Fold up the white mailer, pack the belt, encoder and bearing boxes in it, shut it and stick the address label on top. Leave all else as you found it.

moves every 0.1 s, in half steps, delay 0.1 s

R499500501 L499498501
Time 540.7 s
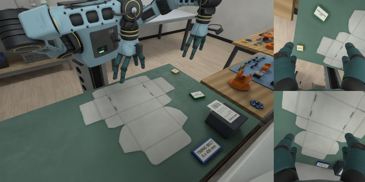C542 R498572363500600500562500578112t519434631i519566631m481566631r481434631e426530342 L576569407500600500438500422112t519566631i519434631m481434631r481566631e544529475

B497502495
B489508483
B478516465
L493496510 B468523449
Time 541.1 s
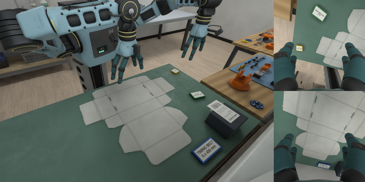C542 R495573363500600501565500576112t519434631i519566631m481566631r481434631e423530344 L574570404500600501435500424112t519566631i519434631m481434631r481566631e544529475

B460528438
B456532432
B456533431
B459531434
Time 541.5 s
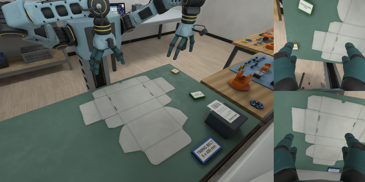C542 R471572375500600500577500564112t519434631i519566631m481566631r481434631e399530366 L556569402500600500423500437112t519566631i519434631m481434631r481566631e541528476

B465526443
R501500499 B473520457
B483512474
hold
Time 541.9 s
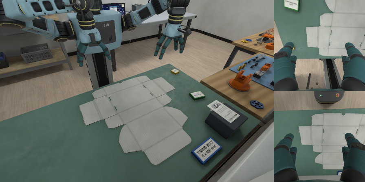C542 R456572388500600500586500551112t519434631i519566631m481566631r481434631e381530391 L544569401500600500414500449112t519566631i519434631m481434631r481566631e538529476

hold
hold
hold
hold
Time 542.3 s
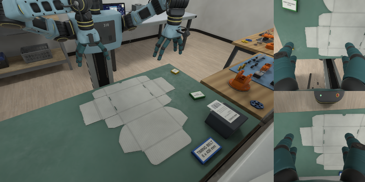C542 R455573387500600501586500551112t519434631i519566631m481566631r481434631e380530394 L543570400500600501414500449112t519566631i519434631m481434631r481566631e538529476

hold
hold
hold
hold
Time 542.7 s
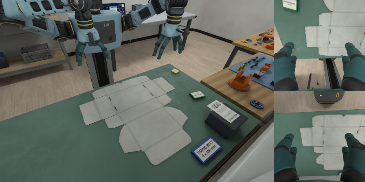C542 R455572388500600500586500551112t519434631i519566631m481566631r481434631e379530394 L543569401500600500414500449112t519566631i519434631m481434631r481566631e538529476

R500500500499500499500
R506504492494502497500
R515510472489506491500
R525518448482512487500
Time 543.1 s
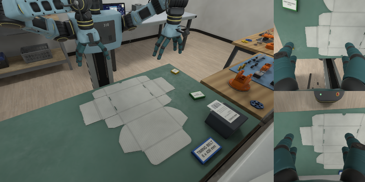C542 R455573387501600499586500550112t519434631i519566631m481566631r481434631e379530394 L543569401500600500414500449112t519566631i519434631m481434631r481566631e538529476

R536526424474514481500
R543530403465516478500
R551532385455516473500
R555530367447516468500
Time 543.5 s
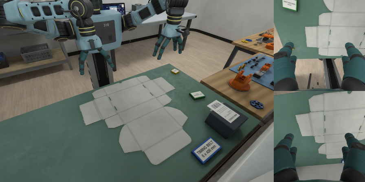C542 R463578370512597480591497542112t519434631i519566631m481566631r481434631e381533392 L543569401500600500414500449112t519566631i519434631m481434631r481566631e538529476

R559526353439512465500
R562520344433504462500
R563512346427494461500
R566506357423482463500
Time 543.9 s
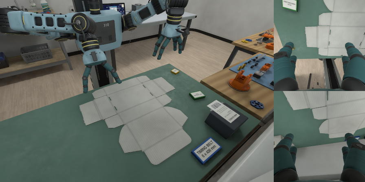C542 R473581347526583452592493539112t519434631i519566631m481566631r481434631e383536390 L543569401500600500414500449112t519566631i519434631m481434631r481566631e538529476

R569502379422470467500
R574502410421456473500
R582504447424442478500e510548485
R591504491428426483500e507546487
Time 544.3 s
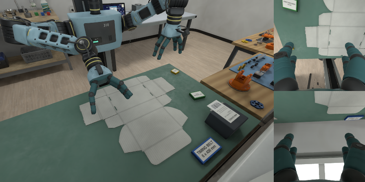C542 R486581326550550429582498557112t519434631i519566631m481566631r481434631e385544387 L543569401500600500414500449112t519566631i519434631m481434631r481566631e538529476

R598502536437412489500e509544489
R596500577444402496500e507542490
R582500609452398505500e504536493
R562506626459398517500e503530494
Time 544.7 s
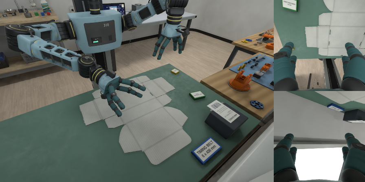C542 R505581335587522455540524589112t519434631i519566631m481566631r481434631e387551385 L543569401500600500414500449112t519566631i519434631m481434631r481566631e538528476

R534518625464402532500e502528496
R502536606468414547500e504522496
R469556574470430562500e503518497
R443570535470450573500e506516497
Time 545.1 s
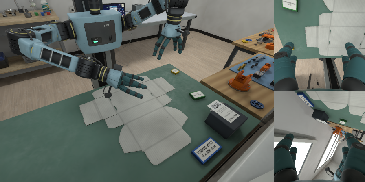C542 R509584353594534494490543590112t519434631i519566631m481566631r481434631e387553385 L543569401500600500414500449112t519566631i519434631m481434631r481566631e538528476

R419576497471470580500e504514499
R402572464471488583500e507510499
R391560441471504580500e507506499
R387544428471514574500e507506499
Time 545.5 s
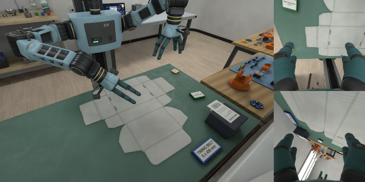C542 R493599351567575498453544577112t519434631i519566631m481566631r481434631e386556385 L543569401500600500414500449112t519566631i519434631m481434631r481566631e538529476

R389528424473524567500e506502500
R396514425475528560500e508504500
R405502433476530550500e510504499
R419494444481526541500e510504499
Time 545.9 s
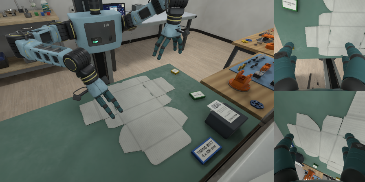C542 R474603337535591478450538578112t519434631i519566631m481566631r481434631e386556385 L543569401500600500414500449112t519566631i519434631m481434631r481566631e538529476

R437492460484522529500e507502499
R458492474488516520500e506500500
R476494487493510513500e510502499
hold
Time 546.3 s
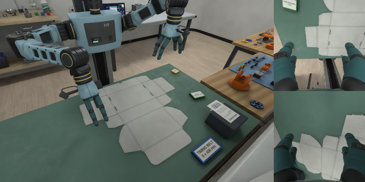C542 R466602331521593469453538580112t519434631i519566631m481566631r481434631e386557385 L543569401500600500414500449112t519566631i519434631m481434631r481566631e538528476

R496498501
hold
hold
hold
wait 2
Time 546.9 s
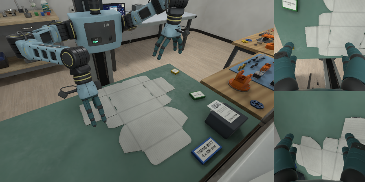C542 R465602331519593468453537580112t519434631i519566631m481566631r481434631e387557385 L543569401500600500414500449112t519566631i519434631m481434631r481566631e538528476

R498496504
hold
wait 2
R500502503t500501500i500499500m500499500r500501500 L500500503t500499500i500501500m500501500r500499500
R500520503t500512500i500488500m500488500r500512500 L503506500497492500500t500488500i500512500m500512500r500488500
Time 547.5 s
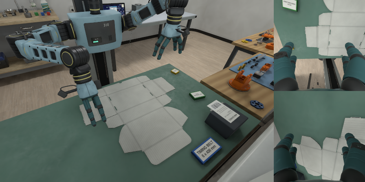C542 R465602331519593468453537580112t519434631i519566631m481566631r481434631e386557385 L543569401500600500414500449112t519566631i519434631m481434631r481566631e538528476

R500538503 L509518497493478501500
R499552501t500511500i500489500m500489500r500511500 L523550489484446504500t500489500i500511500m500511500r500489500
R499552501t500511499i500490499m500490499r500510499 L539582483479414507500t500489500i500511500m500511500r500489500
R500538503t500511500i500489500m500489500r500511500 L549604476472392508500t500489500i500511500m500511500r500489500
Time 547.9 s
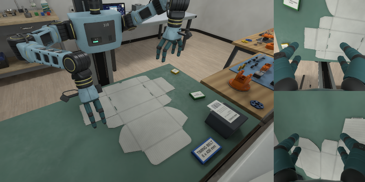C542 R465608331519593468453537580090t519447631i519554631m481554631r481446631e386559384 L545574399499600495424496435091t519553631i519446631m481446631r481554631e540529478

Rt500511500i500489500m500489500r500511500 L553612474469384508500t500489500i500511500m500511500r500489500
R500506503t500505500i500488500m500488500r500512500 L550612474466382508500t500490500i500511500m500510500r500489500
Rt500505500i500496500m500496500r500504500 L550614474466382508500t500496500i500504500m500504500r500496500
Rt500505500i500496500m500496500r500504500 L549614473466380508500t500496500i500504500m500504500r500496500e523544503
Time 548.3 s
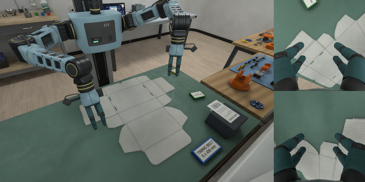C542 R465612331519593468453537580066t519459631i519541631m481541631r481459631e386561384 L554593394504598479482480404065t519539631i519459632m481459632r481541631e546535482

Rt500504500i500495500m500495500r500505500 L549610473467386509500t500500499i500500499m500500499r500499500e517550492
Rt500511499i500482498m500482498r500518498 L536584480473412506500t500494499i500509499m500509499r500491499e510540488
Rt500504499i500494499m500494499r500506499 L523554486482442504500t500499500i500503500m500503500r500497500e505530487
Rt500498500i500503500m500503500r500498500 Lt500493500i500510499m500511499r500490499e503518492
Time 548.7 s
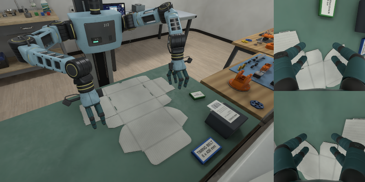C542 R465612331519593468453537580048t519467631i519531631m481531631r481469631e386561384 L562610389516594469540465416057t519536631i519463631m481463631r481537631e549542482

L503508500t500502500i500499500m500499500r500501500
Lt500502500
Rm500502500r500497500 Lr500504500
Ri500501500
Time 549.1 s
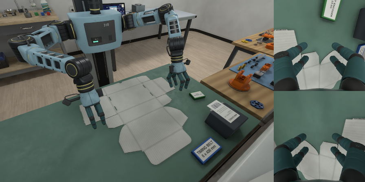C542 R465612331519593468453537580058t519463631i519537631m481537631r481464631e386561384 L563612389519593468547463420056t519537631i519464631m481464631r481536631e550544482

hold
L497500503500498500500
hold
R499504501 L499506501
R499516501 L499516499
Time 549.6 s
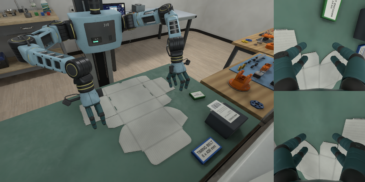C542 R465612331519593468453537580058t519463631i519537631m481537631r481463631e386561384 L563612389519593468547463420057t519537631i519464631m481463631r481537631e550544482

R497540497 L499540496500502500500
R497560497500502500500 L497560494
R493564501 L496564498
R491554508 L494552506
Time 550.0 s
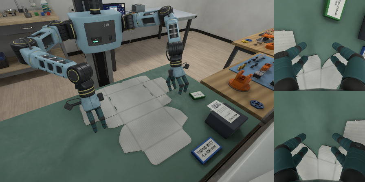C542 R465621331519593468453537580058t519463631i519537631m481537631r481463631e387564384 L563621388519593468547463420057t519537631i519464631m481463631r481537631e550548479

R484532524499500499500 L485530522e512522513
R478512538 L478512538
R470502553 L470502553
R467500559m500502500 L469502557i500498500
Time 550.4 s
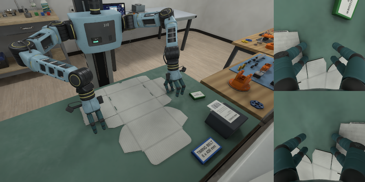C542 R462625334519593467453538580056t519463631i519535631m481535631r481463631e383566385 L561625391519593468547462420056t519537631i519465631m481465631r481537631e552549482

R472502549i500503500m500503500 L473502550m500497500e517502539
R479502533 L481502535i500497500e515512530
R491490511m500504500 L495490518500500500500i500496501m500496501
R499476499i500504500 L503476503m500496501
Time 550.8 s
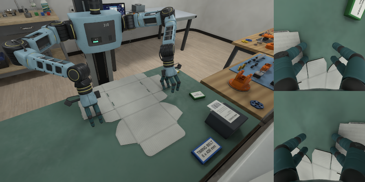C542 R458625342519592467454538580056t519463631i519535631m481535631r481463631e376565386 L556625399519593467547462420056t519537631i519465631m481465631r481537631e555549489

R505458509i500503500m500504500e504480499 L492462494504500502500e499496501
R508452534499500499500i500501500m500501500e499476501 L466458488508500506500i500500499m500499500e486482477
R512462580i500499500m500499500 L425472485518500510500i500501499m500501499
R514478614496500498500 L390488480526500516500i500501500
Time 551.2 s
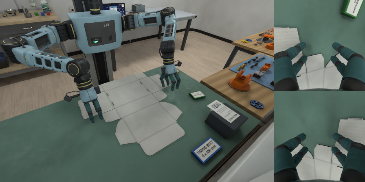C542 R459618344520592467454538580059t519463631i519538631m481538631r481463631e375563386 L554619398517594470547465419059t519537631i519462631m481462631r481537631e555549489

R517490633494500497500 L368502477534500518500m500501500
R517494639494500497500 L359508477535500519500
R518496640496500496500 L363512478532500519500
R519494642497500497500 L376518483529500519500
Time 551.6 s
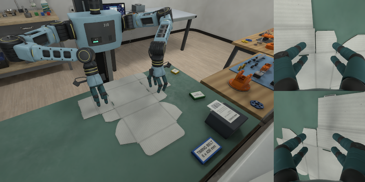C542 R462616366521591463455542578058t519463631i519538631m481537631r481463631e373562386 L532620394507599488550486415058t519537631i519462631m481463631r481537631e547547475

R521494641497500497500e541492491 L408532488521500513500
R521492641496500498500e555490489 L445546494513502507500
R519494639496500498500e571488490 L480548500
R518496640496500498500 L499536501
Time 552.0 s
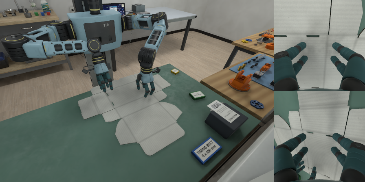C542 R465615389523589461456545577058t519463631i519537631m481537631r481463631e379560385 L517625392500600501550500414058t519537631i519463631m481463631r481537631e539551464

R514510642 L504520502
R508524639
R504544618
R502556589
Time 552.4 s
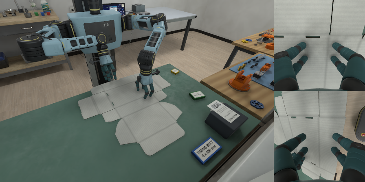C542 R466617413524588459456547576058t519463631i519537631m481537631r481463631e395560384 L517627392500600500550500413058t519537631i519463631m481463631r481537631e538553463

R502564551 Li500501500r500501501
R500564520 Lt500501501m500501500
R501550501 L503512503
R500532497
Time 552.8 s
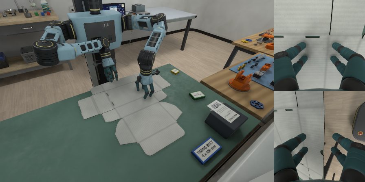C542 R466627421523588459456547577058t519463631i519537631m481537631r481463631e405566386 L517627392500600500550500413058t519536631i519462631m481462631r481536631e538553463

hold
Lr500502500
Lt500502500
R500500500
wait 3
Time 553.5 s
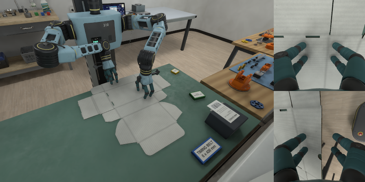C542 R466630421523588460456547577058t519463631i519537631m481537631r481463631e405568386 L517627392500600500550500413058t519537631i519463631m481463631r481537631e538553463

R501500499
R503502497
hold
Li500501501m500501501
Lr500502501
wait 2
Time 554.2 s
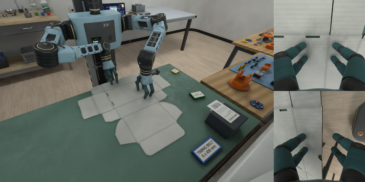C542 R467630420523588460456547577058t519463631i519537631m481537631r481463631e405569386 L517627392500600500550500413058t519537631i519463631m481463631r481537631e538553463

R503500497 Lt500502500
R504500493 Li500501500m500501500
R509500483
R515500475 Lr500503500
R516500474e492486497
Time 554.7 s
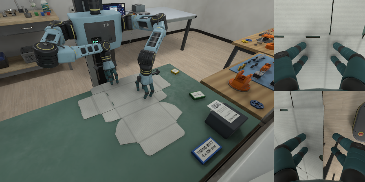C542 R467630419523588460456547577058t519463631i519537631m481537631r481463631e404568386 L517627392500600500550500413059t519538631i519463631m481463631r481537631e538553463

R515500478499498499500e493490498
R509500486 Lt500499500
R504498493
R501490499500500500500
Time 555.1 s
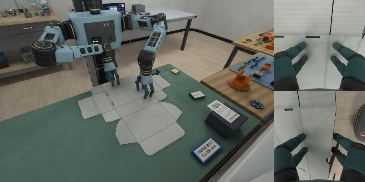C542 R470631415524588459456547576058t519463631i519537631m481537631r481463631e403567385 L517627392500600500550500413059t519538631i519463631m481463631r481537631e538553463

R500478500503500503500
R501464499507500504500
R504454493511500506500 Li500502500
R512444480518500510500 Lt500498501
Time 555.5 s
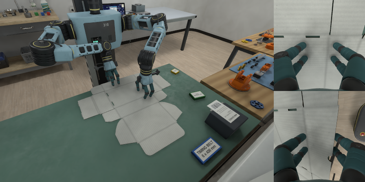C542 R470628415523589461455546577058t519463631i519538631m481537631r481463631e402566385 L517627392500600500550500413059t519538631i519463631m481463631r481537631e538553463

R521440467524500513500
R532440447528500515500i500498500
R541446433529500516500i500496500m500496500 L503514503499500499500m500501500r500499500
R550458422529500516500i500494500m500493500 Lt500497499i500504500m500504500r500496500
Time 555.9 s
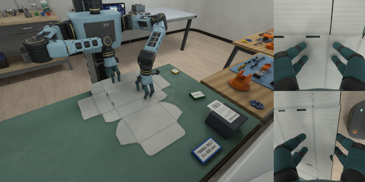C542 R472618411517594472452533581062t519463631i519541631m481542631r481463631e399562385 L517627392500600501550501414059t519538632i519463631m481464631r481539631e538553463

R553474416529502516500i500493500 Lt500493499i500509499m500509499r500490499
R552496415529502516500i500492500m500491500 Lt500491499i500512499m500511499r500487499
R549516418528502515500 Li500508499m500508499r500489499
R541530430522500512500i500493500m500491500 L503512503t500498500i500502500m500501500r500496500
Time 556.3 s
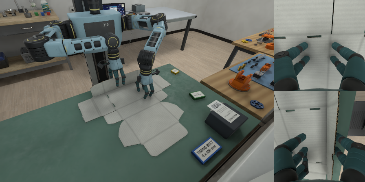C542 R480613398506599489450512586060t519463631i519539631m481541631r481463631e402561385 L517627392500600500550500414050t519534631i519468630m481470630r481533631e538553463

R531536446515500507500 Li500499500m500496500r500501500
R521530464m500493500 Lt500501500i500498501m500495501r500502500
Rm500494500 L503512503t500502501i500497501m500494501r500503501
R499502501496502498500i500498500 Lt500503501i500496501r500504501
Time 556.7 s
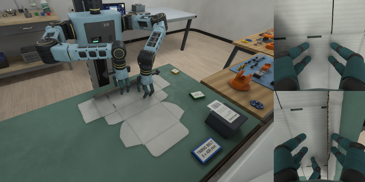C542 R486618388500600502449499586056t519463631i519535631m481536631r481463631e409564387 L517627392500600500550499414047t519532630i519470630m481471630r481530630e538553463

R488486520492500497500 Lm500494501r500505501
R475474543486500494500i500499500 Li500495501
R465468561479500490500i500501500m500497500 Lm500494501
R457476574475500485500i500502500 L503514503t500504500
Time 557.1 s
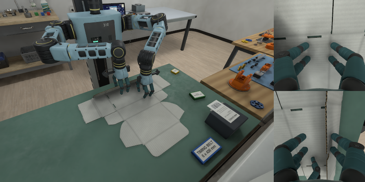C542 R484616390501600498450502586055t519463631i519534631m481534631r481463631e407563386 L517627392500600499550499414047t519532631i519469630m481470630r481531631e538553463

R457488574475500485500i500503500m500499500
R467498559482500490500m500500501 L503510503
R479504536489500494500i500502500m500501500 L503500503r500505501
Rm500503500 L501482504i500495501
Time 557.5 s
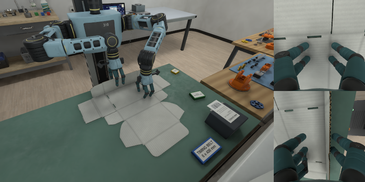C542 R478613401510598484451519585057t519463631i519536631m481533631r481463631e400561385 L517627392500600500550500414050t519535631i519469630m481469630r481531631e538553463

R497502508 L501462504
Rm500503500 L500456503t500501500i500497500m500497500r500504500
L500466503i500498500
L500482503
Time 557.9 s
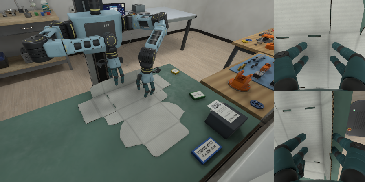C542 R477614403511598482451521584057t519463631i519537631m481536631r481463631e400561385 L518623392500600500550500413056t519536631i519465631m481465631r481536631e539551464

R499500501
hold
hold
hold
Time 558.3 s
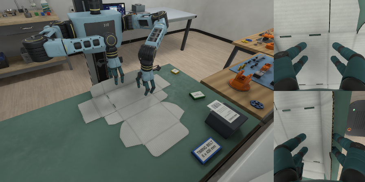C542 R477614403511598482451521584058t519463631i519537631m481537631r481463631e400561385 L518621392500600500550500413057t519537631i519464631m481463631r481537631e539550464

hold
hold
L497500503
R497500503 L498498504
Re501490501
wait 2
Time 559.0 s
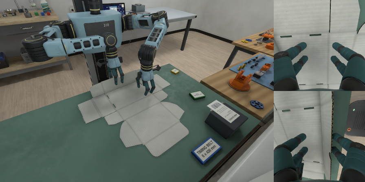C542 R476614403511598482451521584058t519463631i519537631m481537631r481463631e400560385 L518621392500600500550500413057t519537631i519464631m481463631r481537631e539550464

hold
L499500501
Rt500505500i500495500m500495500r500505500 L497500503t500494500i500506500m500506500r500494500
R497500503499500499500 L497498506500502500500t500488500i500512500m500512500r500488500
R497500503496498498500t500505500i500495500r500505500 L498492513500506500500t500488500i500512500m500512500r500488500
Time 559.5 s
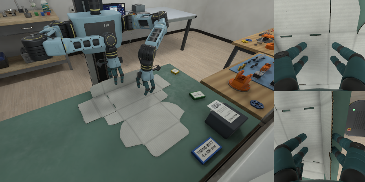C542 R476614403511598482451521584053t519465631i519535631m481535631r481465631e399559385 L518621392500600500550500413052t519534631i519466631m481466631r481535631e539550464

R496502501494496497500t500505500i500495500m500495500r500505500 L497480528500514500500t500488500i500512500m500512500r500488500
R496502496490494496500t500505500i500495500m500495500r500505500 L493468545500524500500t500489500i500512500m500512500r500488500e522474532
R496504493489492494500t500505500i500495500m500495500r500505500 L490460556500530500500t500489500i500512500m500512500r500488500e526468539
R495504491487492493500t500505500i500495500m500494500r500505500 L491458561500534500500t500497500i500504500m500504500r500496500
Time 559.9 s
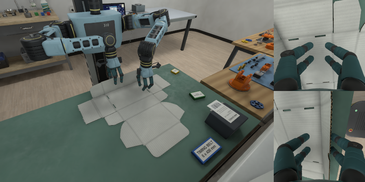C542 R476614403513597479449525582042t519471631i519529631m481531632r481470631e399559385 L517617397500600500542500409022t519518631i519480631m481480631r481520631e541548467

R494504494492492494500t500505500i500495500m500494500r500505500 L491456561501534501500t500493498i500512496m500511496r500488496
R494504497493494496500t500505500i500495500m500494500r500505500 L492456558501534501500t500496500i500505500m500505500r500495500
R494502503t500505500i500494500m500494500r500505500 L492458558503532500500t500493498i500511496m500511496r500489496
R494502506499500499500t500505500i500495500m500494500r500505500 L493460559503534500500t500486494i500522489m500521490r500478489
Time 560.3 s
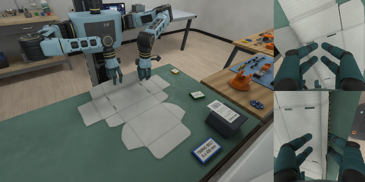C542 R475615402518595474447531579031t519477631i519524631m481525632r481476631e396559385 L516610407500600499523499403006t519511630i519490630m481489630r481511630e546543475

R494502508t500505500i500494500m500494500r500505500 L491468563503536500500t500498499i500504499m500503499r500496499
R494502508t500505500i500494500m500493499r500505500 L490478568501538501500t500493497i500511495m500511495r500488495
R494502508t500505500i500494500m500493499r500505500 L490490570501538501500t500504502i500495502m500496502r500504502
R496502507t500505500i500494500m500493500r500505500 L490496570500540500500t500502501i500498501m500499501r500502501
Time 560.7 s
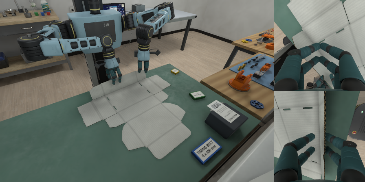C542 R475615403518595474447531579018t519483631i519518631m481518631r481481631e396559385 L514605417500600499503499400000t519508629i519496628m481494628r481506629e550541483

R496502507t500505500i500494500m500494500r500505500 L490498573501540499500t500505502i500493503m500494502r500505502
R494502508t500505500i500494500m500494500r500505500 L488498572501542499500t500502501m500496502r500504502
R494500508t500505500i500494500m500494500r500505500 L490496573503542500500
R494500508t500505500i500494500m500494500r500505500 L488496572501542501500t500499501m500499501r500501501e514504550
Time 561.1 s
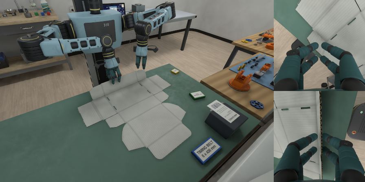C542 R474616404518595474447531579005t519490631i519511631m481512632r481487631e395560384 L512605429500600499479499402006t519512631i519490631m481489631r481510631e554542492

R494502508t500505500i500494500m500494500r500505500 L488496575503542500500
R494502508t500501500i500499499m500498499r500505500 L490498573503540500500t500499500
R496502507t500500499r500505500 L491498563503536500500
Rt500507497i500489495m500489495r500507497 L493498548501528501500
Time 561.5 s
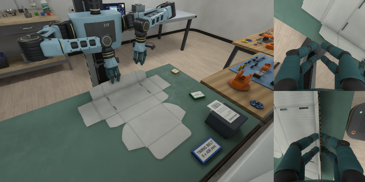C542 R473616405518595474447531579001t519491632i519508632m481509632r481492631e395560384 L511604441500600500457500410006t519511631i519489631m481488631r481511631e556543501

R498500504t500517491i500475486m500474486r500520488 L495498530
Rt500524486i500464475m500463475r500531477 L497498511
Rt500526484i500463473m500463472r500533475
Rt500525485 L499502499
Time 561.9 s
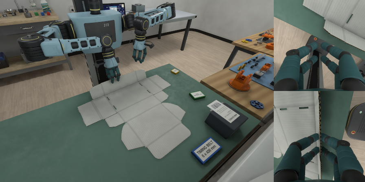C542 R473616405518595474447531579000t519494630i519506631m481507631r481494630e395560384 L510604446499600500448499414006t519511631i519489631m481488631r481511631e557544506

L499522501
L497546503
L496566504
L500568500
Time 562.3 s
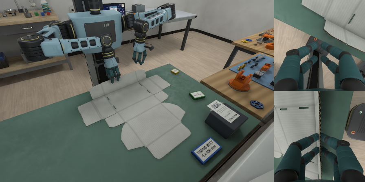C542 R473616405518595474447531579000t519494630i519506631m481507631r481494630e396560384 L510609446499600500448500414006t519511631i519489631m481488631r481511631e558545505

L517546486e502512490
L537516470499496499500
L555494445499482499500
L560482426499464499500
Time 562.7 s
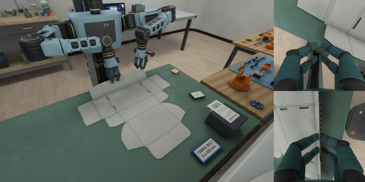C542 R473616405518595474447531579000t519494630i519506631m481507631r481494630e396560385 L514616442499600500449500414006t519511631i519489631m481488631r481511631e558548503

L549482409500446500500
L528484402499436499500t500502501
Rt500524485m500465473r500534474 L495488399499432499500
L465492406499434499500r500502500e460482406
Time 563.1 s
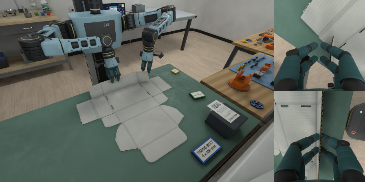C542 R473616405517595474448531579000t519494630i519507631m481504631r481492631e396560385 L522613428499600501478501403006t519511631i519489631m481488631r481508630e557547496

Rm500468475r500536473 L435496418499432499500r500505502e453480407
L415502434499430499500r500509503e448478414
L403508462499430499500r500509503e452482430
L406510488499436499500e462488448
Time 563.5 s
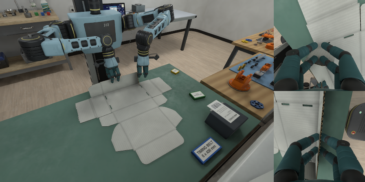C542 R473616405517595474448531579000t519494630i519506631m481504631r481492631e396560385 L510613413500600501523501403007t519511632i519489631m481489631r481511631e547543478

Rr500537472 L435512504499458499500r500501500e477494470
L473506506499482501500r500498499
L521494502499512501500
L554478498499532501500
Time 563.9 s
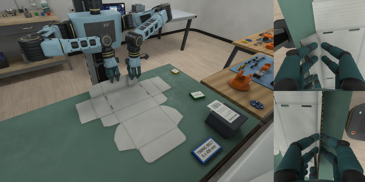C542 R473616405517595474447531579000t519494630i519506631m481505631r481492631e396560385 L502614413500600500539500408007t519511632i519489631m481490631r481512631e544542474

L571450505500544500500r500499500
L569430512500546500500
L552434517500536500500
L531454515500522500500
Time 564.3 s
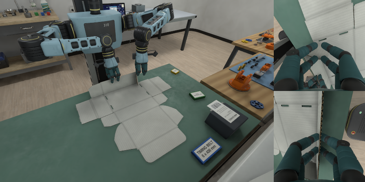C542 R473616405517595474447531579000t519494630i519506631m481505631r481492631e396560385 L513606414499600500517500401007t519511632i519489631m481489631r481511631e548542480

L512474510t500499500
L503490506501504499500
Rt500523486i500463472m500467475 L500496503
hold
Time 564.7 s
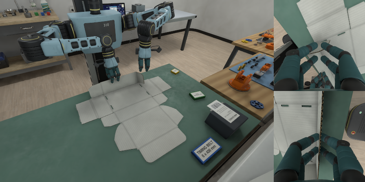C542 R473616405517595474447531579000t519494630i519506631m481505631r481492631e396560385 L516602415499600500510500400006t519511632i519489631m481489631r481511631e550540484

hold
hold
L506500497501492504500t500512500i500489500m500489500r500511500
L514498492501480513500t500514500i500487500m500487500r500513500
R499502501500500500500 L540496478502452531500
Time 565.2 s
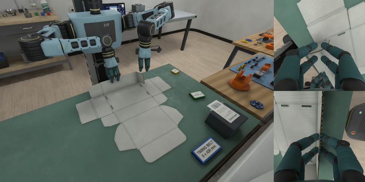C542 R473616405517595474447531579000t519494630i519506631m481505631r481492631e396560385 L516602415499600500510500401010t519513632i519487631m481487631r481513631e550541484

L564492466503424547500
R497498503504498496500 L583490460504404560500
R496492507509498489500 L589490457506398564500
R493486513516498482500 L590490458504396565500e522540529
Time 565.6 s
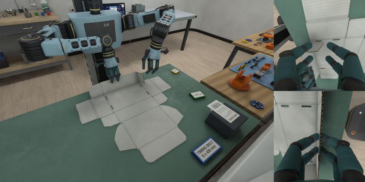C542 R473616406517595474447531579000t519494630i519506631m481505631r481492631e396560385 L524601410476597498545509411032t519524632i519476631m481476631r481524631e553546487

R491482517519500476500 L587488458504398565500e518536527
R490482518522500474500 L584492458504398562500
R491482520522500474500 L579502455506398564500
R493486515517498481500t499523486m500465473 L568524449506396564500
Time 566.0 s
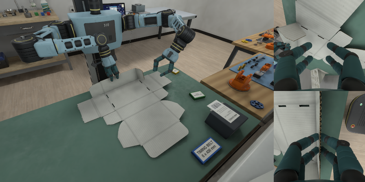C542 R472614408528594482450530582000t519494630i519506631m481506632r481494630e388561384 L539599403448582477579536451033t519525632i519476631m481476631r481524631e556552491

R496492510513498485500m500464472r500534473 L554548443504396565500
L543564437504396565500
L538572436504396565500
Ri500465473m500463471r500533474 L537574434504394565500
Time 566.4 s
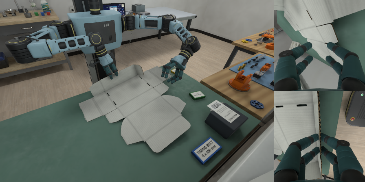C542 R471612410535593489452528583000t518493630i519505631m481507632r481495630e382563385 L549604392444562445574568501033t519525632i519476631m481476631r481524631e558561496

L535570436504398562500
L525554451503420547500
L515534469502448531500
L503516486500474514500
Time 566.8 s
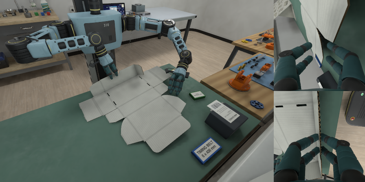C542 R471612410535593489452528583000t518493630i519505630m481507632r481495630e382563385 L557616381464547420533587536033t519525632i519476631m481476631r481524631e559568497

hold
hold
hold
hold
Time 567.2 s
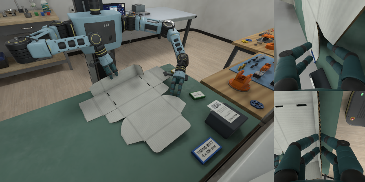C542 R471612410535593489452528583000t518493630i519505630m481507632r481495630e382563385 L558618379470545416523589539033t519525632i519476631m481476631r481524631e559570497

Rt500523487i500465474m500462470 L496498501500500500500
L497498500500498500500t500494500i500505500m500505500r500495500
L500498500501492499500
L498500486503490500500t500494500i500505500m500505500r500495500
L491502464504488499500t500494500i500505500m500505500r500495500
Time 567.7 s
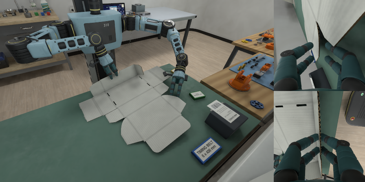C542 R471612410535593489452528583000t518493630i519505630m481507632r481495630e382563385 L558618379472545415522589540024t519520632i519480631m481480631r481520631e559569497

L484506446503490500500t500494500i500505500m500505500r500495500
L480504442501494499500t500494500i500505500m500505500r500495500
L483504453t500494499i500505500m500505500r500495500
Lt500494499i500505500m500505500r500495500
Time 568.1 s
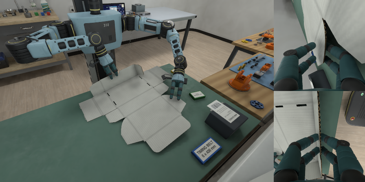C542 R471612410535593489452528583000t518493630i519505630m481507632r481495630e382563385 L555619369476547415520588543010t519512631i519486631m481486631r481514631e556568488

L496500493t500494500i500505500m500505500r500495500
L499500501503498500500t499500500i500505500m500505500r500495500
L497498503500500500500t500502500i500505500m500505500r500495500
R499502501504500496500t500523488m500462469 L496492501489508497500i500505500m500501500r500495500
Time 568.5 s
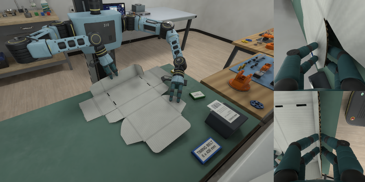C542 R471612410535593489452528583000t518493630i519505630m481507632r481495630e382563385 L555620368477547415520588544003t518509632i519490631m481490631r481509631e556568487

R499502501503500497500 L489482505468522489500t500498499i500501499m500502499r500498499
R500504503501500501500 L484468510440540477500t500488495i500515492m500515492r500485492
R501510504497500508500 L482456522420552466500t500479489i500527482m500528482r500472482
R504516504491500517500 L481450538409558457500t500476485i500535474m500534475r500465473
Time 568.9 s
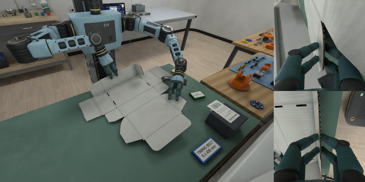C542 R471612410534593488452528583000t518493630i519505630m481507632r481495630e382563385 L553616368467532411532592521000t518507630i519493631m481494630r481508631e556576489

R504518504487500521500 L478442552412558448500t500478486i500535473m500532477r500465474
R504520504485500522500 L467434561421556437500t500479487m500531478r500466476
R501516504487500521500 L457428568434554428500i500537471e508488514
R501512504490500515500 L449430574445552417500t500481488i500538470
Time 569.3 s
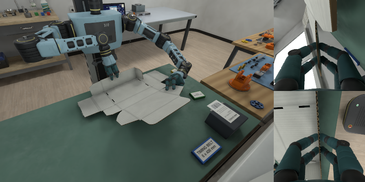C542 R472615411522596481448527581000t518493631i519505630m481507632r481494630e391561384 L549605376445504417557575466000t519504629i519491632m481495629r481507630e553589493

R500506503494500508500 L443436579453552410500r500466476
R500506500 L439450586458550404500
L436464589461544404500
L434478590464536407500
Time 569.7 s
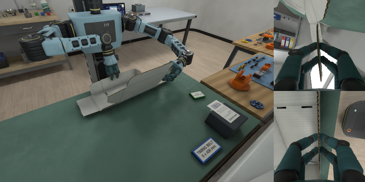C542 R472615411517596478447527580000t518493631i519505630m481506631r481493630e396560385 L540595390430515431571526434000t519504629i519492631m481495629r481508630e557583500

L433492592461528413500m500530480
L431506593458522418500
L433522592455516424500
L437534588455512430500
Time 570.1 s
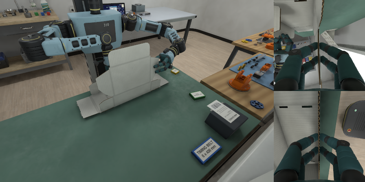C542 R472615411517596478447527580000t519493631i519506631m481505631r481493630e396560385 L529595405433533434561475425000t519505630i519492631m481495629r481507630e559577516

L450532567465508445500
L469520537
L494502497504502496500t500479486m500530479r500467477
R501506499499498499500 L521482458528498526500
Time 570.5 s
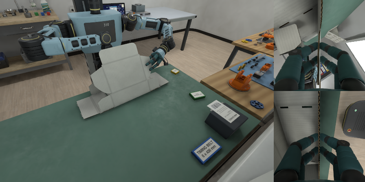C542 R471615411517596478447528580000t519493631i519506631m481505631r481493630e396560385 L523599416439536429547445431000t519506630i519493631m481495629r481507629e558573530

R501506499500500500500 L540472429544492546500
R502506496504500504500 L554472412551488556500
R504504490512502510500 L559480405552486561500r500468478
R509502483524502516500 L560492404548482568500
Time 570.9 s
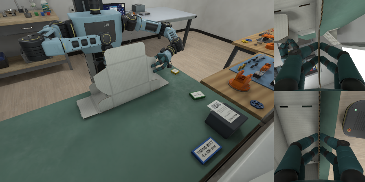C542 R472615411516596479447526581000t519493631i519506631m481505631r481493630e396560385 L530595405431534436559475423000t519506630i519493631m481495629r481507630e559577519

R510500482528502518500 L560504407542478573500i500535472r500466477
R507502485522502515500 L557516412536472579500
R504502490514502509500i500465475m500464471r500535473 L551526421534468579500
L546532429532464577500i500533474r500465473
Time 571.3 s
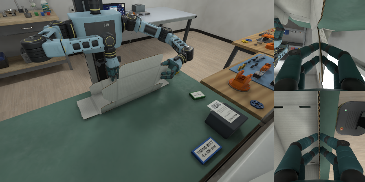C542 R473615408507600493447509584000t518493631i519506631m481506631r481494630e398561385 L541597389427518434568527432000t519507629i519495629m481495630r481508631e556583498

L535530444527466566500
R497502503 L522522462519474546500
L512510480511484526500i500531476
L504504490
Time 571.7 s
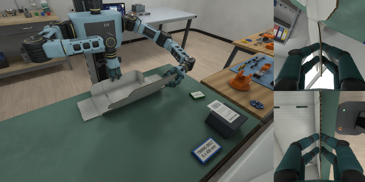C542 R474615408506600494447508584000t518494631i519506631m481506631r481494630e399561385 L545601381433508426565554447000t519507629i519496628m481495630r481507631e554587493

Li500530478
hold
hold
hold
Lt500488495i500517491m500517491r500480489
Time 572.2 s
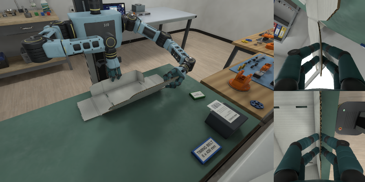C542 R473615408506600494447509584000t518494631i519506631m481506631r481494630e399561385 L546602381434508425565556449000t519507629i519495628m481495630r481507631e553587492

Lt500499500i500500499m500500501r500501500
Lt500502500i500498500m500498500r500502500
Lt500504499i500496500m500496499r500504499
Ri500464473m500463470r500533474 Lt500511500i500489501m500487499r500512499
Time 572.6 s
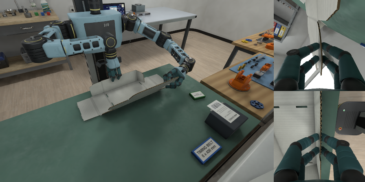C542 R474615408506600494447508584000t518494631i519506631m481506631r481494630e399561385 L546601380435507425565556449001t519510630i519493628m481492631r481510632e553587492

Lt500517501i500481502m500484500r500517499
Lt500512501i500486502r500512499
Lt500505501r500506500
Li500497501r500501500
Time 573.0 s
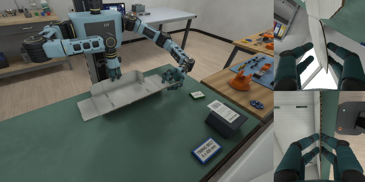C542 R473615408506600494447508584000t518494631i519506631m481506631r481494629e399561385 L546601380435506424565557449031t519525631i519478630m481478631r481524631e553588493

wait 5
L496498501
L494498500
L500498503
L510498510499500501500
Rr500533476 L528500523
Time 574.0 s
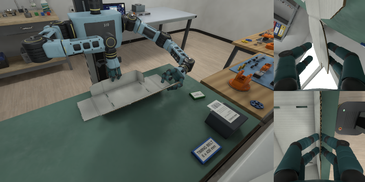C542 R473615408506600494447508584000t518494631i519506631m481506631r481494629e399561385 L546601380435506424565557449032t519524631i519476631m481476631r481525631e553588493

L549500537496500501500
L553510549506498494500
L537526556524498485500e522468543
L507548562552494467500
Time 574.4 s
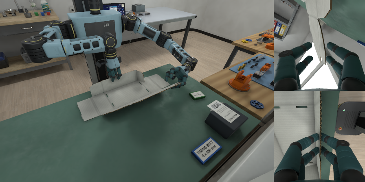C542 R473615408506600494447508584000t518494631i519506631m481506631r481494630e399561385 L553602385435505424565556449032t519524631i519476631m481476631r481525631e554587495

L476570567580492451500
L466572563580490448500
L475554546563492459500
L487528527536496477500
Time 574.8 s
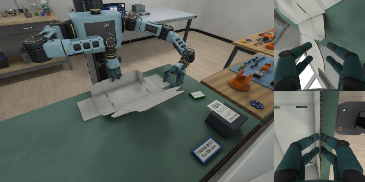C542 R474615408506600494447508584000t518494631i519506631m481506631r481494630e399562385 L552613396444546431579555473032t519524631i519476631m481476631r481525631e559576506

L493510510517498489500
hold
hold
hold
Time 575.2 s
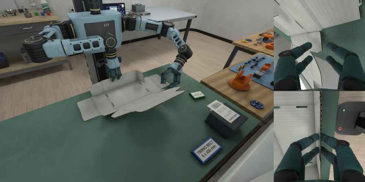C542 R474615408506600494447508584000t518494631i519506631m481506631r481494630e399562385 L550617399451562439585550483032t519524631i519476631m481476631r481525631e560572507

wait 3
L494498500
hold
Ri500464472m500462469r500532476
hold
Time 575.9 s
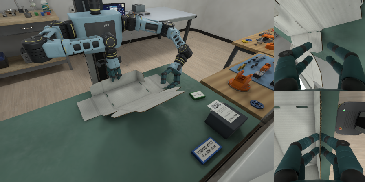C542 R474615408506600494447508584000t518494631i519506631m481506631r481494630e399562385 L550617399451562439585550483032t519524631i519476631m481476631r481525631e560572507

hold
L497500491500504500500
L493504479500506500500
Rt500522487i500464473m500463470r500532478 L481512460500508500500
L466516450500506500500
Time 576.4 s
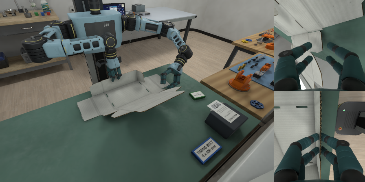C542 R474615408506600494447508584000t518494631i519506631m481506631r481494630e399562385 L550617398450562440585550482032t519524631i519476631m481476631r481525631e560573505

R499502499504500502500 L457514458
R500504497506500503500 L455502479502498496500
R500504497507500504500 L456484509510490488500
R500506497507500504500 L453466531520482478500
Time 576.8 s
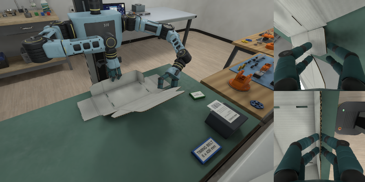C542 R474615408505600495447507584000t519494631i519506631m481506631r481494630e399562385 L544620391449563441584550480032t519524631i519476631m481476631r481525631e558574498

R500506497 L441460540531474465500
L426464535538468453500
L415474521544466442500
L411482502544464436500
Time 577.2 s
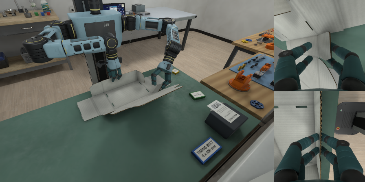C542 R474615408503600498447504584000t519494631i519506631m481506631r481494630e399562385 L535615396468578447593536498034t519525631i519476631m481476631r481525631e560564501

L414488482540468437500
L417496468532474444500r500498500
L425506456524482461500r500497500
L432518446515490475500r500496500
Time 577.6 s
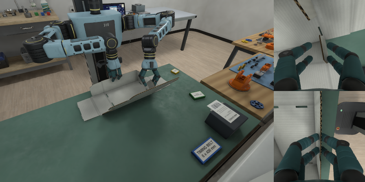C542 R474615408503600498446504584000t519494631i519506631m481506631r481494630e400562385 L522613395507593465598500521033t519524631i519476631m481476631r481527631e552551482

L445532442r500495499
L458544441r500495499e445520434
Rt500521488r500531478 L474544450e459520454
L485538464
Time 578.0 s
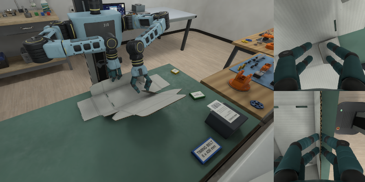C542 R474615408503600498446504584000t519494631i519506631m481506631r481494630e400562385 L513618386519594472596488525033t519524631i519476631m481476631r481524631e541551466

L495514489
L503490511
L513466537499502501500
L526452556497504503500
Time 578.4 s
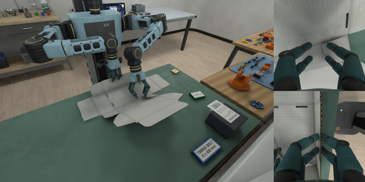C542 R474615408503600498446504584000t519494631i519506631m481506631r481494630e400562385 L511621383519594471596488525033t519524631i519476631m481476631r481522631e539552464

L542454565498500507500r500501500
L558464564501490513500
L570478550508466520500r500502500
L571488534514448523500
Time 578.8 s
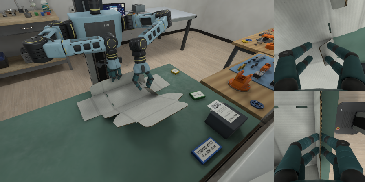C542 R474615408503600498446504584000t519494631i519506631m481506631r481494630e399562385 L518613393515594471596493527033t519524631i519476631m481476631r481523631e548549476

L556496518516448520500
L535498508512462513500
L517500503507480507500
hold
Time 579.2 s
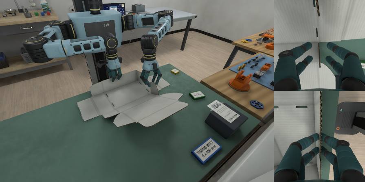C542 R474615408503600498446504584000t519494631i519506631m481506631r481494630e399562385 L527613396511597481587500550033t519524631i519476631m481476631r481524631e549550477

hold
hold
Ri500464472r500530479
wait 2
L500500500
hold
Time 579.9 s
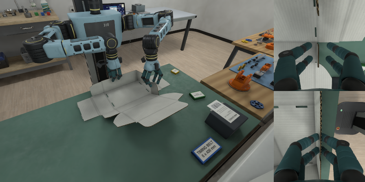C542 R474615408503600498446504584000t519494631i519506631m481506631r481494630e400562385 L528613396511598482585500553033t519524631i519476631m481476631r481524631e549550477

hold
Rt500511495i500479489m500479488r500517492 Lt500507500i500493500m500493500r500507500
R497506500501500501500t500499500i500499500m500499500r500499500 L499498501500498500500
Rt500498500i500502500m500502500r500498500 L498480504500496500500
R499506501500500500500t500496500i500504500m500504500r500496500 L497460506
R496506504492500494500t500490500i500511499m500511499r500489500 L493442510500508497500
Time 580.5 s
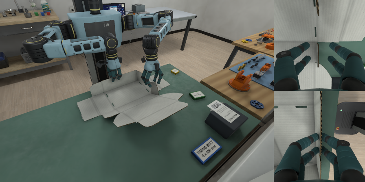C542 R474615408503600498446503584000t519492631i519508632m481508632r481492630e400562385 L528612397511598482584500554044t519531631i519470631m481470631r481530631e549550477

R493502513480500488500t500488500i500513499m500513499r500486501 L484440515502528490500
R488494520472502482500t500492500i500509499m500509499r500491501 L463450527505560479500
R490482524471502481500m500504499 L437462541506590466500e491466505
R487462521479500487500i500501500 L405470560509606461500e490460507
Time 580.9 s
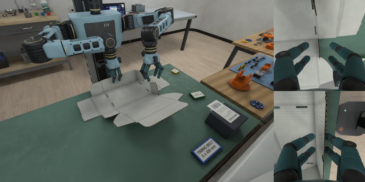C542 R473616409508599490447513584022t519481631i519519631m481520631r481481631e398561385 L526603399513597481591496542046t519531631i519469631m481469631r481531631e549546479

R478446515490492496500i500499500m500499500 L382472576509610458500
R450448500501462507500i500499500 L365476590509608461500
R418462484505430514500 L358490597509608461500
R390480469509400521500 L362520593509608461500
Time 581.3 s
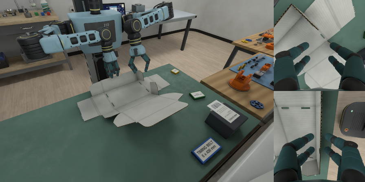C542 R470609411514597482443523579023t519480631i519520631m481520631r481480631e395557385 L508598410522594474594472481046t519531631i519469631m481469631r481531631e547539480

R372490462511384526500 L375546580509606461500
R368492460512376527500 L414558555508582470500e466496458
R375494462511380526500 L453550531506554483500
R404494472508408520500 L483530514504526493500
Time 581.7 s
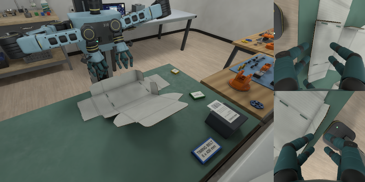C542 R450606405509599494406510532023t519480631i519520631m481519631r481480631e373559387 L487603423525590464558456431046t519531631i519469631m481469631r481531631e541536474

R438496484505440514500 L496514507
R470498495503470509500
hold
R497500500
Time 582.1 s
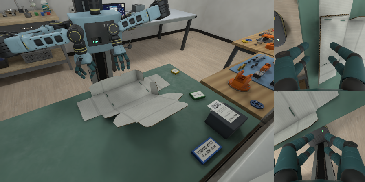C542 R437605401501600500401501489023t519480631i519520631m481519631r481480631e362560390 L485607424524590463548456424046t519531631i519469631m481469631r481531631e540536472

hold
hold
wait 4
L501498504
hold
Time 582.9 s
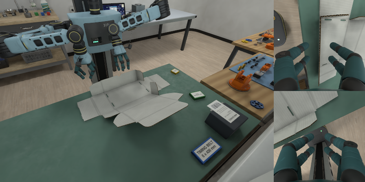C542 R437605401500600500401500488023t519480631i519520631m481519631r481480631e362560390 L485607424524590463549456424046t519531631i519469631m481469631r481531631e540536472

hold
L500500503
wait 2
R500498506t500504500i500495500m500496500r500505500 L503502500t500495500i500505500m500505500r500496500
R498496507 L503508497501502501500
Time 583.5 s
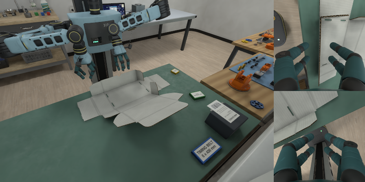C542 R437605401500600500401500488023t519481631i519519631m481519631r481480631e362560390 L485607424524590463548456424046t519531631i519469631m481469631r481531631e540536472

R498496510t500504500i500495500m500495500 L507522490t500495500i500505500r500496500
R497496508t500504500i500495500m500495500r500505500 L510536485503502503500t500495500i500505500m500505500r500496500
Rt500504500i500496500m500495500r500505500 L513546482t500495500i500505500m500505500r500496500
Ri500496499m500496499r500504499 L512546483t500495500i500505500m500505500r500496500
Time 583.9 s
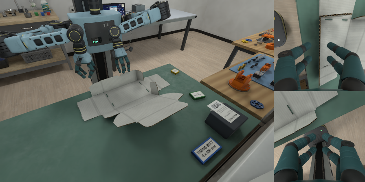C542 R436605402500600500401500488011t519486631i519513631m481514631r481486631e361560391 L486611422523591464548458423033t519524631i519475631m481475631r481526631e541538472

R500496503t500510496i500485494m500485494r500515494e503494500 L509534489t500495500i500505500m500505500r500496500
Rt500503499i500495498m500495498r500505498e503494500 L506520494t500495500i500505500m500505500r500496500
R500502503t500507497i500489495m500489495r500511495 Lt500495500i500505500m500505500r500496500
R500516503t500497502i500506502m500505502r500496502 Lt500495500i500505500m500504500r500496500
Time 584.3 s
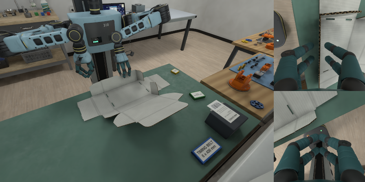C542 R436604402500600500401500488000t519492629i519506629m481507629r481493629e361560391 L488617420522591464548458423021t519518631i519481631m481481631r481521631e541542470

R501544504 Lt500495500i500505500m500504500r500496500
R500566506 Lt500495500i500505500m500504500r500496500
R500566500500498500500 Lt500495500i500505500m500504500r500501500
R502550487i500501501 Lt500495500i500505500m500504500
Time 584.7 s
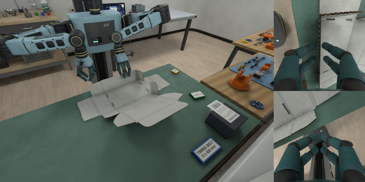C542 R436612402500600500401500488005t519489631i519510630m481510630r481490630e361562391 L488617420522591464548458423009t519512631i519486631m481485631r481517631e541542470

R509520461499502499500 Lt500495500i500505500m500504500
R521496435499512499500 Lt500495500i500505500m500504500
R537478420497528500500e533490485 Lt500496500i500505500m500504500
R553474419499544501500e554484479 Lt500500499i500499500m500504500
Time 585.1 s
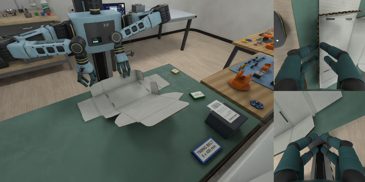C542 R438616395500600501400500491005t519490631i519511631m481511631r481490631e361564390 L488617420522591464548458423000t519507632i519491631m481490631r481519631e541542470

R570476431499558501500 Lt500500499i500499499m500504500
R583482451499566499500 Lm500504500
R594484480497566500500 Lt500488495i500517493m500512494r500486496
R597488509497564500500 Lt500479489i500530483m500524484r500473487
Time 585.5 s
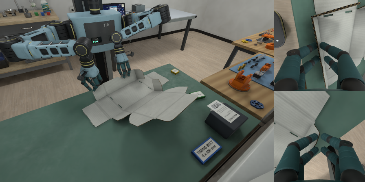C542 R450612384499600501403499523005t519489631i519511631m481511631r481490630e372562387 L488617420522591464548458423002t519508631i519490631m481494631r481519631e541542470

R594496540497566500500r500498501 Lt500474484i500537474m500530476r500465479
R583504561499568499500 Li500538472m500525480r500468480
R563512575499566499500 Li500537473r500470482
R553516585500556494500m500488497 Li500536473m500527478
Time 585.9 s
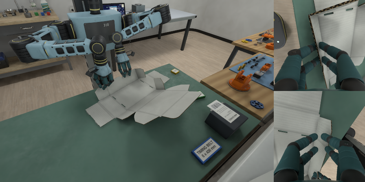C542 R464612388498600499419498558006t519489631i519511631m481525634r481489631e387561384 L490618421523591465548458423000t520504630i519492631m481498629r481510628e542542471

R534516562m500481496 Li500537473
R518506527503514494500m500480495
R499490487503488494500m500482495 Li500538472m500532476r500478486
R488470462503470494500m500483495
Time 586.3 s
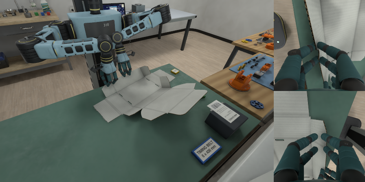C542 R467613395498600499429499571006t519489631i519511631m481516633r481489631e393562384 L490617421523591465548458423000t521501628i519490632m481495630r481507626e542542471

R474442450502462496500m500485495
R463426450501460499500m500492497
R464434465501470499500m500504501
R476454481500480500500m500508502
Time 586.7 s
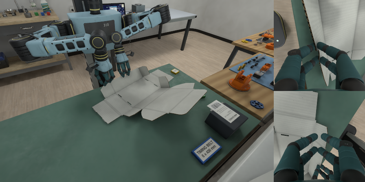C542 R464604387500600500416500554006t519489631i519511631m481503629r481488631e389559384 L488617420522591464548458423000t520501628i519490632m481495630r481508626e541542470

R487476493m500507502r500501500
hold
R499498501
hold
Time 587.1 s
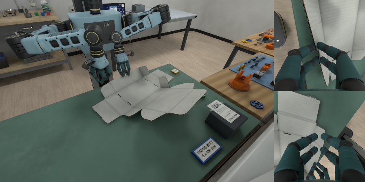C542 R461600385500600500413500549006t519489631i519511631m481510631r481489631e386557385 L488617420522591464548458423000t520501628i519490632m481495630r481508626e541542470

hold
Lt499490495i500522489m500518490r500488494
Lt500500499i500501500m500499500r500499500
L499500501t500502500i500498500m500498500r500502500
Lt500504500i500496499m500496499r500504500
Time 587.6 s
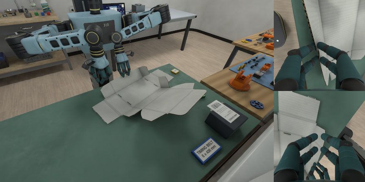C542 R461600385500600500413500549006t519489631i519511631m481510631r481489631e386557385 L488617420522591464548458423000t520502628i519488633m481493631r481508627e541542470

L506500506497496497500t499514501i500490498m500489499r500513502
L514500512494490497500t499519502i500488498m500485500r500519504
L525502518492482494500t499514502i500493499m500489501r500514504
L533502521489478491500i500498499r500505502
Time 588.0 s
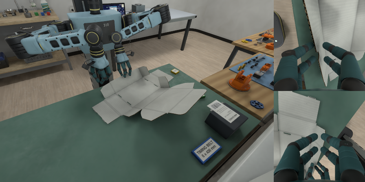C542 R461600385500600500413500549006t519489631i519511631m481510631r481489631e386557385 L489617421525590463550456426023t520518630i519478631m481482630r481522629e541542470

L538504525488474490500t499502501i500501500r500498501
L536504523489474491500r500496500
L526502519492480494500i500501500
L517500512496488496500r500498500
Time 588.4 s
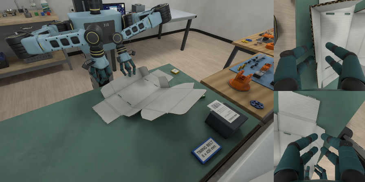C542 R461600385500600500413500549006t519489631i519511631m481510631r481489631e386557385 L496618424534586462558449437027t519521631i519478631m481479631r481522631e542542471

hold
L503500503
hold
hold
L497500503496500496500t500495500i500505500m500505500r500496501e490494493
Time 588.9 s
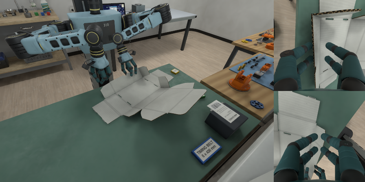C542 R461600385500600500413500549006t519489631i519511631m481510631r481489631e386557385 L497618425537585462559447439027t519522631i519478631m481479631r481521631e543542472

L496502504493500493500e485492487
L493504507488500487500t500495500i500505500m500505500r500496500
L493506510486500486500t500495500i500505500m500505500r500495500
Lt500495500i500505500m500505500r500494500
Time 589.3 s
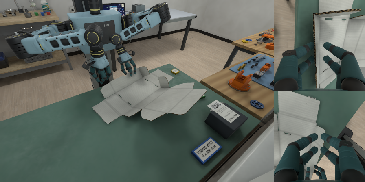C542 R461600385500600500413500549006t519489631i519511631m481510631r481489631e386557385 L497618426541581458557442442017t519516631i519483631m481484631r481517631e540541470

Lt500495500i500505500m500505500
Lt500495500i500505500m500505500r500495500
Lt500495500i500505500m500505500r500495500
Lt500495500i500505500m500505500r500495500
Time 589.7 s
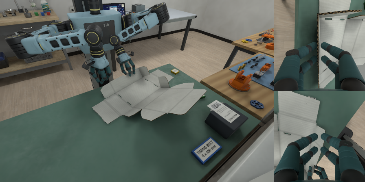C542 R461600385500600500413500549006t519489631i519511631m481510631r481489631e386557385 L496619426543578456555438444005t519510631i519489631m481489631r481511631e538541467

L501498501500498500500t500495500i500505500m500505500r500495500
L499496501500500500500t500499500i500501500m500501500
R501498501 L494494500501504501500t500490495i500515493m500515493r500486493
R500498503 L486494497503512503500t500481488i500528482m500528482r500473482
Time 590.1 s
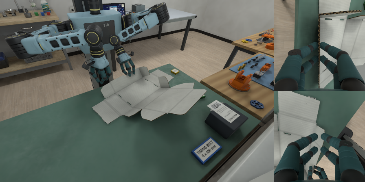C542 R461600385500600500413500549006t519489631i519511631m481510631r481489631e386557385 L496619426543579456555438444000t519507632i519491632m481491632r481508632e538541467

R494500506500496500500 L476494492504520504500t500475484i500536473m500536473r500465473
R478502518500486500500 L471494489504526504500t500477485
R464506529500476500500e465500503 L469494488504528504500m500534474
R451508538500466500500 L471498489504526504500
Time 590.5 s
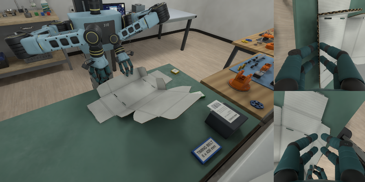C542 R460601387500600500411500545006t519489631i519511631m481510631r481489631e385558385 L492618425537581453549441436000t519505630i519493631m481494631r481506631e538540468

R447510543500462500500 L473500489504524504500t500478486
R445508544500460500500 L482500490510518507500
R447508543500460500500 L493500490517510512500
R445508544501460501500 L505498487525504515500
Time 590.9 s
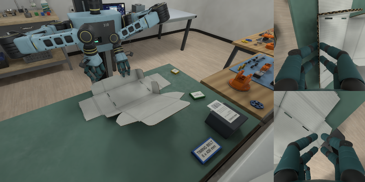C542 R451602393500600499403501525006t519489631i519511631m481510631r481489631e377558386 L488618422528584453542445428000t519505630i519493631m481494631r481506631e539540468

R445510544501460501500 L509496486528500518500
R445510544501460501500 L509494489522500515500
R448508541501462501500 L504494493515500510500
R461506532501472501500
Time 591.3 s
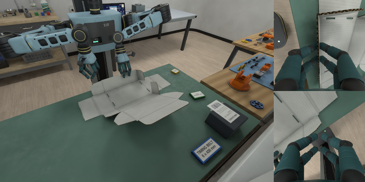C542 R441604400500600499400500501006t519489631i519511631m481510631r481489631e368560388 L489617420520592465546460421000t519505630i519493631m481494631r481506631e542542472

R475504521501482501500
R488502511
hold
hold
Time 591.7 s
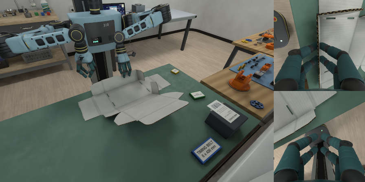C542 R437605404500600500400500491006t519489631i519511631m481510631r481489631e363561390 L489617420519593467547462420000t519505630i519493631m481494631r481506631e543542472

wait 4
R501498501
hold
hold
hold
R500500500499498499500 L500502503
R500504497499496499500
R499528496500494500500
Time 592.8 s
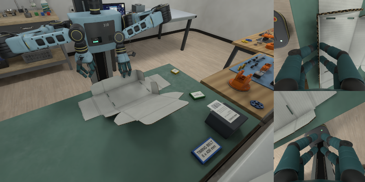C542 R437605403500600500400500491006t519489631i519511631m481510631r481489631e363561390 L489617420519593467547462420000t519505630i519493631m481494631r481506631e543542472

R499554496500494500500 L501504501
R500566497
R502562493
R508534470 Lt500479487i500535473r500467475
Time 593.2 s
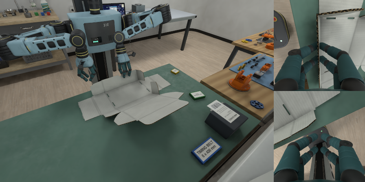C542 R437612402500600500401500487006t519489631i519511631m481510631r481489631e362563390 L489617420519593467547462420000t519505630i519493631m481494631r481506630e543542472

R517506445500506500500e509498495
R532486423500522500500e527490488
R546478415499538499500e543490484
R565480424499556499500e564492477
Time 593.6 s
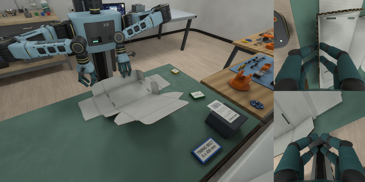C542 R439615395500600501400500491005t518490631i519511631m481510631r481489631e364564389 L489617420519592467547462420000t519505630i519493631m481494631r481506631e543542472

R581480440497566500500t500498501e577490476
R593484470497568500500 Le497496500
R599490497497566500500
R600496529497566500500r500494502 Lm500531476r500464474
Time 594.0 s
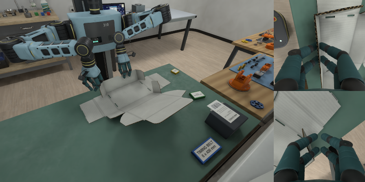C542 R452612384500600501403500525006t518489631i519511631m481510631r481494630e376563386 L489617420519592467547462421000t519505630i519492631m481496630r481508631e543542472

R591504554499568499500r500492502
R570510574499568499500r500494501
R549514578499562499500
R526514556500540500500m500501500r500501500 Lt500480488r500464473
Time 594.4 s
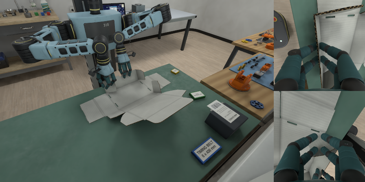C542 R467612390500600500420500561006t518489632i519511631m481510631r481488631e391562384 L490618420519593467547462420000t519505630i519492631m481495630r481508631e542541472

R505506523500514500500
R489490480501486499500
R477472450501466499500
R466446438500456500500m500502501
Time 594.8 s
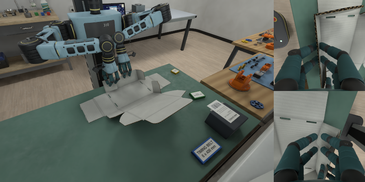C542 R470613396500600499430500571006t518489632i519511631m481510631r481489631e394562384 L490618420519593467547462420000t519505630i519492631m481495630r481508631e542541472

R460428444500456500500
R464434462500468500500m500501501
R475454480500480500500
R487476493m500499500
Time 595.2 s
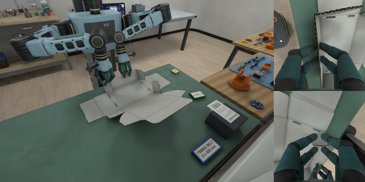C542 R463602386500600500414500551006t518489632i519511631m481512631r481489631e387559384 L490618420519593467547462420000t519505630i519492631m481495630r481508631e543541472

R496490498499496501500
hold
hold
hold
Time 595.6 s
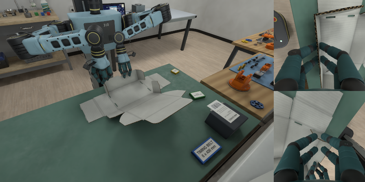C542 R463601385500600500413500549006t518489632i519511631m481511631r481489631e387558384 L490618420519593467547462420000t519505630i519492631m481495630r481507631e542541472

hold
R500502492504506496500t500495500i500505500m500505500r500495500
R503508477510518493500t500487500i500513500m500513500r500487500 Lt499481489r500465474
R513520444527544482500
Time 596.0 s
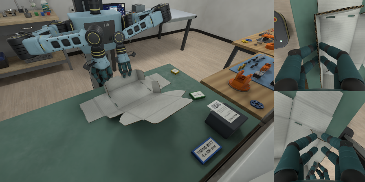C542 R463601385501600501414500550011t518486632i519513631m481513631r481487631e387558384 L490618420519593467547462420000t519505630i519492631m481495630r481508631e542541472

R522532410544570474500
R525542385556588466500 L502500496507502504500
R526548376559598463500 L503500492515502510500
R526550376560600462500 L507500487524502516500
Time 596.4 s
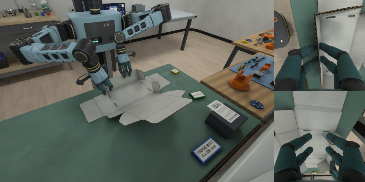C542 R467606370519595523439494579032t518476632i519524631m481524632r481476631e385564384 L490617420518593469547464420000t518505630i519493631m481495630r481508631e543541472

R523550379560600462500 L509500486525502520500
R521550380560602462500 L510500488522500518500
R521550386559600463500 L507502490515500513500
R528548413549586467500
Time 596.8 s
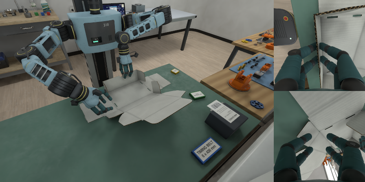C542 R472614350555577533488468594032t518476632i519524631m481524631r481476631e386573385 L491617418509598482550480416000t518505630i519493631m481495630r481507630e545544473

R535542447536564474500 L501506499503502503500
R543530490519536485500
R541516519506516494500
R520494542496508507500
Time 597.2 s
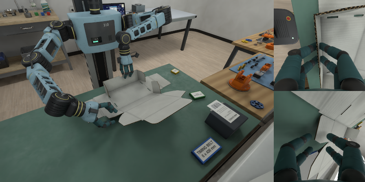C542 R479620342574562525514449585032t518476632i519524631m481524631r481476631e388580386 L491617418508598484550482415000t518505630i519492631m481495630r481507630e545545473

R496474554492510518500 Lt500482490m500531476r500466475
R481462567487518532500
R483458580479526545500
R499464589469532557500t500501499
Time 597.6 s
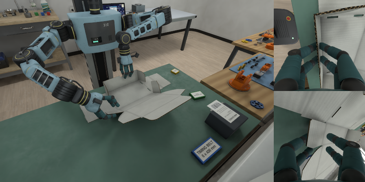C542 R478617350567572516526457586033t518475632i519524631m481524631r481476631e380578386 L491617418508598484550482415000t519505630i519493631m481495630r481507630e545545473

R518472591462536564500
R539482584459534564500e591422485
R558490575460530560500
R572500561468522547500
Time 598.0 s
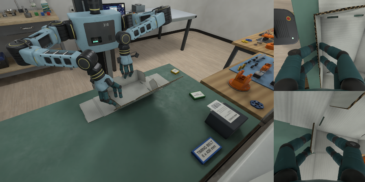C542 R482613366534592484555494583032t518476631i519524631m481524631r481473632e387562384 L491617418508598484550482415000t519505630i519492631m481495630r481507630e545544473

R578512550477514533500
R580528534r500504499
R576542522r500505499
R566550509
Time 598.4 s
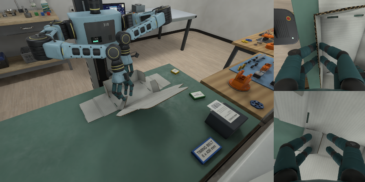C542 R492616372520594472560511579032t518476631i519524631m481524631r481474631e403559386 L491617418508598484550482415000t519505630i519493631m481495630r481507630e545544473

R551546501
R525526501
R499500501
R467470503499498499500
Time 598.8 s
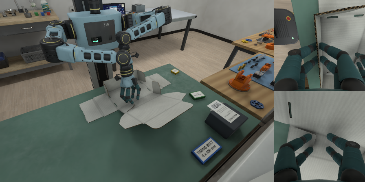C542 R500622372519594472560511579032t518476631i519524631m481524631r481477631e413563388 L491617418507598484550482415000t519505630i519492631m481495630r481507630e545544473

R443450499500498497500
R425448488504500496500
R417458474510508496500
R422474456520530500500r500498500
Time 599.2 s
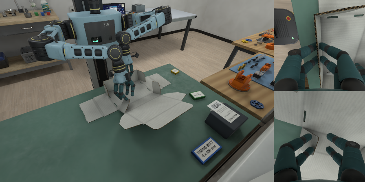C542 R489614371522594473560509579032t518476631i519524631m481524631r481478631e401560385 L491617418507598484550482415000t519505630i519493631m481495630r481507630e545544473

R435488446528552503500
R457496452527554505500
R475502468520540506500
R490502484510522504500
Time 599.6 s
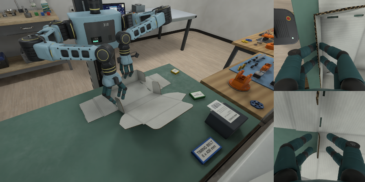C542 R481613363514597481578501563032t518476631i519524631m481524631r481476631e397560385 L491617418508598484550482415000t519505630i519492631m481495630r481507630e545544473

hold
hold
hold
Lt500483491i500535472
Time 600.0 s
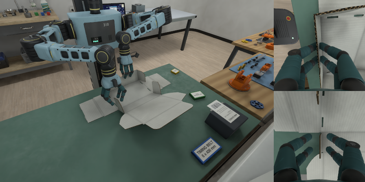C542 R480613362512598483582500558032t518476631i519524631m481524631r481476631e398560385 L491617418508598484550482415000t519505630i519493631m481495630r481507630e545544473

hold
Rm500493501r500506502
Rm500490499r500509500
Rm500489498r500510499
Rm500488497r500511497
Rm500489498r500511498
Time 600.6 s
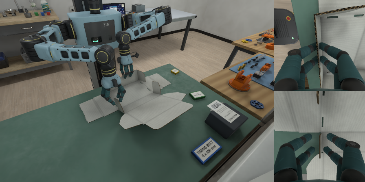C542 R480613362512598483582500558032t518476631i519524631m481516631r481483631e398560385 L491617418507598484550482415000t519505630i519493630m481495630r481507630e545544473

Rm500490498r500510498
Rr500508498
Rm500492497r500510497
Rm500489495r500511496
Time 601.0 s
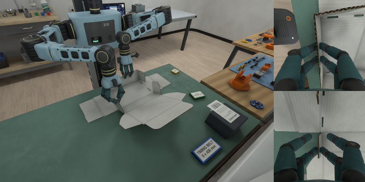C542 R480613362512598483582500558032t518476631i519524631m481507630r481492630e398560385 L491617418507598484550482415000t519505630i519493630m481495630r481507630e545544473

Rm500487493r500512495
Rr500513493
hold
Rm500487493
hold
R499498501
R498498504e496492501 L501506499501502501500
R496498510 L503506497504502504500
R488500520 L504506493511502509500
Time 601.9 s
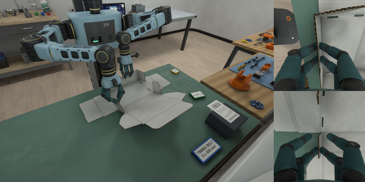C542 R480613362512598483582500558032t518476631i519524631m481507629r481493630e398560385 L491617418507598484550483415000t519505630i519492630m481495630r481507630e545544473

R481500529501500501500 L507506490519500515500
R475504538507500504500 L510506488525500518500
R472508540514500509500 L512506486526502519500
R472514540518500513500 L509506489519502515500
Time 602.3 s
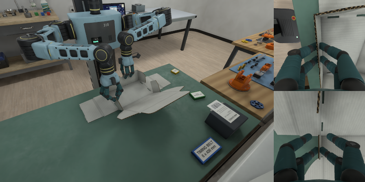C542 R477613366511598484582500558032t518476631i519524631m481507629r481493630e395559384 L492616417501600493551494414000t519505630i519493630m481495630r481507630e545547473

R474518536519500515500 L504508493512502510500
R475524535519500515500 L501508499
R477528531518500513500
R482526522
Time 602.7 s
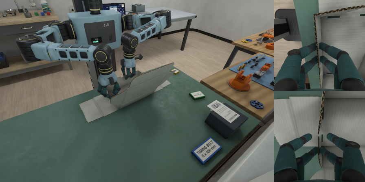C542 R472616373503600495582500558032t518476631i519524631m481506629r481492630e394561384 L493616415494600502551505414000t519505630i519492630m481495630r481507630e545549471

R490518512507500504500
hold
hold
R500502503
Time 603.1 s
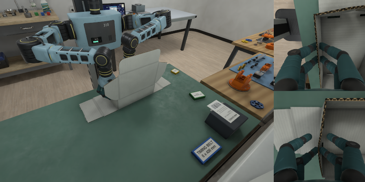C542 R470619375501600499582500558032t518476631i519524631m481506629r481492630e394562384 L493616415494600502551505414000t519505630i519492630m481495630r481507630e545549471

hold
R500502503501500501500 Lt499484492i500536472r500466474
hold
hold
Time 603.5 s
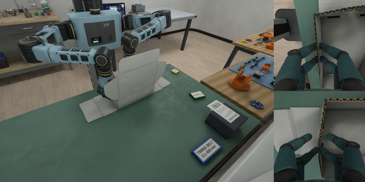C542 R470619375500600499582500558032t518476631i519524631m481506629r481492630e394562384 L493616415494600502551505414000t519505630i519492630m481495630r481507630e545549471

hold
Rt500511502i500494502m500494498r500509497
Rt500513500i500490499m500491496r500512494
Rt500515499i500490499m500489496r500513494
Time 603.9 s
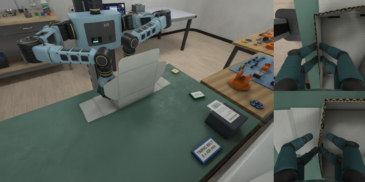C542 R470619376500600500582500558024t518481632i519522632m481507629r481492630e394562384 L493616415494600502551505414000t518505630i519493630m481495630r481507630e545549471

Rt500512497i500488497m500488495
Ri500489497m500488494
Ri500490498m500487494
Rt500503499i500490497m500487493
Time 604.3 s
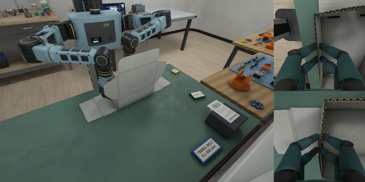C542 R470619376500600500582500558000t518494630i519510630m481507629r481492630e394562384 L493616415494600502551505414000t518505630i519493630m481495630r481507630e545549471

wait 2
Ri500490496m500494497r500508496
Rt500506497i500488494m500491496r500512494 Lt500490496i500524485m500521487r500477487
Rt501509497i500487494m500488495r500513494 Lt500498499i500504498m500504498r500496498
Rt501511496m500487494 Lt500502500i500498500m500498500r500502500
Rt500512494m500487493r500513493 Lt500504500i500497500m500497500r500504500
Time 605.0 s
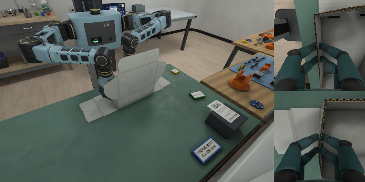C542 R470619376500600500582500558000t519494630i519508630m481507629r481493630e394562384 L493616415494600502551505414000t518505630i519492631m481494631r481508630e545549471

Rt500513493 Lt500509500i500493500m500492500r500508500
Lt500514500i500488500m500487500r500512500
L499500501500500500500t500510500i500492500m500490500r500509500
Lt500505500r500505500
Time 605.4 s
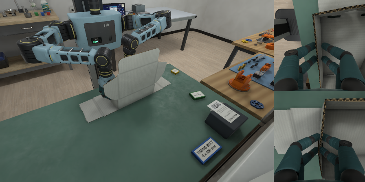C542 R470619375500600500582500558000t519496630i519509630m481506629r481492630e394562384 L493617415494600503551505414014t518514630i519485631m481486631r481515631e545550471

Lt500501501
hold
hold
R499500501
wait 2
L499492501500502500500
R501504501 L497470500499504499500
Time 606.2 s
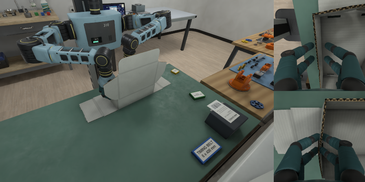C542 R470619375500600500582500558000t519496630i519509630m481506629r481492629e394562384 L493617415494600503551505414023t518520631i519480631m481480631r481520631e545550471

R501510501 L503450500500500500500
R503514503 L518436502501484504500
R503518503 L544436505504458510500
R504522504 L576446510507424519500
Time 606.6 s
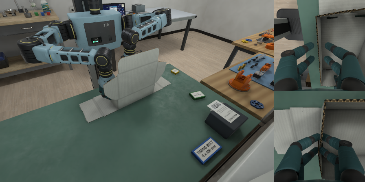C542 R470620376500600499582500558000t519496629i519509630m481506629r481492629e394562384 L494609415493600502554506416023t518520631i519480631m481480631r481520631e545547472

R504526504 L600458515509398527500e552500589
R504528504 L611470518509384530500
R504528504 L614478518511382531500
R501524504 L611490518512382530500
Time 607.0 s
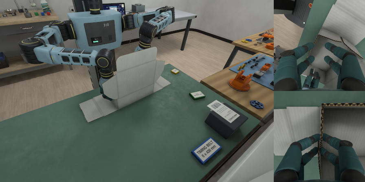C542 R471621376500600500582500558000t518497629i519510630m481506628r481492629e395563384 L510602417477597498589520459023t518520631i519480631m481480631r481520631e553547486

Rt500499501 L613506517512382530500
Rt501498501i500488495r500512494 L614516515512380530500
Rt501498502r500512495 L604518514509392527500
Rt501502500 L575512512507420519500
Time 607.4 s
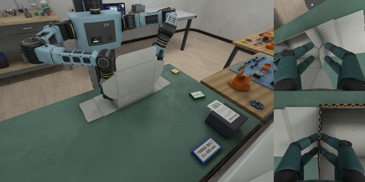C542 R472622376500600499582500558000t519492631i519507629m481505628r481491629e395563384 L531603421465592481586539534023t518520631i519480631m481480631r481520631e559552507

Rt500507498 L542506507504454510500
Rt499512495 L516502502503480503500
L504500499
Rt499505497
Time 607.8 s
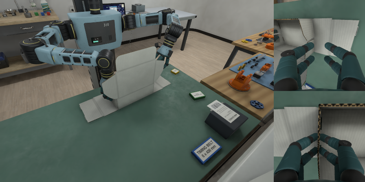C542 R472622376500600499582500558000t519492631i519506629m481505627r481491629e395563384 L537604422465591476575542551023t518520631i519480631m481480631r481520631e560554511

R497516500t500508495i500491496 L499500499500500500500
Rt500511493
Rt500514492
Rt499517491i500490496 Lt500505501i500495502m500495502r500504502
Rt499519490 Lt500518504i500482504m500482504r500518504
Lt500534503i500466503m500466503r500534503
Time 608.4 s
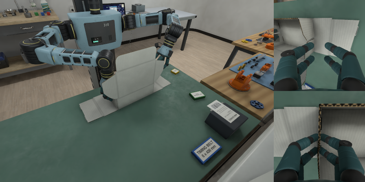C542 R472623376500600499582500558000t519494629i519507629m481505627r481491629e395563384 L537604421465591476575542551025t518521631i519480631m481480631r481520631e560554511

Lt500537499i500462499m500462499r500540499
Lt500529496i500469497m500469497r500531497
R497512500501502501500 Li500482496m500482496
Lt500506498
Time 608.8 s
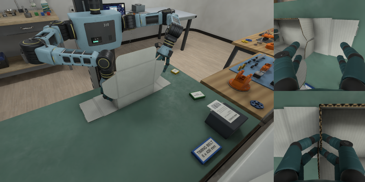C542 R472623376500600499582500558000t518497629i519510630m481505627r481491629e395563384 L537604421465591476575542551102t518560633i519442633m481443633r481558633e560554511

Lr500503499
Lt500497500i500503500m500503500r500498499
L501500501t500488500i500512500m500512500r500489499
L506502503499500501500t500488500i500512500m500512500
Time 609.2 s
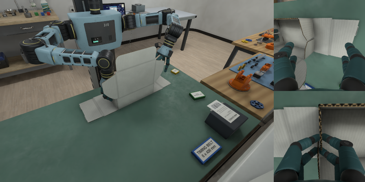C542 R472623376500600499582500557000t518497629i519510630m481505627r481491629e395563384 L537604421465591476575542551112t518565631i519435631m481435631r481565632e560554511

L517510509496500507500t500489500i500511500m500511500r500489500
L529516513493500513500t500489500i500511500m500511500r500489500
L539522518490500515500t500489496i500511497m500511497r500488498
L546524519490500515500t500489491i500511493m500511492r500489493
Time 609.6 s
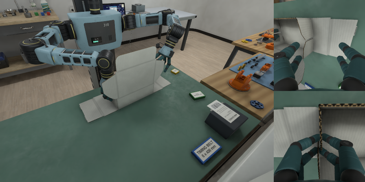C542 R472623376500600499582500557000t518497629i519510630m481505627r481491629e395563384 L540606423461588473573547550081t518548631i519451631m481451631r481550631e560557515

L546526519490500515500t500484483i500513486m500514486r500487487
L546524519490498515500t500487486i500514485m500514485r500485485
L545524521490498515500t500497500i500508499m500507499r500492499
L545524521490500515500t500501500i500500498m500499498r500500498
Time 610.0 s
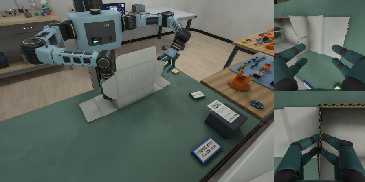C542 R472623376500600499582500557000t518497628i519510630m481505627r481491629e395563384 L547609426454583468568556547050t519531617i519465620m481466620r481535621e560559519

L538524516491500514500t500497496i500504494m500503494r500496494
R496512498503500497500 L528526512493500510500t500496494i500501494m500502494r500498494
R496512498509500492500 L514528506t500497496i500504494m500504494r500496494
R494512497513500485500 L503528503t500496498i500505498m500506498r500495498e500502494
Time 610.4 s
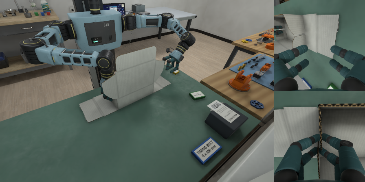C542 R472623376501600499582500557000t518497628i519510630m481505627r481491629e395564384 L554613429447577464563564544043t519529614i519470615m481470615r481530616e560562521

R493512496516500479500 L497530500t500500499i500502498m500502498r500498498e500498494
R493512496518500478500 L496530498
R493512496519500476500 L497530500
R493512496519500476500 L499526499m500499500
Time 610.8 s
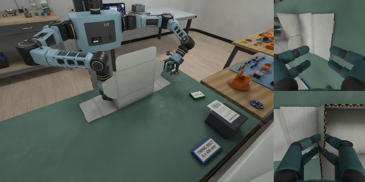C542 R471623376511599507581487557000t518498628i519511631m481506628r481492629e389566384 L554618429447576463563565543039t519528612i519472613m481473613r481528613e560562521

R493512496519500476500 L499516499
R494512497518500475500
R494512497518500475500
R494512497518500475500
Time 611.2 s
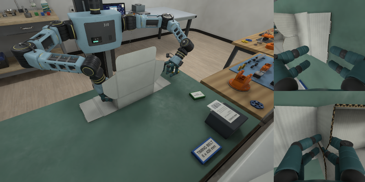C542 R471623376527595518577468555000t518499628i519512631m481508629r481494628e381570385 L555622429447576463563565543040t519528612i519472613m481472612r481528613e560563521

R494510497519500476500
R494510497518500478500
R494510497519500476500
R496510498518500475500
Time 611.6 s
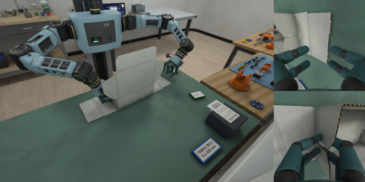C542 R471624375539588527572453551000t518500627i519513632m481510630r481496627e376573386 L555622429447576463563565543040t519528612i519472613m481472612r481528613e560563521

R496508498515500481500
R499508499510500488500
hold
hold
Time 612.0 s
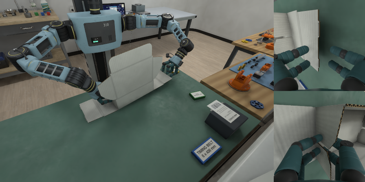C542 R470624375548582532567442547000t518500627i519513632m481510630r481496627e373575387 L554622429447576463563564543040t519528612i519472613m481472612r481528613e560563521

hold
hold
hold
hold
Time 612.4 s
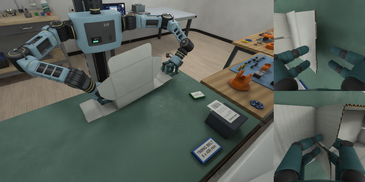C542 R470624375548581533566441547000t518500627i519513632m481510630r481496627e373575387 L554622429447576463563565543040t519528612i519472613m481472612r481528613e560563521

L497500500
R500506503
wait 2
L496498496
L489498488501500501500
R500506503501500499500 L471496475501502501500
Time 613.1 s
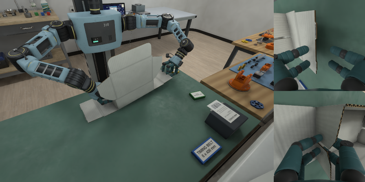C542 R470624375548581533566441547000t518500627i519513632m481510630r481496627e373575387 L554622429447576463563565543040t519528612i519472613m481472612r481528613e560563521

L453496462
L444496459499502501500
R501506501501500501500 L448498466499500501500
R503506503498500504500 L467498479
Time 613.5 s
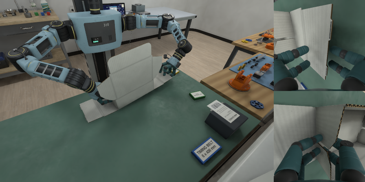C542 R470624375549581533566441547000t518500627i519513632m481510630r481496627e373575387 L548621424446576464563565543040t519528612i519472613m481472612r481528613e561563516

R504506504496500510500 L485500493
R504504504493500513500
R506504506491500517500
R506504506484500524500 L503502503
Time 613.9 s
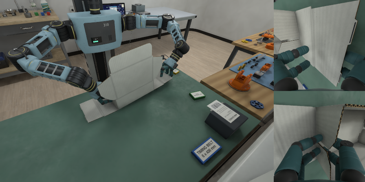C542 R470624375546584531568445548000t518500627i519513632m481510630r481496627e374575387 L544621421446576463562565543040t519528612i519472613m481472612r481528613e561563515

R506506506478500535500
R507506507469500546500 L499496501
R507508507463500557500 L492484497499500501500
R508510509460500563500 L485464490497500506500
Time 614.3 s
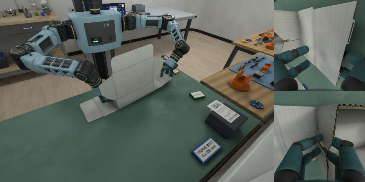C542 R471624376531593520576463554000t518501626i519514632m481510630r481496627e380571385 L544621421446576463562565543040t519528612i519472613m481472612r481528613e561563515

R507512507460500563500 L476446484493500510500
R507516507459500561500e617464507 L469434479491500514500e500496497
R506518506459500561500 L465428478487500518500r500500499e499490499
R506520506456500564500t501494504 L462432475484500524500e500496500
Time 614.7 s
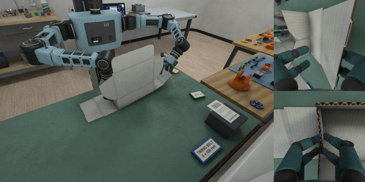C542 R472623376497600498582503558000t518501626i519514632m481508629r481494628e397564385 L541614419443572461559569541040t519528612i519472613m481472612r481528613e561562515

R506522506456500564500t502491505 L460436472481500529500
R504522504459500558500t503492504e621494545 L457440469477500536500
R503514506466500549500t502501500i500493497m500493497r500516492e604488548 L453444471472500540500
R500510503475500532500t501511496m500497499r500514494 L450448468471500545500
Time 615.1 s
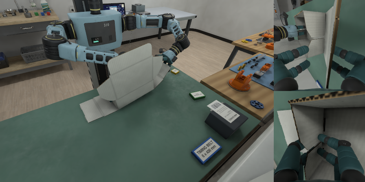C542 R472625377463590475573544552000t520487633i519503627m481501625r481487631e417561390 L535603414433558454548581533040t519528612i519472613m481472612r481528612e561562515

Rt499519492i500498500 L446454466469500546500
R494506500494500506500 L440464460471500542500
Rt498509496 L433470459475500535500
Rt499506498i500491498 L440484463481500526500
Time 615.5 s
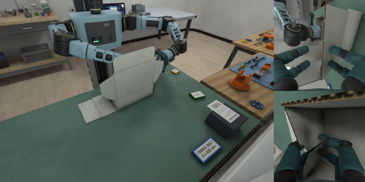C542 R473625377454583468568556548001t520490632i519507628m481503625r481486631e424559393 L527594409421531447525595518041t519528613i519472613m481472612r481528612e561566513

Rt499507497i500491498m500496499r500510496 L448500472487500521500
Rr500512496 L464522482488498520500t500502502r500501501
L475536491488498520500
R503506506i500495499 L483542500t500503504r500502502
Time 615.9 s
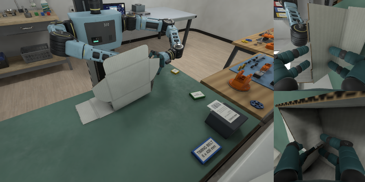C542 R472625376457585470570552549008t518485632i519509629m481505625r481481632e421558392 L521593405418516445513599509038t519526610i519472613m481472612r481527611e560570510

L489540503497500506500t500504504r500502502
R501506504491500514500 L494536506501500499500t500504504
R501504504491500514500 L498532507506500492500
R500504503494500508500 L498528510512500483500
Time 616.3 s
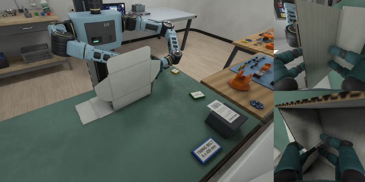C542 R472626376455584469569554548004t518488631i519509629m481505626r481484631e423559393 L520600405418511444509599507041t518529613i519472613m481472612r481528613e560574510

R500502503499500501500r500509497 L497524508518500472500
R496498501507500487500i500494498 L491518505528500457500
R494496500516500476500 L489514500538502444500t500499500i500502499m500503499r500497499
R493496498522500465500t499505498 L487512501545500435500t500496499i500505498m500506498r500494498
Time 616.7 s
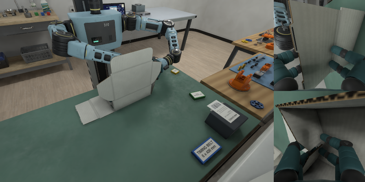C542 R472626376456584470569554548002t518490631i519509630m481505626r481487630e422559392 L521605406420527446522596516042t519530614i519472613m481472612r481529613e560571510

R493494498525500462500i499495499m501497499r499506498 L486514502548500429500i500505498m500505498e494412456
R492494497526500461500 L486524508546500429500t500496497
R493494496526500461500 L486534511540500437500i500502499m500502499r500497499
R494496497528500460500 L490534510527498455500t500502500i500495502m500495502r500504502
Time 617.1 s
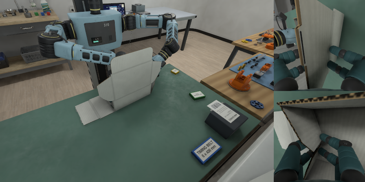C542 R472625376474595482578531555000t517491631i519508630m481504626r481488630e411558388 L519608407438567459555575538034t519526613i519476611m481477611r481524611e560558505

R494496497526500461500 L496526507515498475500t500503501i500495502r500506502
R496496498521500469500 Lr500506502
R496498498512500480500 Lt500501500r500502500
hold
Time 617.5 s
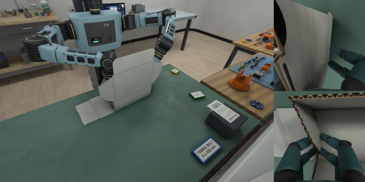C542 R472625376496600497582505557000t517492630i519508630m481504626r481488630e398561385 L518613408452582468567558547039t519528613i519473612m481473612r481528613e558552500

R499500501
R499500501501500499500
L499500501
hold
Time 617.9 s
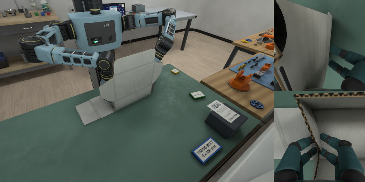C542 R472624376500600499582500558000t517492630i519508630m481504627r481488630e396561384 L518614408452582468567557547040t519528613i519472612m481472613r481528612e558552500

hold
R499502501
R500504503
R500506503 L499500501501500499500
R499508501
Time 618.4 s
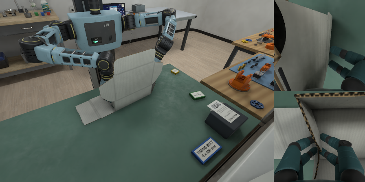C542 R472625376500600500582500558000t517492630i519508630m481504627r481488630e396561384 L518614408452582468567557547040t519528613i519472612m481472613r481528612e558552500

R499508501 L500498500500500500500
R499508501 L499492499496500504500
L497480494488500517500
L496468490481498526500
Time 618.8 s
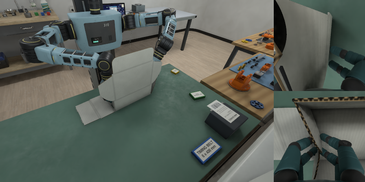C542 R472625376500600500582500558000t517492630i519508630m481504627r481489630e396562384 L518613408452582468567558547040t519528613i519472612m481472613r481528612e558552500

L497460489477498533500
L496454487474498536500
L496454487474498539500
L496454487474498539500
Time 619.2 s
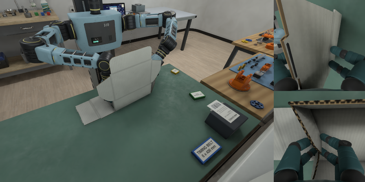C542 R472625376500600500582500558000t517492630i519508630m481504626r481489630e396562384 L517607406440568458556573539040t519528613i519472612m481472613r481528613e560557504

L500452492474498539500
L503450497472498538500
L501452501472500538500
L497458500474500536500
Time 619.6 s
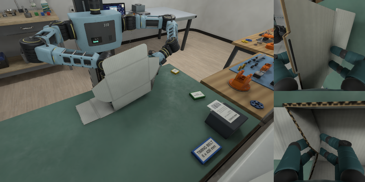C542 R472625376500600500582500557000t517492630i519508630m481504626r481488630e396562384 L517598405427543448535590525041t519529613i519472612m481472613r481528612e561564510

L483468491474500536500
L472480482475500535500t500499499
L468498478478500532500
L471516481484500524500
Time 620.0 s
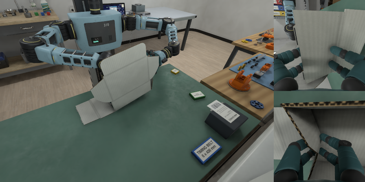C542 R472625376500600500582500557000t517492630i519508630m481504626r481488630e396562384 L516592403421522444518597513040t519528612i519472612m481471613r481528612e561568510

L480532488494500511500m500501499
L489540497503500497500t500501501
L492538500513500485500
R499502501 L493532501520500472500
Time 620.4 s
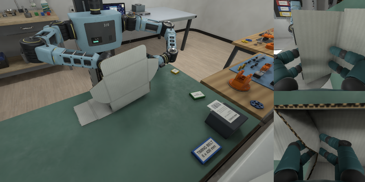C542 R472626376500600500582500557000t517491630i519507630m481504626r481487630e396562384 L513596401419512443510599507039t519527611i519472613m481471613r481528612e560573508

L494526503525500465500m500502498
L496522501526498461500t500501501e502448482
Re503502500 L499520501528498462500t500501501e499444479
L500518503528500462500
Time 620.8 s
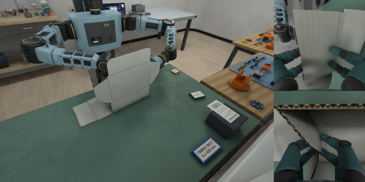C542 R471626376500600500582500558000t517491631i519508630m481504626r481487630e396562384 L513601401423533446527594519040t519528612i519472613m481472612r481528612e560568506

L500522511532500455500
L498530518538500447500m500499501
L495538524540500443500
L495544524538500444500
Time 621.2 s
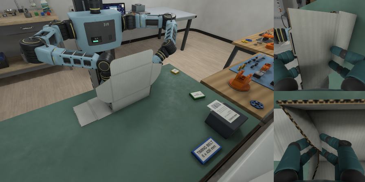C542 R471626376500600500582500558000t517491630i519508630m481504626r481487630e396562384 L513606403434560454548580535041t519529613i519472613m481473611r481528612e560557503

L497538517526500458500
L500526508
hold
L500504503
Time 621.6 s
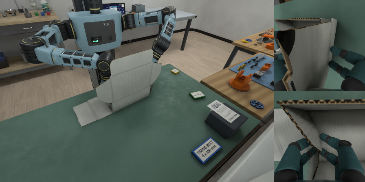C542 R471626376500600500582500558000t517491630i519508630m481504626r481487630e396562384 L513613406452581466566559547041t519529613i519472613m481472612r481528612e557549497

hold
hold
R499504501
R499506501 L499500501501500499500
R499514501
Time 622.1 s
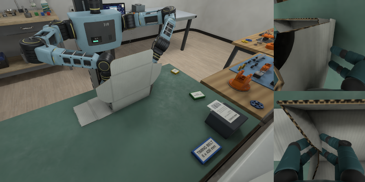C542 R471626376500600500582500558000t517491630i519508630m481504626r481487630e396562384 L513614406453582467566558548041t519529613i519472613m481472612r481528612e557549496

R499520501 L499502501
R499520501 L499498501499498501500
R499518501 L499490499494498508500
L502474493485500519500
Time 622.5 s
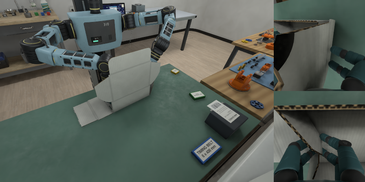C542 R472627376500600500582500558000t517492630i519508630m481504626r481488630e396563384 L513614406453582467567557548041t519529613i519472613m481472612r481528612e557548496

Rt500504499r500507498 L504460490478500532500
Rt500505498i500495499 L507452487472500540500t500499499
Rr500508497 L507448487468498545500
Rt500506497 L507446487468498545500
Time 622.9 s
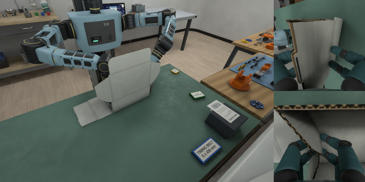C542 R472627376500600500582500558000t517492630i519508630m481504626r481488630e396563384 L513607405440567457554574540041t519529613i519472613m481472612r481528613e560556503

Rr500508497 L506446492468500545500
L504444496469500543500
L501448499471500542500
L490458493471500539500
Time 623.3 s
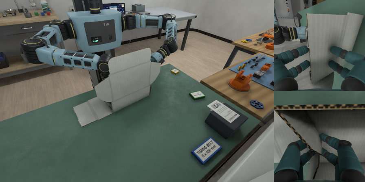C542 R472627376500600500582500557000t516492629i519507630m481505626r481488630e396563384 L514597403426541447533591525040t519528612i519472613m481472612r481528612e561563508

L476470484474500536500
L465488475478500532500
L462502472482500528500
L469520479487500518500
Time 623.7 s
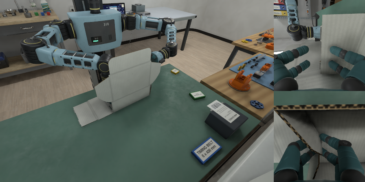C542 R472627376500600500582500557000t516492629i519507630m481505626r481488630e396563384 L512592401420520443516598512040t519528612i519472613m481472612r481528612e560568508

L480534488t500501501
L490544496503500494500
L497544500513500482500
L501538501523500469500r500502501
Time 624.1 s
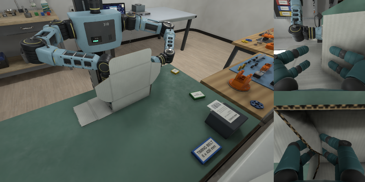C542 R472627376500600500582500557000t516492629i519507630m481505626r481488630e396563384 L508596399419512442510599507039t519527612i519472613m481472612r481527612e559573505

L501530501529500461500t500503501
Re501506499 L504524502531500457500e500428480
L503522503532500455500r500503502
L503524509535500450500t500504502r500504502
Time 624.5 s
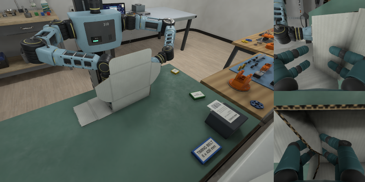C542 R472627376500600500582500557000t516492629i519507630m481505626r481489630e396563384 L509602399424535446528594521038t519526612i519472613m481472612r481526612e560566503

L502532517540500443500t500505502
L501542524542500440500r500505502
L498550527541498442500t500505502
L498544518529498458500
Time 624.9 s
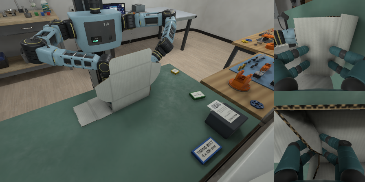C542 R472627376500600500582500557000t516492629i519507630m481505626r481489630e396563384 L510607402439567457554575539040t518528612i519472612m481472612r481528612e558552498

L500530508518498475500t500500499r500500499
Lt500499499r500499499
Lt500499499
hold
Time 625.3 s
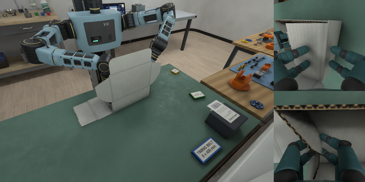C542 R472627376500600500582500557000t516492629i519507630m481505626r481489630e396563384 L510613404453581466566558548041t519529613i519472612m481472612r481529613e555544493

L499504501
hold
hold
hold
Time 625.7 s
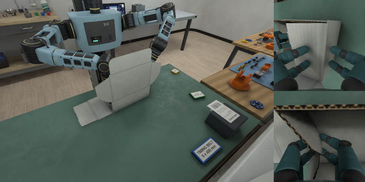C542 R472627376500600500582500557000t516492629i519507630m481505626r481489630e396563384 L510613405453582466566557549041t519528612i519472613m481472612r481528613e555544493

hold
L499504499502500496500
R497512500 L494508497506502492500
R497508500 L490516493516502476500
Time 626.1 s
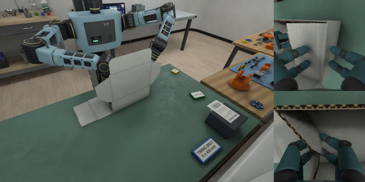C542 R472627376500600500582500557000t516492629i519507630m481505626r481489630e396563384 L510614405454582467566557549041t519528612i519472613m481472612r481528613e555544493

R497504500 L486524491528500462500
L488526490537500449500
R499502501 L489524494540500443500e405440400
R499502501e503496500 L494518497532500453500e428460433
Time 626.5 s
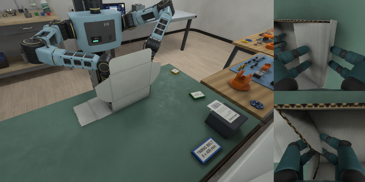C542 R472627376500600500582500557000t516492629i519508630m481505627r481489630e396563384 L509617403472594481576534556040t519528612i519472612m481473612r481528613e548537483

Rr500508497 L496512498521500469500m500498502e442476448
Rt500506497 L497508500510500485500
Rm500496499
hold
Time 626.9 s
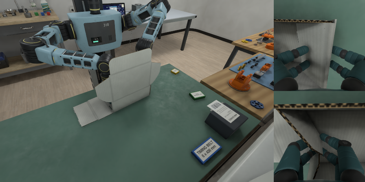C542 R472627376500600500582500558000t516493629i519508630m481505627r481489630e396562384 L509619404489599493580513558041t519528612i519472612m481472612r481528613e538532473

Rt500506497i500496499r500509497
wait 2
L499506501i500503497
L499512501501500499500
L501522501504500496500
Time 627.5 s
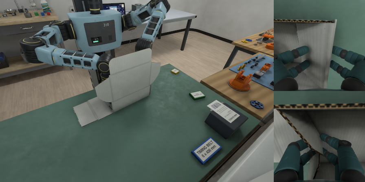C542 R471627376500600500582500557000t516493629i519508631m481505627r481489630e396562384 L509619404490599493580512558039t519528613i519473611m481471613r481528613e537531473

L501530501506500492500i500503499
L504534504507500490500i500501500
L506536506506500489500t500496499i500504499m500506498r500494498
L507534507507500490500
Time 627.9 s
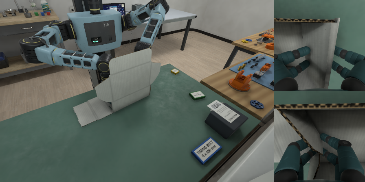C542 R471627376500600500582500557000t516493629i519509631m481505627r481489630e396562384 L509624404494600496581507558037t519528612i519475609m481471613r481528613e536532470

L507532507506500489500t500497498i500504498
L507524507506500492500t500498498i500503498m500504498r500497498
L507516507t500498498i500504498m500504498r500497498
L508508509t500496497i500507499m500505496r500495496
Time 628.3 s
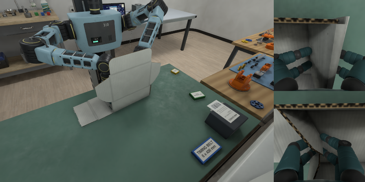C542 R471627376500600500582500557000t516493629i519509631m481505627r481489630e396562384 L511629405499600500581500559028t519524610i519480607m481478610r481522610e533534467

L508502509t500494496i500509498m500506495r500493495
Li500509498m500506496r500494496
Lt500496498i500508497m500505497r500495497
Lt500496498i500507497m500505498r500495498
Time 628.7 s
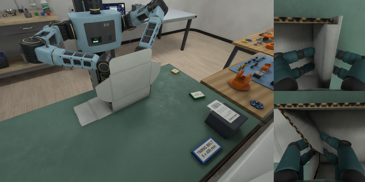C542 R471627376500600500582500557000t516493629i519509631m481506627r481489630e396562384 L512629406500600501581500559017t519519607i519486607m481483606r481517606e534534467

R499500501 Lt500495498i500507497m500505498r500494498
Lt500495498i500507497m500505499r500494498
Lt500495498i500508497m500504499r500493497
Lt500495498i500508496m500504499r500492497
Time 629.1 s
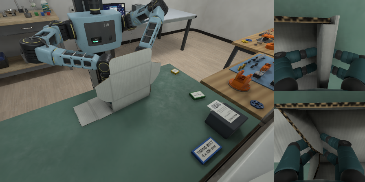C542 R472627376500600500582500558000t516493629i519509631m481506627r481489630e396562384 L512629406500600501581500559009t519515606i519490606m481488604r481514606e534534467

Lt500495498i500508496m500505498r500492496
R500500503 Lt500495498i500508496m500505498r500492496
R500502503 Lt500495498i500508495r500491495
R500504503500502500500 Lt500494497i500509494m500505498
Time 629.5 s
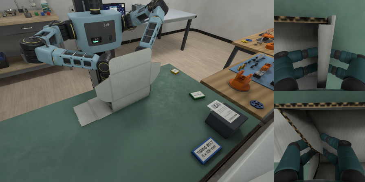C542 R471627376500600500582500558000t516493629i519509631m481506627r481489630e396562384 L512629406500600501581500559004t519513607i519493606m481491604r481512606e534534467

R500506503 L496498501499502499500i500509493m500505497r500490494
Lt500494496i500510492r500490493
Lm500506496
Lt500493496i500511491m500506495r500489492
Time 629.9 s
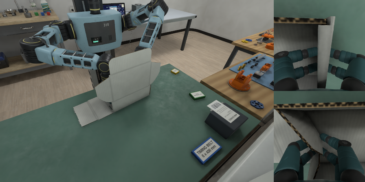C542 R471627376500600500582500557000t516493629i519508631m481505627r481489630e396562384 L512629406500600500581500559004t519513607i519493607m481492605r481512606e534533467

hold
Lt500493495i500512490m500507494r500488491
hold
Lt500492494i500513489m500508493r500487490
hold
Li500514488m500509493r500486489
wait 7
Rt500504498i500497499m500497499r500506498 L497502500t500493495i500512489m500508494r500487490
Rt500501500i500499500m500499500r500502500 L497506500t500495497i500510492m500505496r500490493
Rt500499500i500501500m500501500r500499500 L497514500t500496498i500507494m500503498r500492495
Rt500497500i500504500m500504500r500497500 L497522500t500498499i500506496m500501499r500494496
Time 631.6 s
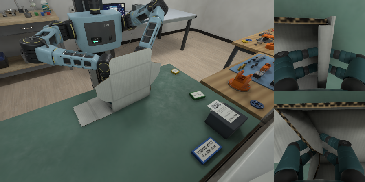C542 R472627376500600500582500557000t516492629i519508631m481506627r481489630e396562384 L512630406500600500581500559003t519512607i519493606m481492604r481512606e534534467

Rt500495500i500508500m500506501r500495500 L497530500i500505497m500500499r500495497
Rt501489501i500514500m500513502r500490500 L497536500i500504499m500499501r500496499
Rt502489502i500515501m500510503r500488501 L497538500t500498500i500503500m500499502r500497500
Ri500514501m500508502r500488501 L497532500t500499500i500502501m500499502
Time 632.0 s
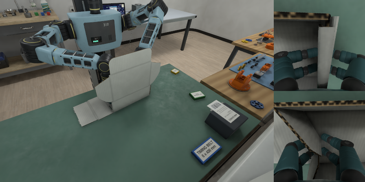C542 R472627377500600500582500557010t516486629i519513630m481512628r481485630e396562384 L512631406500600500581500559004t519513606i519493604m481491604r481512605e534535466

Rt502494502i500510501r500491501 L497528500503502497500r500498501
Rt502495501m500503501r500494501 L499528501507500493500m500499501
Rt501499500i500500501m500499500r500501500 L499528501509500489500
Rt500504499i500492498m500494498r500508498 L499526501510502488500
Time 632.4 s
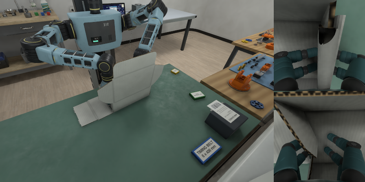C542 R472627377500600500582500557030t518480631i519526631m481519630r481474631e396562384 L512632406502600501581498559005t519513606i519492605m481490606r481513606e533535465

Rt500507498i500487497m500490497r500513497 L497526500507502490500
Rm500491497 Le493518484
Rt500505499 Lt500499500
Ri500497500m500498500r500502500
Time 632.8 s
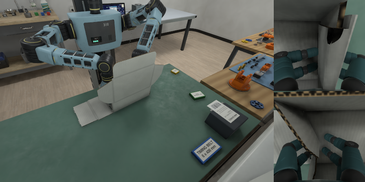C542 R471627377500600500582500557016t519484629i519516629m481512628r481484629e396562384 L512632406506600503581493559005t519513606i519492605m481489606r481513606e531535464

Rt500501501i500501501m500501501r500499501
Rt500500501i500503502m500503502r500498502
Rt500499501r500497502
Ri500503501
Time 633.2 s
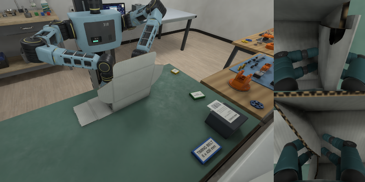C542 R471627377500600500582500557013t519486630i519515629m481511629r481485629e396562384 L512632406506600504580493559005t519514607i519493605m481489606r481513607e531536464

Ri500502501m500502501
R499500496t500499501i500502501m500502501r500498501
R496492496i500502501r500497501 L497522500503502500500
R490470490t500495501i500503501m500506501 L497520500500502503500
R482436484500498500500 L497516500494502508500
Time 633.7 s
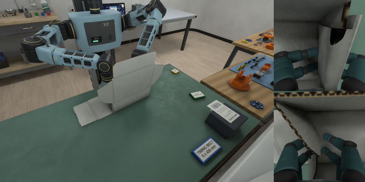C542 R471627376500600500582500557017t519484631i519517630m481514630r481483631e396562384 L512633406506600504580493559005t519514607i519493605m481489606r481513607e531536464

R474406478500496500500 L497512500493500510500
R471392475m500503500r500499500 L497512500496500510500
R474404478
R481432485t500499500i500502500m500502500r500498500 L497514500498502504500
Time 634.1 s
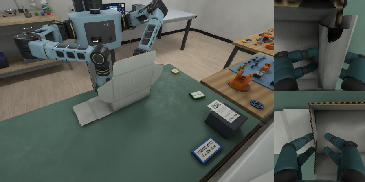C542 R468614373500600500581500558023t519480631i519519631m481519631r481481631e392557385 L512632406502600500581498559005t519514607i519493606m481489606r481514607e534536466

R489462491501498501500
Ri500501500
hold
R500500500500500500500
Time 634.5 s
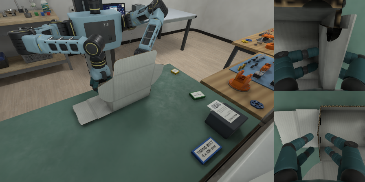C542 R465605371500600500581500559025t519479631i519521631m481520631r481479631e390554385 L512632406501600500581500559005t519514607i519493606m481489606r481514607e534536466

R500500500
L499514501
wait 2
R499502499
hold
R500502497
hold
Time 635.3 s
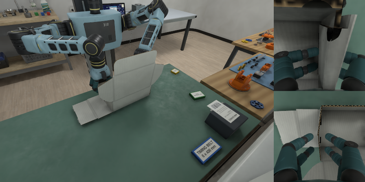C542 R465605371500600500581500559025t519479631i519521631m481521631r481479631e390554385 L512632406501600500581500559005t519514607i519493606m481489606r481514607e534536466

hold
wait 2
Rt500493502i500507502m500507502r500493502
Rt500483503i500520504m500517503r500480504
Rt500466502i500536502m500534502r500464502
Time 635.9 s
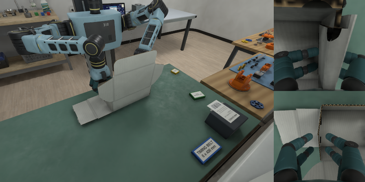C542 R465605371500600500581500559032t519475632i519524632m481524632r481476632e390554385 L512632406501600500581500559005t519514607i519493606m481489606r481514607e534536466

Rt500465499i500537498m500535499r500463498
Rt500475497i500525497m500526498r500475497
Rt500487497i500515497m500515498r500485497
Rt500494498m500510498
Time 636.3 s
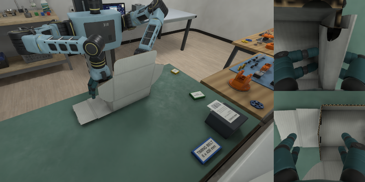C542 R465605371500600500581500559106t519439632i519560632m481559633r481439632e390554385 L512632406501600500581500559005t519514607i519493606m481489606r481514607e534536466

Ri500504499r500496499
Rt500504500i500495499m500496499r500505499 Lt500497499m500501499r500496498
R494500497503500497500t500512500i500489500m500489500r500511500 L499512501t500495498i500506497m500504498r500492496
R483500488507500490500t500512500i500489500m500489500r500511500 L499508501t500494497i500507496m500505497r500491495
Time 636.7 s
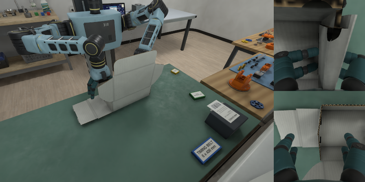C542 R465605371500600500581500559108t519438631i519562631m481562632r481437631e390554385 L512632406501600500581500559005t519514607i519493606m481490606r481514607e534536466

R458498471518500475500t500511500i500489500m500489500r500511500 L499504501
R430496453528500460500t500511499i500490499m500490499r500510499 L497502500
R412496440535500450500t500511494i500490498m500490498r500510498 L497502500500500500500
R407500434537500449500t500512488i500489492m500489492r500511492 Li500507495
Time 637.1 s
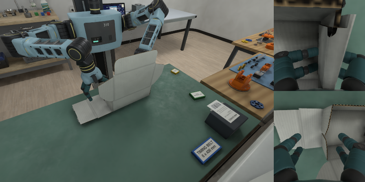C542 R458605366516598511579481558079t519453631i519549631m481549631r481451631e381557385 L512632406500600500581500559004t519513607i519493606m481491605r481512607e534536466

R417510436532500455500t500516482i500486485m500486485r500514485 L499502501499500501500
R429522440526502464500t500512488i500485485m500485485r500515485 L500502503497500506500
R441532443519502471500t500501500i500494498m500495498r500506498 L501502504493500513500
R445536445518502475500t500502498i500497496m500497496r500503496 L501502504490500515500
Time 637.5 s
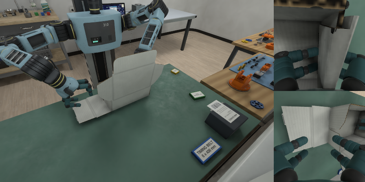C542 R445606355540587529570451551046t519470614i519532618m481532618r481467618e366563389 L512632406500600499581501559004t519513607i519493606m481491605r481512607e535536467

R450538448515500478500t500503498i500499499m500499499r500501499 L501502504491502514500
R454540455513500479500t500508495i500492496m500492496r500508496 L500502503493502510500
R468542470509500486500t500501498i500497495m500497495r500503495
R482542484t500501499i500498499m500498499r500502499
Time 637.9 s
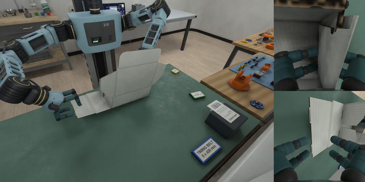C542 R436614345552577538562436545037t519474612i519528616m481528616r481472616e365569389 L512632406493600494581510558004t519513607i519493606m481491605r481512607e539536470

R496542496t500504497i500493496m500493496r500507496
R501542501t500498500i500500498m500500498r500500498
R503532503
R501520504
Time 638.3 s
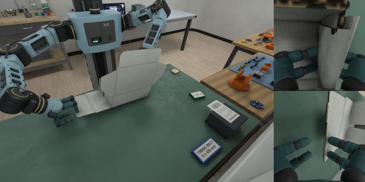C542 R436620344552576538562435545035t519474611i519525613m481525613r481475613e366571389 L512632406492600494581510558004t519513607i519493606m481491605r481512607e539537470

R500508503i500502500
Rr500499500
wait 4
R503496506
hold
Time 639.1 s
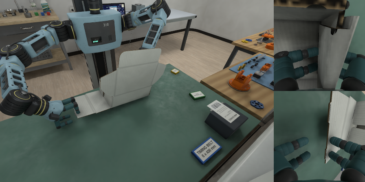C542 R435622344552576538562435545040t519472612i519528613m481528613r481472613e367572389 L512632406492600494581510558004t519513607i519493606m481491605r481512607e539537470

hold
hold
hold
R500494508500502500500
R502490514
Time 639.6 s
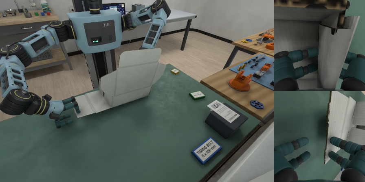C542 R436622345552576538562435545040t519472612i519528613m481528613r481472613e366572389 L512632406492600494581510558004t519513607i519493606m481491605r481512607e539537470

R515484527500504500500
R530482540500504500500
R547486546501504499500
R553494544
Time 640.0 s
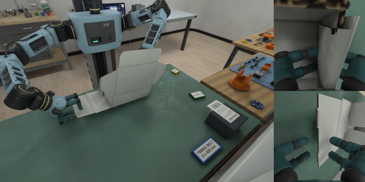C542 R439620349553577537563436543040t519472612i519528613m481528613r481472613e363571390 L512632406492600494581510558004t519513607i519493606m481491605r481512607e539537470

R543500531 L500502503501500499500
R525500518 L500502503504500496500
R514490512502498496500 L500502503506500492500
R512476510503500494500 L500502503507500490500
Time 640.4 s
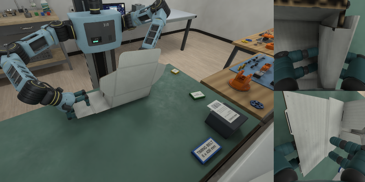C542 R445619354554576537563435543040t519472612i519528613m481528613r481472613e363571390 L512632406494600496581508558004t519513607i519493606m481491605r481512607e538536470

R521458516506500489500e504490496 L500502503507500487500
R528442520509500486500e504486496 L499502501509500489500
R533434526512500480500 L499502501507500490500
R535432528515500478500
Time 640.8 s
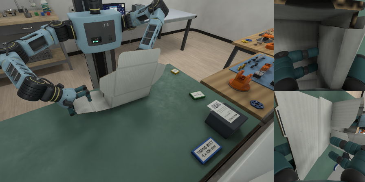C542 R449612356558571540559430540040t519472612i519528613m481528613r481472613e363570390 L512632406500600500581500559004t519513607i519493606m481491605r481512607e535536467

R538436528519500471500 L500502503
R542440529523498467500
R545444532528498460500
R547448535529500455500
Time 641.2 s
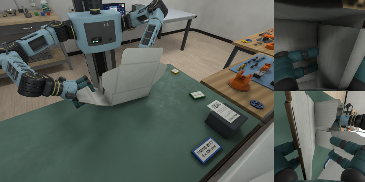C542 R455601361568556547546417532040t519472612i519528613m481528613r481471613e363570390 L512632406501600501581498559004t519513608i519493605m481491605r481512607e534536466

R553456538531500454500 Lm500502499
R558464541529500458500
R558474541525500465500
R556484541518500472500
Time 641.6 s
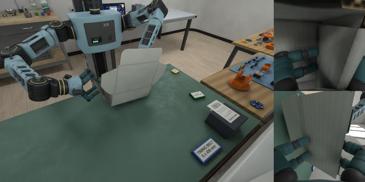C542 R464593367579529554524404516040t519472612i519528613m481528613r481472612e365574390 L512632406502600501581498559004t519513608i519493605m481491605r481512607e534536466

R543500534513500479500
R531516526512500483500
R519532520506500492500
R514542517499500501500
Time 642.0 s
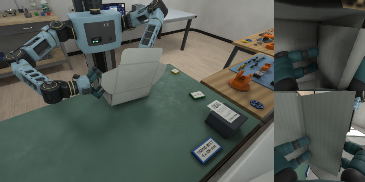C542 R471593372582515556512401508040t519472612i519528613m481529613r481472612e367579390 L512632406502600501581498559004t519513608i519493605m481491605r481512607e534536466

R511548517485498519500t500499501r500499501
R510546516475498538500i500500499 Lt500494495i500506497m500502500r500493494
R507542513465498556500t500496503r500496503
R501538510456500567500r500496504
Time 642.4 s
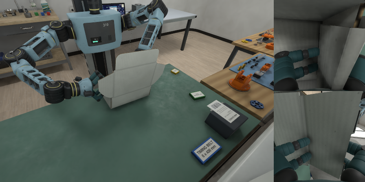C542 R471600372579530554525405517037t519475610i519528613m481529613r481475610e367578390 L512632406502600501581498559004t519514607i519494605m481491605r481512607e534536466

R493536507452500571500t500495504r500495505
R486536505453500570500
R479538507460500557500r500496504
R477540508472500543500t500501499r500496503
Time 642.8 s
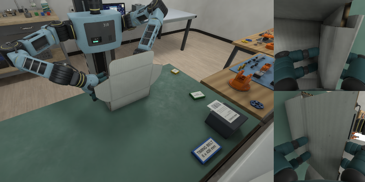C542 R469607373558571540558429540042t519470614i519528612m481528613r481472613e369569388 L512632406502600501581497559004t519514607i519494606m481491606r481512607e533536466

R483534508482500525500
R491530508493500513500r500501499
Rt500501499i500501501r500502498
hold
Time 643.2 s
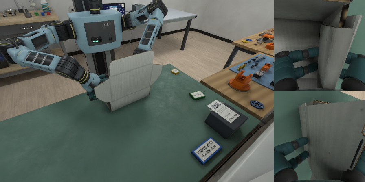C542 R466611374547582532567443547040t519471613i519528612m481528613r481469615e370565387 L512632406502600501581497559004t519514607i519494606m481491606r481512607e533536465

Rr500503498
Rr500503497
Rr500503497
Rr500503497
L499504499500500500500
L499506499501500499500
R501516501503500494500r500503498 L499508499
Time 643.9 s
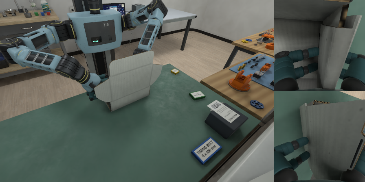C542 R466611374546583532568444547041t519472613i519529613m481528613r481471613e370565387 L512632406503600501581497559004t519514607i519494606m481491606r481512607e533536465

R499504499509500486500 L499512499503500497500
R496490493518502475500t500501499i500499499m500500499
R496472487525504462500r500502498 L497512500
R496458484528504457500t500500501
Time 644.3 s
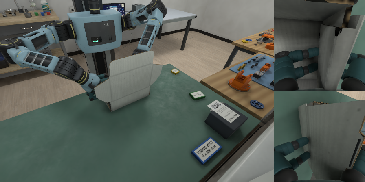C542 R466610374551579535565438545040t519472612i519529613m481528612r481472612e369566388 L512632406504600502581495559004t519514607i519494606m481491605r481512607e532536465

R495448483529504455500t500499501m500501500 Lt500495497m500503497r500493495
R495446486528502457500
R493446487529502455500m500501501
R496450493527502455500r500499501
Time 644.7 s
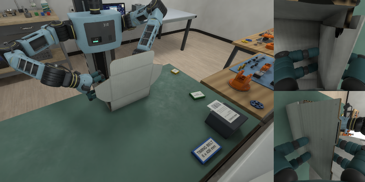C542 R466602372568557545548418531040t519472613i519528612m481528612r481474611e364570389 L512632406504600502581495559004t519514607i519494606m481491605r481512607e532536465

R499454499528502457500e490520507
R508462506525500460500r500498502
R522474515523500464500
R533490521519500468500
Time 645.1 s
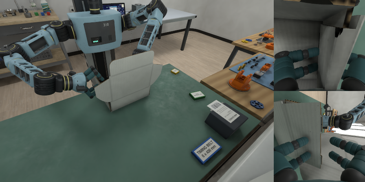C542 R465593371580531552526405517040t519471613i519528612m481528613r481473612e362574391 L512632406504600502581495559004t519514607i519494606m481491605r481512607e532536465

R536504523518500472500t500501499
R529518519512500480500
R517532512
R507542504498500504500
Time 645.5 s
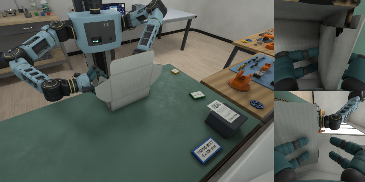C542 R471593375583511554509401506039t519472612i519528612m481529613r481472612e365580391 L512632406504600502581495559004t519514607i519494606m481491605r481512607e532536465

R501544501490500518500t500499501
R499538499482500531500
R497530497476500539500r500497501
R496524496472500543500t500497501 Lt500494497m500502499
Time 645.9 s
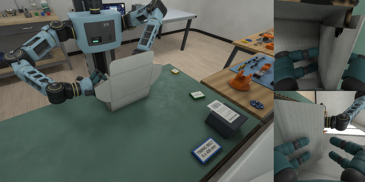C542 R471600375582523553519403512038t519474612i519528612m481529613r481474612e365578390 L512632406504600502581495559004t519514607i519494606m481491605r481512607e532536465

R496520496471500545500
R492520500469500549500t500496502r500496502
R484526504466500554500r500496502
R480536508463500557500t500496502r500496502
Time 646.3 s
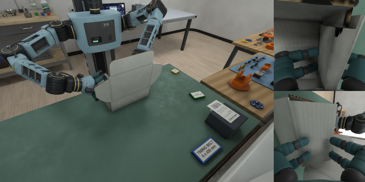C542 R470604374571552547544415528039t519473612i519528612m481529613r481473612e366570389 L512632406504600502581495559004t519514607i519494606m481491605r481512607e532536465

R477544511462500559500i500501501
R481544509469500549500t500500499r500500499 Lm500503498
R487534507481500532500t500501499r500501499
R496522504490500515500
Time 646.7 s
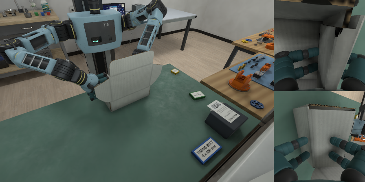C542 R466611375553577535565436542041t519471613i519528612m481528612r481471613e367566388 L512632406504600502581495559004t519514607i519494606m481491605r481512607e532536465

hold
hold
hold
R500502500
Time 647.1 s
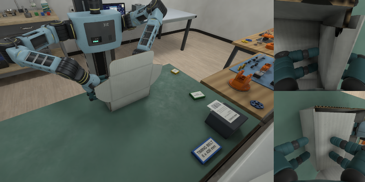C542 R465613375548582531569442545041t519472613i519529613m481528613r481472612e368565388 L512632406504600502581495559004t519514607i519494606m481491605r481512607e532536465

Ri500499500
Lt500496498i500504497m500502498r500494497
Ri500499499 L497508500t500499499i500501499m500501499r500498499
L497504500t500501500i500499500m500499500r500501500
R500500500501500499500 L497500500t500503500i500497500m500497500r500503500
L499496501t500505500i500495500m500495500r500505500
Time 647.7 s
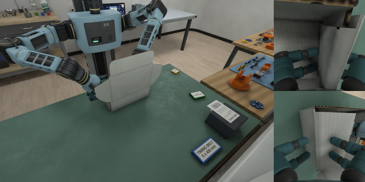C542 R465613375548582531569443545040t519472613i519528612m481529613r481472612e368565388 L512632406504600503581495559007t519516607i519493606m481490605r481514607e532536465

R503504503499500501500 Lt500511503i500482503m500486503r500512502
R508508506494500508500i500501501 Lt500510503m500487504r500512502
R515516510485500525500 L501502501t500505502i500488503m500490504r500508502
R519522515475502540500e564464483 L501502501m500494502r500503501
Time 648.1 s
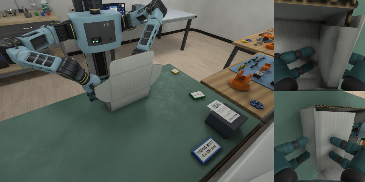C542 R466614375547583530570444545040t519472613i519528612m481528612r481472612e368565388 L512632406504600503581495559032t519526610i519478609m481479608r481524609e532535465

R518526513466500554500 L501494501i500498501
R511524509462500559500 L501478501m500498501
R504516504469500549500 L500452503
R500510503478502532500 L500426503
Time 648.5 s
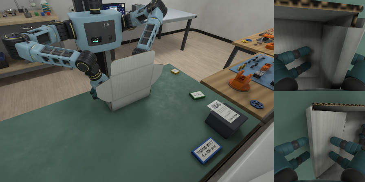C542 R468619376517598511582479553041t519472613i519528613m481528612r481472612e383557385 L512629406504600503581495559034t519526610i519475610m481475610r481525609e532534466

L500398503i500499500
L499388501
L499406501
L499438501
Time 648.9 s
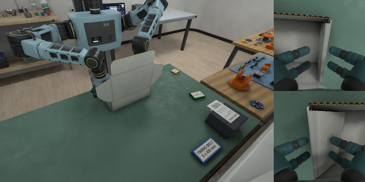C542 R468619376511599507584487553040t519472613i519528613m481528612r481472612e386556385 L512614406504600502581495559035t519526610i519475610m481474610r481525609e533528470

L499470501
hold
hold
hold
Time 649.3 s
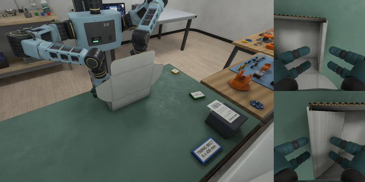C542 R468619376511599506584487553040t519472613i519528613m481528612r481472612e386555385 L512608406504600503581495559035t519526610i519474610m481474610r481525609e533526472

R499506501t500503497r500503497
R499510501500500503500
R497520500497500506500
R496528498494500508500t500504499r500504499
R493534498493500510500t500504499r500504499
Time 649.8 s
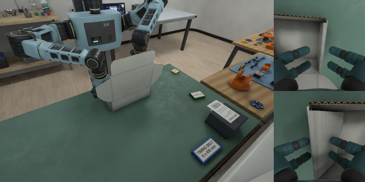C542 R467620376510599506584489554037t519474610i519528612m481528612r481474610e387556385 L512608406504600503581495559035t519526610i519474610m481474610r481525609e532526472

R493536498494500511500t500504499r500504499
R490534498494500511500t500505500r500506500
R490532496494500511500t500505500r500505500
R490524496494500508500t500503500r500502500
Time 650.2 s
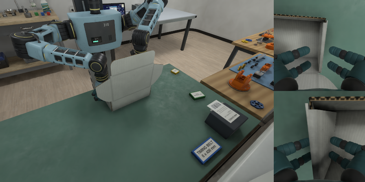C542 R466626376504600503584496554033t519479609i519528613m481528612r481479609e390557384 L512608406504600503581495559035t519526610i519474610m481474610r481525609e532526472

R492516497t500503497i500490496m500490496r500506496
R492508497t500507494i500482491m500482491r500513491
R492502497t500510491i500477486m500477486r500517486
R493498498t500509494i500483490m500482490r500514489
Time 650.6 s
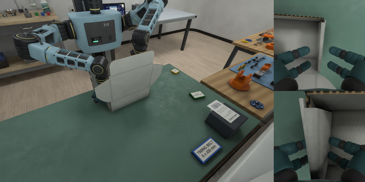C542 R465629374500600500584500554023t519484607i519523611m481523611r481484607e391558384 L512608406504600503581495559035t519526610i519474610m481474610r481525609e532526472

R494498500i500487493m500487493r500512491
Ri500494497m500493496r500507496
Rt500511495i500493494m500490492r500513496
Rt500511494m500490491r500513495
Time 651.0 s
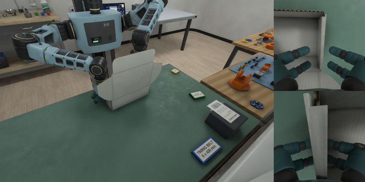C542 R464629374500600500584500554005t519489605i519511605m481512606r481492601e390558384 L512608406504600503581495559035t519526610i519474610m481474610r481525609e532526472

R500498503t500509495i500492492
Rt500507495i500490491m500488489
hold
Rt500507496r500511492
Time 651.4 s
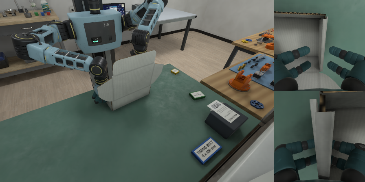C542 R464629374500600500584500554003t519493605i519513605m481514606r481495603e390558384 L512608406504600503581495559035t519526610i519474610m481474610r481525609e532526472

Ri500490492
hold
hold
hold
hold
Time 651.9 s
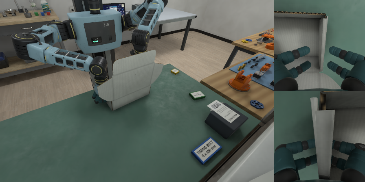C542 R464629374500600500584500554003t519493606i519513605m481514606r481495603e390558384 L512608406504600503581495559035t519526610i519474610m481474610r481525609e532526472

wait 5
R499502501t500504497i500494496m500491493r500508494
R499504501t500502499i500497498m500494495r500506496
R499514501t500501500i500499499m500496496r500505497
R500520503i500499500m500497497r500503498
R500526503t500501500m500497497
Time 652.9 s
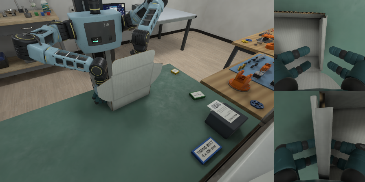C542 R464631374500600500584500554005t519493607i519514606m481515606r481495603e390558384 L512608406504600503581495559035t519526610i519474610m481474610r481525609e532526472

R500528503t500500501i500499500m500498499r500502500
R500528503t500499501i500500501m500499500r500501501
R501524501
R499524501498500504500t500500499i500501500m500500501r500499504
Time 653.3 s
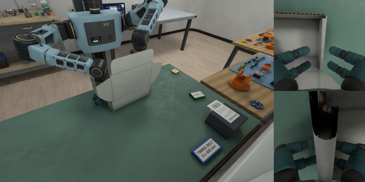C542 R464632374501600500584499554007t519492607i519515607m481516605r481495602e390559384 L512608406504600503581495559035t519526610i519474610m481474610r481525609e532526472

R499524501496498510500
R499524501491498514500
R500524500490500515500t500502500i500499500m500498500r500502501
hold
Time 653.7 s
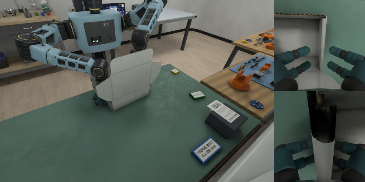C542 R463633374497600498584503555008t519492606i519516606m481517606r481494606e392559384 L512608406504600503581495559035t519526610i519474610m481474610r481525609e532526472

hold
L503500500
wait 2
R501520504i500499500m500498500 L511498509500504500500
R501514504i500501500m500500499r500500499 L525494520500512500500
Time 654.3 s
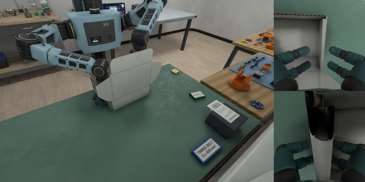C542 R463632374496600497584505554007t519493607i519516607m481517607r481495606e392559384 L511608406504600503581495559035t519526610i519474610m481474610r481525609e532526472

R501506504t500498500i500502500m500502500r500498500 L563486545501528501500e555508558
R503498503t500495500i500504500m500504500r500495500 L600480570500544503500e591532593
R504496504t500486501i500509503m500508504r500485502 L632476581500554503500e608558616
R504498504t500484503i500512507m500514509r500483503 L648478583500558503500e593562618
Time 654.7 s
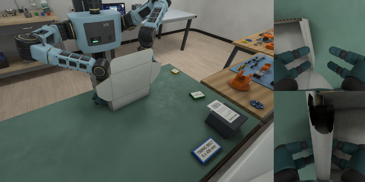C542 R463632373495600497584506554013t519490607i519519607m481520607r481492606e393558384 L522606414504600502590496544035t519526610i519474610m481474610r481525609e540527480

R501502504t500487502i500507504m500509506r500486503 L654482574501556501500e570558608
R497504503i500502501m500503502r500491502 L654486569501554501500e553558593
R496500501i500500499 L654490560501554499500e538554577
R496490501t500499501m500502501 L659492556501554499500e527546563
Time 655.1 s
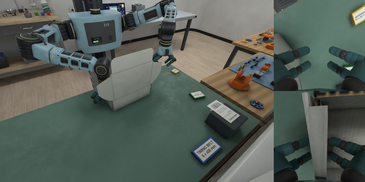C542 R464631374494600495584508554035t519475609i519526611m481526612r481476609e393558384 L548603426502600500599498512035t519526610i519474610m481474610r481525609e554537500

R497462503m500503501 L661492556501554499500e516532546
R500432503i500499499m500501500 L661490556501554501500
R500400503m500498498e498452507 L660488558500554500500
R494382500 L653488559500552500500
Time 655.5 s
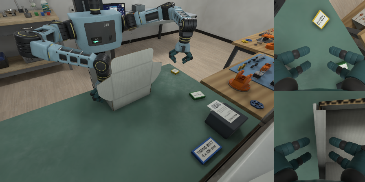C542 R464625374493600495584508554035t519474610i519526610m481528612r481475610e393556385 L575601435500600500598500480035t519526610i519474610m481474610r481525609e558544510

R466388488m500498498 L616490547501542499500
R431408474 L574492531500528497500
R389438459 L532496516
R360458449
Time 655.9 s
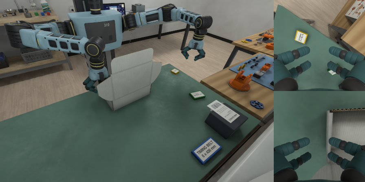C542 R456606370493600495584508554035t519474610i519525610m481526610r481475610e383547387 L595600443499600499591500458035t519526610i519474610m481474610r481525609e559547511

R349466445
R357470449 L499498501
R391476461
R430484476
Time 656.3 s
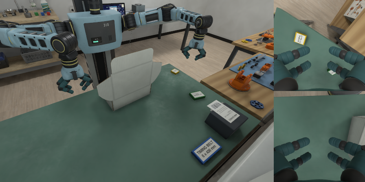C542 R434601362494600495584508554035t519474610i519525610m481526610r481475610e367549390 L595600443500600499590499457035t519526610i519474610m481474610r481525609e559547511

R465492489
hold
hold
hold
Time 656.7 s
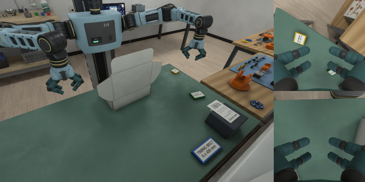C542 R428599360493600495584508554035t519474610i519525610m481526610r481475610e361550392 L595600443500600499590499457035t519526610i519474610m481474610r481525609e559547511

R499500501
hold
R497500500
L497498503
R497500500
hold
L499498501
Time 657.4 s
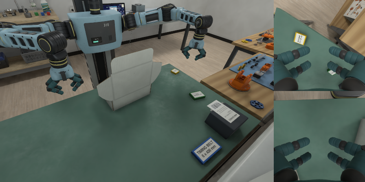C542 R428599360493600495584509554035t519474610i519525610m481526610r481475610e361550392 L595600443501600499590499457035t519526610i519474610m481474610r481525609e559547512

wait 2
B500500499
B504502493
B512504481
B521507466
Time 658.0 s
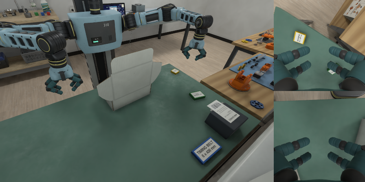C542 R426599359493600495585509552035t519474610i519525610m481526610r481475610e360550392 L595599439501600499589499455035t519526610i519474610m481474610r481525609e560547507

B530509453
B537511442
B543512433
B546514426
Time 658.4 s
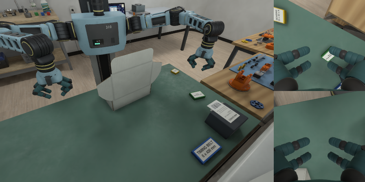C542 R417600352492600496591509540035t519474610i519525610m481526610r481475610e357550394 L595600408500600499583499444035t519526610i519474610m481474610r481525609e568547486

B548514423
B549514422
B548513425
B544513429
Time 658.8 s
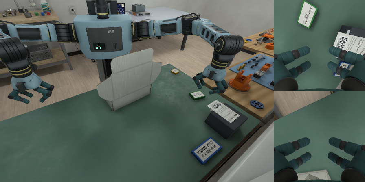C542 R400599344491600498598509519035t519474610i519525610m481526610r481475610e350550398 L586600360500600499568499427035t519526610i519474610m481474610r481525609e577547442

B539511437
L497494506500500500500 B533510447
R497498506 B525508460
B516505474
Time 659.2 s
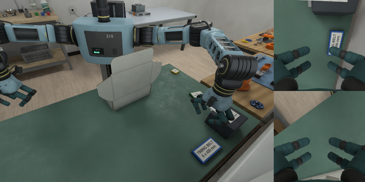C542 R384600340491600500600509501035t519474610i519525610m481526610r481475610e345550403 L570600321500600500554500416035t519526610i519474610m481474610r481525609e576547399

B508502488
hold
hold
hold
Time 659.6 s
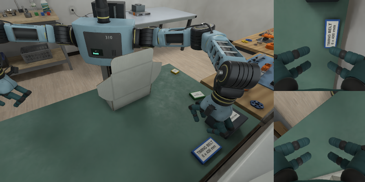C542 R382599340491600500600509499035t519474610i519525610m481526610r481475610e344550404 L568600318500600500552500415035t519526610i519474610m481474610r481525609e575547395

hold
hold
L499500501
hold
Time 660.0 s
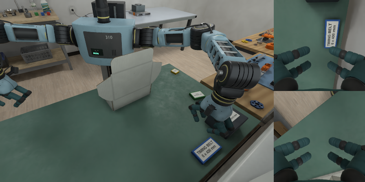C542 R382600340491600500600509499035t519474610i519525610m481526610r481475610e344550404 L568600317500600500552500415035t519526610i519474610m481474610r481525609e574547394

hold
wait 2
Lt500501502i500499502m500499502r500502502
Lt500509511i500491511m500491511r500510511
Lt500522518i500476519m500477519r500524519
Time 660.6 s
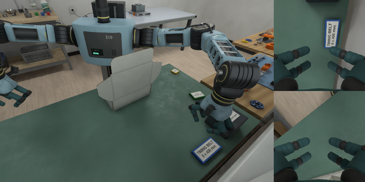C542 R382600340491600500600509499035t519474610i519525610m481526610r481475610e344550404 L568600318500600500552500415037t519527612i519474611m481473611r481526611e575547394

Lt500534518i500468519m500468519r500532519
Lt500528510i500473512m500473512r500527512
Li500480503m500480503r500520504
Lt500507500i500489500m500489500
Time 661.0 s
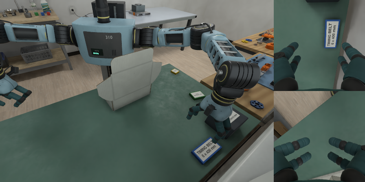C542 R382600340491600500600509499035t519474610i519525610m481526610r481475610e344550404 L568600318500600500552500415104t519561632i519442632m481442632r481558631e575547394

hold
hold
L501502501t500489500i500512500m500512500r500489500
L506510497t500488500m500512500r500488500
L514530489t500490499i500511499m500511499r500489499
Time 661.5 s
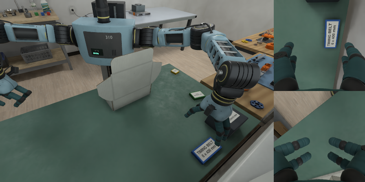C542 R382600340491600500600509499035t519474610i519525610m481526610r481475610e344550404 L568600318500600500552500415111t519563632i519436631m481436632r481564632e575547394

L523548481500498500500t500490499i500511499m500510499r500490499
L529562472t500489500i500512500m500511500r500489500
L532568470t500497501i500506501m500505501r500495501
L532570470499498499500t500488500i500520500m500520500r500480500
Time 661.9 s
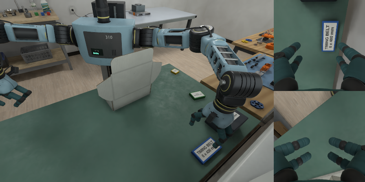C542 R382600340491600500600509499035t519474610i519525610m481526610r481475610e344550404 L571607315500600500553500415080t519548631i519452631m481451631r481549631e573549391

L532568472499498499500t500497500i500505500m500504500r500496500
L525562479t500487499i500519498m500519498r500481498
L517556486t500502499i500494499m500495499r500505499
L507548493i500493500
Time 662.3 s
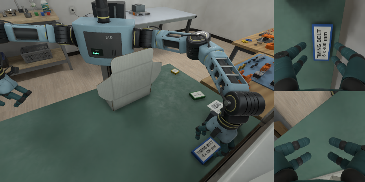C542 R382600340491600500600509499035t519474610i519525610m481526610r481475610e344550404 L576619310500600501553501415059t519540632i519464631m481463632r481537631e569554385

L501542501t500506500
L497530503
L498518504r500502500
hold
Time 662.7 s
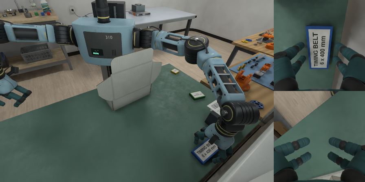C542 R382600340491600500600509499035t519474610i519525610m481526610r481475610e344550404 L577626309500600500553500415069t519543631i519458631m481458631r481542631e568558384

hold
hold
Lt500494500i500506500m500506500r500493500
Lt500488500i500512500m500512500r500487500
Lt500488500m500512500
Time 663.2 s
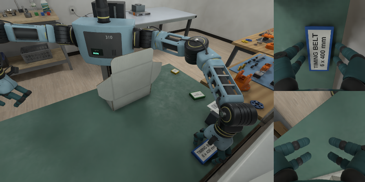C542 R382600340491600500600509499035t519474610i519525610m481526610r481475610e344550404 L577627309500600500553500416068t519542631i519458631m481458631r481542631e568558384

Lt500498500i500503500m500504500r500496500
Lt500493499i500512498m500512498r500489498
Lt500487497i500521495m500521495r500479495
Lt500483496i500526493m500526493r500474493
hold
Lm500524494
Lr500476494
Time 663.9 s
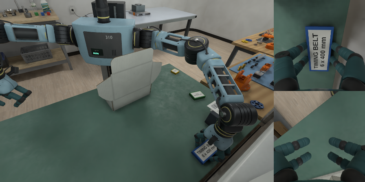C542 R382600340491600500600509499035t519474610i519525610m481526610r481475610e344550404 L577627309500600500553500416048t519532630i519467631m481467631r481532631e568558384

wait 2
L499494501
L500488500
L498472504
L494454511
L485436528
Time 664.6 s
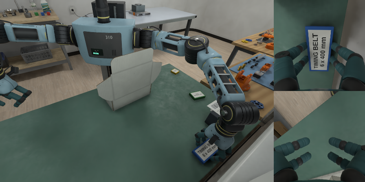C542 R382600340491600500600509499035t519474610i519525610m481526610r481475610e344550404 L577624309500600500554500416048t519532630i519467631m481467631r481532631e569557385

L476426545
L463424557
L449426562e534470553
L422434560e524474543
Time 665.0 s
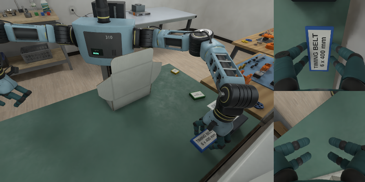C542 R382600340491600500600509499035t519474610i519525610m481526610r481475610e344550404 L573613315501600499554499416048t519532630i519467631m481467631r481532631e574553391

L395442556e513476529
L377448551e502478514
L376454547
L403466534
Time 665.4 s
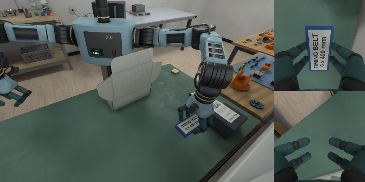C542 R382600340491600500600509499035t519474610i519525610m481526610r481475610e344550404 L556603324501600499554498416048t519532630i519467631m481467631r481532631e577548398

L437480524
L470490512
hold
hold
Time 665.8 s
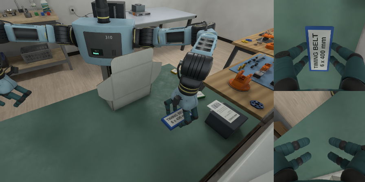C542 R382600340491600500600509499035t519474610i519525610m481526610r481475610e344550404 L546600327501600500554499416048t519532630i519467631m481467631r481532631e577546398

hold
B500500501
B496498507
B488496519
B479492534
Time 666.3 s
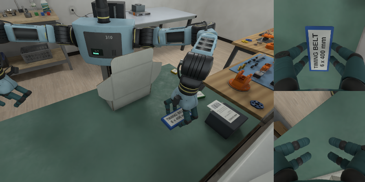C542 R383600339491600500600509499035t519474610i519525610m481526610r481475610e345550403 L546600328500600500554500416048t519532630i519467631m481467631r481532631e577546399

B471489547
B465486558
B460483567
B456481574
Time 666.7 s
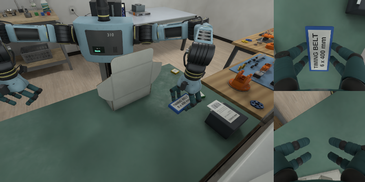C542 R394599342491600499599509512035t519474610i519525610m481526610r481475610e348550400 L557600351500600500564500423048t519532630i519467631m481467631r481532631e579546425

B454480578
B454480579
B455481576
B458482571
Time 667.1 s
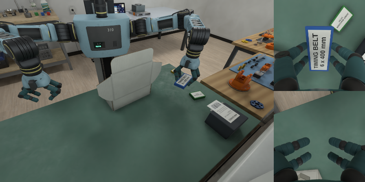C542 R412599348492600497594509533035t519474610i519525610m481526610r481475610e354550395 L569600393500600500579500439048t519532630i519467631m481467631r481532631e574546470

B463484563
B469487553
B476491540
B484494526
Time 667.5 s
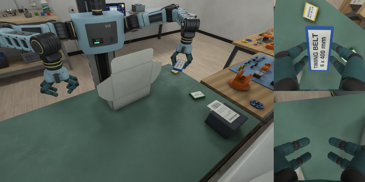C542 R425599357493600495586509550035t519474610i519525610m481526610r481475610e361550392 L572600430500600500589500455048t519532630i519467631m481467631r481532631e563546506

B493497512
hold
hold
hold
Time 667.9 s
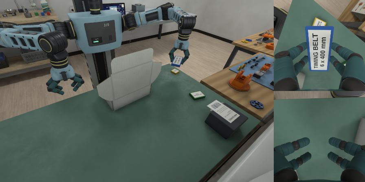C542 R429600359493600495584509554035t519474610i519525610m481526610r481475610e362550391 L572600439500600500591500459048t519532630i519467631m481467631r481532631e559546515

hold
hold
hold
hold
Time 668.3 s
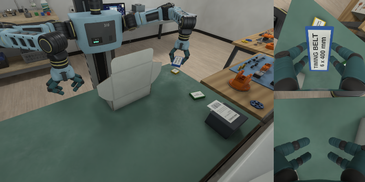C542 R429599359493600495584509554035t519474610i519525610m481526610r481475610e362550392 L572600439500600500591500459048t519532630i519467631m481467631r481532631e559546515

L489500497500502500500
L472498491500506500500
L428498474500514500500
L386498459500524500500
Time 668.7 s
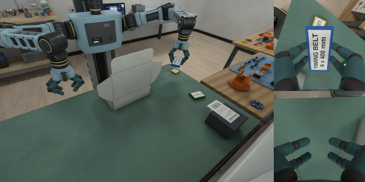C542 R429600359493600495584509554035t519474610i519525610m481526610r481475610e362550392 L570600438500600500591500458048t519532630i519467631m481467631r481532631e559546514

L354498448500530500500
L341496444500534500500e483468430
L340496442499536501500e476464417
L343496440499536501500e468464409
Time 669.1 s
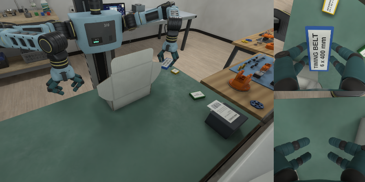C542 R429600359493600495584509554035t519474610i519525610m481526610r481475610e362550391 L549600430501600500583499445048t519532630i519467631m481467631r481532631e558543506

L347500436500534503500e460470397
L352502429500532503500
L356504416500530503500
L361504406498530504500
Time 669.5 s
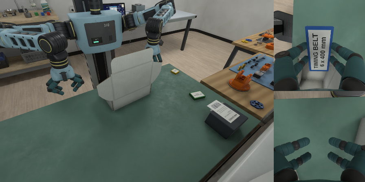C542 R429600359493600495584509554035t519474610i519525610m481526610r481475610e362550391 L524600419501600501570500429048t519532630i519467631m481467631r481532631e551537489

L367508398497528503500
L377510397497524503500
L407508417499518501500
L440506446
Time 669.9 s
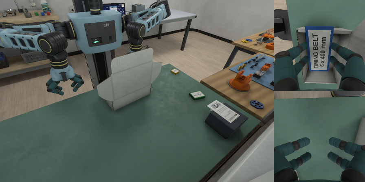C542 R429600359493600495584509554035t519474610i519525610m481526610r481475610e362550392 L501601402501600501558501418048t519532630i519467631m481467631r481532631e538537468

L474502475496504501500
L492500491496502501500
L500498500
hold
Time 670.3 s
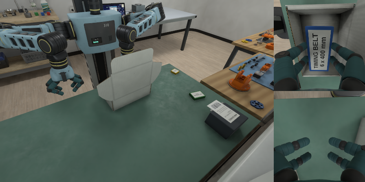C542 R429600359493600495584509554035t519474610i519525610m481526610r481475610e362550392 L494602394500600501554501416048t519532630i519467631m481467631r481532631e531539461

hold
hold
hold
L503498503
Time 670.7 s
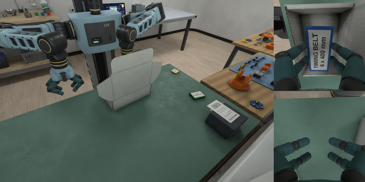C542 R428600359493600495584509554035t519474610i519525610m481526610r481475610e362550392 L494602394500600500554500416048t519532630i519467631m481467631r481532631e531539461

L506498503
hold
hold
L501500504
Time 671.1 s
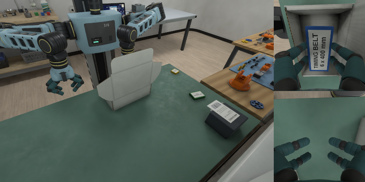C542 R429600359493600495584509554035t519474610i519525610m481526610r481475610e362550392 L494602394500600500554500416048t519532630i519467631m481467631r481532631e531539461

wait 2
L500504503
L503514503
L504538504500498500500
L508562506500496500500
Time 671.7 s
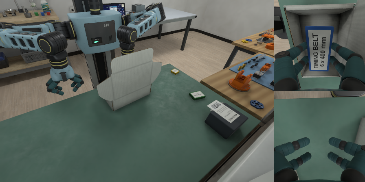C542 R428600359493600495584509554035t519474610i519525610m481526610r481475610e362550392 L494603394500600500554500416048t519532630i519467631m481467631r481532631e531539461

L510580507e506524494
L510586507499496501500e507530493
L507576507
L504562507
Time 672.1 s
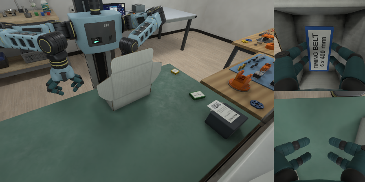C542 R429600359493600495584509554035t519474610i519525610m481526610r481475610e362550392 L496616395500600500556500417048t519532630i519467631m481467631r481532631e532543460

L503548506
L501538504
L500526503
L500516503
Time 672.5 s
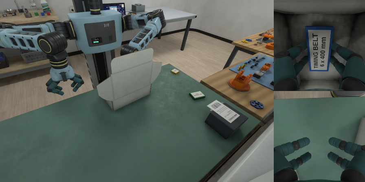C542 R429600359493600495584509554035t519474610i519525610m481526610r481475610e362550392 L496625395500600500556500417048t519532630i519467631m481467631r481532631e533547459

hold
hold
L501498501
hold
hold
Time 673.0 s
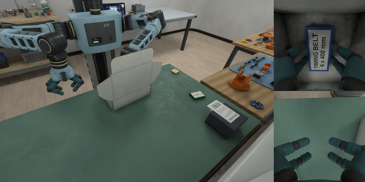C542 R429600359493600495584509554035t519474610i519525610m481526610r481475610e362550392 L496626395500600500556500417048t519532630i519467631m481467631r481532631e533548459

hold
Lt500493499i500513498m500513498r500488498
Lt500501500i500501500m500501500r500501500
Lt500502500i500498500m500498500r500502500
Lt500504500i500496500m500496500r500504500
Lt500507500i500492500m500492500r500507500
Lt500508500i500492500m500492500r500508500
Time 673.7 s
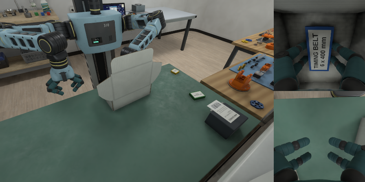C542 R429600359493600495584509554035t519474610i519525610m481526610r481475610e362550392 L496626395500600500556500417054t519535631i519465631m481465631r481535631e533548459

Lt500505500i500495500m500495500r500505500
Lt500501500m500499500
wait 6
L500496503t500512500i500489500m500489500r500512500
L500486503i500488500m500488500
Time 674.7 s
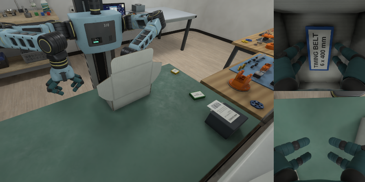C542 R429600359493600495584509554035t519474610i519525610m481526610r481475610e362550392 L496626395500600500556500417067t519541631i519458631m481459631r481541631e533548459

L500460503
L499432501500498500500
L497400500
L500382503
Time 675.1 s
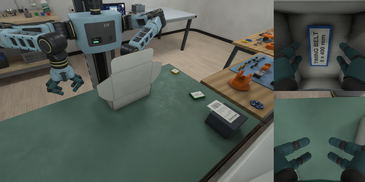C542 R429600359493600495584509554035t519474610i519525610m481526610r481475610e362550392 L496619395500600500556500417090t519553631i519447631m481447631r481552631e533544461

L519390523499512496500
L544418549496528490500
L580458581493550481500
L606486603494566476500
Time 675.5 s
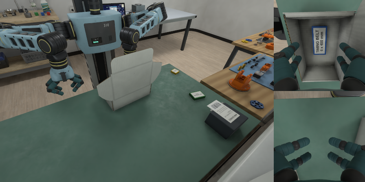C542 R428600359493600495584508554035t519474610i519525610m481526610r481475610e362550392 L498603398502600499552498414090t519553631i519447631m481447631r481553631e535538465

L623502612492580472500e583492625
L629504606492586469500e579504638
L634504591489594466500e570518646
L640502571490600463500
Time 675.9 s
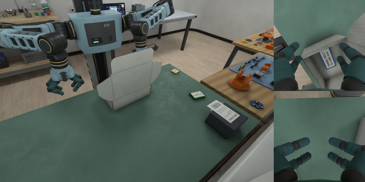C542 R429600359493600495584509554035t519474610i519525610m481526610r481475610e362550392 L518601415514598489511487401090t519553631i519447631m481447631r481553631e549536486

L645500542490606460500
L647500509488608459500
L642500469487602460500
L637500438487594463500e509532533
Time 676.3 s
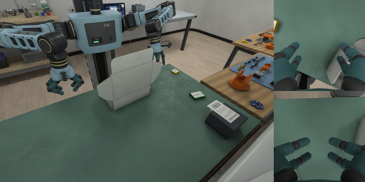C542 R429600359493600495584509554035t519474610i519525610m481526610r481475610e362550392 L545601422523592467444485419090t519553631i519447631m481447631r481553631e559546513

L629498413488580467500
L624496398491568473500
L621494393492554477500
L624494393492542483500
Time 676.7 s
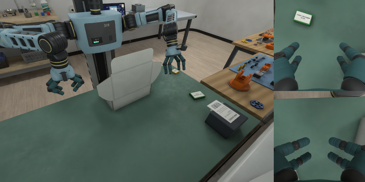C542 R429600359493600495584509554035t519474610i519525610m481526610r481475610e362550392 L566601407519586453412494454091t519553631i519447631m481447631r481553631e559548508

L628494403492530486500
L629496418493520490500
L602498444
L567500469
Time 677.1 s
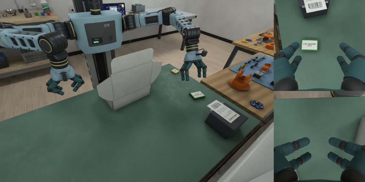C542 R429600359493600495584509554035t519474610i519525610m481526610r481475610e362550392 L585600392515584448405498470091t519553631i519447631m481447631r481553631e558550495

L533500488
hold
hold
hold
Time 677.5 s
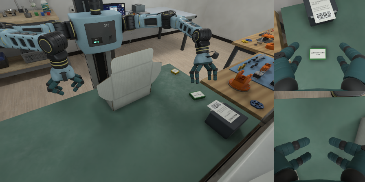C542 R429600359493600495584509554035t519474610i519525610m481526610r481475610e362550392 L594600388515583447404499471091t519553631i519447631m481447631r481553631e556553489

hold
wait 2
L497500503
hold
hold
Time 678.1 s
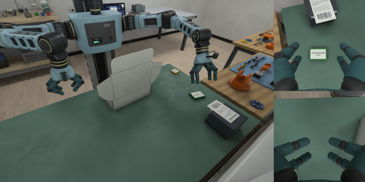C542 R429600359493600495584509554035t519474610i519525610m481526610r481475610e362550392 L594600388516583447404500471091t519553631i519447631m481447631r481553631e556553489

hold
L499506501
L500518500
L503548494
L507578490500498500500
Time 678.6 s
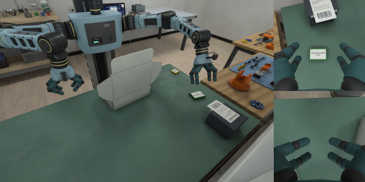C542 R429600359493600495584509554035t519474610i519525610m481526610r481475610e362550392 L594602388516583447404500471091t519553631i519447631m481447631r481553631e556553489

L509592489e492538472
L506592492e492538474
L503578497e493532481
L500564500
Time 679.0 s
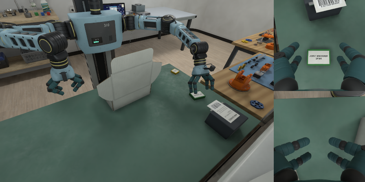C542 R429600359493600495584509554035t519474610i519525610m481526610r481475610e362550392 L596617386516583447405499470091t519553631i519447631m481447631r481553631e555559485

L499544501499500499500
L497526503
L497510503
hold
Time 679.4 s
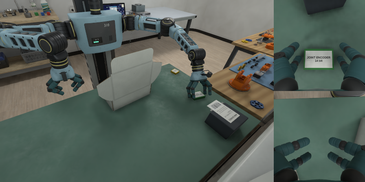C542 R429600359493600495584509554035t519474610i519525610m481526610r481475610e362550392 L596625386516583447405500470091t519553631i519447631m481447631r481553631e555563483

hold
hold
Lt500487500i500512500m500512500r500487500
hold
Lt500489500i500511500m500512500
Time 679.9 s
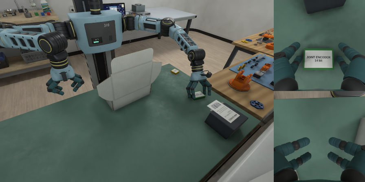C542 R429600359493600495584509554035t519474610i519525610m481526610r481475610e362550392 L596625386517583447405500470079t519547631i519452631m481452631r481547631e555563484

Li500504500m500505500
Li500501500m500502500r500498500
Lt500495500i500507500m500509500r500491500
Lt500490499i500515499m500517499r500483499
Lt500487499i500520498m500523498r500477498
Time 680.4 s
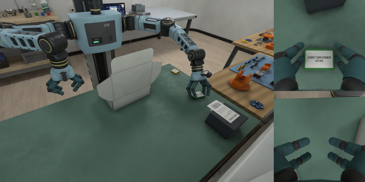C542 R429600359493600495584509554035t519474610i519525610m481526610r481475610e362550392 L596625386517583447405500470064t519539631i519459631m481456631r481544631e555563484

Lt500504500i500497500m500505500r500496500
Lm500506500r500496500
Lt500509501r500495500
Lm500508500r500493500
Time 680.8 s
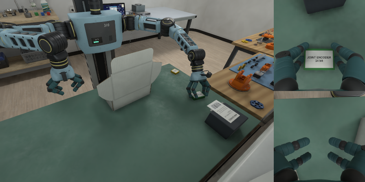C542 R429600359493600495584509554035t519474610i519525610m481526610r481475610e362550392 L596625386517583447405500470054t519536631i519466631m481456631r481544631e555563484

Lr500492500
Lm500509500r500491500
Lm500510500
Lm500511500r500490500
Lm500512500r500489500
L501492501r500488500
L501480501m500513500r500487500
L500452500
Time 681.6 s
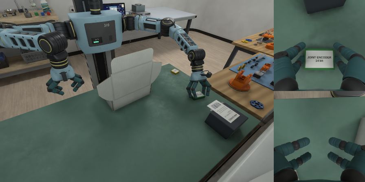C542 R429600359493600495584509554035t519474610i519525610m481526610r481475610e362550392 L596625386517583447405500470062t519539631i519461631m481457631r481544631e555563484

L493428504m500514499r500486499
L466422519500498500500m500515499r500485499
L435432542m500516499r500484499
L405446571500494500500
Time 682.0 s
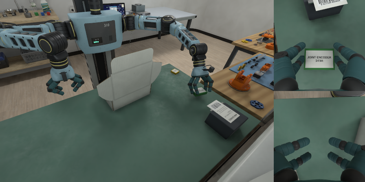C542 R429600359493600495584509554035t519474610i519525610m481526610r481475610e362550392 L593614387517583447405500470062t519539631i519461631m481457631r481543631e557556489

L389452595500494500500m500517499r500483499
L386452609501492501500r500482499e514466619
L390448613501492501500m500518498r500482498e507482612
L389446606503490503500m500519498r500481498e500488599
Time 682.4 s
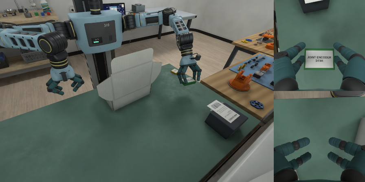C542 R429600359493600495584509554035t519474610i519525610m481526610r481475610e362550392 L578606400520582447406501466062t519539631i519461631m481457631r481543631e559551505

L382446596503488503500r500480498
L369452578503486503500m500520498
L359460555501486501500r500479498
L349472525501486501500m500521497
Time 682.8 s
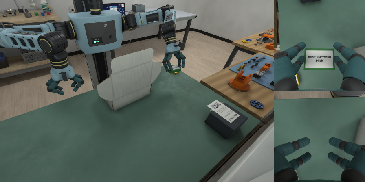C542 R429600359493600495584509554035t519474610i519525610m481526610r481475610e362550391 L559597416523582448408500460062t519539631i519461631m481457631r481543631e559549520

L343484498501486501500m500522497r500478497e484434419
L344496472501486501500r500477497e472424381
L345506454501488501500m500523497e455426355
L350512438501490501500r500476497e439442340
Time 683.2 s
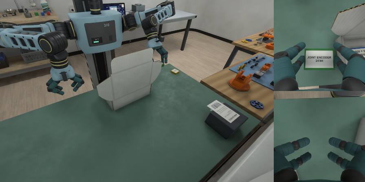C542 R429600359493600495584509554035t519474610i519525610m481526610r481475610e362550391 L533594417527582450412500452062t519539631i519461631m481457631r481543631e557541510

L353518427501490501500m500524497r500475497e423458336
L359522422500490503500m500525496r500475496e410474342
L367524422500492503500r500474496e404490359
L398520440m500526496
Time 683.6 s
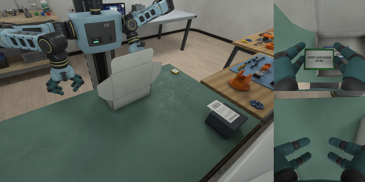C542 R429600359493600495584509554035t519474610i519525610m481526610r481475610e362550391 L509596405531583454416501446062t519539631i519461631m481457631r481543631e545532483

L436512462499498501500r500473496
L471504484m500527496
Lm500528495r500472495
Lr500471495
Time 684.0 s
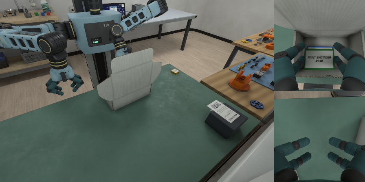C542 R428600359493600495584509554035t519474610i519525610m481526610r481475610e362550392 L496599396532583455417501444062t519539631i519461631m481457631r481543631e535532469

Lm500529495
L499500501r500470495
Lm500530495
Lm500530494r500469494
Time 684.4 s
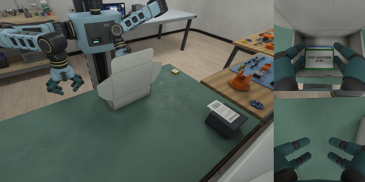C542 R429600359493600495584509554035t519474610i519525610m481526610r481475610e362550392 L495599396531583454417500444062t519539631i519461631m481458631r481543631e535532469

Lm500531494
L503502503r500468494
L504510502m500532494
L507530496r500467494
L513560490497500500500m500533493r500466493
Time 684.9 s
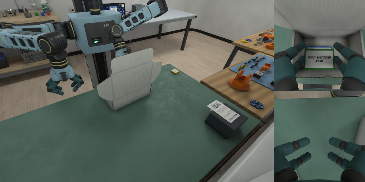C542 R428600359493600495584509554035t519474610i519525610m481526610r481475610e362550392 L495600396531583454417500444062t519539631i519461631m481458631r481543631e535532468

L517580486
L514584489m500534493r500465493
L509572495
L503558500m500535492r500464492
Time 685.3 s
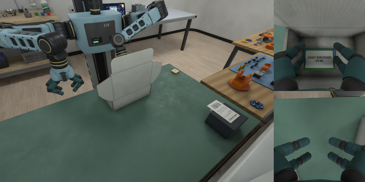C542 R429600359493600495584509554035t519474610i519525610m481526610r481475610e362550392 L498613393532583454417500444062t519539631i519461631m481458631r481542631e535539464

L500542503
L500526503m500536492r500463492
L500512503
Lm500537492r500462491
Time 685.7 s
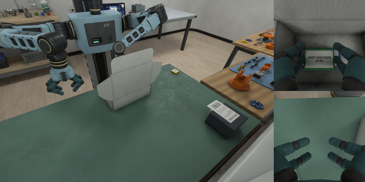C542 R428600359493600495584509554035t519474610i519525610m481526610r481475610e362550392 L498620393532583453417500444062t519539631i519461631m481458631r481542631e535542463

hold
Lm500538491r500461491
Lr500461490
Lm500539491
Lr500460490
Lm500540490
L503500503
Lr500459490
L503498503m500541490
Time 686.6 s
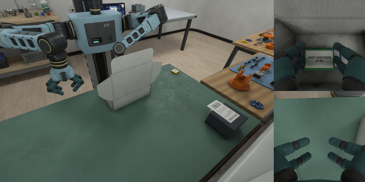C542 R429600359493600495584509554035t519474610i519525610m481526610r481475610e362550392 L498620393531583453417500444062t519539631i519461631m481458631r481542631e535542463

hold
Lr500458490
Lm500542489r500458489
hold
Lt500507500i500493500m500537493r500463493
Lt500512500i500487500m500531497r500469497
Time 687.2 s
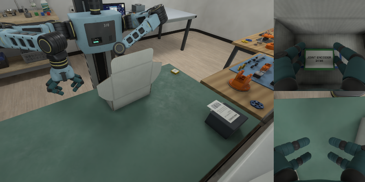C542 R429600359493600495584509554035t519474610i519525610m481526610r481475610e362550392 L498620393531583453417500444062t519539631i519461631m481458631r481542631e535542463

Lm500529497r500470497
Lm500528498r500472498
Lm500527498r500473498
Li500499500m500525498r500475498
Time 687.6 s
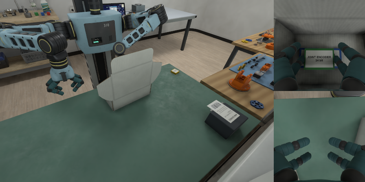C542 R429600359493600495584509554035t519474610i519525610m481526610r481475610e362550392 L498620393531583453417500444085t519551631i519449631m481457632r481542632e535542463

Lm500523498r500477498
Lm500522498r500478498
Lm500520499r500480499
Lm500518499r500482499
Lm500517499r500483499
Lm500515499r500485499
Lm500513499r500487499
Lm500512499r500488499
Lm500510499r500490499
Lm500509500r500492499
Lm500507500r500493499
Lt500503500i500497500m500502500r500498500
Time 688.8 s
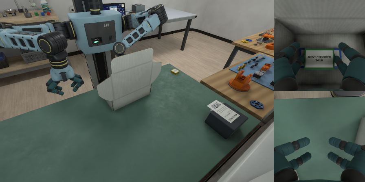C542 R429600359493600495584509554035t519474610i519525610m481526610r481475610e362550392 L498620393531583453417500444087t519551631i519448631m481457632r481544632e535542463

Lm500500501r500500501
Lt500503500m500498501r500502501
Lm500497500r500503500
Lm500495500r500504500
Lm500492499r500507499
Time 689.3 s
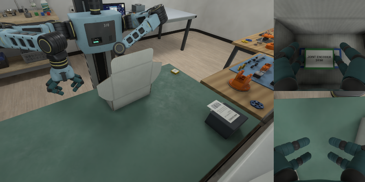C542 R429600359493600495584509554035t519474610i519525610m481526610r481475610e362550392 L498620393531583453417500444092t519554631i519446631m481454633r481546632e535542463

Lm500493499r500507499
Lm500495499r500506499
Lm500497499
hold
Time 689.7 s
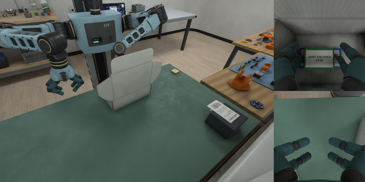C542 R429600359493600495584509554035t519474610i519525610m481526610r481475610e362550392 L498620393531583453417500444093t519554631i519446631m481447632r481553632e535542463

hold
L501496501t500498500i500504500m500504500r500496500
L501486501t500488501i500518501m500518501r500481501
L497460503t500496501i500506501m500506501r500494501
L493432507t500485500i500522500m500522500r500478500e498466516
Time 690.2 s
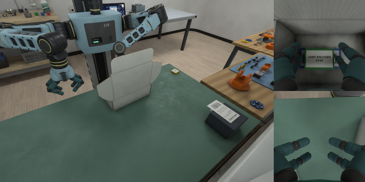C542 R429600359493600495584509554035t519474610i519525610m481526610r481475610e362550392 L498619393531583453417500444078t519548632i519454632m481454632r481545632e535542463

L491402517t500503499i500494499m500494499r500507499e499450528
L495388530501498501500
L526396547507498504500r500512499
L565416562512496510500
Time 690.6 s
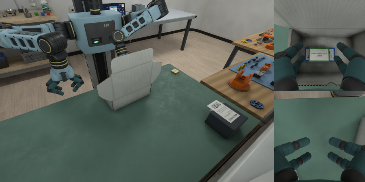C542 R428600359493600495584509554035t519474610i519525610m481526610r481475610e362550392 L497603396531583453417499444079t519548631i519454632m481453632r481547632e535535467

L606444576518494513500
L631468585521494516500
L638486590525494518500e576530626
L638498590525494518500e562538623
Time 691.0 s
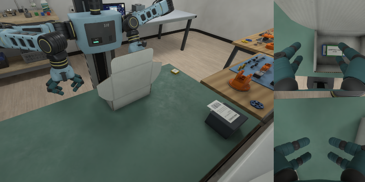C542 R429600359493600495584509554035t519474610i519525610m481526610r481475610e362550392 L514594409525589462419498442083t519550631i519450631m481450631r481550632e547533485

L637508588525492518500
L637516588525492518500
L638522587525492518500
L638526587524494516500
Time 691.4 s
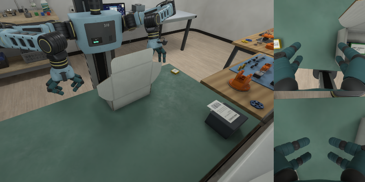C542 R429600359493600495584509554035t519474610i519525610m481526610r481475610e362550392 L540596425515596477422498438084t519550631i519450631m481450631r481550632e558543510

L638528587525494515500e511544572
L638528587525494515500e506538558
L638524587525492515500e502528545
L631520585524492516500e501522530
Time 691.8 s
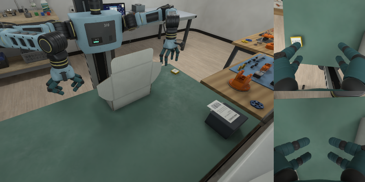C542 R429600359493600495584509554035t519474610i519525610m481526610r481475610e362550392 L560600438507599489423498436084t519550631i519450631m481450631r481550632e559549520

L602514566520494512500
L564508544
L531504523507498502500
hold
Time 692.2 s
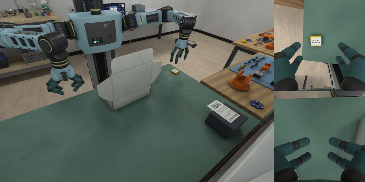C542 R429600359493600495584509554035t519474610i519525610m481526610r481475610e362550392 L576602449500600498425499433084t519550631i519450631m481450631r481550632e559552524

hold
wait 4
L497498500
hold
hold
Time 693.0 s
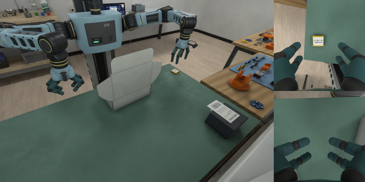C542 R429600359493600495584509554035t519474610i519525610m481526610r481475610e362550391 L577602449500600499426500433084t519550631i519450631m481450631r481550632e559553524

hold
L499506501t500495500i500505500m500506500r500495500
L497518503t500488500i500511500m500512500r500489500
L497550508i500511500
L497580511t500497500i500506500m500506500r500495500
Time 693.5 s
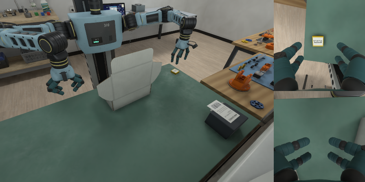C542 R429600359493600495584509554035t519474610i519525610m481526610r481475610e362550391 L576604449500600499426500433070t519542631i519456631m481457631r481544632e559553524

L497596514500498500500t500488499i500520498m500520498r500480498
L497592511t500496500i500505500m500505500r500495500
L497578508t500488498i500517497m500517497r500483497
L497564506500500500500t500505500i500493500m500492500r500507500
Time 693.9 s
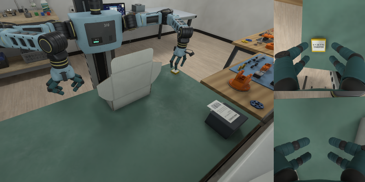C542 R429600359493600495584509554035t519474610i519525610m481526610r481475610e362550392 L576618451500600500426500433048t519533631i519469631m481470631r481531631e560557526

L497544503
L499526501
hold
Lm500498500
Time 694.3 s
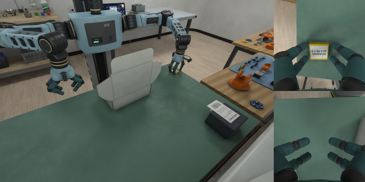C542 R429600359493600495584509554035t519474610i519525610m481526610r481475610e362550391 L576627451500600500426500433057t519537631i519464631m481464631r481536631e560559525

L499500501
Li500499500
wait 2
Lt500488500i500512500m500512500r500488500
hold
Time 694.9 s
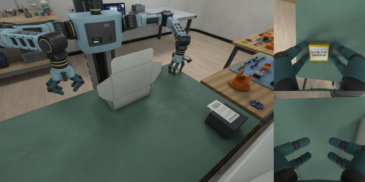C542 R429600359493600495584509554035t519474610i519525610m481526610r481475610e362550391 L576628451500600500426500433059t519538631i519463631m481462631r481538631e560559525

Lt500488500i500512500m500512500r500488500
Lt500496499i500506499m500506499r500494499
Lt500491497i500515496m500514496r500486496
Lt500485495i500524492m500523492r500477492
Li500525492m500524492r500476492
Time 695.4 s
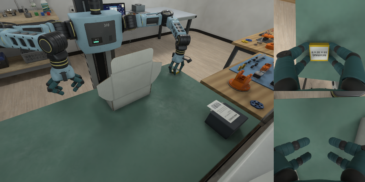C542 R429600359493600495584509554035t519474610i519525610m481526610r481475610e362550391 L576628451500600500426500433041t519528631i519471631m481471631r481528631e560559525

Lt500485496
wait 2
L499490501
L500478503
L500450503
L494428497500498500500e497480503
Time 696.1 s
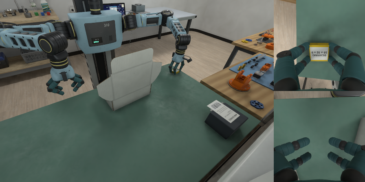C542 R429600359493600495584509554035t519474610i519525610m481526610r481475610e362550391 L576626451500600500426500433039t519527630i519472631m481472631r481527631e560559525

L466422482500488500500
L432430463500474500500
L392444445500458500500
L369454432500448500500
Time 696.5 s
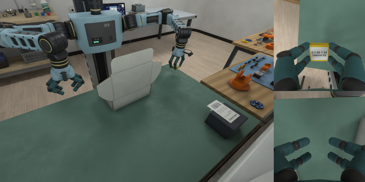C542 R429600359493600495584509554035t519474610i519525610m481526610r481475610e362550392 L572615449500600499430500428039t519527630i519472631m481472631r481527631e560555525

L357456429500442500500e496450421
L356456430501440501500e489444411
L359456430501438501500e481442402
L360460429500438503500e473446396
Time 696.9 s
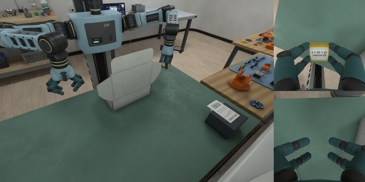C542 R429600359493600495584509554035t519474610i519525610m481526610r481475610e362550391 L550607437501600500456500410039t519527630i519472631m481472631r481527631e559548513

L363464423499440501500
L363468420499440501500
L366476415499442501500
L366482409497444503500
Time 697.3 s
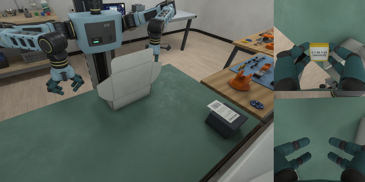C542 R429600359493600495584509554035t519474610i519525610m481526610r481475610e362550391 L527601424501600501491501400039t519527630i519472631m481472631r481527631e554539495

L369490404497446503500e417474381
L372496401497448503500
L374502397499450501500
L377508394499452501500
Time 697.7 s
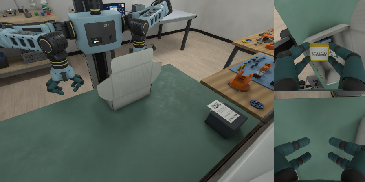C542 R429600359493600495584509554035t519474610i519525610m481526610r481475610e362550392 L505598407501600501523501403039t519527630i519472631m481472631r481527631e541534474

L380514391497454500500
L388518394496458501500
L414516419496468501500
L446510449496480501500
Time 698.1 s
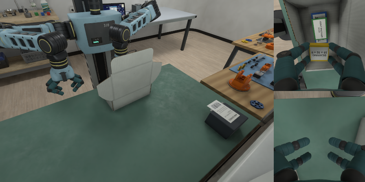C542 R428600359493600495584509554035t519474610i519525610m481526610r481475610e362550392 L485600389501600502548501413039t519527630i519472631m481472631r481527631e520537456

L476504478496490501500
hold
L500500500
L499500501497500500500
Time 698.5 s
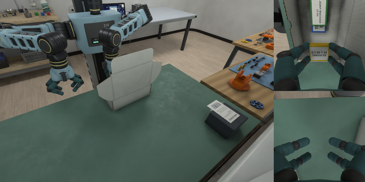C542 R429600359493600495584509554035t519474610i519525610m481526610r481475610e362550391 L478602382500600501556501417039t519527630i519472631m481472631r481527631e512540451

L499498501
L500498503
hold
L503502503
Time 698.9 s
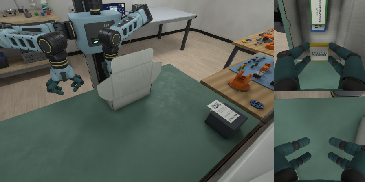C542 R428600359493600495584509554035t519474610i519525610m481526610r481475610e362550392 L478602382500600500556500417039t519527630i519472631m481472631r481527631e512540451

L503506503
L503524503
L503550503
L504574504500498500500
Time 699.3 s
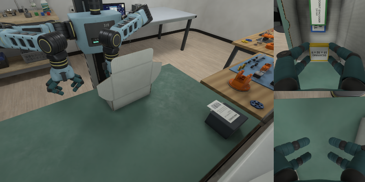C542 R429600359493600495584509554035t519474610i519525610m481526610r481475610e362550392 L478603382500600500556500417039t519527630i519472631m481472631r481527631e512541451

L504586504
L504580504
L501568504
L501554504
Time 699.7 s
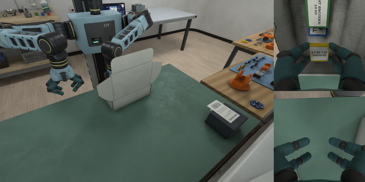C542 R429600359493600495584509554035t519474610i519525610m481526610r481475610e362550392 L479616382500600500557500418039t519527630i519472631m481472631r481527631e513547449

L500544503
L500532503
L500520503
L501510504
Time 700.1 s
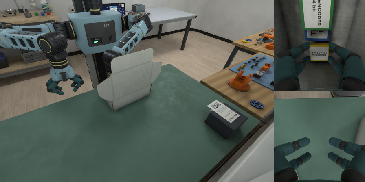C542 R428600359493600495584509554035t519474610i519525610m481526610r481475610e362550392 L479625382500600500557500418039t519527630i519472631m481472631r481527631e513551448

hold
hold
hold
hold
hold
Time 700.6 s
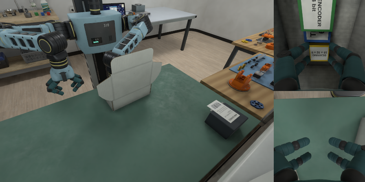C542 R429600359493600495584509554035t519474610i519525610m481526610r481475610e362550392 L479626382500600500557500418039t519527630i519472631m481472631r481527631e513551448

hold
L501498504
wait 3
Lt500493499i500513497m500512497r500488497
Lt500499500i500499500m500499500r500499500
Lt500502500i500498500m500498500r500502500
Lt500504500i500496500m500496500r500504500
Lt500508500i500494500m500494500r500508500
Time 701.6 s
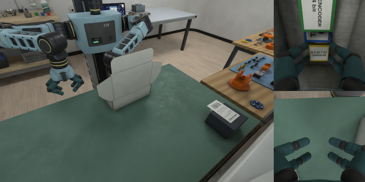C542 R429600359493600495584509554035t519474610i519525610m481526610r481475610e362550392 L479626382500600500557500418043t519528631i519470631m481470631r481529631e513551448

Li500494500m500494500r500508500
Li500496500m500496500r500505500
hold
hold
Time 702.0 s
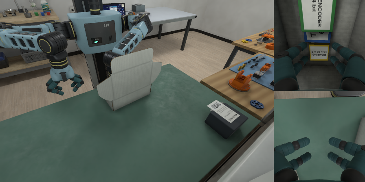C542 R429600359493600495584509554035t519474610i519525610m481526610r481475610e362550392 L479626382500600500557500418056t519536631i519464631m481464631r481536631e513551448

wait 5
Rt500498502i500502502m500502502r500498502
Rt500490512i500511512m500510512r500489512
Rt500477519i500525520m500525520r500475520
Rt500469517i500534518m500534518r500466518
Rt500471508i500529510m500529510r500471510
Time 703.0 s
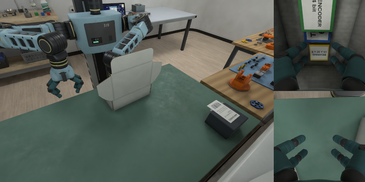C542 R429600359493600495584509554067t519458626i519541625m481541625r481459625e362550392 L479626382500600500557500418056t519536631i519464631m481464631r481536631e513551448

Rt500483502i500516503m500516503r500484503
Rt500492500i500509500m500509500r500491500
Ri500504500m500504500r500496500
hold
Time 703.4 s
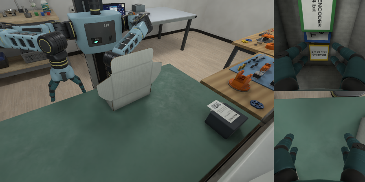C542 R429600359493600495584509554112t519434631i519565631m481565631r481435631e362550392 L479626382500600500557500418056t519536631i519464631m481464631r481536631e513551448

Rt500505500i500495500m500495500r500506500 L500496503t500497500i500504500m500504500r500496500
Ri500495500m500495500r500506500 L500492503t500493500i500510499m500510499r500490499
Rt500505500i500495500m500495500 L500472503t500499500i500501500m500501500r500499500
Rt500505500i500496500m500496500r500505500 L500442503i500498500
Rt500505500i500495500m500495500r500505500 L501408501
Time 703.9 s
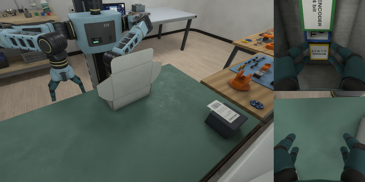C542 R429600359493600495584509554106t519439631i519561631m481561631r481440631e362550392 L479625382500600500557500418046t519532631i519469631m481470630r481531631e513551448

Rt500505500r500505500 L500380500e490448512
Rt500505500i500496500m500496500r500505500 L514372514e505438523
Rt500505500i500496500m500496500r500505500 L534378539500500500500m500499500
Rt500505500i500496500m500496500r500505500 L565396571
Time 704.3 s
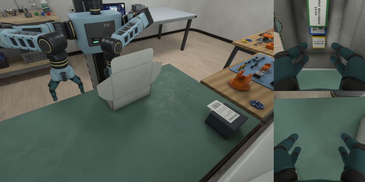C542 R428600359493600495584509554094t519445631i519556631m481556631r481445631e362550392 L479607382500600500557500418053t519534631i519466631m481466631r481534631e513542451

Rt500505500i500496500m500496500r500505500 L590412597500500500500
Rt500505500i500496500m500496500r500505500 L606422609500500500500
Rt500505500i500496500m500496500r500505500 L611424610
Rt500505500i500496500m500496500r500505500 L614424605501500499500
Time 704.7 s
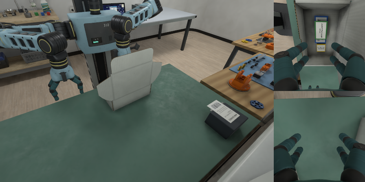C542 R429600359493600495584508554084t519452631i519552631m481552631r481451631e362550391 L492591395500600498557498418053t519535631i519465631m481465631r481535631e528530464

Rt500505500i500496500m500496500r500505500 L618420600
Rt500505500i500496500m500496500r500505500 L625418579501500499500e557486598
Rt500505500i500496500m500496500r500505500 L632416548500500497500
Rt500505500i500496500m500496500r500505500 L625422494
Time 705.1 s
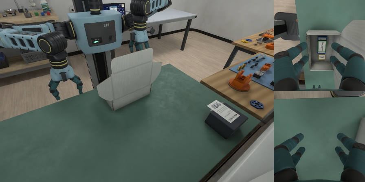C542 R428600359493600495584508554073t519458631i519547631m481547631r481456631e362550392 L511578412501600497557497418053t519535631i519465631m481465631r481535631e542526484

Rt500505500i500496500m500496500r500505500 L602438433
Rt500505500i500495500m500495500r500505500 L570460403500500497500
Rt500505500i500495500r500505500 L535482412
Rt500505500i500495500m500495500r500505500 L513496444
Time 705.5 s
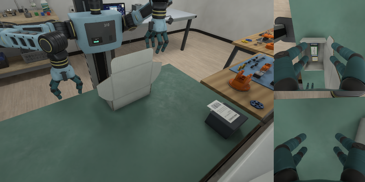C542 R429600359493600495584509554063t519464631i519543631m481543631r481462631e362550392 L530566406501600497557497418053t519535631i519465631m481465631r481535631e541526481

Rt500505500i500495500m500495500r500505500 L502500476
R498496507500502500500t500505500i500495500m500495500r500505500
R498498507501504501500t500505500i500495500m500495500r500505500
R500498503500500500500t500505500i500495500m500495500r500505500
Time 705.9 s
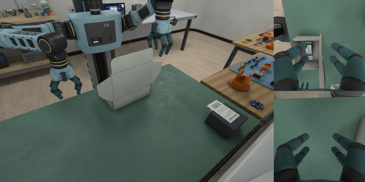C542 R428600359493600495584509554051t519470631i519537631m481537631r481467631e362550392 L531565398502600497557496418053t519535631i519465631m481465631r481535631e537527475

R509496497497490497500t500505500i500495500m500495500r500505500
R526488481495466489500t500505500i500495500m500495500r500505500
R548476463491436479500t500505500i500495500m500495500r500505500
R564466445488412470500t500505500i500495500m500495500r500505500
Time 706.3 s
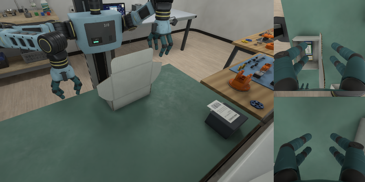C542 R431599357497600494579507562038t519477631i519531631m481531631r481473631e363550391 L531566398502600497557496418053t519535631i519465631m481465631r481535631e537527475

R571462432487398466500t500505500i500494500m500495500r500505500
R573460425485394464500t500505500i500494500m500494500r500505500
R573460423484392463500t500505500i500494500m500494500r500505500
R575460425483392461500t500505500i500494500m500494500r500505500
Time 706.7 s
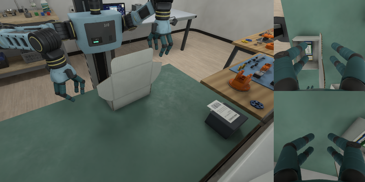C542 R443593346520598493532500595026t519483631i519525631m481525631r481479631e368551389 L531566398502600496557496418053t519535631i519465631m481465631r481535631e537527475

R579462430484392460500t500505500i500494500m500494500r500505500
R588462441484394460500t500505500i500494500m500494500r500505500
R597464454484398463500t500505500i500494500m500494500r500505500
R599472483485416467500t500505500i500494500m500494500r500505500
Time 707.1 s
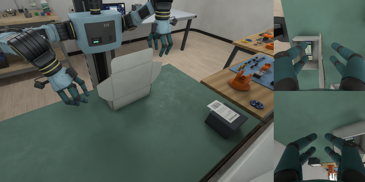C542 R455587335540591504478505597014t519488631i519519631m481519631r481484631e379553386 L531566398502600496557496418053t519535631i519465631m481465631r481535631e537527475

R592482515489442477500t500505500i500494500m500494500r500505500
R571490534t500505500i500494500m500494500r500505500
R544494535t500503500i500494500m500494500r500505500
R521498525499500499500i500494500m500494500r500505500
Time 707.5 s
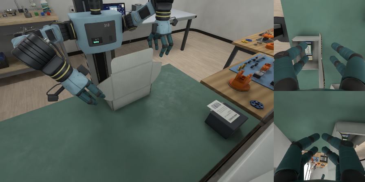C542 R471583335549585517443516581001t519494631i519512631m481513631r481490631e397553385 L531566398502600496557496418053t519535631i519465631m481465631r481535631e537527475

Ri500494500m500494500r500505500
R501500507500502500500t500502499i500497499m500498499r500502499 L499500501
Rt500504498i500494497m500495498r500505498
hold
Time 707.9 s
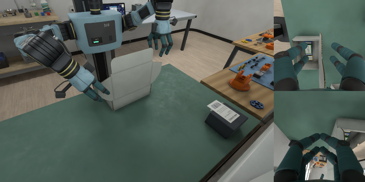C542 R474583338550585517443517581000t519495632i519508632m481508632r481494632e397553385 L531566398502600496557496418053t519535631i519465631m481465631r481535631e537527475

Ri500494497m500495498r500505498
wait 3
R500498503
hold
Ri500495498
Rt500503499
hold
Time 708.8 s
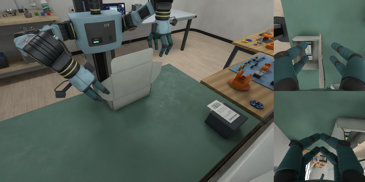C542 R474583338550585516444517581000t519495631i519508631m481507631r481494631e396553385 L531566398502600496557496418053t519535631i519465631m481465631r481535631e537527475

hold
R497498506t500502498 L496500501t500495500i500505500m500505500r500495500
R496498507 L487500495
R496498507i500496498r500504498 L465504481i500505500m500505500r500495500
R496498507 L443510466t500496500i500505500m500505500r500495500
Ri500496498m500496498 L425514453t500496500i500505500m500505500r500495500
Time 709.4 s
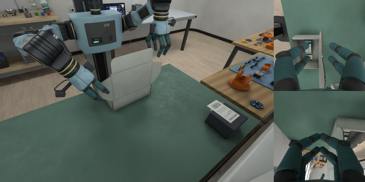C542 R474583338550585516444517581000t519495630i519508631m481507631r481494631e395553385 L528566396502600497557496418044t519530631i519470631m481470631r481530631e536527474

L418518449499498499500t500496500i500505500r500495500
L418524449t500496500i500505500m500505500r500495500
L420528454497500497500t500496500i500505500m500505500r500495500
L429530460t500496500i500505500r500495500
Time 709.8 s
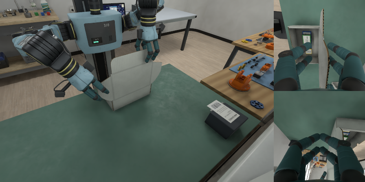C542 R473583338550585516444517581000t519495630i519508631m481507631r481494631e395553385 L515569387503600497558496418033t519525631i519476631m481475631r481524631e527529464

Rt500502499 L439526467496500498500t500496500i500505500m500504500r500495500
L460518478t500496500i500505500m500504500r500495500
L479510490t500496500i500505500m500504500r500495500
L494502500t500496500i500505500m500504500r500495500
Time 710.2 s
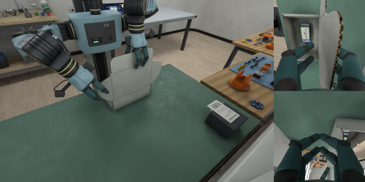C542 R473583338550585516444517581000t519495630i519508631m481507631r481494631e395553385 L505574381504600496557494418023t519520631i519481631m481480631r481519631e519531458

L501498504t500496500i500505500m500504500r500495500
Ri500497498 L503498506t500496500i500505500m500504500r500495500
Rr500503498 Lt500496500i500505500m500504500r500495500
Lt500496500i500505500m500504500r500494500
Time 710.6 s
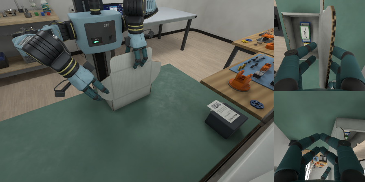C542 R473583339550585516444517581000t519495630i519508631m481507631r481494631e395553385 L505574381504600495557494418012t519515631i519487631m481484631r481514631e519532458

Lt500496500i500505500m500504500r500494499
R501498504497500500500m500497498 Lt500496500i500505500m500504500r500499499
Lt500496500i500505500m500504500
Lt500496500i500504500m500504500
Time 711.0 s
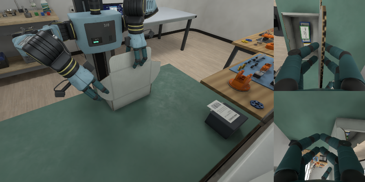C542 R473583338550585516444518581000t519495630i519508630m481507631r481494630e395553385 L505574381504600495557494418002t519510631i519492631m481489631r481510631e519532458

R497502506504500502500 Lt500497499i500507497m500505498r500493498
R488510520514500509500 L500502506499500499500t500487493i500520488m500519490r500479490
R477516536524500516500 L498504507497500497500t500479487i500532477m500529480r500468480
R460518557521506513500e455504499 L497504508t500477486i500534473m500531478r500467477
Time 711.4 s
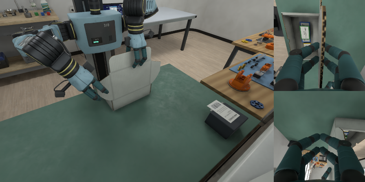C542 R472584341546586521443511582000t519495630i519508630m481507630r481494630e395554385 L505574381505600494557493418000t519508630i519495631m481494629r481507630e519531458

R449514574511518506500 L497504508m500530478e501496507
R444508589496542501500 L498504507497500500500t500479487m500529479
R452500601480560502500
R476498611466564513500 Li500533474r500469478
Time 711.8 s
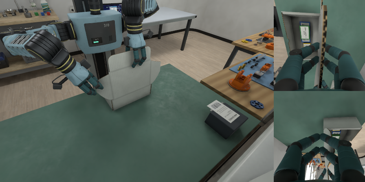C542 R464586351547587516456508589000t519495630i519508630m481506630r481494630e381554385 L504574381505600493557491418000t518508630i519495630m481494629r481506629e520530459

R504498615453554526500 L503504503500500500500
R537498608445530535500
R561500596443508538500
R585498571448492530500
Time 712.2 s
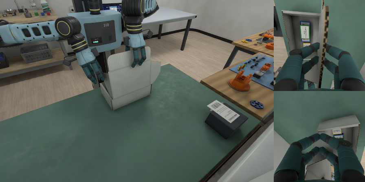C542 R464586368533592478480529593000t519495630i519508630m481506630r481494630e369549389 L504574381505600493557491418000t518508630i519495630m481494629r481506629e520530459

R597498546459484517500m500498499
R593496519472482505500
R572496500483486500500r500503499
R528498498493494498500
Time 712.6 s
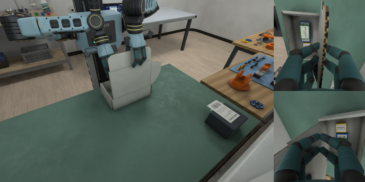C542 R479586375527587460469548582000t519495630i519508630m481507630r481495630e387542388 L504574381505600493557491418000t518508630i519495630m481494629r481506629e520530459

R483500505503502500500
R439502503511508500500e448502503
R411502491521514499500
R400500462537516490500
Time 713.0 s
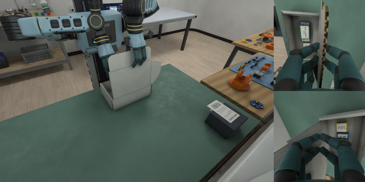C542 R474586375527589462471545584000t519495630i519508630m481508630r481495630e383542388 L504574381505600492557491418000t518508630i519495630m481494629r481506629e520530459

R408498438547514477500
R434498436543510476500
R460500452530504479500
R485500476
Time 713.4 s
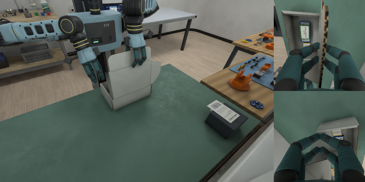C542 R462586366535592480480528594000t519495630i519508630m481508630r481494630e370548389 L504574381505600493557491418000t518508630i519495630m481494629r481506629e520530459

hold
R500498500501502499500
hold
hold
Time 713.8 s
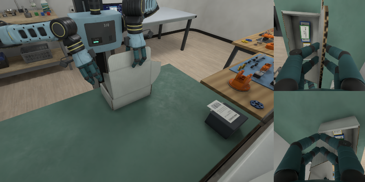C542 R461586364538591484482524595000t519495630i519508630m481508630r481494630e367550389 L504574381505600492557491418000t518508630i519495630m481494629r481506629e520530459

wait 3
R501500501
hold
hold
R504492502500496506500t500499500i500499499m500499499r500500499 L500502503t500489494i500519489m500516491r500483491
R506482500500490511500t500490501i500507501m500507501r500492501 L500500503t500501500i500501500m500501500r500501500
R513458496501474527500t500481501i500516501m500516501r500482501 L500498503t500502500i500498500m500498500r500502500
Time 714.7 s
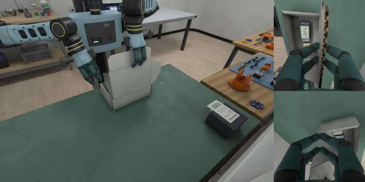C542 R461585364536592484481524595000t519494630i519509630m481508630r481494630e369549389 L504574381505600493557491418000t518508630i519495630m481493629r481507630e520530459

R518436496502458542500t500480501i500518501m500518501r500480501 L500496503t500503500i500496500m500496500r500504500
R524418494500450552500t500487500r500486500 L501496504t500510500i500486500m500489500r500510500
R530414491500450552500 Lt500515501i500482500m500485501r500515501
R530426482501464538500t500499500i500502500 Lt500511501i500487500m500488501r500512501
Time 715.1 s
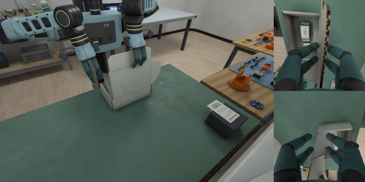C542 R464575362517598491455515588035t519474631i519525631m481525631r481475631e386541388 L504574381505600493557491418013t518516630i519487631m481486630r481514630e520530459

R530444474499480523500m500501500 L498498504t500504501r500506501
R522466474t500501500 L496500501i500498500r500502500
R513482482 L497500500r500501500
R504492490i500499500m500499500r500501500 L510494510
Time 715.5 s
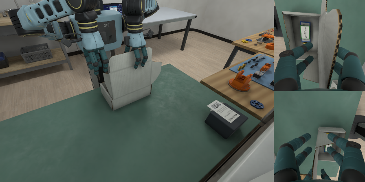C542 R468567359504600493443508582037t519473631i519527631m481526631r481474631e398537390 L504574381505600493557491418030t518523631i519477631m481477630r481522631e520530459

R501496499499502499500t500501500 L528486523m500500501
L551478542
L572472555
L589474570503500497500
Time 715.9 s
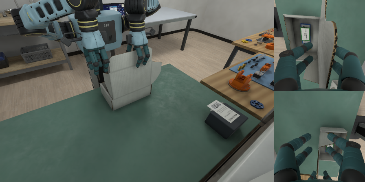C542 R469566357505600493443508582035t519474631i519526631m481526631r481474631e400536390 L508572384505600493557491418030t518523631i519477631m481477631r481523631e523528462

L600478576
L606492565498500507500
L607502542490502524500
L606520501479504550500
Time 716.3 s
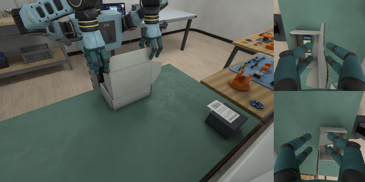C542 R469566358505600493443509582035t519475631i519526631m481526631r481474631e399536390 L526569396504600492557491419030t518523631i519477631m481477631r481523631e539528477

L603534466470504570500
L590554453467502570500
L570568458472500557500
L539564477482500534500
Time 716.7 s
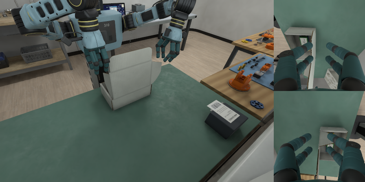C542 R469566358505600493443509582035t519475631i519526631m481526631r481474631e399536390 L540573392472594479557499418030t518523631i519477631m481477631r481523631e546538479

L513548493491500514500
L496526501
hold
hold
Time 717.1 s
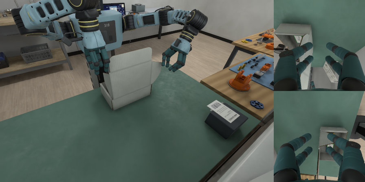C542 R469566358505600493443509582035t519475631i519526631m481526631r481474631e399536390 L545582389459587472557501418030t518523631i519477631m481477631r481523631e550546479

hold
hold
hold
hold
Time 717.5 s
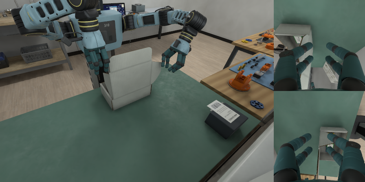C542 R469566358505600493443509582035t519475631i519526631m481526631r481474631e399536390 L545583389459587472557500418030t518523631i519477631m481477631r481523631e550546479

hold
R496500501 L496498501
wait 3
R497498503
hold
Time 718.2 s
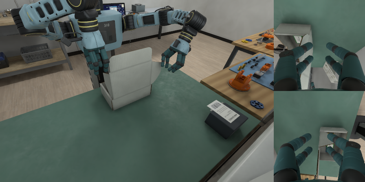C542 R468566357505600493443509582035t519475631i519526631m481526631r481474631e399536390 L544583389459587472557500418030t518523631i519477631m481477631r481523631e550546479

hold
R494498506499500499500t500506500i500494500m500495500r500505500 L500500500500502500500t500495500i500504500m500506500r500495500
R493500510497502497500 L502500496499504499500
R504502521496504496500t500506500i500494500m500495500r500505500 L503500492499506499500t500494500i500504500m500506500
R520506533496506496500t500506500i500494500m500495500r500505500 L503500492499506499500t500495500i500504500m500506500r500495500
R548508545t500506500i500494500m500495500r500505500 Lt500495500i500504500m500506500r500495500
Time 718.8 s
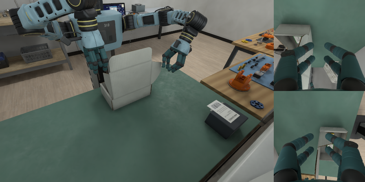C542 R468566359506599491444510582024t519480631i519521631m481521631r481479631e397536390 L545583388459587472556500417021t518518631i519481631m481482631r481519631e549547478

R571512551t500506500i500494500m500495500r500505500 Lt500494500i500504500m500506500
R582518551t500506500i500494500m500495500r500505500e569494514 L500498503t500494500i500504500m500506500r500495500
R582522549t500506500i500494500m500495500r500499500 Lt500494500i500504500m500506500r500495500
R578526544500500500500t500506500i500494500m500495500 L498498504t500494499i500504500m500506499r500495500
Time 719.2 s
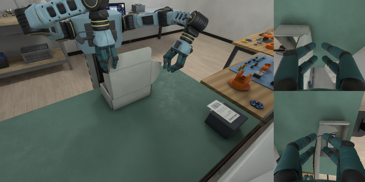C542 R480569367506599490446512583008t519488632i519513631m481515631r481484631e407535392 L545583387458587473554500416009t518510631i519486631m481490631r481513631e548547476

R573528541501500501500t500500499i500494500m500495500 Lt500495499i500504500m500505499r500495500
R560526534i500494500m500495500r500499500 Lt500497500i500504500m500503500r500495500
R545520527m500495500 Li500504500m500502500r500495500
Ri500499499m500495500 L499498501i500504500
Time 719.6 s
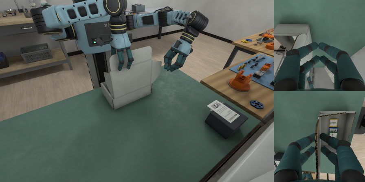C542 R491573373505599491446510583001t519490631i519508632m481510631r481482631e415536395 L545583388458587473554499416000t518505631i519489631m481494631r481509631e548547476

R506502506t500504498i500493496m500494497r500507497 Lt500499500i500505500
Rt500514494i500479488m500481489r500522491 L496498501i500505500
Rt500522488i500468478m500471479r500533482 L493502504t500493497i500509496m500511495r500489495
R497500500501500499500t500524486i500467475m500470477r500530481 L485510519500502500500t500495498i500505497m500507497r500493497e511498520
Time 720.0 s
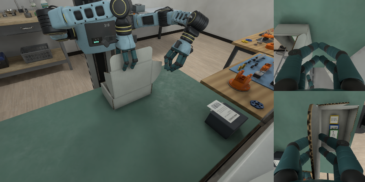C542 R494574375505599491446511583000t519490630i519504630m481504630r481488629e418537395 L546583387458587473554500416000t518506632i519492632m481494632r481507632e548547476

R499502499503500500500m500471478r500528482 L475518540497500500500t500496498e529496550
R500504497 L463518566492490497500
L451514582489474494500m500507497
L436504586489452483500i500505498m500506497
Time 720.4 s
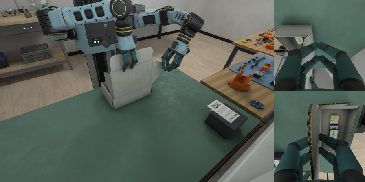C542 R494574374505600492446509584000t519491630i519503630m481503629r481490628e419537396 L542585392459587471555498417000t518504631i519492631m481494631r481507632e552546484

L420500576494436473500
L403498554501440458500r500494497
L393498530508454445500i500504498
L391498502511478434500m500504498r500494497
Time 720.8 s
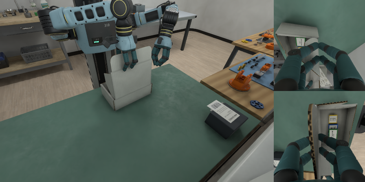C542 R495575375505600492445509583000t519491630i519503630m481504629r481491628e419538396 L531586405484589457577484438000t518504631i519492631m481495631r481507632e556541503

L394500476510496432500
R496502498 L406498448504510444500t500498499
L424498429497518459500m500504498
L452496427494516476500r500495498
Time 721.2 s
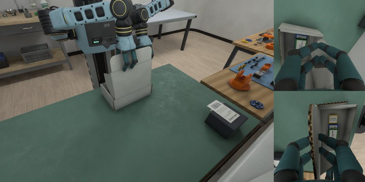C542 R494575374505600492445509583000t519491630i519503630m481504629r481491628e419538396 L515586403521590462571460443000t518504631i519491631m481495631r481507631e544526488

R500502503 L476496443493512487500e464494454
L493498484497504497500
L505500526501498504500m500504498
L524502563505490511500r500496498
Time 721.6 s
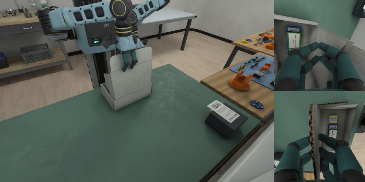C542 R494575374505600492446509584000t519491630i519503630m481504629r481491628e419537396 L509586392528587458562451439000t518504631i519492631m481494631r481507631e537524478

L548502579507486521500i500504498
L576500574503484538500
L593500557499486551500
L584500533496490548500m500504498
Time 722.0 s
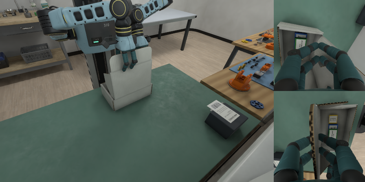C542 R494575374505600492446510584000t519491630i519503630m481504629r481491628e419537396 L516586403520590462571459442000t518504631i519492631m481494631r481507631e545527489

L559498516495496535500
L530498505r500496498
L508498500498500507500t500498499
hold
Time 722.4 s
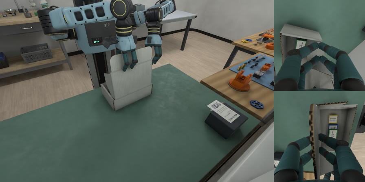C542 R495575374505600492446509583000t519491630i519503630m481504629r481491628e419537396 L527586408501591459581476446000t518504631i519492631m481494631r481507631e554536501

hold
Li500503498m500503498
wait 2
Lr500497498
L497500500i500504499
hold
Ri500468476m500471479
hold
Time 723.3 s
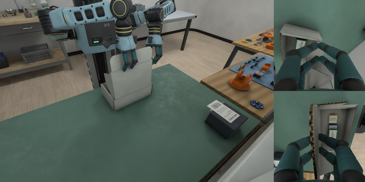C542 R495575374505600492446509583000t519491630i519503630m481504629r481491628e419537396 L527586407500591459581476446000t518504631i519491631m481494630r481507630e554536501

hold
R497502500 L503496497500498500500t500500499i500502499m500502499r500498499
L512492492t500506500i500498500m500495500r500504500
R493502513497500497500 L527482482500500500500t500511501i500492501m500489501r500510501
R488506528490498493500 L539476474500508497500t500512501i500491501m500487501r500512501e495496486
R478510546479498487500 L533480474504534493500m500491501r500508501e495498480
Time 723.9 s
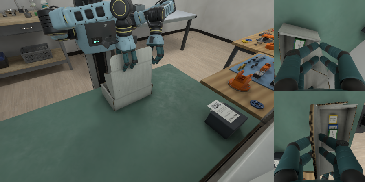C542 R494575374505600492446510583000t519491630i519503630m481504629r481491628e418537395 L529585406500591460581476447005t518510631i519489631m481490630r481511630e554536501

R470516562472498482500 L516488479509562486500t500503500i500497500m500496500
R463524568468498478500 L497498489512586480500
R460532566467498477500t500524486r500527482 L486504491513600479500m500501500r500499500
R460538560464500477500 L482506492515606478500
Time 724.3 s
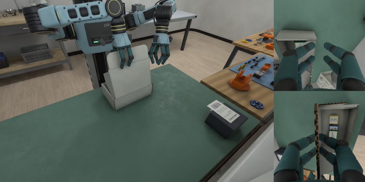C542 R490576382515596477447527580000t519491630i519503630m481504629r481491628e407535392 L533583402495593465561475425019t518517631i519483631m481482631r481518631e553536496

R465544556462500475500 L483506491515606478500
R468548550462500475500 L483506491513606476500t500499500i500501500
R472548546467498477500 L483506491515604478500
R479538533475498482500 L483506491515606478500m500501500r500499500e470498443
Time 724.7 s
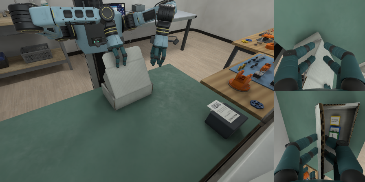C542 R484583392530583454454555569000t519491629i519503630m481504629r481491628e395534391 L530584401489597480494480402018t518517631i519483631m481483631r481517631e550538485

R487526521485500490500 L485506490515606478500
R494514511493500496500 L483506491515606478500
L480506491513602479500
L462510484510580482500
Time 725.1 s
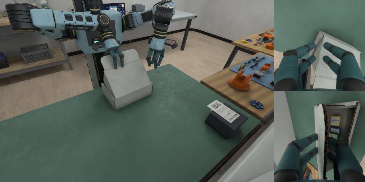C542 R482587396536576446458565564000t519491629i519504630m481504629r481491628e395534391 L528585400493600494442491419017t518516631i519484631m481483631r481516631e546538478

R500502500 L443516475507554487500
L420524466503524494500
L409530462499506499500
L416534470
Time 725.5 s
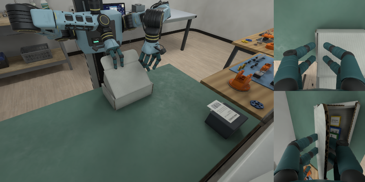C542 R482587396536576446458565563000t519491629i519504630m481504629r481491628e395534391 L520587396500600501416501446017t518516631i519484631m481484631r481516631e540539469

L434532483
L463524499
L484516507
L497508508
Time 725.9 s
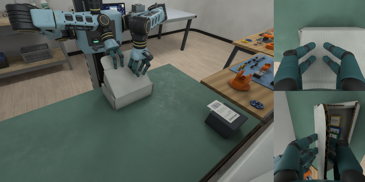C542 R482587396536576446458565563000t519491629i519504630m481504629r481491628e395534391 L508593392500600500416500445017t518516631i519484631m481484631r481516631e535540464

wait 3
Rt500512494i500482489m500484491r500514492
Rt500501500i500500499m500499500r500499500
Rt500498500i500502500m500502500r500498500
Rt500496500i500503500m500503500r500496500
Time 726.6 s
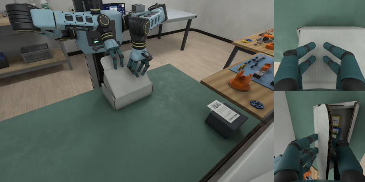C542 R481587396536576446457564563000t519492629i519505631m481506630r481491628e395534391 L507593392500600499417499445017t518516631i519484631m481484631r481516631e535540464

Rt500490501i500513500m500511500r500490502
Ri500514499m500513500r500490502
Rm500512500r500494502
Ri500505500m500505501 Lr500500501
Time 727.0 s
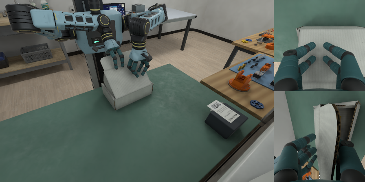C542 R482588395536577446457564564016t519483630i519516631m481515631r481484629e395534391 L507594392500600500416500445017t518516631i519484631m481484631r481516631e536540464

Ri500500501m500501500r500499501
Rt500499501
Ri500499500m500499500
R501500501
R500500503
R496496504
R483490505
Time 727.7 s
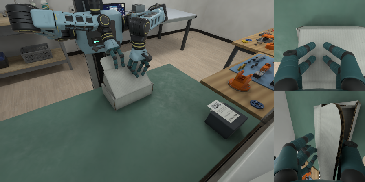C542 R482588395536577446457564564023t519480631i519520631m481520631r481481631e395534391 L507594392500600499416500445017t518516631i519484631m481484631r481516631e536540464

R463480505
R441476496500502500500
R418480478500504500500e411506505
R402486455499498499500e372526508 Lr500500499e496496498
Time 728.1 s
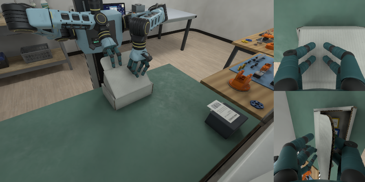C542 R477585396536576446458565564023t519480631i519520631m481519631r481481631e390533391 L507594392500600499416499445017t518516631i519484631m481484631r481516632e536540464

R388494435499484499500e331556520 L500500503
R386498432500466503500e314582537
R391498444508448512500e332588553
R412496471521444527500e393558544 L498508504
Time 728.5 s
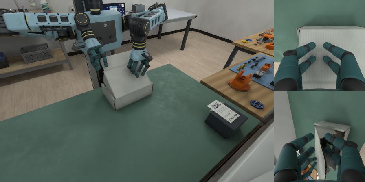C542 R460583386540576449453565560023t519480631i519520631m481519631r481481631e364541393 L507594392500600499416500445017t518516631i519484631m481484631r481517631e535540464

R438490507536450546500e473508515 L498520507
R465490536542454559500e537466487 L501538507
R486492555542452565500e573452469 L504550504r500500501
R507504565531438559500e586456465 L506556500
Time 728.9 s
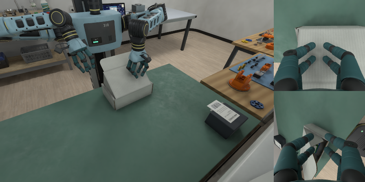C542 R447583385535590475425543551023t519480631i519520631m481519631r481481631e353546398 L507596393500600500416500445017t518516631i519484631m481484631r481516630e536541464

R531518573517422544500e591468465 L506554494
R552530580505406531500e596476467 L504544493
R564536585501398521500e601482470 L506532494
R570538588498394518500 L504518496500500500500r500502501
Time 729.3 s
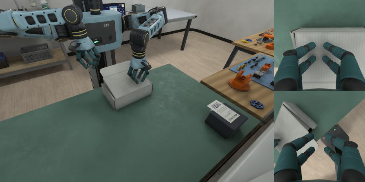C542 R449585396512599496402513517023t519480631i519520631m481519631r481481631e367540393 L508605392500600500416500445017t518516631i519484631m481484631r481515631e536544463

R570540588500394517500 L504510499
R559534576500410514500
R541524555500436508500 Lr500502501
R522512532501464504500 Lr500502501
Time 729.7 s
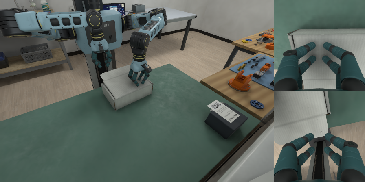C542 R460592410502600500409502458023t519480631i519520631m481519631r481481631e386538389 L508607391500600500416500445017t518516631i519484631m481484631r481515631e536545462

hold
R503502506 Lr500502500
hold
hold
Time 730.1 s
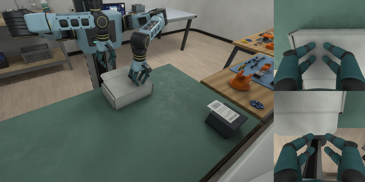C542 R463593414500600501417500445023t519480631i519520631m481519631r481481631e391539389 L508607391500600500416500445017t518516631i519484631m481484631r481516631e536545462

hold
Lr500502501
hold
hold
R500498500
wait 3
R500504503t500506499i500495500m500495500r500504500
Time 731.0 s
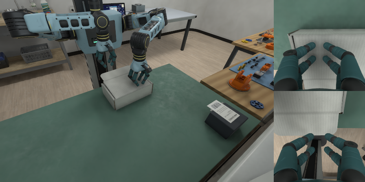C542 R463593414500600501417501445023t519480631i519520631m481519631r481481631e391539389 L508607391500600500416500445017t518516631i519484631m481484631r481516631e536545463

R500512503497500500500
R500532506497498500500t500505500m500495500r500504500
R500550506t500504500i500495500m500495500r500504500
R498558507t500504500i500496500m500495500r500504500e509516495
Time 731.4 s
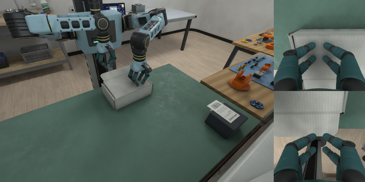C542 R463597414500600500417500444013t519486631i519515631m481515631r481485631e392539388 L508607391500600500416500445017t518516631i519484631m481484631r481516631e536545463

R497554506t500505500i500496500m500495500r500504500
R497540506t500504500i500495500m500495500r500504500 L499502501499502499500
R497526506t500504500m500495500r500504500
Rt500504500i500495500m500495500r500504500 L504494499500484500500
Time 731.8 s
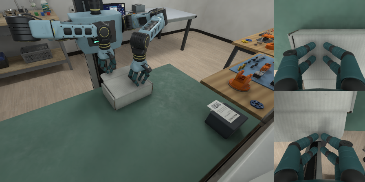C542 R463605415500600500417500444002t519491631i519510631m481509631r481489631e393542387 L508607391500600500416500446017t518516631i519484631m481484631r481516631e536545463

Rt500504500i500495500m500496500r500504500 L509486495500460500500
Rr500504500 L517474486500426500500
Rt500501500i500498500m500499500r500503500 L522470482499402499500r500499500
Rt500510495i500484492m500484492r500514493 L525474479493388501500
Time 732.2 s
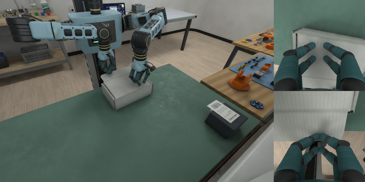C542 R463606415500600500417500444000t519494631i519508632m481506632r481492631e393542387 L510605390500600500433500426017t518516631i519484631m481484631r481518632e535545462

Rt500519489i500471482m500471482r500527483 L525484479486386500500r500499499
Rt500525483i500464472m500463471r500535473 L524496482480386500500
Rt500524484m500465472r500534474 L523504484476388498500e504480513
Ri500465473 L523506484476388498500e500478511
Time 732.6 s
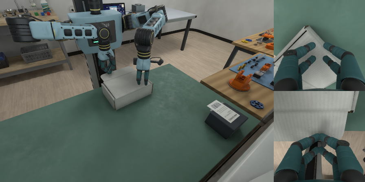C542 R463606415500600500417500444000t519496630i519506631m481503631r481494630e393542387 L514603386502600493494493400017t518516631i519484631m481484631r481516631e535542463

Rt500520487i500468476m500469476r500531478 L520506484476392498500
Rt500514491i500476484m500477484r500523485 L516510488482414498500
R499498501t500508495i500485491m500486491r500513492 L510518493487440498500
R500502503t500501499i500496497m500496497r500503497 L506526497
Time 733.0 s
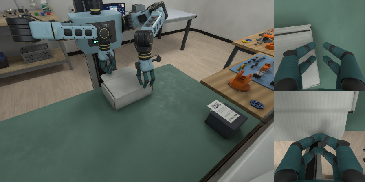C542 R463606415500600500417500444000t519496630i519506631m481504631r481494630e393542387 L518604383511598484549481415017t518516631i519484631m481484631r481516631e535539464

R500508503t500499500i500499499m500499499r500500499 L501528501497492500500
R498524504i500499499m500499499 L500524503
R499538501 L500516503
R501548499r500502499
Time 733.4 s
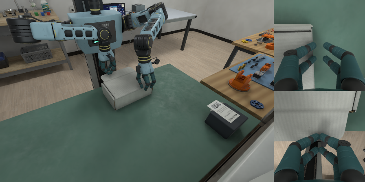C542 R463608416500600500417500444000t519493630i519507630m481505630r481492630e393543387 L519608382512598483555479419014t518516631i519486630m481486630r481516631e535540464

R506550492t500506497i500491496m500491495r500509496 Li500497501m500497501
R513548482t500515492i500478487m500477486r500522487 Li500496502
R516542474t500523486i500467476m500467475r500533476 L500508500i500495502m500495502
R516540476t500523486i500467475m500467474r500533476 Li500494502
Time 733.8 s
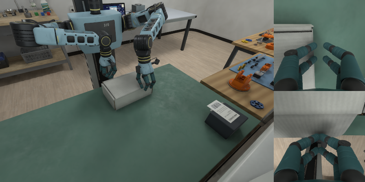C542 R464616414500600499417500444000t519495629i519506629m481504629r481493629e394546386 L518608383512598483555479419013t518516631i519487630m481487630r481516631e535540464

R513542482500498500500i500467476m500467475 Li500493502m500494502
R506546492t500499502i500500502m500502502r500500502
R503548494 Li500492503m500493503
Rt500500502m500501501 Li500491503m500491503
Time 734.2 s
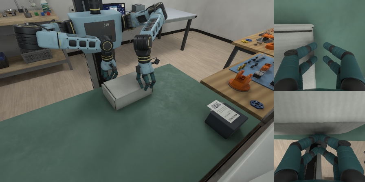C542 R465621412500600499418500443000t518494630i519506630m481505631r481493630e396549385 L518608383512598482555478419013t518516631i519488630m481488629r481516631e535540463

R503514494t500503499i500495498m500493497r500507497 Li500490503
R502482496t500514493i500479488m500477487r500522488 Li500490503m500490503
R503460497t501522486i500466476m500466475r500534476 Li500489503m500489504
R506448494t501523484i500465473m500464472r500535473e494472506 Li500489503m500488504
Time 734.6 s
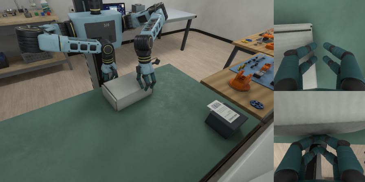C542 R466622412500600500418500443000t518496630i519506631m481504631r481494631e396550385 L519608382512598482555479419014t518516631i519487630m481488630r481516631e535540464

R506444492t501523485r500535474 Li500488503m500487504
R507444487t500522486 Lm500486504
R510448485 Li500487504
R513454479 Li500486504m500485504
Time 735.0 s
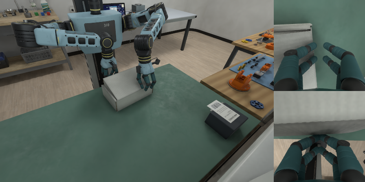C542 R467614410500600500418500443000t518496629i519506630m481504631r481494631e395547386 L519608382512598482555479419014t518516631i519487630m481487630r481516631e535540464

R518462475 Lm500484504
R518474472 Li500485504m500484504
R519484474 Lm500484504
R515492481 Lm500483504
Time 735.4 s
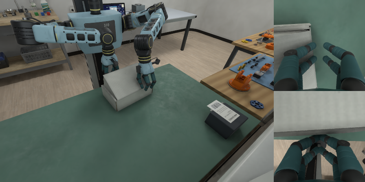C542 R469609406500600500418500443000t518496629i519506630m481504631r481494631e396545387 L519608382512598482555479419015t518516631i519485631m481486630r481516631e535540464

R507496487 Li500485503
R503498494 Lm500482504
hold
Lm500482503
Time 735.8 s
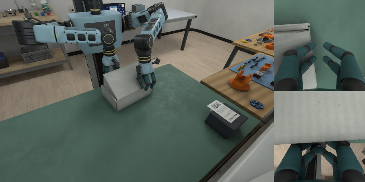C542 R471608404500600500418500443000t518496629i519506630m481504631r481494631e397545387 L519608382512598482555479419017t518516631i519484631m481485631r481516631e535540464

Li500486503
Lm500482503
hold
Li500487503
L496514507
Lm500482504
R501498499 L496516507m500481504
R500498494500496500500
R500498489500492500500
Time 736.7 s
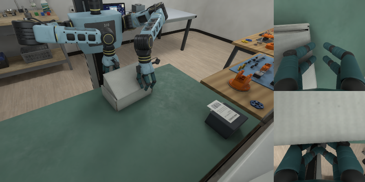C542 R471608404500600500418500443000t518496629i519506630m481504631r481494631e397545387 L519608382512598482555479419017t518516631i519484631m481485631r481516631e535540464

R498498486500490500500
R499498487499492499500i500466474 Lm500480504
R500500492499494499500
Li500488502m500480503
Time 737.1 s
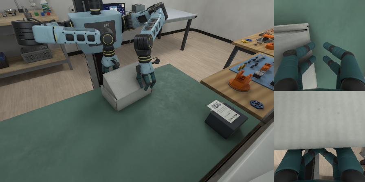C542 R471608402500600500420500440000t518496629i519506630m481504631r481494631e396545386 L519608382512598482555479419018t518516631i519483631m481484631r481516631e535540464

hold
Li500489502
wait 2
R496498498499498501500 L497514506i500490503
R493498498499496501500 L497512506497502497500
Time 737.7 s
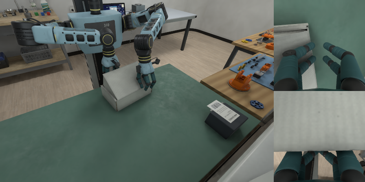C542 R471608402501600499421500438000t518496629i519506630m481504631r481494631e396546386 L519608382512598482555479420018t518516631i519483631m481484631r481516631e535540464

L496510507493502493500
R497500500 L494510508485502487500m500480504
L494506511475500482500i500491503
L491504514467500477500
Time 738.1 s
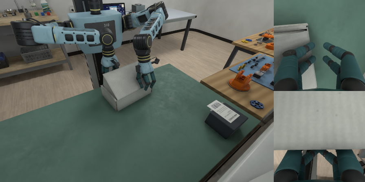C542 R470608402500600499422499437000t518496629i519506630m481504631r481494631e396545386 L519607382515597479555474420018t518516631i519482631m481484631r481516631e535539465

L491504514465502475500i500492502
L491504514467502477500i500494501
L491508514469502479500i500495501m500483503e490470512
L490508512474502481500i500497500m500484502
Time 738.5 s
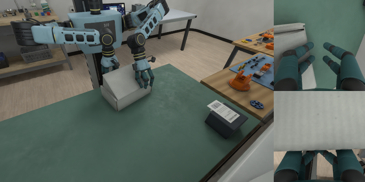C542 R470608402500600499422499437000t518496629i519506630m481504631r481494631e396546386 L518606383527588460550452428021t518516631i519480633m481481632r481516631e536533469

R498498504 L491510511476502481500
R497498506 L491510511478502482500i500498500m500485502
R496496507 L491512511478502482500i500499500m500486501
R494496508501502499500 L493512513476502481500i500499500e499506493
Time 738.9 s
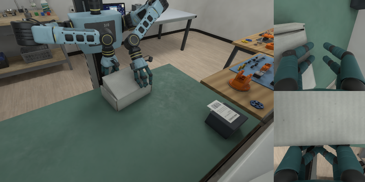C542 R469608402500600499423499437000t518496629i519506630m481504631r481494631e395546386 L517605384535578448545437436021t518516631i519480632m481481633r481516631e534529471

R491496511 L493512513476502481500i500501500m500487501e507520490
R490496515 L494512511476502481500m500487501
R484498524 L496510510475502482500
R477496533t501520488i500468477m500468476r500532477 L496508510476500484500i500499500m500486502
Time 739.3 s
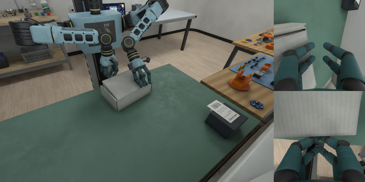C542 R468608404501600499422500437000t518496629i519506630m481504631r481494631e394545386 L517606385542567439538426445018t518516631i519483632m481483632r481516631e535530470

R468488539t501521487i500467476m500467475r500533476 L496508507481500485500i500499500
R468478542t500522486i500466474m500465473r500534474 L496508507486500488500i500499500m500487502
R468472542 L497508506488500490500i500499500
R471470539 L497508506489500491500
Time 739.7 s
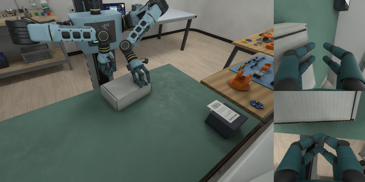C542 R463606410501600499422500437000t519496629i519506630m481504631r481494631e391544387 L516606386547556431532417454017t518516631i519484631m481483631r481516631e534531469

R478480529
Rt501519488i500469477m500468476r500531477e496488504 L498508504497502494500m500488502
Rt501513492i500477485m500476484r500523485 L500508503
Rt500507496i500486492m500485491r500514492
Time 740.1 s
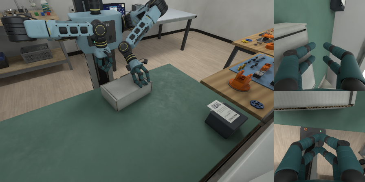C542 R459603415501600499422500437000t518496629i519506630m481504631r481494631e388542387 L516605386548551429529414458016t518516631i519484631m481482631r481516631e534532468

Rt500500499i500496497m500495497r500504497
Rt500498500i500499499m500499498r500501498 Lm500489501
R500498500i500499499
Ri500499499 L500508503499500499500t500505500i500493500m500485501r500504500
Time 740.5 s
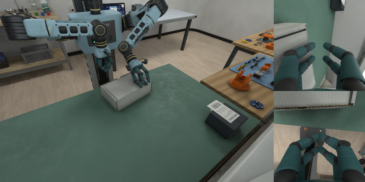C542 R459603415500600499422500437000t518493630i519507630m481505630r481492630e388541387 L516605386548551429529414458016t518516631i519484631m481483631r481516631e534532468

R494494497 L500508506501496499500m500484501
R483488491t500509495i500486492m500485491r500515492 L500502508506492503500i500492500m500484501
R457470475t500518489i500473482m500473481r500527482 L501478510522484515500t500501500i500492500m500484501
R429452457t500519488i500471479m500471478r500529479 L503448509539480526500
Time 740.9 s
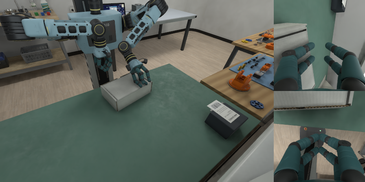C542 R458601414500600500422500437000t519494629i519505629m481504629r481493629e387541388 L516605387549553431532415457024t518521631i519481630m481481631r481520631e533532468

R409438446t500512493i500480487m500480486r500520487 L516422502549484537500m500485501
R404436445t500505497i500490494m500489493r500511494 L531414498547494538500i500501500m500501500
R425450459t500499500i500499499m500499499r500501499 L571440502532504528500i500503500m500510499
R453468473t500497501i500502500m500501500r500498500 L609474510514510514500i500504500m500512499e557512562
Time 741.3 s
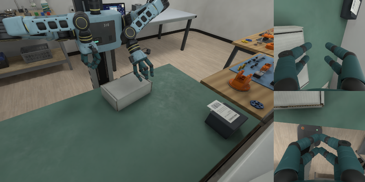C542 R442591404502600500422501438000t519494628i519506629m481505629r481493629e366544391 L521593387540579454551439440028t518521631i519477631m481470632r481521631e538528475

Rm500501500 L641506517500512503500
Ri500501500 L654520522493510496500
Rt500509496i500487493m500487493r500513493 L655524523490510493500m500502500e566552575
Rt500519490i500474483m500475482r500526483 L652522523490510493500e561562572
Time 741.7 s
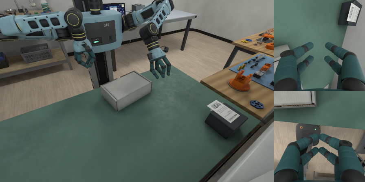C542 R440589402501600500422500437000t519492629i519507629m481506629r481491629e364544392 L542595390536579451548439437026t518521631i519479631m481478631r481521631e546531485

Rt500521487i500470478m500471476r500530477 L651522522492510491500e549558566
Rt500515491i500478485m500479484r500522485 L641520520493510493500e541562558
Rt500508496i500486492m500488492r500513492 L609514515494508494500
Rt500501499i500495498m500497498r500504498 L569508512
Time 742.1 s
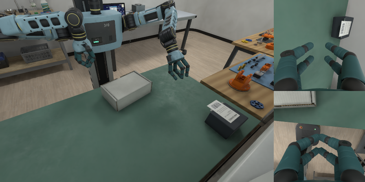C542 R440589402500600500422500437000t519495628i519505628m481504627r481494627e364544392 L569599393536576445541434437026t518521631i519479631m481479631r481521631e557544499

Rt500496502i500503502m500503502r500496502 L531502506497502497500
Rr500497502
Rt500498501i500503501
Rt500504498i500494497m500493497r500507497
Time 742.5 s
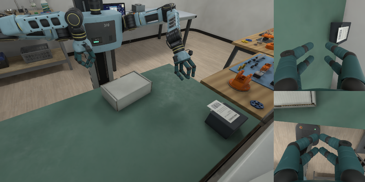C542 R440589402500600500422500437000t519491630i519507629m481507629r481491629e364544392 L573599394536575444540433437026t518521631i519479631m481479631r481521631e557545500

Rt500515493i500480488m500479488r500521488
Rt500523486i500469477m500469476r500531477
Rt500519489i500473481m500473480r500527481
Rt500512494i500482489m500482488r500519489
Rt500505498i500491495m500491495r500510495
Rt500498501i500501500m500501500r500500501 B505500500
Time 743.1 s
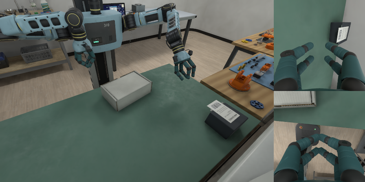C542 R440589402500600500422500437000t519495628i519505628m481503627r481493627e364544392 L573599394536574444540433437026t518521631i519479631m481479631r481521631e557545500

Rt500497501i500503501m500503501r500497501 B516500500
B529500501
Rt500501499i500498499m500498499r500501499 B540500501
Rt500512494i500483491m500483490r500517490 B548500501
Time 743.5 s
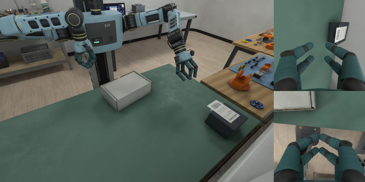C542 R442589398501600499422500437000t519492629i519507629m481506628r481491629e367544387 L576598390536574443540433437026t518521631i519479631m481479631r481521631e560545495

Rt500521488i500471480m500471479r500530480 B551500500
Rt500519488i500472480m500472479r500529480 B549500501
Rt500513493i500481488m500480488r500520488 B544500501
Rt500506497i500490494m500489494r500511494 B535500501
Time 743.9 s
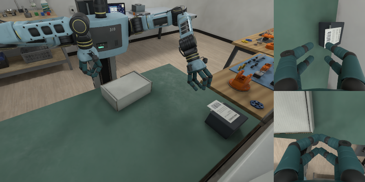C542 R455589377500600500422500437000t519495628i519504627m481504627r481494627e380544366 L588600369536575444540433437026t518521631i519479631m481479631r481521631e573545475

Rt500499501i500499500m500498500r500502500 B523500500
Rt500496502i500504502m500503502r500497502
hold
hold
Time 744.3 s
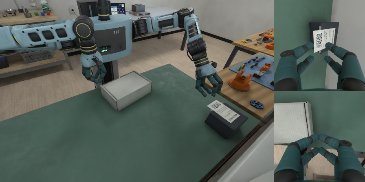C542 R459589370500600500422500437000t519492629i519506628m481505628r481492629e383544361 L593600362536575444540433437026t518521631i519479631m481479631r481521631e576545470

Rt500510495i500486492m500485492r500515492
Rt500520488i500472481m500472480r500528481
Rt500521486i500470477m500470476r500531477
Rt500514492i500479486m500478485r500522486
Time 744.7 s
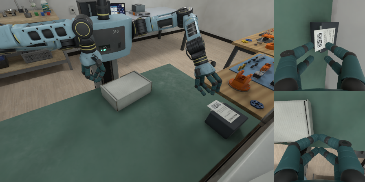C542 R458589371500600500422500437000t519494628i519505627m481504628r481493628e383544361 L592599363536574444540433437026t518521631i519479631m481479631r481521631e576545470

Rt500507496i500488493m500487492r500513492
R497498503t500501500i500497499m500497498r500504498
Rt500496502i500504502m500503501r500497501
Rm500503501
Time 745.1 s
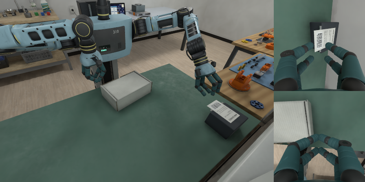C542 R458589371500600499422500437000t519493628i519505627m481504628r481493628e383544361 L592599363536574444540433437026t518521631i519479631m481479631r481521631e576545470

Rr500498501
Rt500505498i500493497m500492497r500508497
Rt500516492i500478487m500478487r500522487
Rt500523486i500469477m500469476r500532477
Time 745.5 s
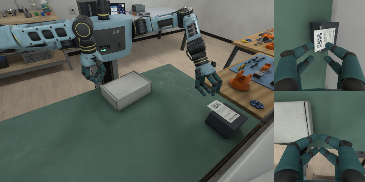C542 R458589371500600500422500437000t519493629i519505628m481505628r481492628e383544361 L592599363536574444540433437026t518521631i519479631m481479631r481521631e576545470

Rt500517490i500476483m500475482r500525483 L499498499
Rt500510495i500485491m500484490r500516491 L499498496
Rt500503499i500494497m500493497r500507497 L499498493
Rt500497502i500503502m500503502r500497502 L499498493
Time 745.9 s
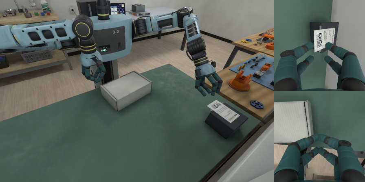C542 R458589371500600500422500437000t519494628i519504627m481503627r481493628e383544361 L592599363536574444540433437026t518521631i519479631m481479631r481521631e576545469

Ri500503501r500497501
Rt500498501 L499498499
Rt500506497i500491495m500491494r500510495
Rt500516491i500477485m500477484r500524485
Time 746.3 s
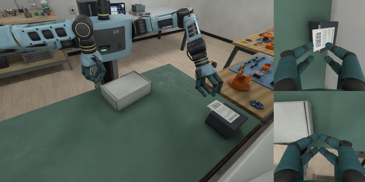C542 R458589371500600500422500437000t519491630i519507629m481506629r481490629e383544361 L592599362536574444540433437026t518521631i519479631m481479631r481521631e576545468

Rt500521486i500471478m500470476r500531477
Rt500516490i500478484m500477483r500524483
Rt500509495i500486492m500486491r500515491
Rt500502499i500496498m500495497r500506497
Rt500496502i500505502m500504502r500496502 L500498503
Ri500505502m500503502r500497502
hold
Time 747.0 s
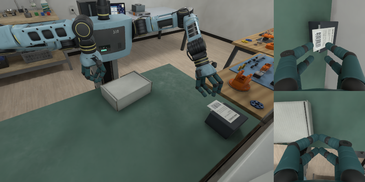C542 R458589371500600500422500437000t519492629i519505627m481505628r481492628e383544361 L592599362536574444540433437026t518521631i519479631m481479631r481521631e576545468

Rt500507497i500491496m500489495r500511495
Rt500517491i500476486m500475485r500525485
Rt500523486i500469478m500469476r500531477
Rt500516490i500477484m500476482r500524483
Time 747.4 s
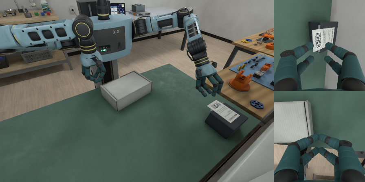C542 R458589371500600500422500437000t519494628i519505627m481504628r481493628e383544361 L592599362536574444540433437026t518521631i519479631m481479631r481521631e576545468

Rt500510495i500485491m500484490r500516490
Rt500503499i500495498m500494497r500507497
Rt500497502i500504502m500503501r500497501
Rm500503501
Rt500498501i500503501r500498501
Rt500507497i500490495m500491495r500509495
Rt500517490i500476485m500477484r500523485
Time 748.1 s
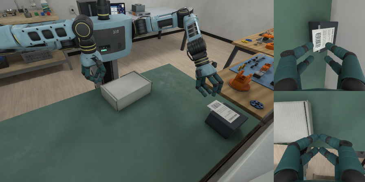C542 R458589371500600500422500437000t519491630i519508629m481506629r481491629e383544361 L592599362536574444540433437026t518521631i519479631m481479631r481521631e576545468

Rt500522486i500470477m500470476r500530477
Rt500516490i500477484m500477484r500523484
Rt500509495i500486491m500486491r500515491
Rt500503499i500495498m500495498r500505498
Rt500497502i500504502m500504502r500497502
Rt500497502i500504502m500503502r500497502
hold
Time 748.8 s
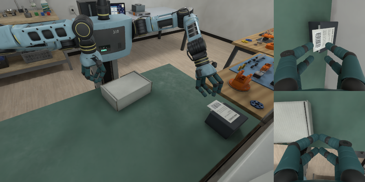C542 R458589371500600500422500437000t519492629i519506628m481506628r481491628e383544361 L592599362536574444540433437026t518521631i519479631m481479631r481521631e576545468

Rt500507496i500491495m500489495r500510495
Rt500517490i500476485m500476485r500525485
Rt500522486i500470477m500469476r500531477
Rt500516491i500477484m500476483r500525484
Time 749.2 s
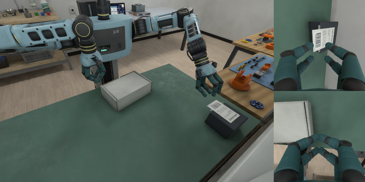C542 R458589371500600500422500437000t519494628i519505627m481504628r481493628e383544361 L592599362536574444540433437026t518521631i519479631m481479631r481521631e576545468

Rt500509496i500486492m500484491r500516491
Rt500503499i500495498m500494497r500507497
Rt500496502i500504502m500503502r500497502
Ri500504502
Rm500502501 L500500503
Rt500505498i500493497m500494496r500506496 L503504500
Rt500516491i500479487m500479486r500521486 L509516497
Rt500523486i500469477m500470476r500531476 L516530490499500501500
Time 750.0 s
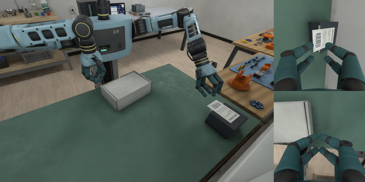C542 R458589371500600500422500437000t519491630i519507628m481506629r481491629e383544361 L593599362536574444540433437026t518521631i519479631m481479631r481521631e576545468

Rt500518489i500475482m500475481r500525482 L519542488
Rt500511494i500484490m500484489r500516490 L519544488
Rt500505498i500493496m500493496r500507496 L514538492
Rt500498501i500502501m500502501r500498501 L507530493
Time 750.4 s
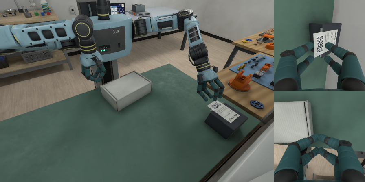C542 R458589371500600500422500437000t519494628i519504627m481504627r481493627e383544361 L596606359536575444541433437026t518521631i519479631m481479631r481521631e576548465

Rt500497502i500504502m500503502r500497502 L506518492
L507508487
L509500486
Rt500510495i500486493m500485492r500515493
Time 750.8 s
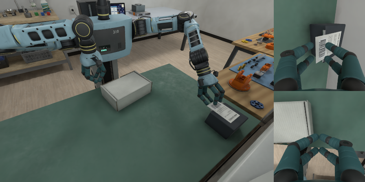C542 R458589371500600500422500437000t519491630i519508628m481507628r481491629e383544361 L597610358536574444541433437026t518521631i519479631m481479631r481521631e576550463

Rt500520488i500472482m500472481r500528482 L502496496
Rt500521486i500470478m500470477r500531477
Rt500514492i500479486m500478486r500522486 L500498500
Rt500507497i500488493m500487493r500513493
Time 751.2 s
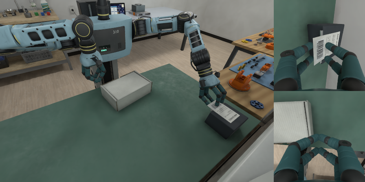C542 R458589371500600500422500437000t519495628i519504627m481503627r481493628e383544361 L598609356536574444541433438026t518521631i519479631m481479631r481521631e575550462

Rt500501500i500497499m500496499r500504499
Rt500497502i500504502m500503502r500497502
Rt500497501m500503501r500497501
hold
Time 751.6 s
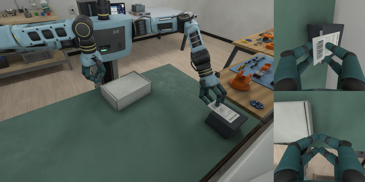C542 R458589371500600500422500437000t519492630i519507628m481506629r481491629e383544361 L598610356536574444540433438026t518521631i519479631m481479631r481521631e575550462

Rt500509495i500488493m500487492r500514492 Lt500494500i500504500m500505500r500496500
Rt500519490i500474483m500473482r500527483 L497500503
Rt500521486i500470477m500470476r500531477 Lt500494500i500504500m500505500r500496500
Rt500515491i500478485m500477484r500524484 Lt500494500i500504500m500505500r500496500
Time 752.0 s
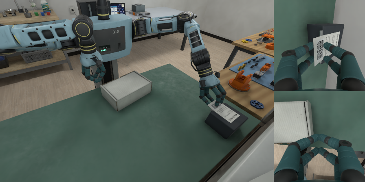C542 R458589371500600500422500437000t519494628i519504627m481503627r481493628e383544361 L598610356536574443540433438018t518516631i519482631m481483631r481518631e575550462

Rt500508496i500486492m500486492r500515492 Lt500494500i500504500m500505500r500496500
Rt500502500i500496498m500495498r500506498 L500498500t500494500i500504500m500505500r500496500
Rt500496502i500504502m500503502r500497502 L500494500t500494500i500504500m500505500r500496500
Rm500503501r500497501 L499492501t500494500i500504500m500505500r500496500
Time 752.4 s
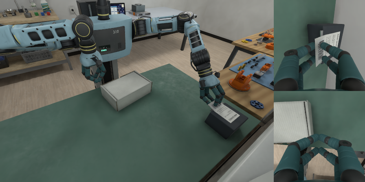C542 R458589371500600500422500437000t519493629i519505627m481504628r481493628e383544361 L598610356536574444541433438006t518509631i519487631m481488631r481513631e575550462

Ri500503501 Li500504500m500505500r500496500
Rt500508496i500489494m500488493r500512493 Lt500499499i500504500m500505500r500496500
Rt500518490i500475484m500474483r500526483 Li500499500m500501500r500496500
Rt500522486i500470477m500470476r500531477 Lr500495500
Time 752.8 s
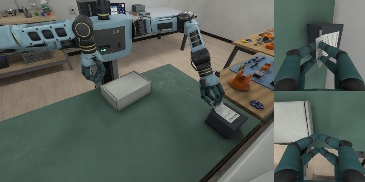C542 R458589371500600500422500437000t519494628i519505627m481504627r481493627e383544361 L598609356536574443540433438001t518507632i519490631m481492632r481509631e575550462

Rt500515491i500478485m500477484r500524484 Lt500497499i500503499m500504498r500498499
Rt500509496i500487493m500486492r500515492 L498498504t500494498i500509497m500511495r500495497
Rt500502500i500496499m500495498r500506498 Lt500491497i500513495m500516493r500491495
Rt500496502i500504502m500503502r500497502 Lt500491496i500512495m500515493r500489495
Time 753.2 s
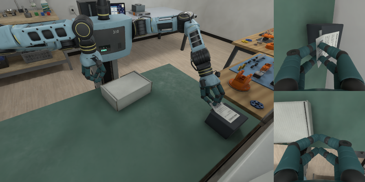C542 R458589371500600500422500437000t519494628i519504627m481503627r481493628e383544361 L598609356536574443540433438000t518506631i519491631m481493631r481507631e575550462

Ri500504501m500503501 Lr500489495
Ri500503501
Rt500506497i500492496m500493495r500508495
Rt500517492i500477487m500478486r500523486
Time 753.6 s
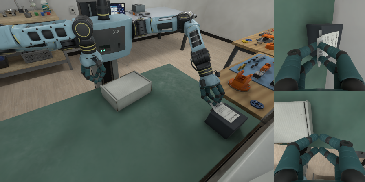C542 R458589371500600500422500437001t519491630i519508628m481506628r481491629e383544361 L598609356536574443540433438000t518505631i519492630m481494631r481507630e575550462

Rt500523487i500469478m500470477r500531477
Rt500517490i500476483m500476483r500524483
Rt500510495i500484491m500485491r500516491 L497498503
Rt500504499i500493497m500494497r500507497 L499496501
Rt500497502i500503502m500503502r500497502 L500490500
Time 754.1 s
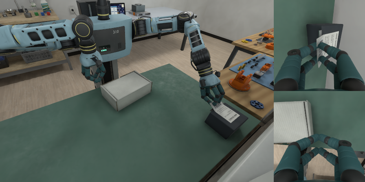C542 R458589371500600500422500437000t519494628i519504627m481503627r481493627e383544361 L598609356536574443540433438000t518505631i519492630m481494631r481507630e575550462

Rt500497501i500504501m500503502 L503480497
Ri500503501r500498501 L503472494
Rt500504498i500495497m500495497r500505497 L504466493
Rt500515493i500480489m500480488r500520488 L506460492e492484488
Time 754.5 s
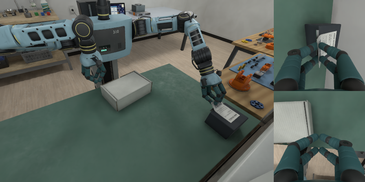C542 R458589371500600500422500437000t519491630i519508629m481506629r481491629e383544361 L599606355536574443540433438000t518505631i519493630m481495631r481507630e575549462

Rt500523486i500469478m500470477r500530477 L506456489
Rt500519489i500473482m500475481r500526481 L507452487t500491496i500509496m500511495
Rt500512493i500482489m500483489r500518489 L506446489
Rt500505498i500491496m500492496r500508496 L509440489
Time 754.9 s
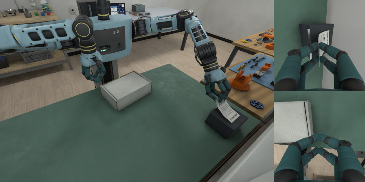C542 R458589371500600500422500437000t519495628i519504627m481503627r481493627e383544361 L600599353536574444540433438000t518505631i519493630m481495630r481507630e574546460

Rt500499501i500501501m500501501r500499501 L506430489
Rt500497501i500504501m500504502r500497502 L506422489
Ri500503501 L506420489
Rm500502501 L506430492
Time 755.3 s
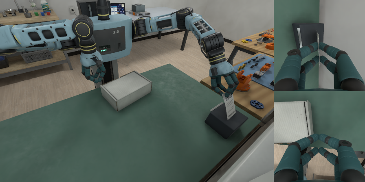C542 R458589371500600500422500437000t519492630i519506628m481505628r481491628e383544361 L601589351536574444541433438000t518504631i519492630m481495630r481507630e572544459

Rt500509496i500487493m500486493r500514493 L503450494
Rt500519489i500474483m500473482r500527482 L501472499
Rt500522486i500470477m500469476r500531477 L500488500
Rt500515491i500478485m500478484r500523485
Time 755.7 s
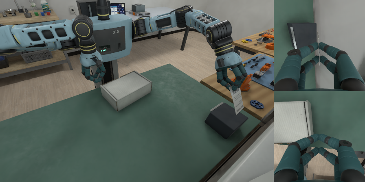C542 R458589371500600500422500437000t519494628i519505627m481504627r481493628e383544361 L602579350536575444541433437000t518504631i519492630m481495630r481507630e571541457

Rt500508496i500487493m500486492r500514492
Rt500501500i500496499m500496498r500505498
Rt500496502i500504502m500503502r500497502 Li500510495r500488494
Rm500503501
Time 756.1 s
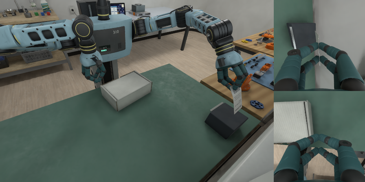C542 R458589371500600500422500437000t519494628i519505627m481504627r481493628e383544361 L602579350536574444541433438000t518504631i519492630m481495630r481507630e571541457

Rr500498501
Rt500507497i500490495m500490495r500511495
Rt500518490i500476485m500476484r500525484
Rt500522486i500470477m500469476r500531476
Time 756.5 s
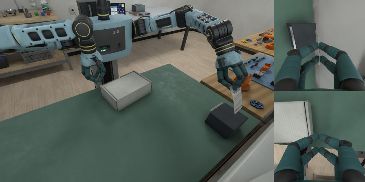C542 R458589371500600500422500437000t519493629i519505628m481504628r481493628e383544361 L602579350536574444540433438000t518504631i519492630m481495630r481507630e571541457

Rt500516490i500477484m500476483r500525483
Rt500509495i500486491m500484490r500516490
Rt500503498i500494497m500493496r500507496
R503500497t500501499i500498498m500496497r500504497 L491498503
R512500492500502500500t500492502i500508502m500508502r500494501 L480498505
R539500468500504500500t500483503i500519504m500520504r500483503 L445498511
R574502438499508499500t500482503i500520504m500522504r500481504 L399498519501500501500e497474517
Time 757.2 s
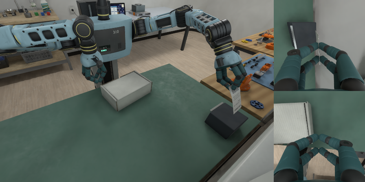C542 R460589370500600500422500438002t519489629i519508628m481507628r481490628e384544361 L601579350536574443541433438000t518504631i519492630m481495630r481507630e571541457

R604502412499512499500t500489501i500514502m500515502r500487502 L359498526504502502500e491464517
R621504398496514498500t500497500i500506501m500506501r500495501 L339498529
R624504395494514497500t500501500i500501500m500501500r500501500 L335498530504502502500
R626504397494514497500t500502500i500498500m500498500 L335498530504502504500
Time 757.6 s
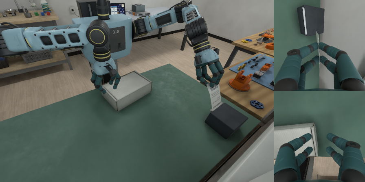C542 R477590355500600500418500443033t519475631i519524631m481525631r481475631e398542357 L578578353535575444540434437000t518504631i519492630m481495630r481507630e570536460

R602504416496512496500t500503500r500502500 L335498530
R572502442496508496500m500497500r500502500e576498505 L335498530504502504500e464462468
R537500470t500502500i500498500r500502500 L332496530506504503500e454458461
R513498488m500498500 L331496531
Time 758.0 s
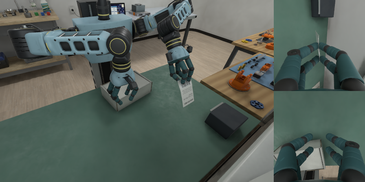C542 R494590342500600499414500448028t519478631i519522631m481522631r481478631e417543356 L551578358534576445541435436000t518504631i519492630m481495630r481507630e566530458

Rt500501500 L330496530
Ri500499500m500499500r500501500 L332498530506502503500
Rm500499500r500501500 L359500524
Rr500501500 L402500519m500510496
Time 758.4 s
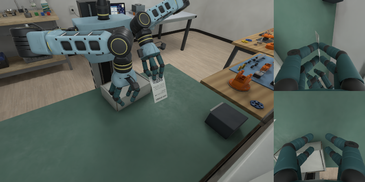C542 R494590341501600498414500448025t519479631i519521631m481521631r481479631e419542357 L522578362533578446540437433000t518504631i519492630m481495630r481507630e556523450

Rt500501500i500499500m500499500r500501500 L447500511
Rr500501500
hold
hold
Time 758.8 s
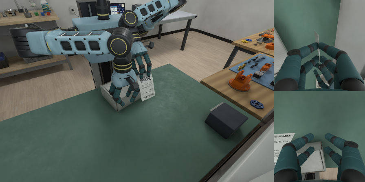C542 R494590341501600498414500448024t519480631i519520631m481520631r481480631e419542356 L513578364532578447540438433000t518504631i519492630m481495631r481507630e550521445

L499498501
hold
B499499501
B492495506
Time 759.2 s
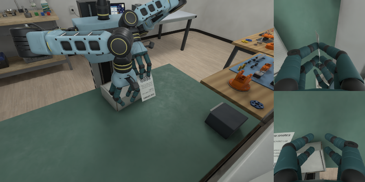C542 R494590341502600498414500448023t519480631i519520631m481520631r481480631e419542357 L513578364532579447541438433000t518504631i519492630m481495631r481507630e550521445

B480487515
B467478525
B457471532
B452468536
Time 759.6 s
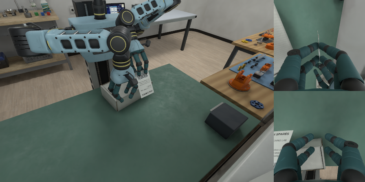C542 R491590348501600498417500444023t519480631i519520631m481520631r481480631e415542359 L509578372534579449544438435000t518504631i519492630m481495631r481507630e543521453

B452467536
B457470533
B466476526
B477485517
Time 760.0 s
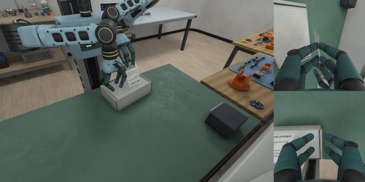C542 R480590362502600498423500436023t519480631i519520631m481520631r481480631e405542365 L495577388539578452550438439000t518504631i519492630m481495631r481507630e523521471

hold
L506502503
hold
hold
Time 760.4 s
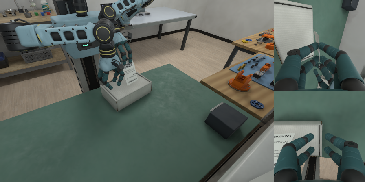C542 R480591364502600498424500435023t519480631i519520631m481520631r481480631e402542367 L494578390540579453552438440000t518504631i519492630m481495631r481507630e516521476

hold
hold
Li500510496r500487493
hold
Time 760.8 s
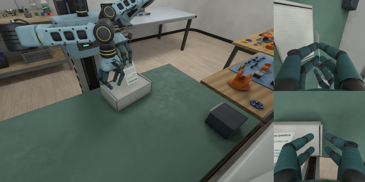C542 R479590365502600498424500435023t519480631i519520631m481520631r481480631e401542367 L493578390540579453551438440000t518504631i519492630m481495631r481507630e516521477

hold
hold
hold
R497512503 L497508503
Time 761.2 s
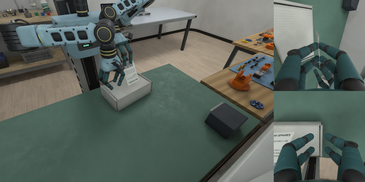C542 R479590365502600498424500435023t519480631i519520631m481520631r481480631e401542367 L493578390540579453551438440000t518504631i519492630m481495631r481507630e516521476

R497526503 L497516503
R496538501 L494524503
R494538503 L494524503
R494526503 L494518503
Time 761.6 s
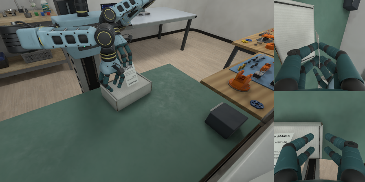C542 R478596365502600498424500435023t519480631i519520631m481520631r481480631e401544366 L493581390540579453551438440000t518504631i519492630m481495631r481507630e516522475

R497512503 L497508503
hold
hold
hold
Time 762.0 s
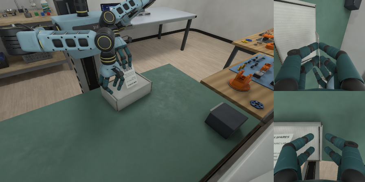C542 R478597365502600498424500435023t519480631i519520631m481520631r481480631e400545366 L492583390540579453551438440000t518504631i519492630m481495631r481507630e516522475

hold
L500502503
L500506503
L498516504
L498524504
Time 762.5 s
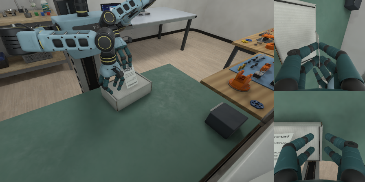C542 R478597365502600498424500435023t519480631i519520631m481520631r481480631e401545366 L493583390540579453551438440000t518504631i519492630m481495631r481507630e517522475

R497498500 L496532504
L496536504
R503500506 L493536510
R514502517 L488534517
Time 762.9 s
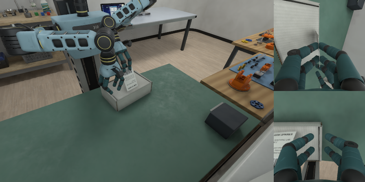C542 R478597364502600498424500435023t519480631i519520631m481520631r481480631e400545366 L492589391540579453551438440000t518504631i519492630m481495631r481507630e517524473

R536508540 L484534524
R557510559 L480536528
R572512575 L480536528
R576514580 L480540525
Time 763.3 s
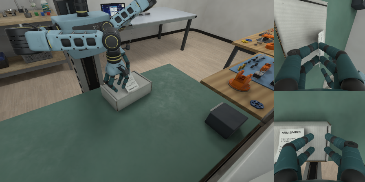C542 R484598371502600498424500435023t519480631i519520631m481520631r481480631e405545367 L489595394540579453551438440000t518504631i519492630m481495631r481506630e517525472

R572516575499502499500 L482540522e493506484
R562518565 L484540518501500501500e493506484
R540526545 L490530512
R518534524 L493520507
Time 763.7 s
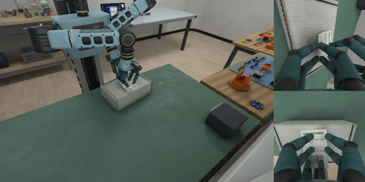C542 R496601383501600497424499435023t519480631i519520631m481520631r481480631e418546374 L487602397540579453551438440000t518504631i519492630m481495631r481506630e516526470

R503538509
R496538501
R494530500
R496518501
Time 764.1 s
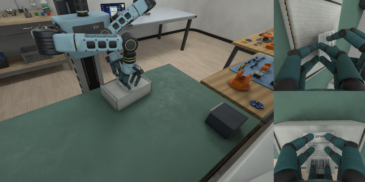C542 R497608385502600497424500435023t519480631i519520631m481520631r481480631e421549375 L486604398540579453552439440000t518504631i519492630m481494631r481506630e516527469

Lt500493496m500512493r500489494
R498512504
Rm500501502
Rm500502502
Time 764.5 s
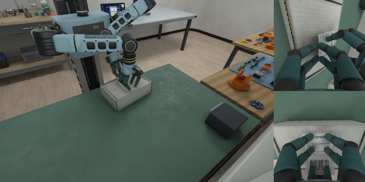C542 R497608385502600498424500435023t519480631i519520631m481519630r481480631e421549375 L486604398540579454552439440000t518504630i519492630m481494631r481506630e516527469

hold
Rr500500501
Rm500502503 Lt500497499i500505498m500506498r500495498
Lt500499500i500499500m500500501r500501500
Lt500502500i500498500m500498500r500502500
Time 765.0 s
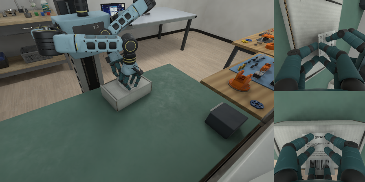C542 R497608385501600498424500435023t519480631i519520631m481519630r481480631e421549375 L486604398540579454552439440000t518504631i519492630m481494631r481506630e516527469

Rm500503502 Lt500504500i500496500m500496499r500504500
Rm500503502 Lt500513500i500490500m500491498r500511501
Lt500514500i500488500m500489497r500511501
Lt500510500i500493500m500491497
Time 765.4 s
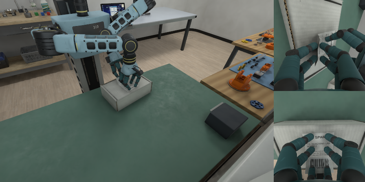C542 R497608385501600498424500435023t519480631i519520631m481519631r481481631e421549375 L486604398540579453552439440007t518510631i519487631m481486632r481510630e516527469

Li500498500m500493497r500505500
Lm500496498
Rm500504502 Lm500498499
Lm500500499
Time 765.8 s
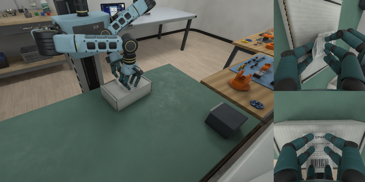C542 R497608385501600498424500435023t519480631i519520631m481519631r481481631e421549375 L486604397540579453552438440023t518520631i519480631m481477630r481519631e516527469

Lm500501500
Lm500502500
Rr500499500 Lm500503501
Rm500504501 Lm500503501
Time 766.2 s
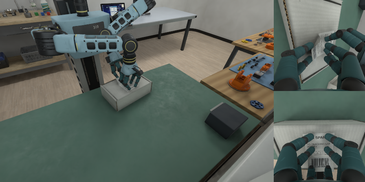C542 R497608385501600498424500435023t519480631i519520631m481519631r481481631e421550375 L486604398540579453551438440024t518520631i519479631m481477630r481519631e516527469

hold
Rr500498500 L496498504
L494500508m500502500
L488500514
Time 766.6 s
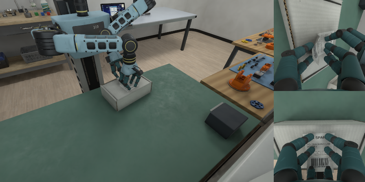C542 R497609385502600498424500435023t519481631i519520631m481519631r481481631e421550375 L486604398540579453551439440024t518520631i519480631m481479631r481519631e516527469

L481500521i500502499
L472498529
L467492535
L475488538
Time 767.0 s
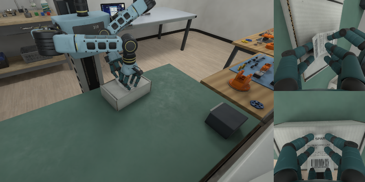C542 R497609385502600498424500435023t518481631i519520631m481519631r481480631e421550374 L483604401540579453551438440024t518520631i519480632m481481631r481519631e515526469

Rm500505502 L496484540503500500500
Rr500499501 L530484540504498502500i500502498
Rr500500501 L566484540507498504500
L591488538508498506500i500503498e559508591
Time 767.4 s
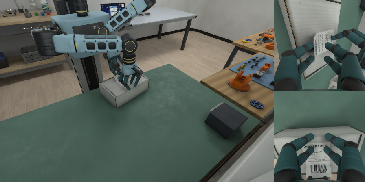C542 R497608385502600498424500435023t518480631i519520631m481518631r481479631e421550374 L482602406539579453551439440024t518520631i519479632m481481631r481519631e517525472

Rm500507502 L601490536510498504500i500502499e560514598
Rm500505501r500504500 L595502531508500503500i500499500e549520586
Rr500505500 L582514522i500499501e537524565
R497510497r500506500 L562528513e525524537
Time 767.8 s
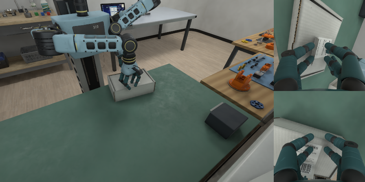C542 R498608385502600498423501436023t518480631i519520631m481518631r481477632e421550374 L499601412536582457554443437022t518520631i519481630m481480631r481519631e528528490

R497510497m500507502r500506500 L538536505503498500500e515520510
R496510501r500505500 L520536500
R490510510r500502500 L507528499m500497502
R481510521 Lm500496502
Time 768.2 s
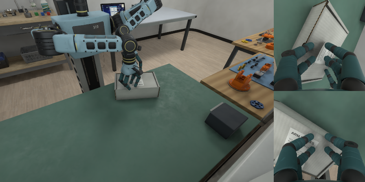C542 R497608385502600498424500436023t518480631i519520631m481521631r481482631e421550374 L505605414536583457554445437023t518520631i519481631m481484629r481519631e530530492

R474510528r500498500 L499510496m500496503
R470510532
R468510533m500504501r500497500 Li500498500m500500501
R467510537m500504502 Lm500499500
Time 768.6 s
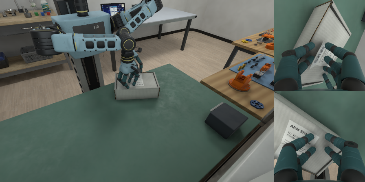C542 R494609388502600497424499435023t518480631i519520631m481520631r481483631e419549373 L505607413536583458554445437022t518520631i519482631m481481631r481519631e530531491

R467510537e485492493
R469510535 Li500497501m500498500
R472510532
R477504525
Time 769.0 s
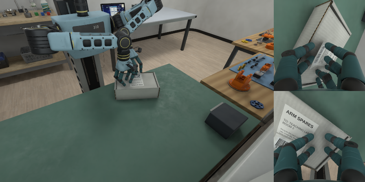C542 R489609394502600497424499435023t519481631i519520631m481519631r481481631e415547372 L505607413536583458554445437022t518520631i519482630m481481631r481519631e530531490

R484496515 Li500496501m500498500
R491488508
R497486503 Lm500497500
R499486501m500500501 Li500495502
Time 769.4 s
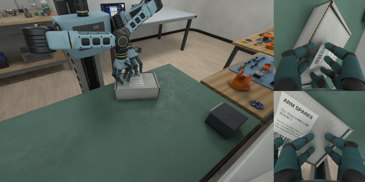C542 R487608397502600497424500435023t519481631i519520631m481522632r481481631e415546372 L505607413536583458554445437022t518520631i519482630m481481631r481519631e530531490

Rm500497499
Li500495502m500498501
Rm500497498
Li500494501
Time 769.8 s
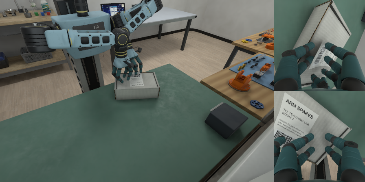C542 R487607397502600497424500435023t519481631i519520631m481521632r481481631e414546372 L505607413536583458554445437022t518520631i519482631m481480631r481519631e530531491

hold
R499498501t500494500i500506500m500506500r500494500 Lt500506500i500487501m500492501r500506501
R497494500500498500500t500482500i500518500m500518500r500482500 L499498501t500518500i500472500m500478500r500518501
R496484498t500475500i500525500m500525500r500475500 L500492503t500525500i500460497m500465498r500525500
R483466488500500500500 L503480506499498499500i500458496m500463497r500521500
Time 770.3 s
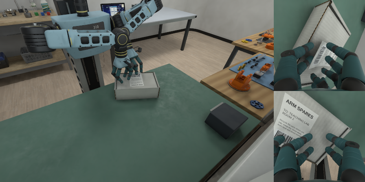C542 R487606397502600497424500435036t519474631i519526631m481525631r481475631e414545372 L505606413536583458554444437032t518526631i519478631m481477631r481525631e530531491

R465448478501508499500i500512500 L507468513i500460494m500465496
R437442460503520497500 L515456524504502502500i500467494m500469496
R412446448504532493500 L526446539511510506500i500477494m500476495
R394454438504542493500 L542436559522520515500i500493498m500500501
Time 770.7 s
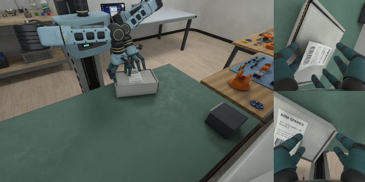C542 R482600394503600498422501438074t519455631i519545631m481545631r481456631e408543369 L507601415536583458554444437089t518545631i519441628m481444629r481545631e530530495

R386460435506548492500r500499500 L553434579532528519500i500515504m500514503
R384462434507550493500e360502484 L557434589536532523500i500521506m500517504
R384462434507550493500e363506495 L555440586538532525500i500519504m500512502
R384460434507548493500e367514505 L539454565529526519500i500511502m500507501
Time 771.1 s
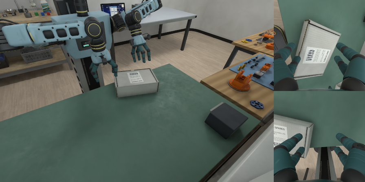C542 R465592383509600500409508460075t519454631i519545631m481545631r481455631e386542364 L515591426523592467549460422087t518546631i519443629m481448630r481546631e533534514

R390462437507546493500e379520513 L525470540520516512500
R415472451506536494500 L511486520510508504500
R446484469504524499500
R473492487
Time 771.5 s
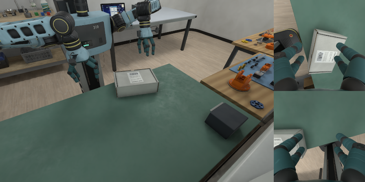C542 R447586372514599501402514486075t519454631i519545631m481545631r481455631e364545365 L520585435511597477542475413076t518546631i519454631m481454631r481546631e533538522

hold
L500500503
hold
hold
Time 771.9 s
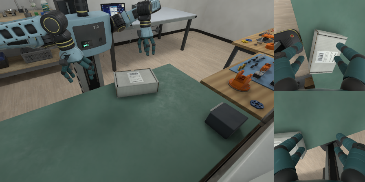C542 R444585370514599501401514491075t519454631i519545631m481545631r481455631e361546366 L520585435510597478542476412076t518546631i519454631m481454631r481546631e533538522

L496502498501500501500t500488500i500512500m500512500r500489500
L492506491503502500500
L479516475507508502500t500488500i500512500m500512500r500489500
L466526458510512502500t500488500i500512500m500512500r500488500e497472436
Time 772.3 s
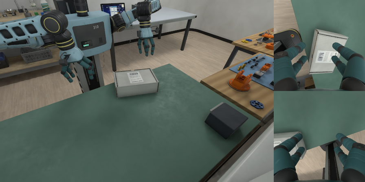C542 R444585370513599501401513491075t519454631i519545631m481545631r481455631e361546366 L519586435510597479541477412056t518536631i519463631m481463631r481538631e533537521

L456532448513516505500t500493500i500511500m500511500r500488500e495470419
L452534444513516505500t500495500i500505500m500505500r500495500e494474412
L452536444513516505500t500497500i500505500m500505500r500495500e492482408
L452536444513516505500t500496499i500505499m500505499r500495498e489488408
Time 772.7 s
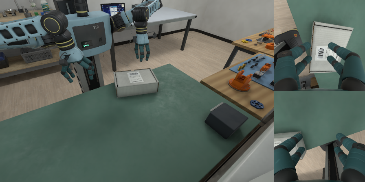C542 R444585370513599501401513491075t519454631i519545631m481545631r481455631e361546366 L511592425506599487533486407037t518526631i519473631m481473631r481527632e532532505

L453536442511516506500t500498500i500503500m500502500r500497500e485496406
L453536445511516506500t500497500i500505499m500505499r500494499
L463540455510514504500t500500501i500499500m500499500r500500501
L474544470i500499500m500499500r500501500
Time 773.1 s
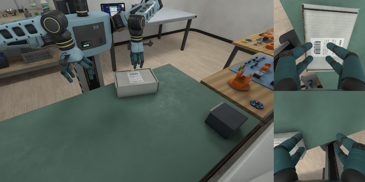C542 R444585370513599501401513491075t519454631i519545631m481545631r481455631e361546366 L505597416502600494525493404030t518523631i519477631m481477631r481523631e530531493

L486546486t500501500
L496544498
L500536506
L501528504
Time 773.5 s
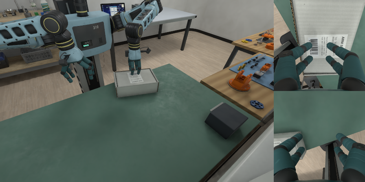C542 R444585370513599501401514491075t519454631i519545631m481545631r481455631e361546366 L502605413502600495523495403032t518524631i519476631m481476631r481524631e529534485

L500524503
L499522501
L498518504
hold
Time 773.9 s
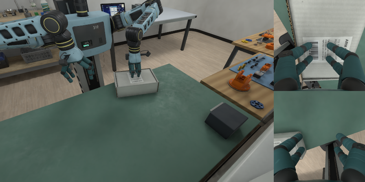C542 R444585370513599501401514491075t519454631i519545631m481545631r481455631e361546366 L502609413501600495523495403032t518524631i519476631m481476631r481524631e530535485

L501508501
L504506493i500498501m500498501
L510506485
L518506475
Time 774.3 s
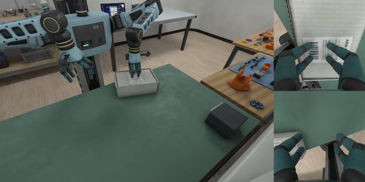C542 R443585370514599501401514491075t519454631i519545631m481545631r481455631e361546366 L503609413501600496523495403032t518524631i519476630m481476630r481524631e530536485

L523508467i500500501m500500501
L526508464
L523508467m500502501
L520508472i500504501m500503501
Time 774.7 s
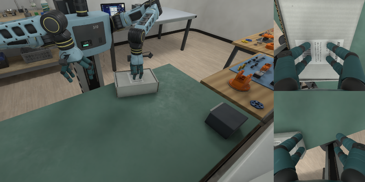C542 R443585370514599501401514491075t519454631i519545631m481545631r481455631e362546366 L506609407501600497523496403036t518524631i519472631m481472631r481524631e529537480

L513498482i500505500m500505500
L509484492i500505500
L504462499i500505499m500507499e494480508
L500444503i500502499m500503499
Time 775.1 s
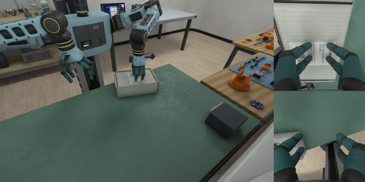C542 R444585370513599501401513491075t519454631i519545631m481545631r481455631e361546366 L508608405501600496523496403032t518524631i519476632m481475632r481524631e529538479

L498444504i500500499m500500499
L497460503i500499500
Lm500498500
Li500499500
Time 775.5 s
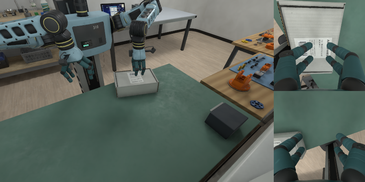C542 R443585370514599501401514491075t519454631i519545631m481545631r481455631e361546366 L508599405501600495523495403031t518524631i519477631m481477631r481524631e528534481

R501500501 L501498501
hold
hold
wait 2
L501500504
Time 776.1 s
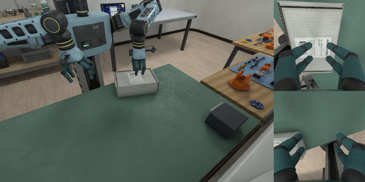C542 R444585370513599501401514491075t519454631i519545631m481545631r481455631e361546366 L508599405501600495523495403032t518524631i519476631m481476631r481524631e528533481

hold
hold
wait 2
L506496506t500512500i500488500m500488500r500512500
L517492515497500500500t500519500i500481500m500481500r500518500
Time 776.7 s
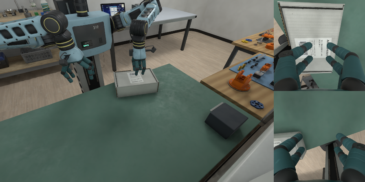C542 R444585370513599501401514491075t519454631i519545631m481545631r481455631e361546366 L508599405501600495523495403032t518524631i519476631m481476631r481524631e528534481

L545480532496500498500
L572468550493500498500m500490500r500510500
L593458563493500498500
L600456567492500500500
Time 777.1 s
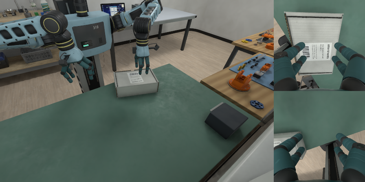C542 R444585370514599501401514491075t519454631i519545631m481545631r481455631e361546366 L514596409502600493523493403067t518542631i519459631m481459631r481541631e530534488

L602456569492500497500e518510591
L603456568492500497500e514512587
L602454566492500497500e508514581
L596456563492500497500
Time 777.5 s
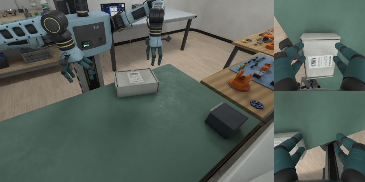C542 R444585370513599501401514491075t519454631i519545631m481545631r481455631e361546366 L531589420503599487523487403069t518543631i519457631m481458631r481542631e534536504

L574466551
L546478534
L521490516
hold
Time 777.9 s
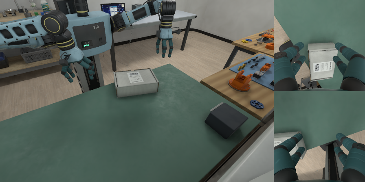C542 R444585370513599501401513491075t519454631i519545631m481545631r481455631e361546366 L545583429503599483522483404070t518543631i519457631m481458631r481542631e535539514

L501498501
hold
hold
hold
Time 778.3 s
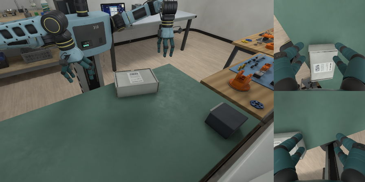C542 R444585370513599501401513491075t519454631i519545631m481545631r481455631e361546366 L546583430504599484522483404070t518543631i519457631m481458631r481542631e535539514

hold
hold
hold
hold
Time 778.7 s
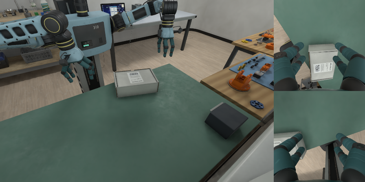C542 R444585370513599501401513491075t519454631i519545631m481545631r481455631e361546366 L546583430504599484522483404070t518543631i519457631m481458631r481542631e535539514

hold
hold
hold
hold
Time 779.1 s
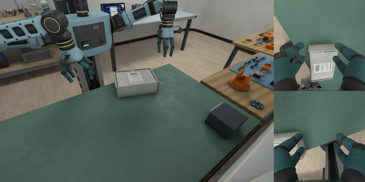C542 R444585370513599501401513491075t519454631i519545631m481545631r481455631e361546366 L546583430504599484522483404070t518543631i519457631m481458631r481542631e535539514

done
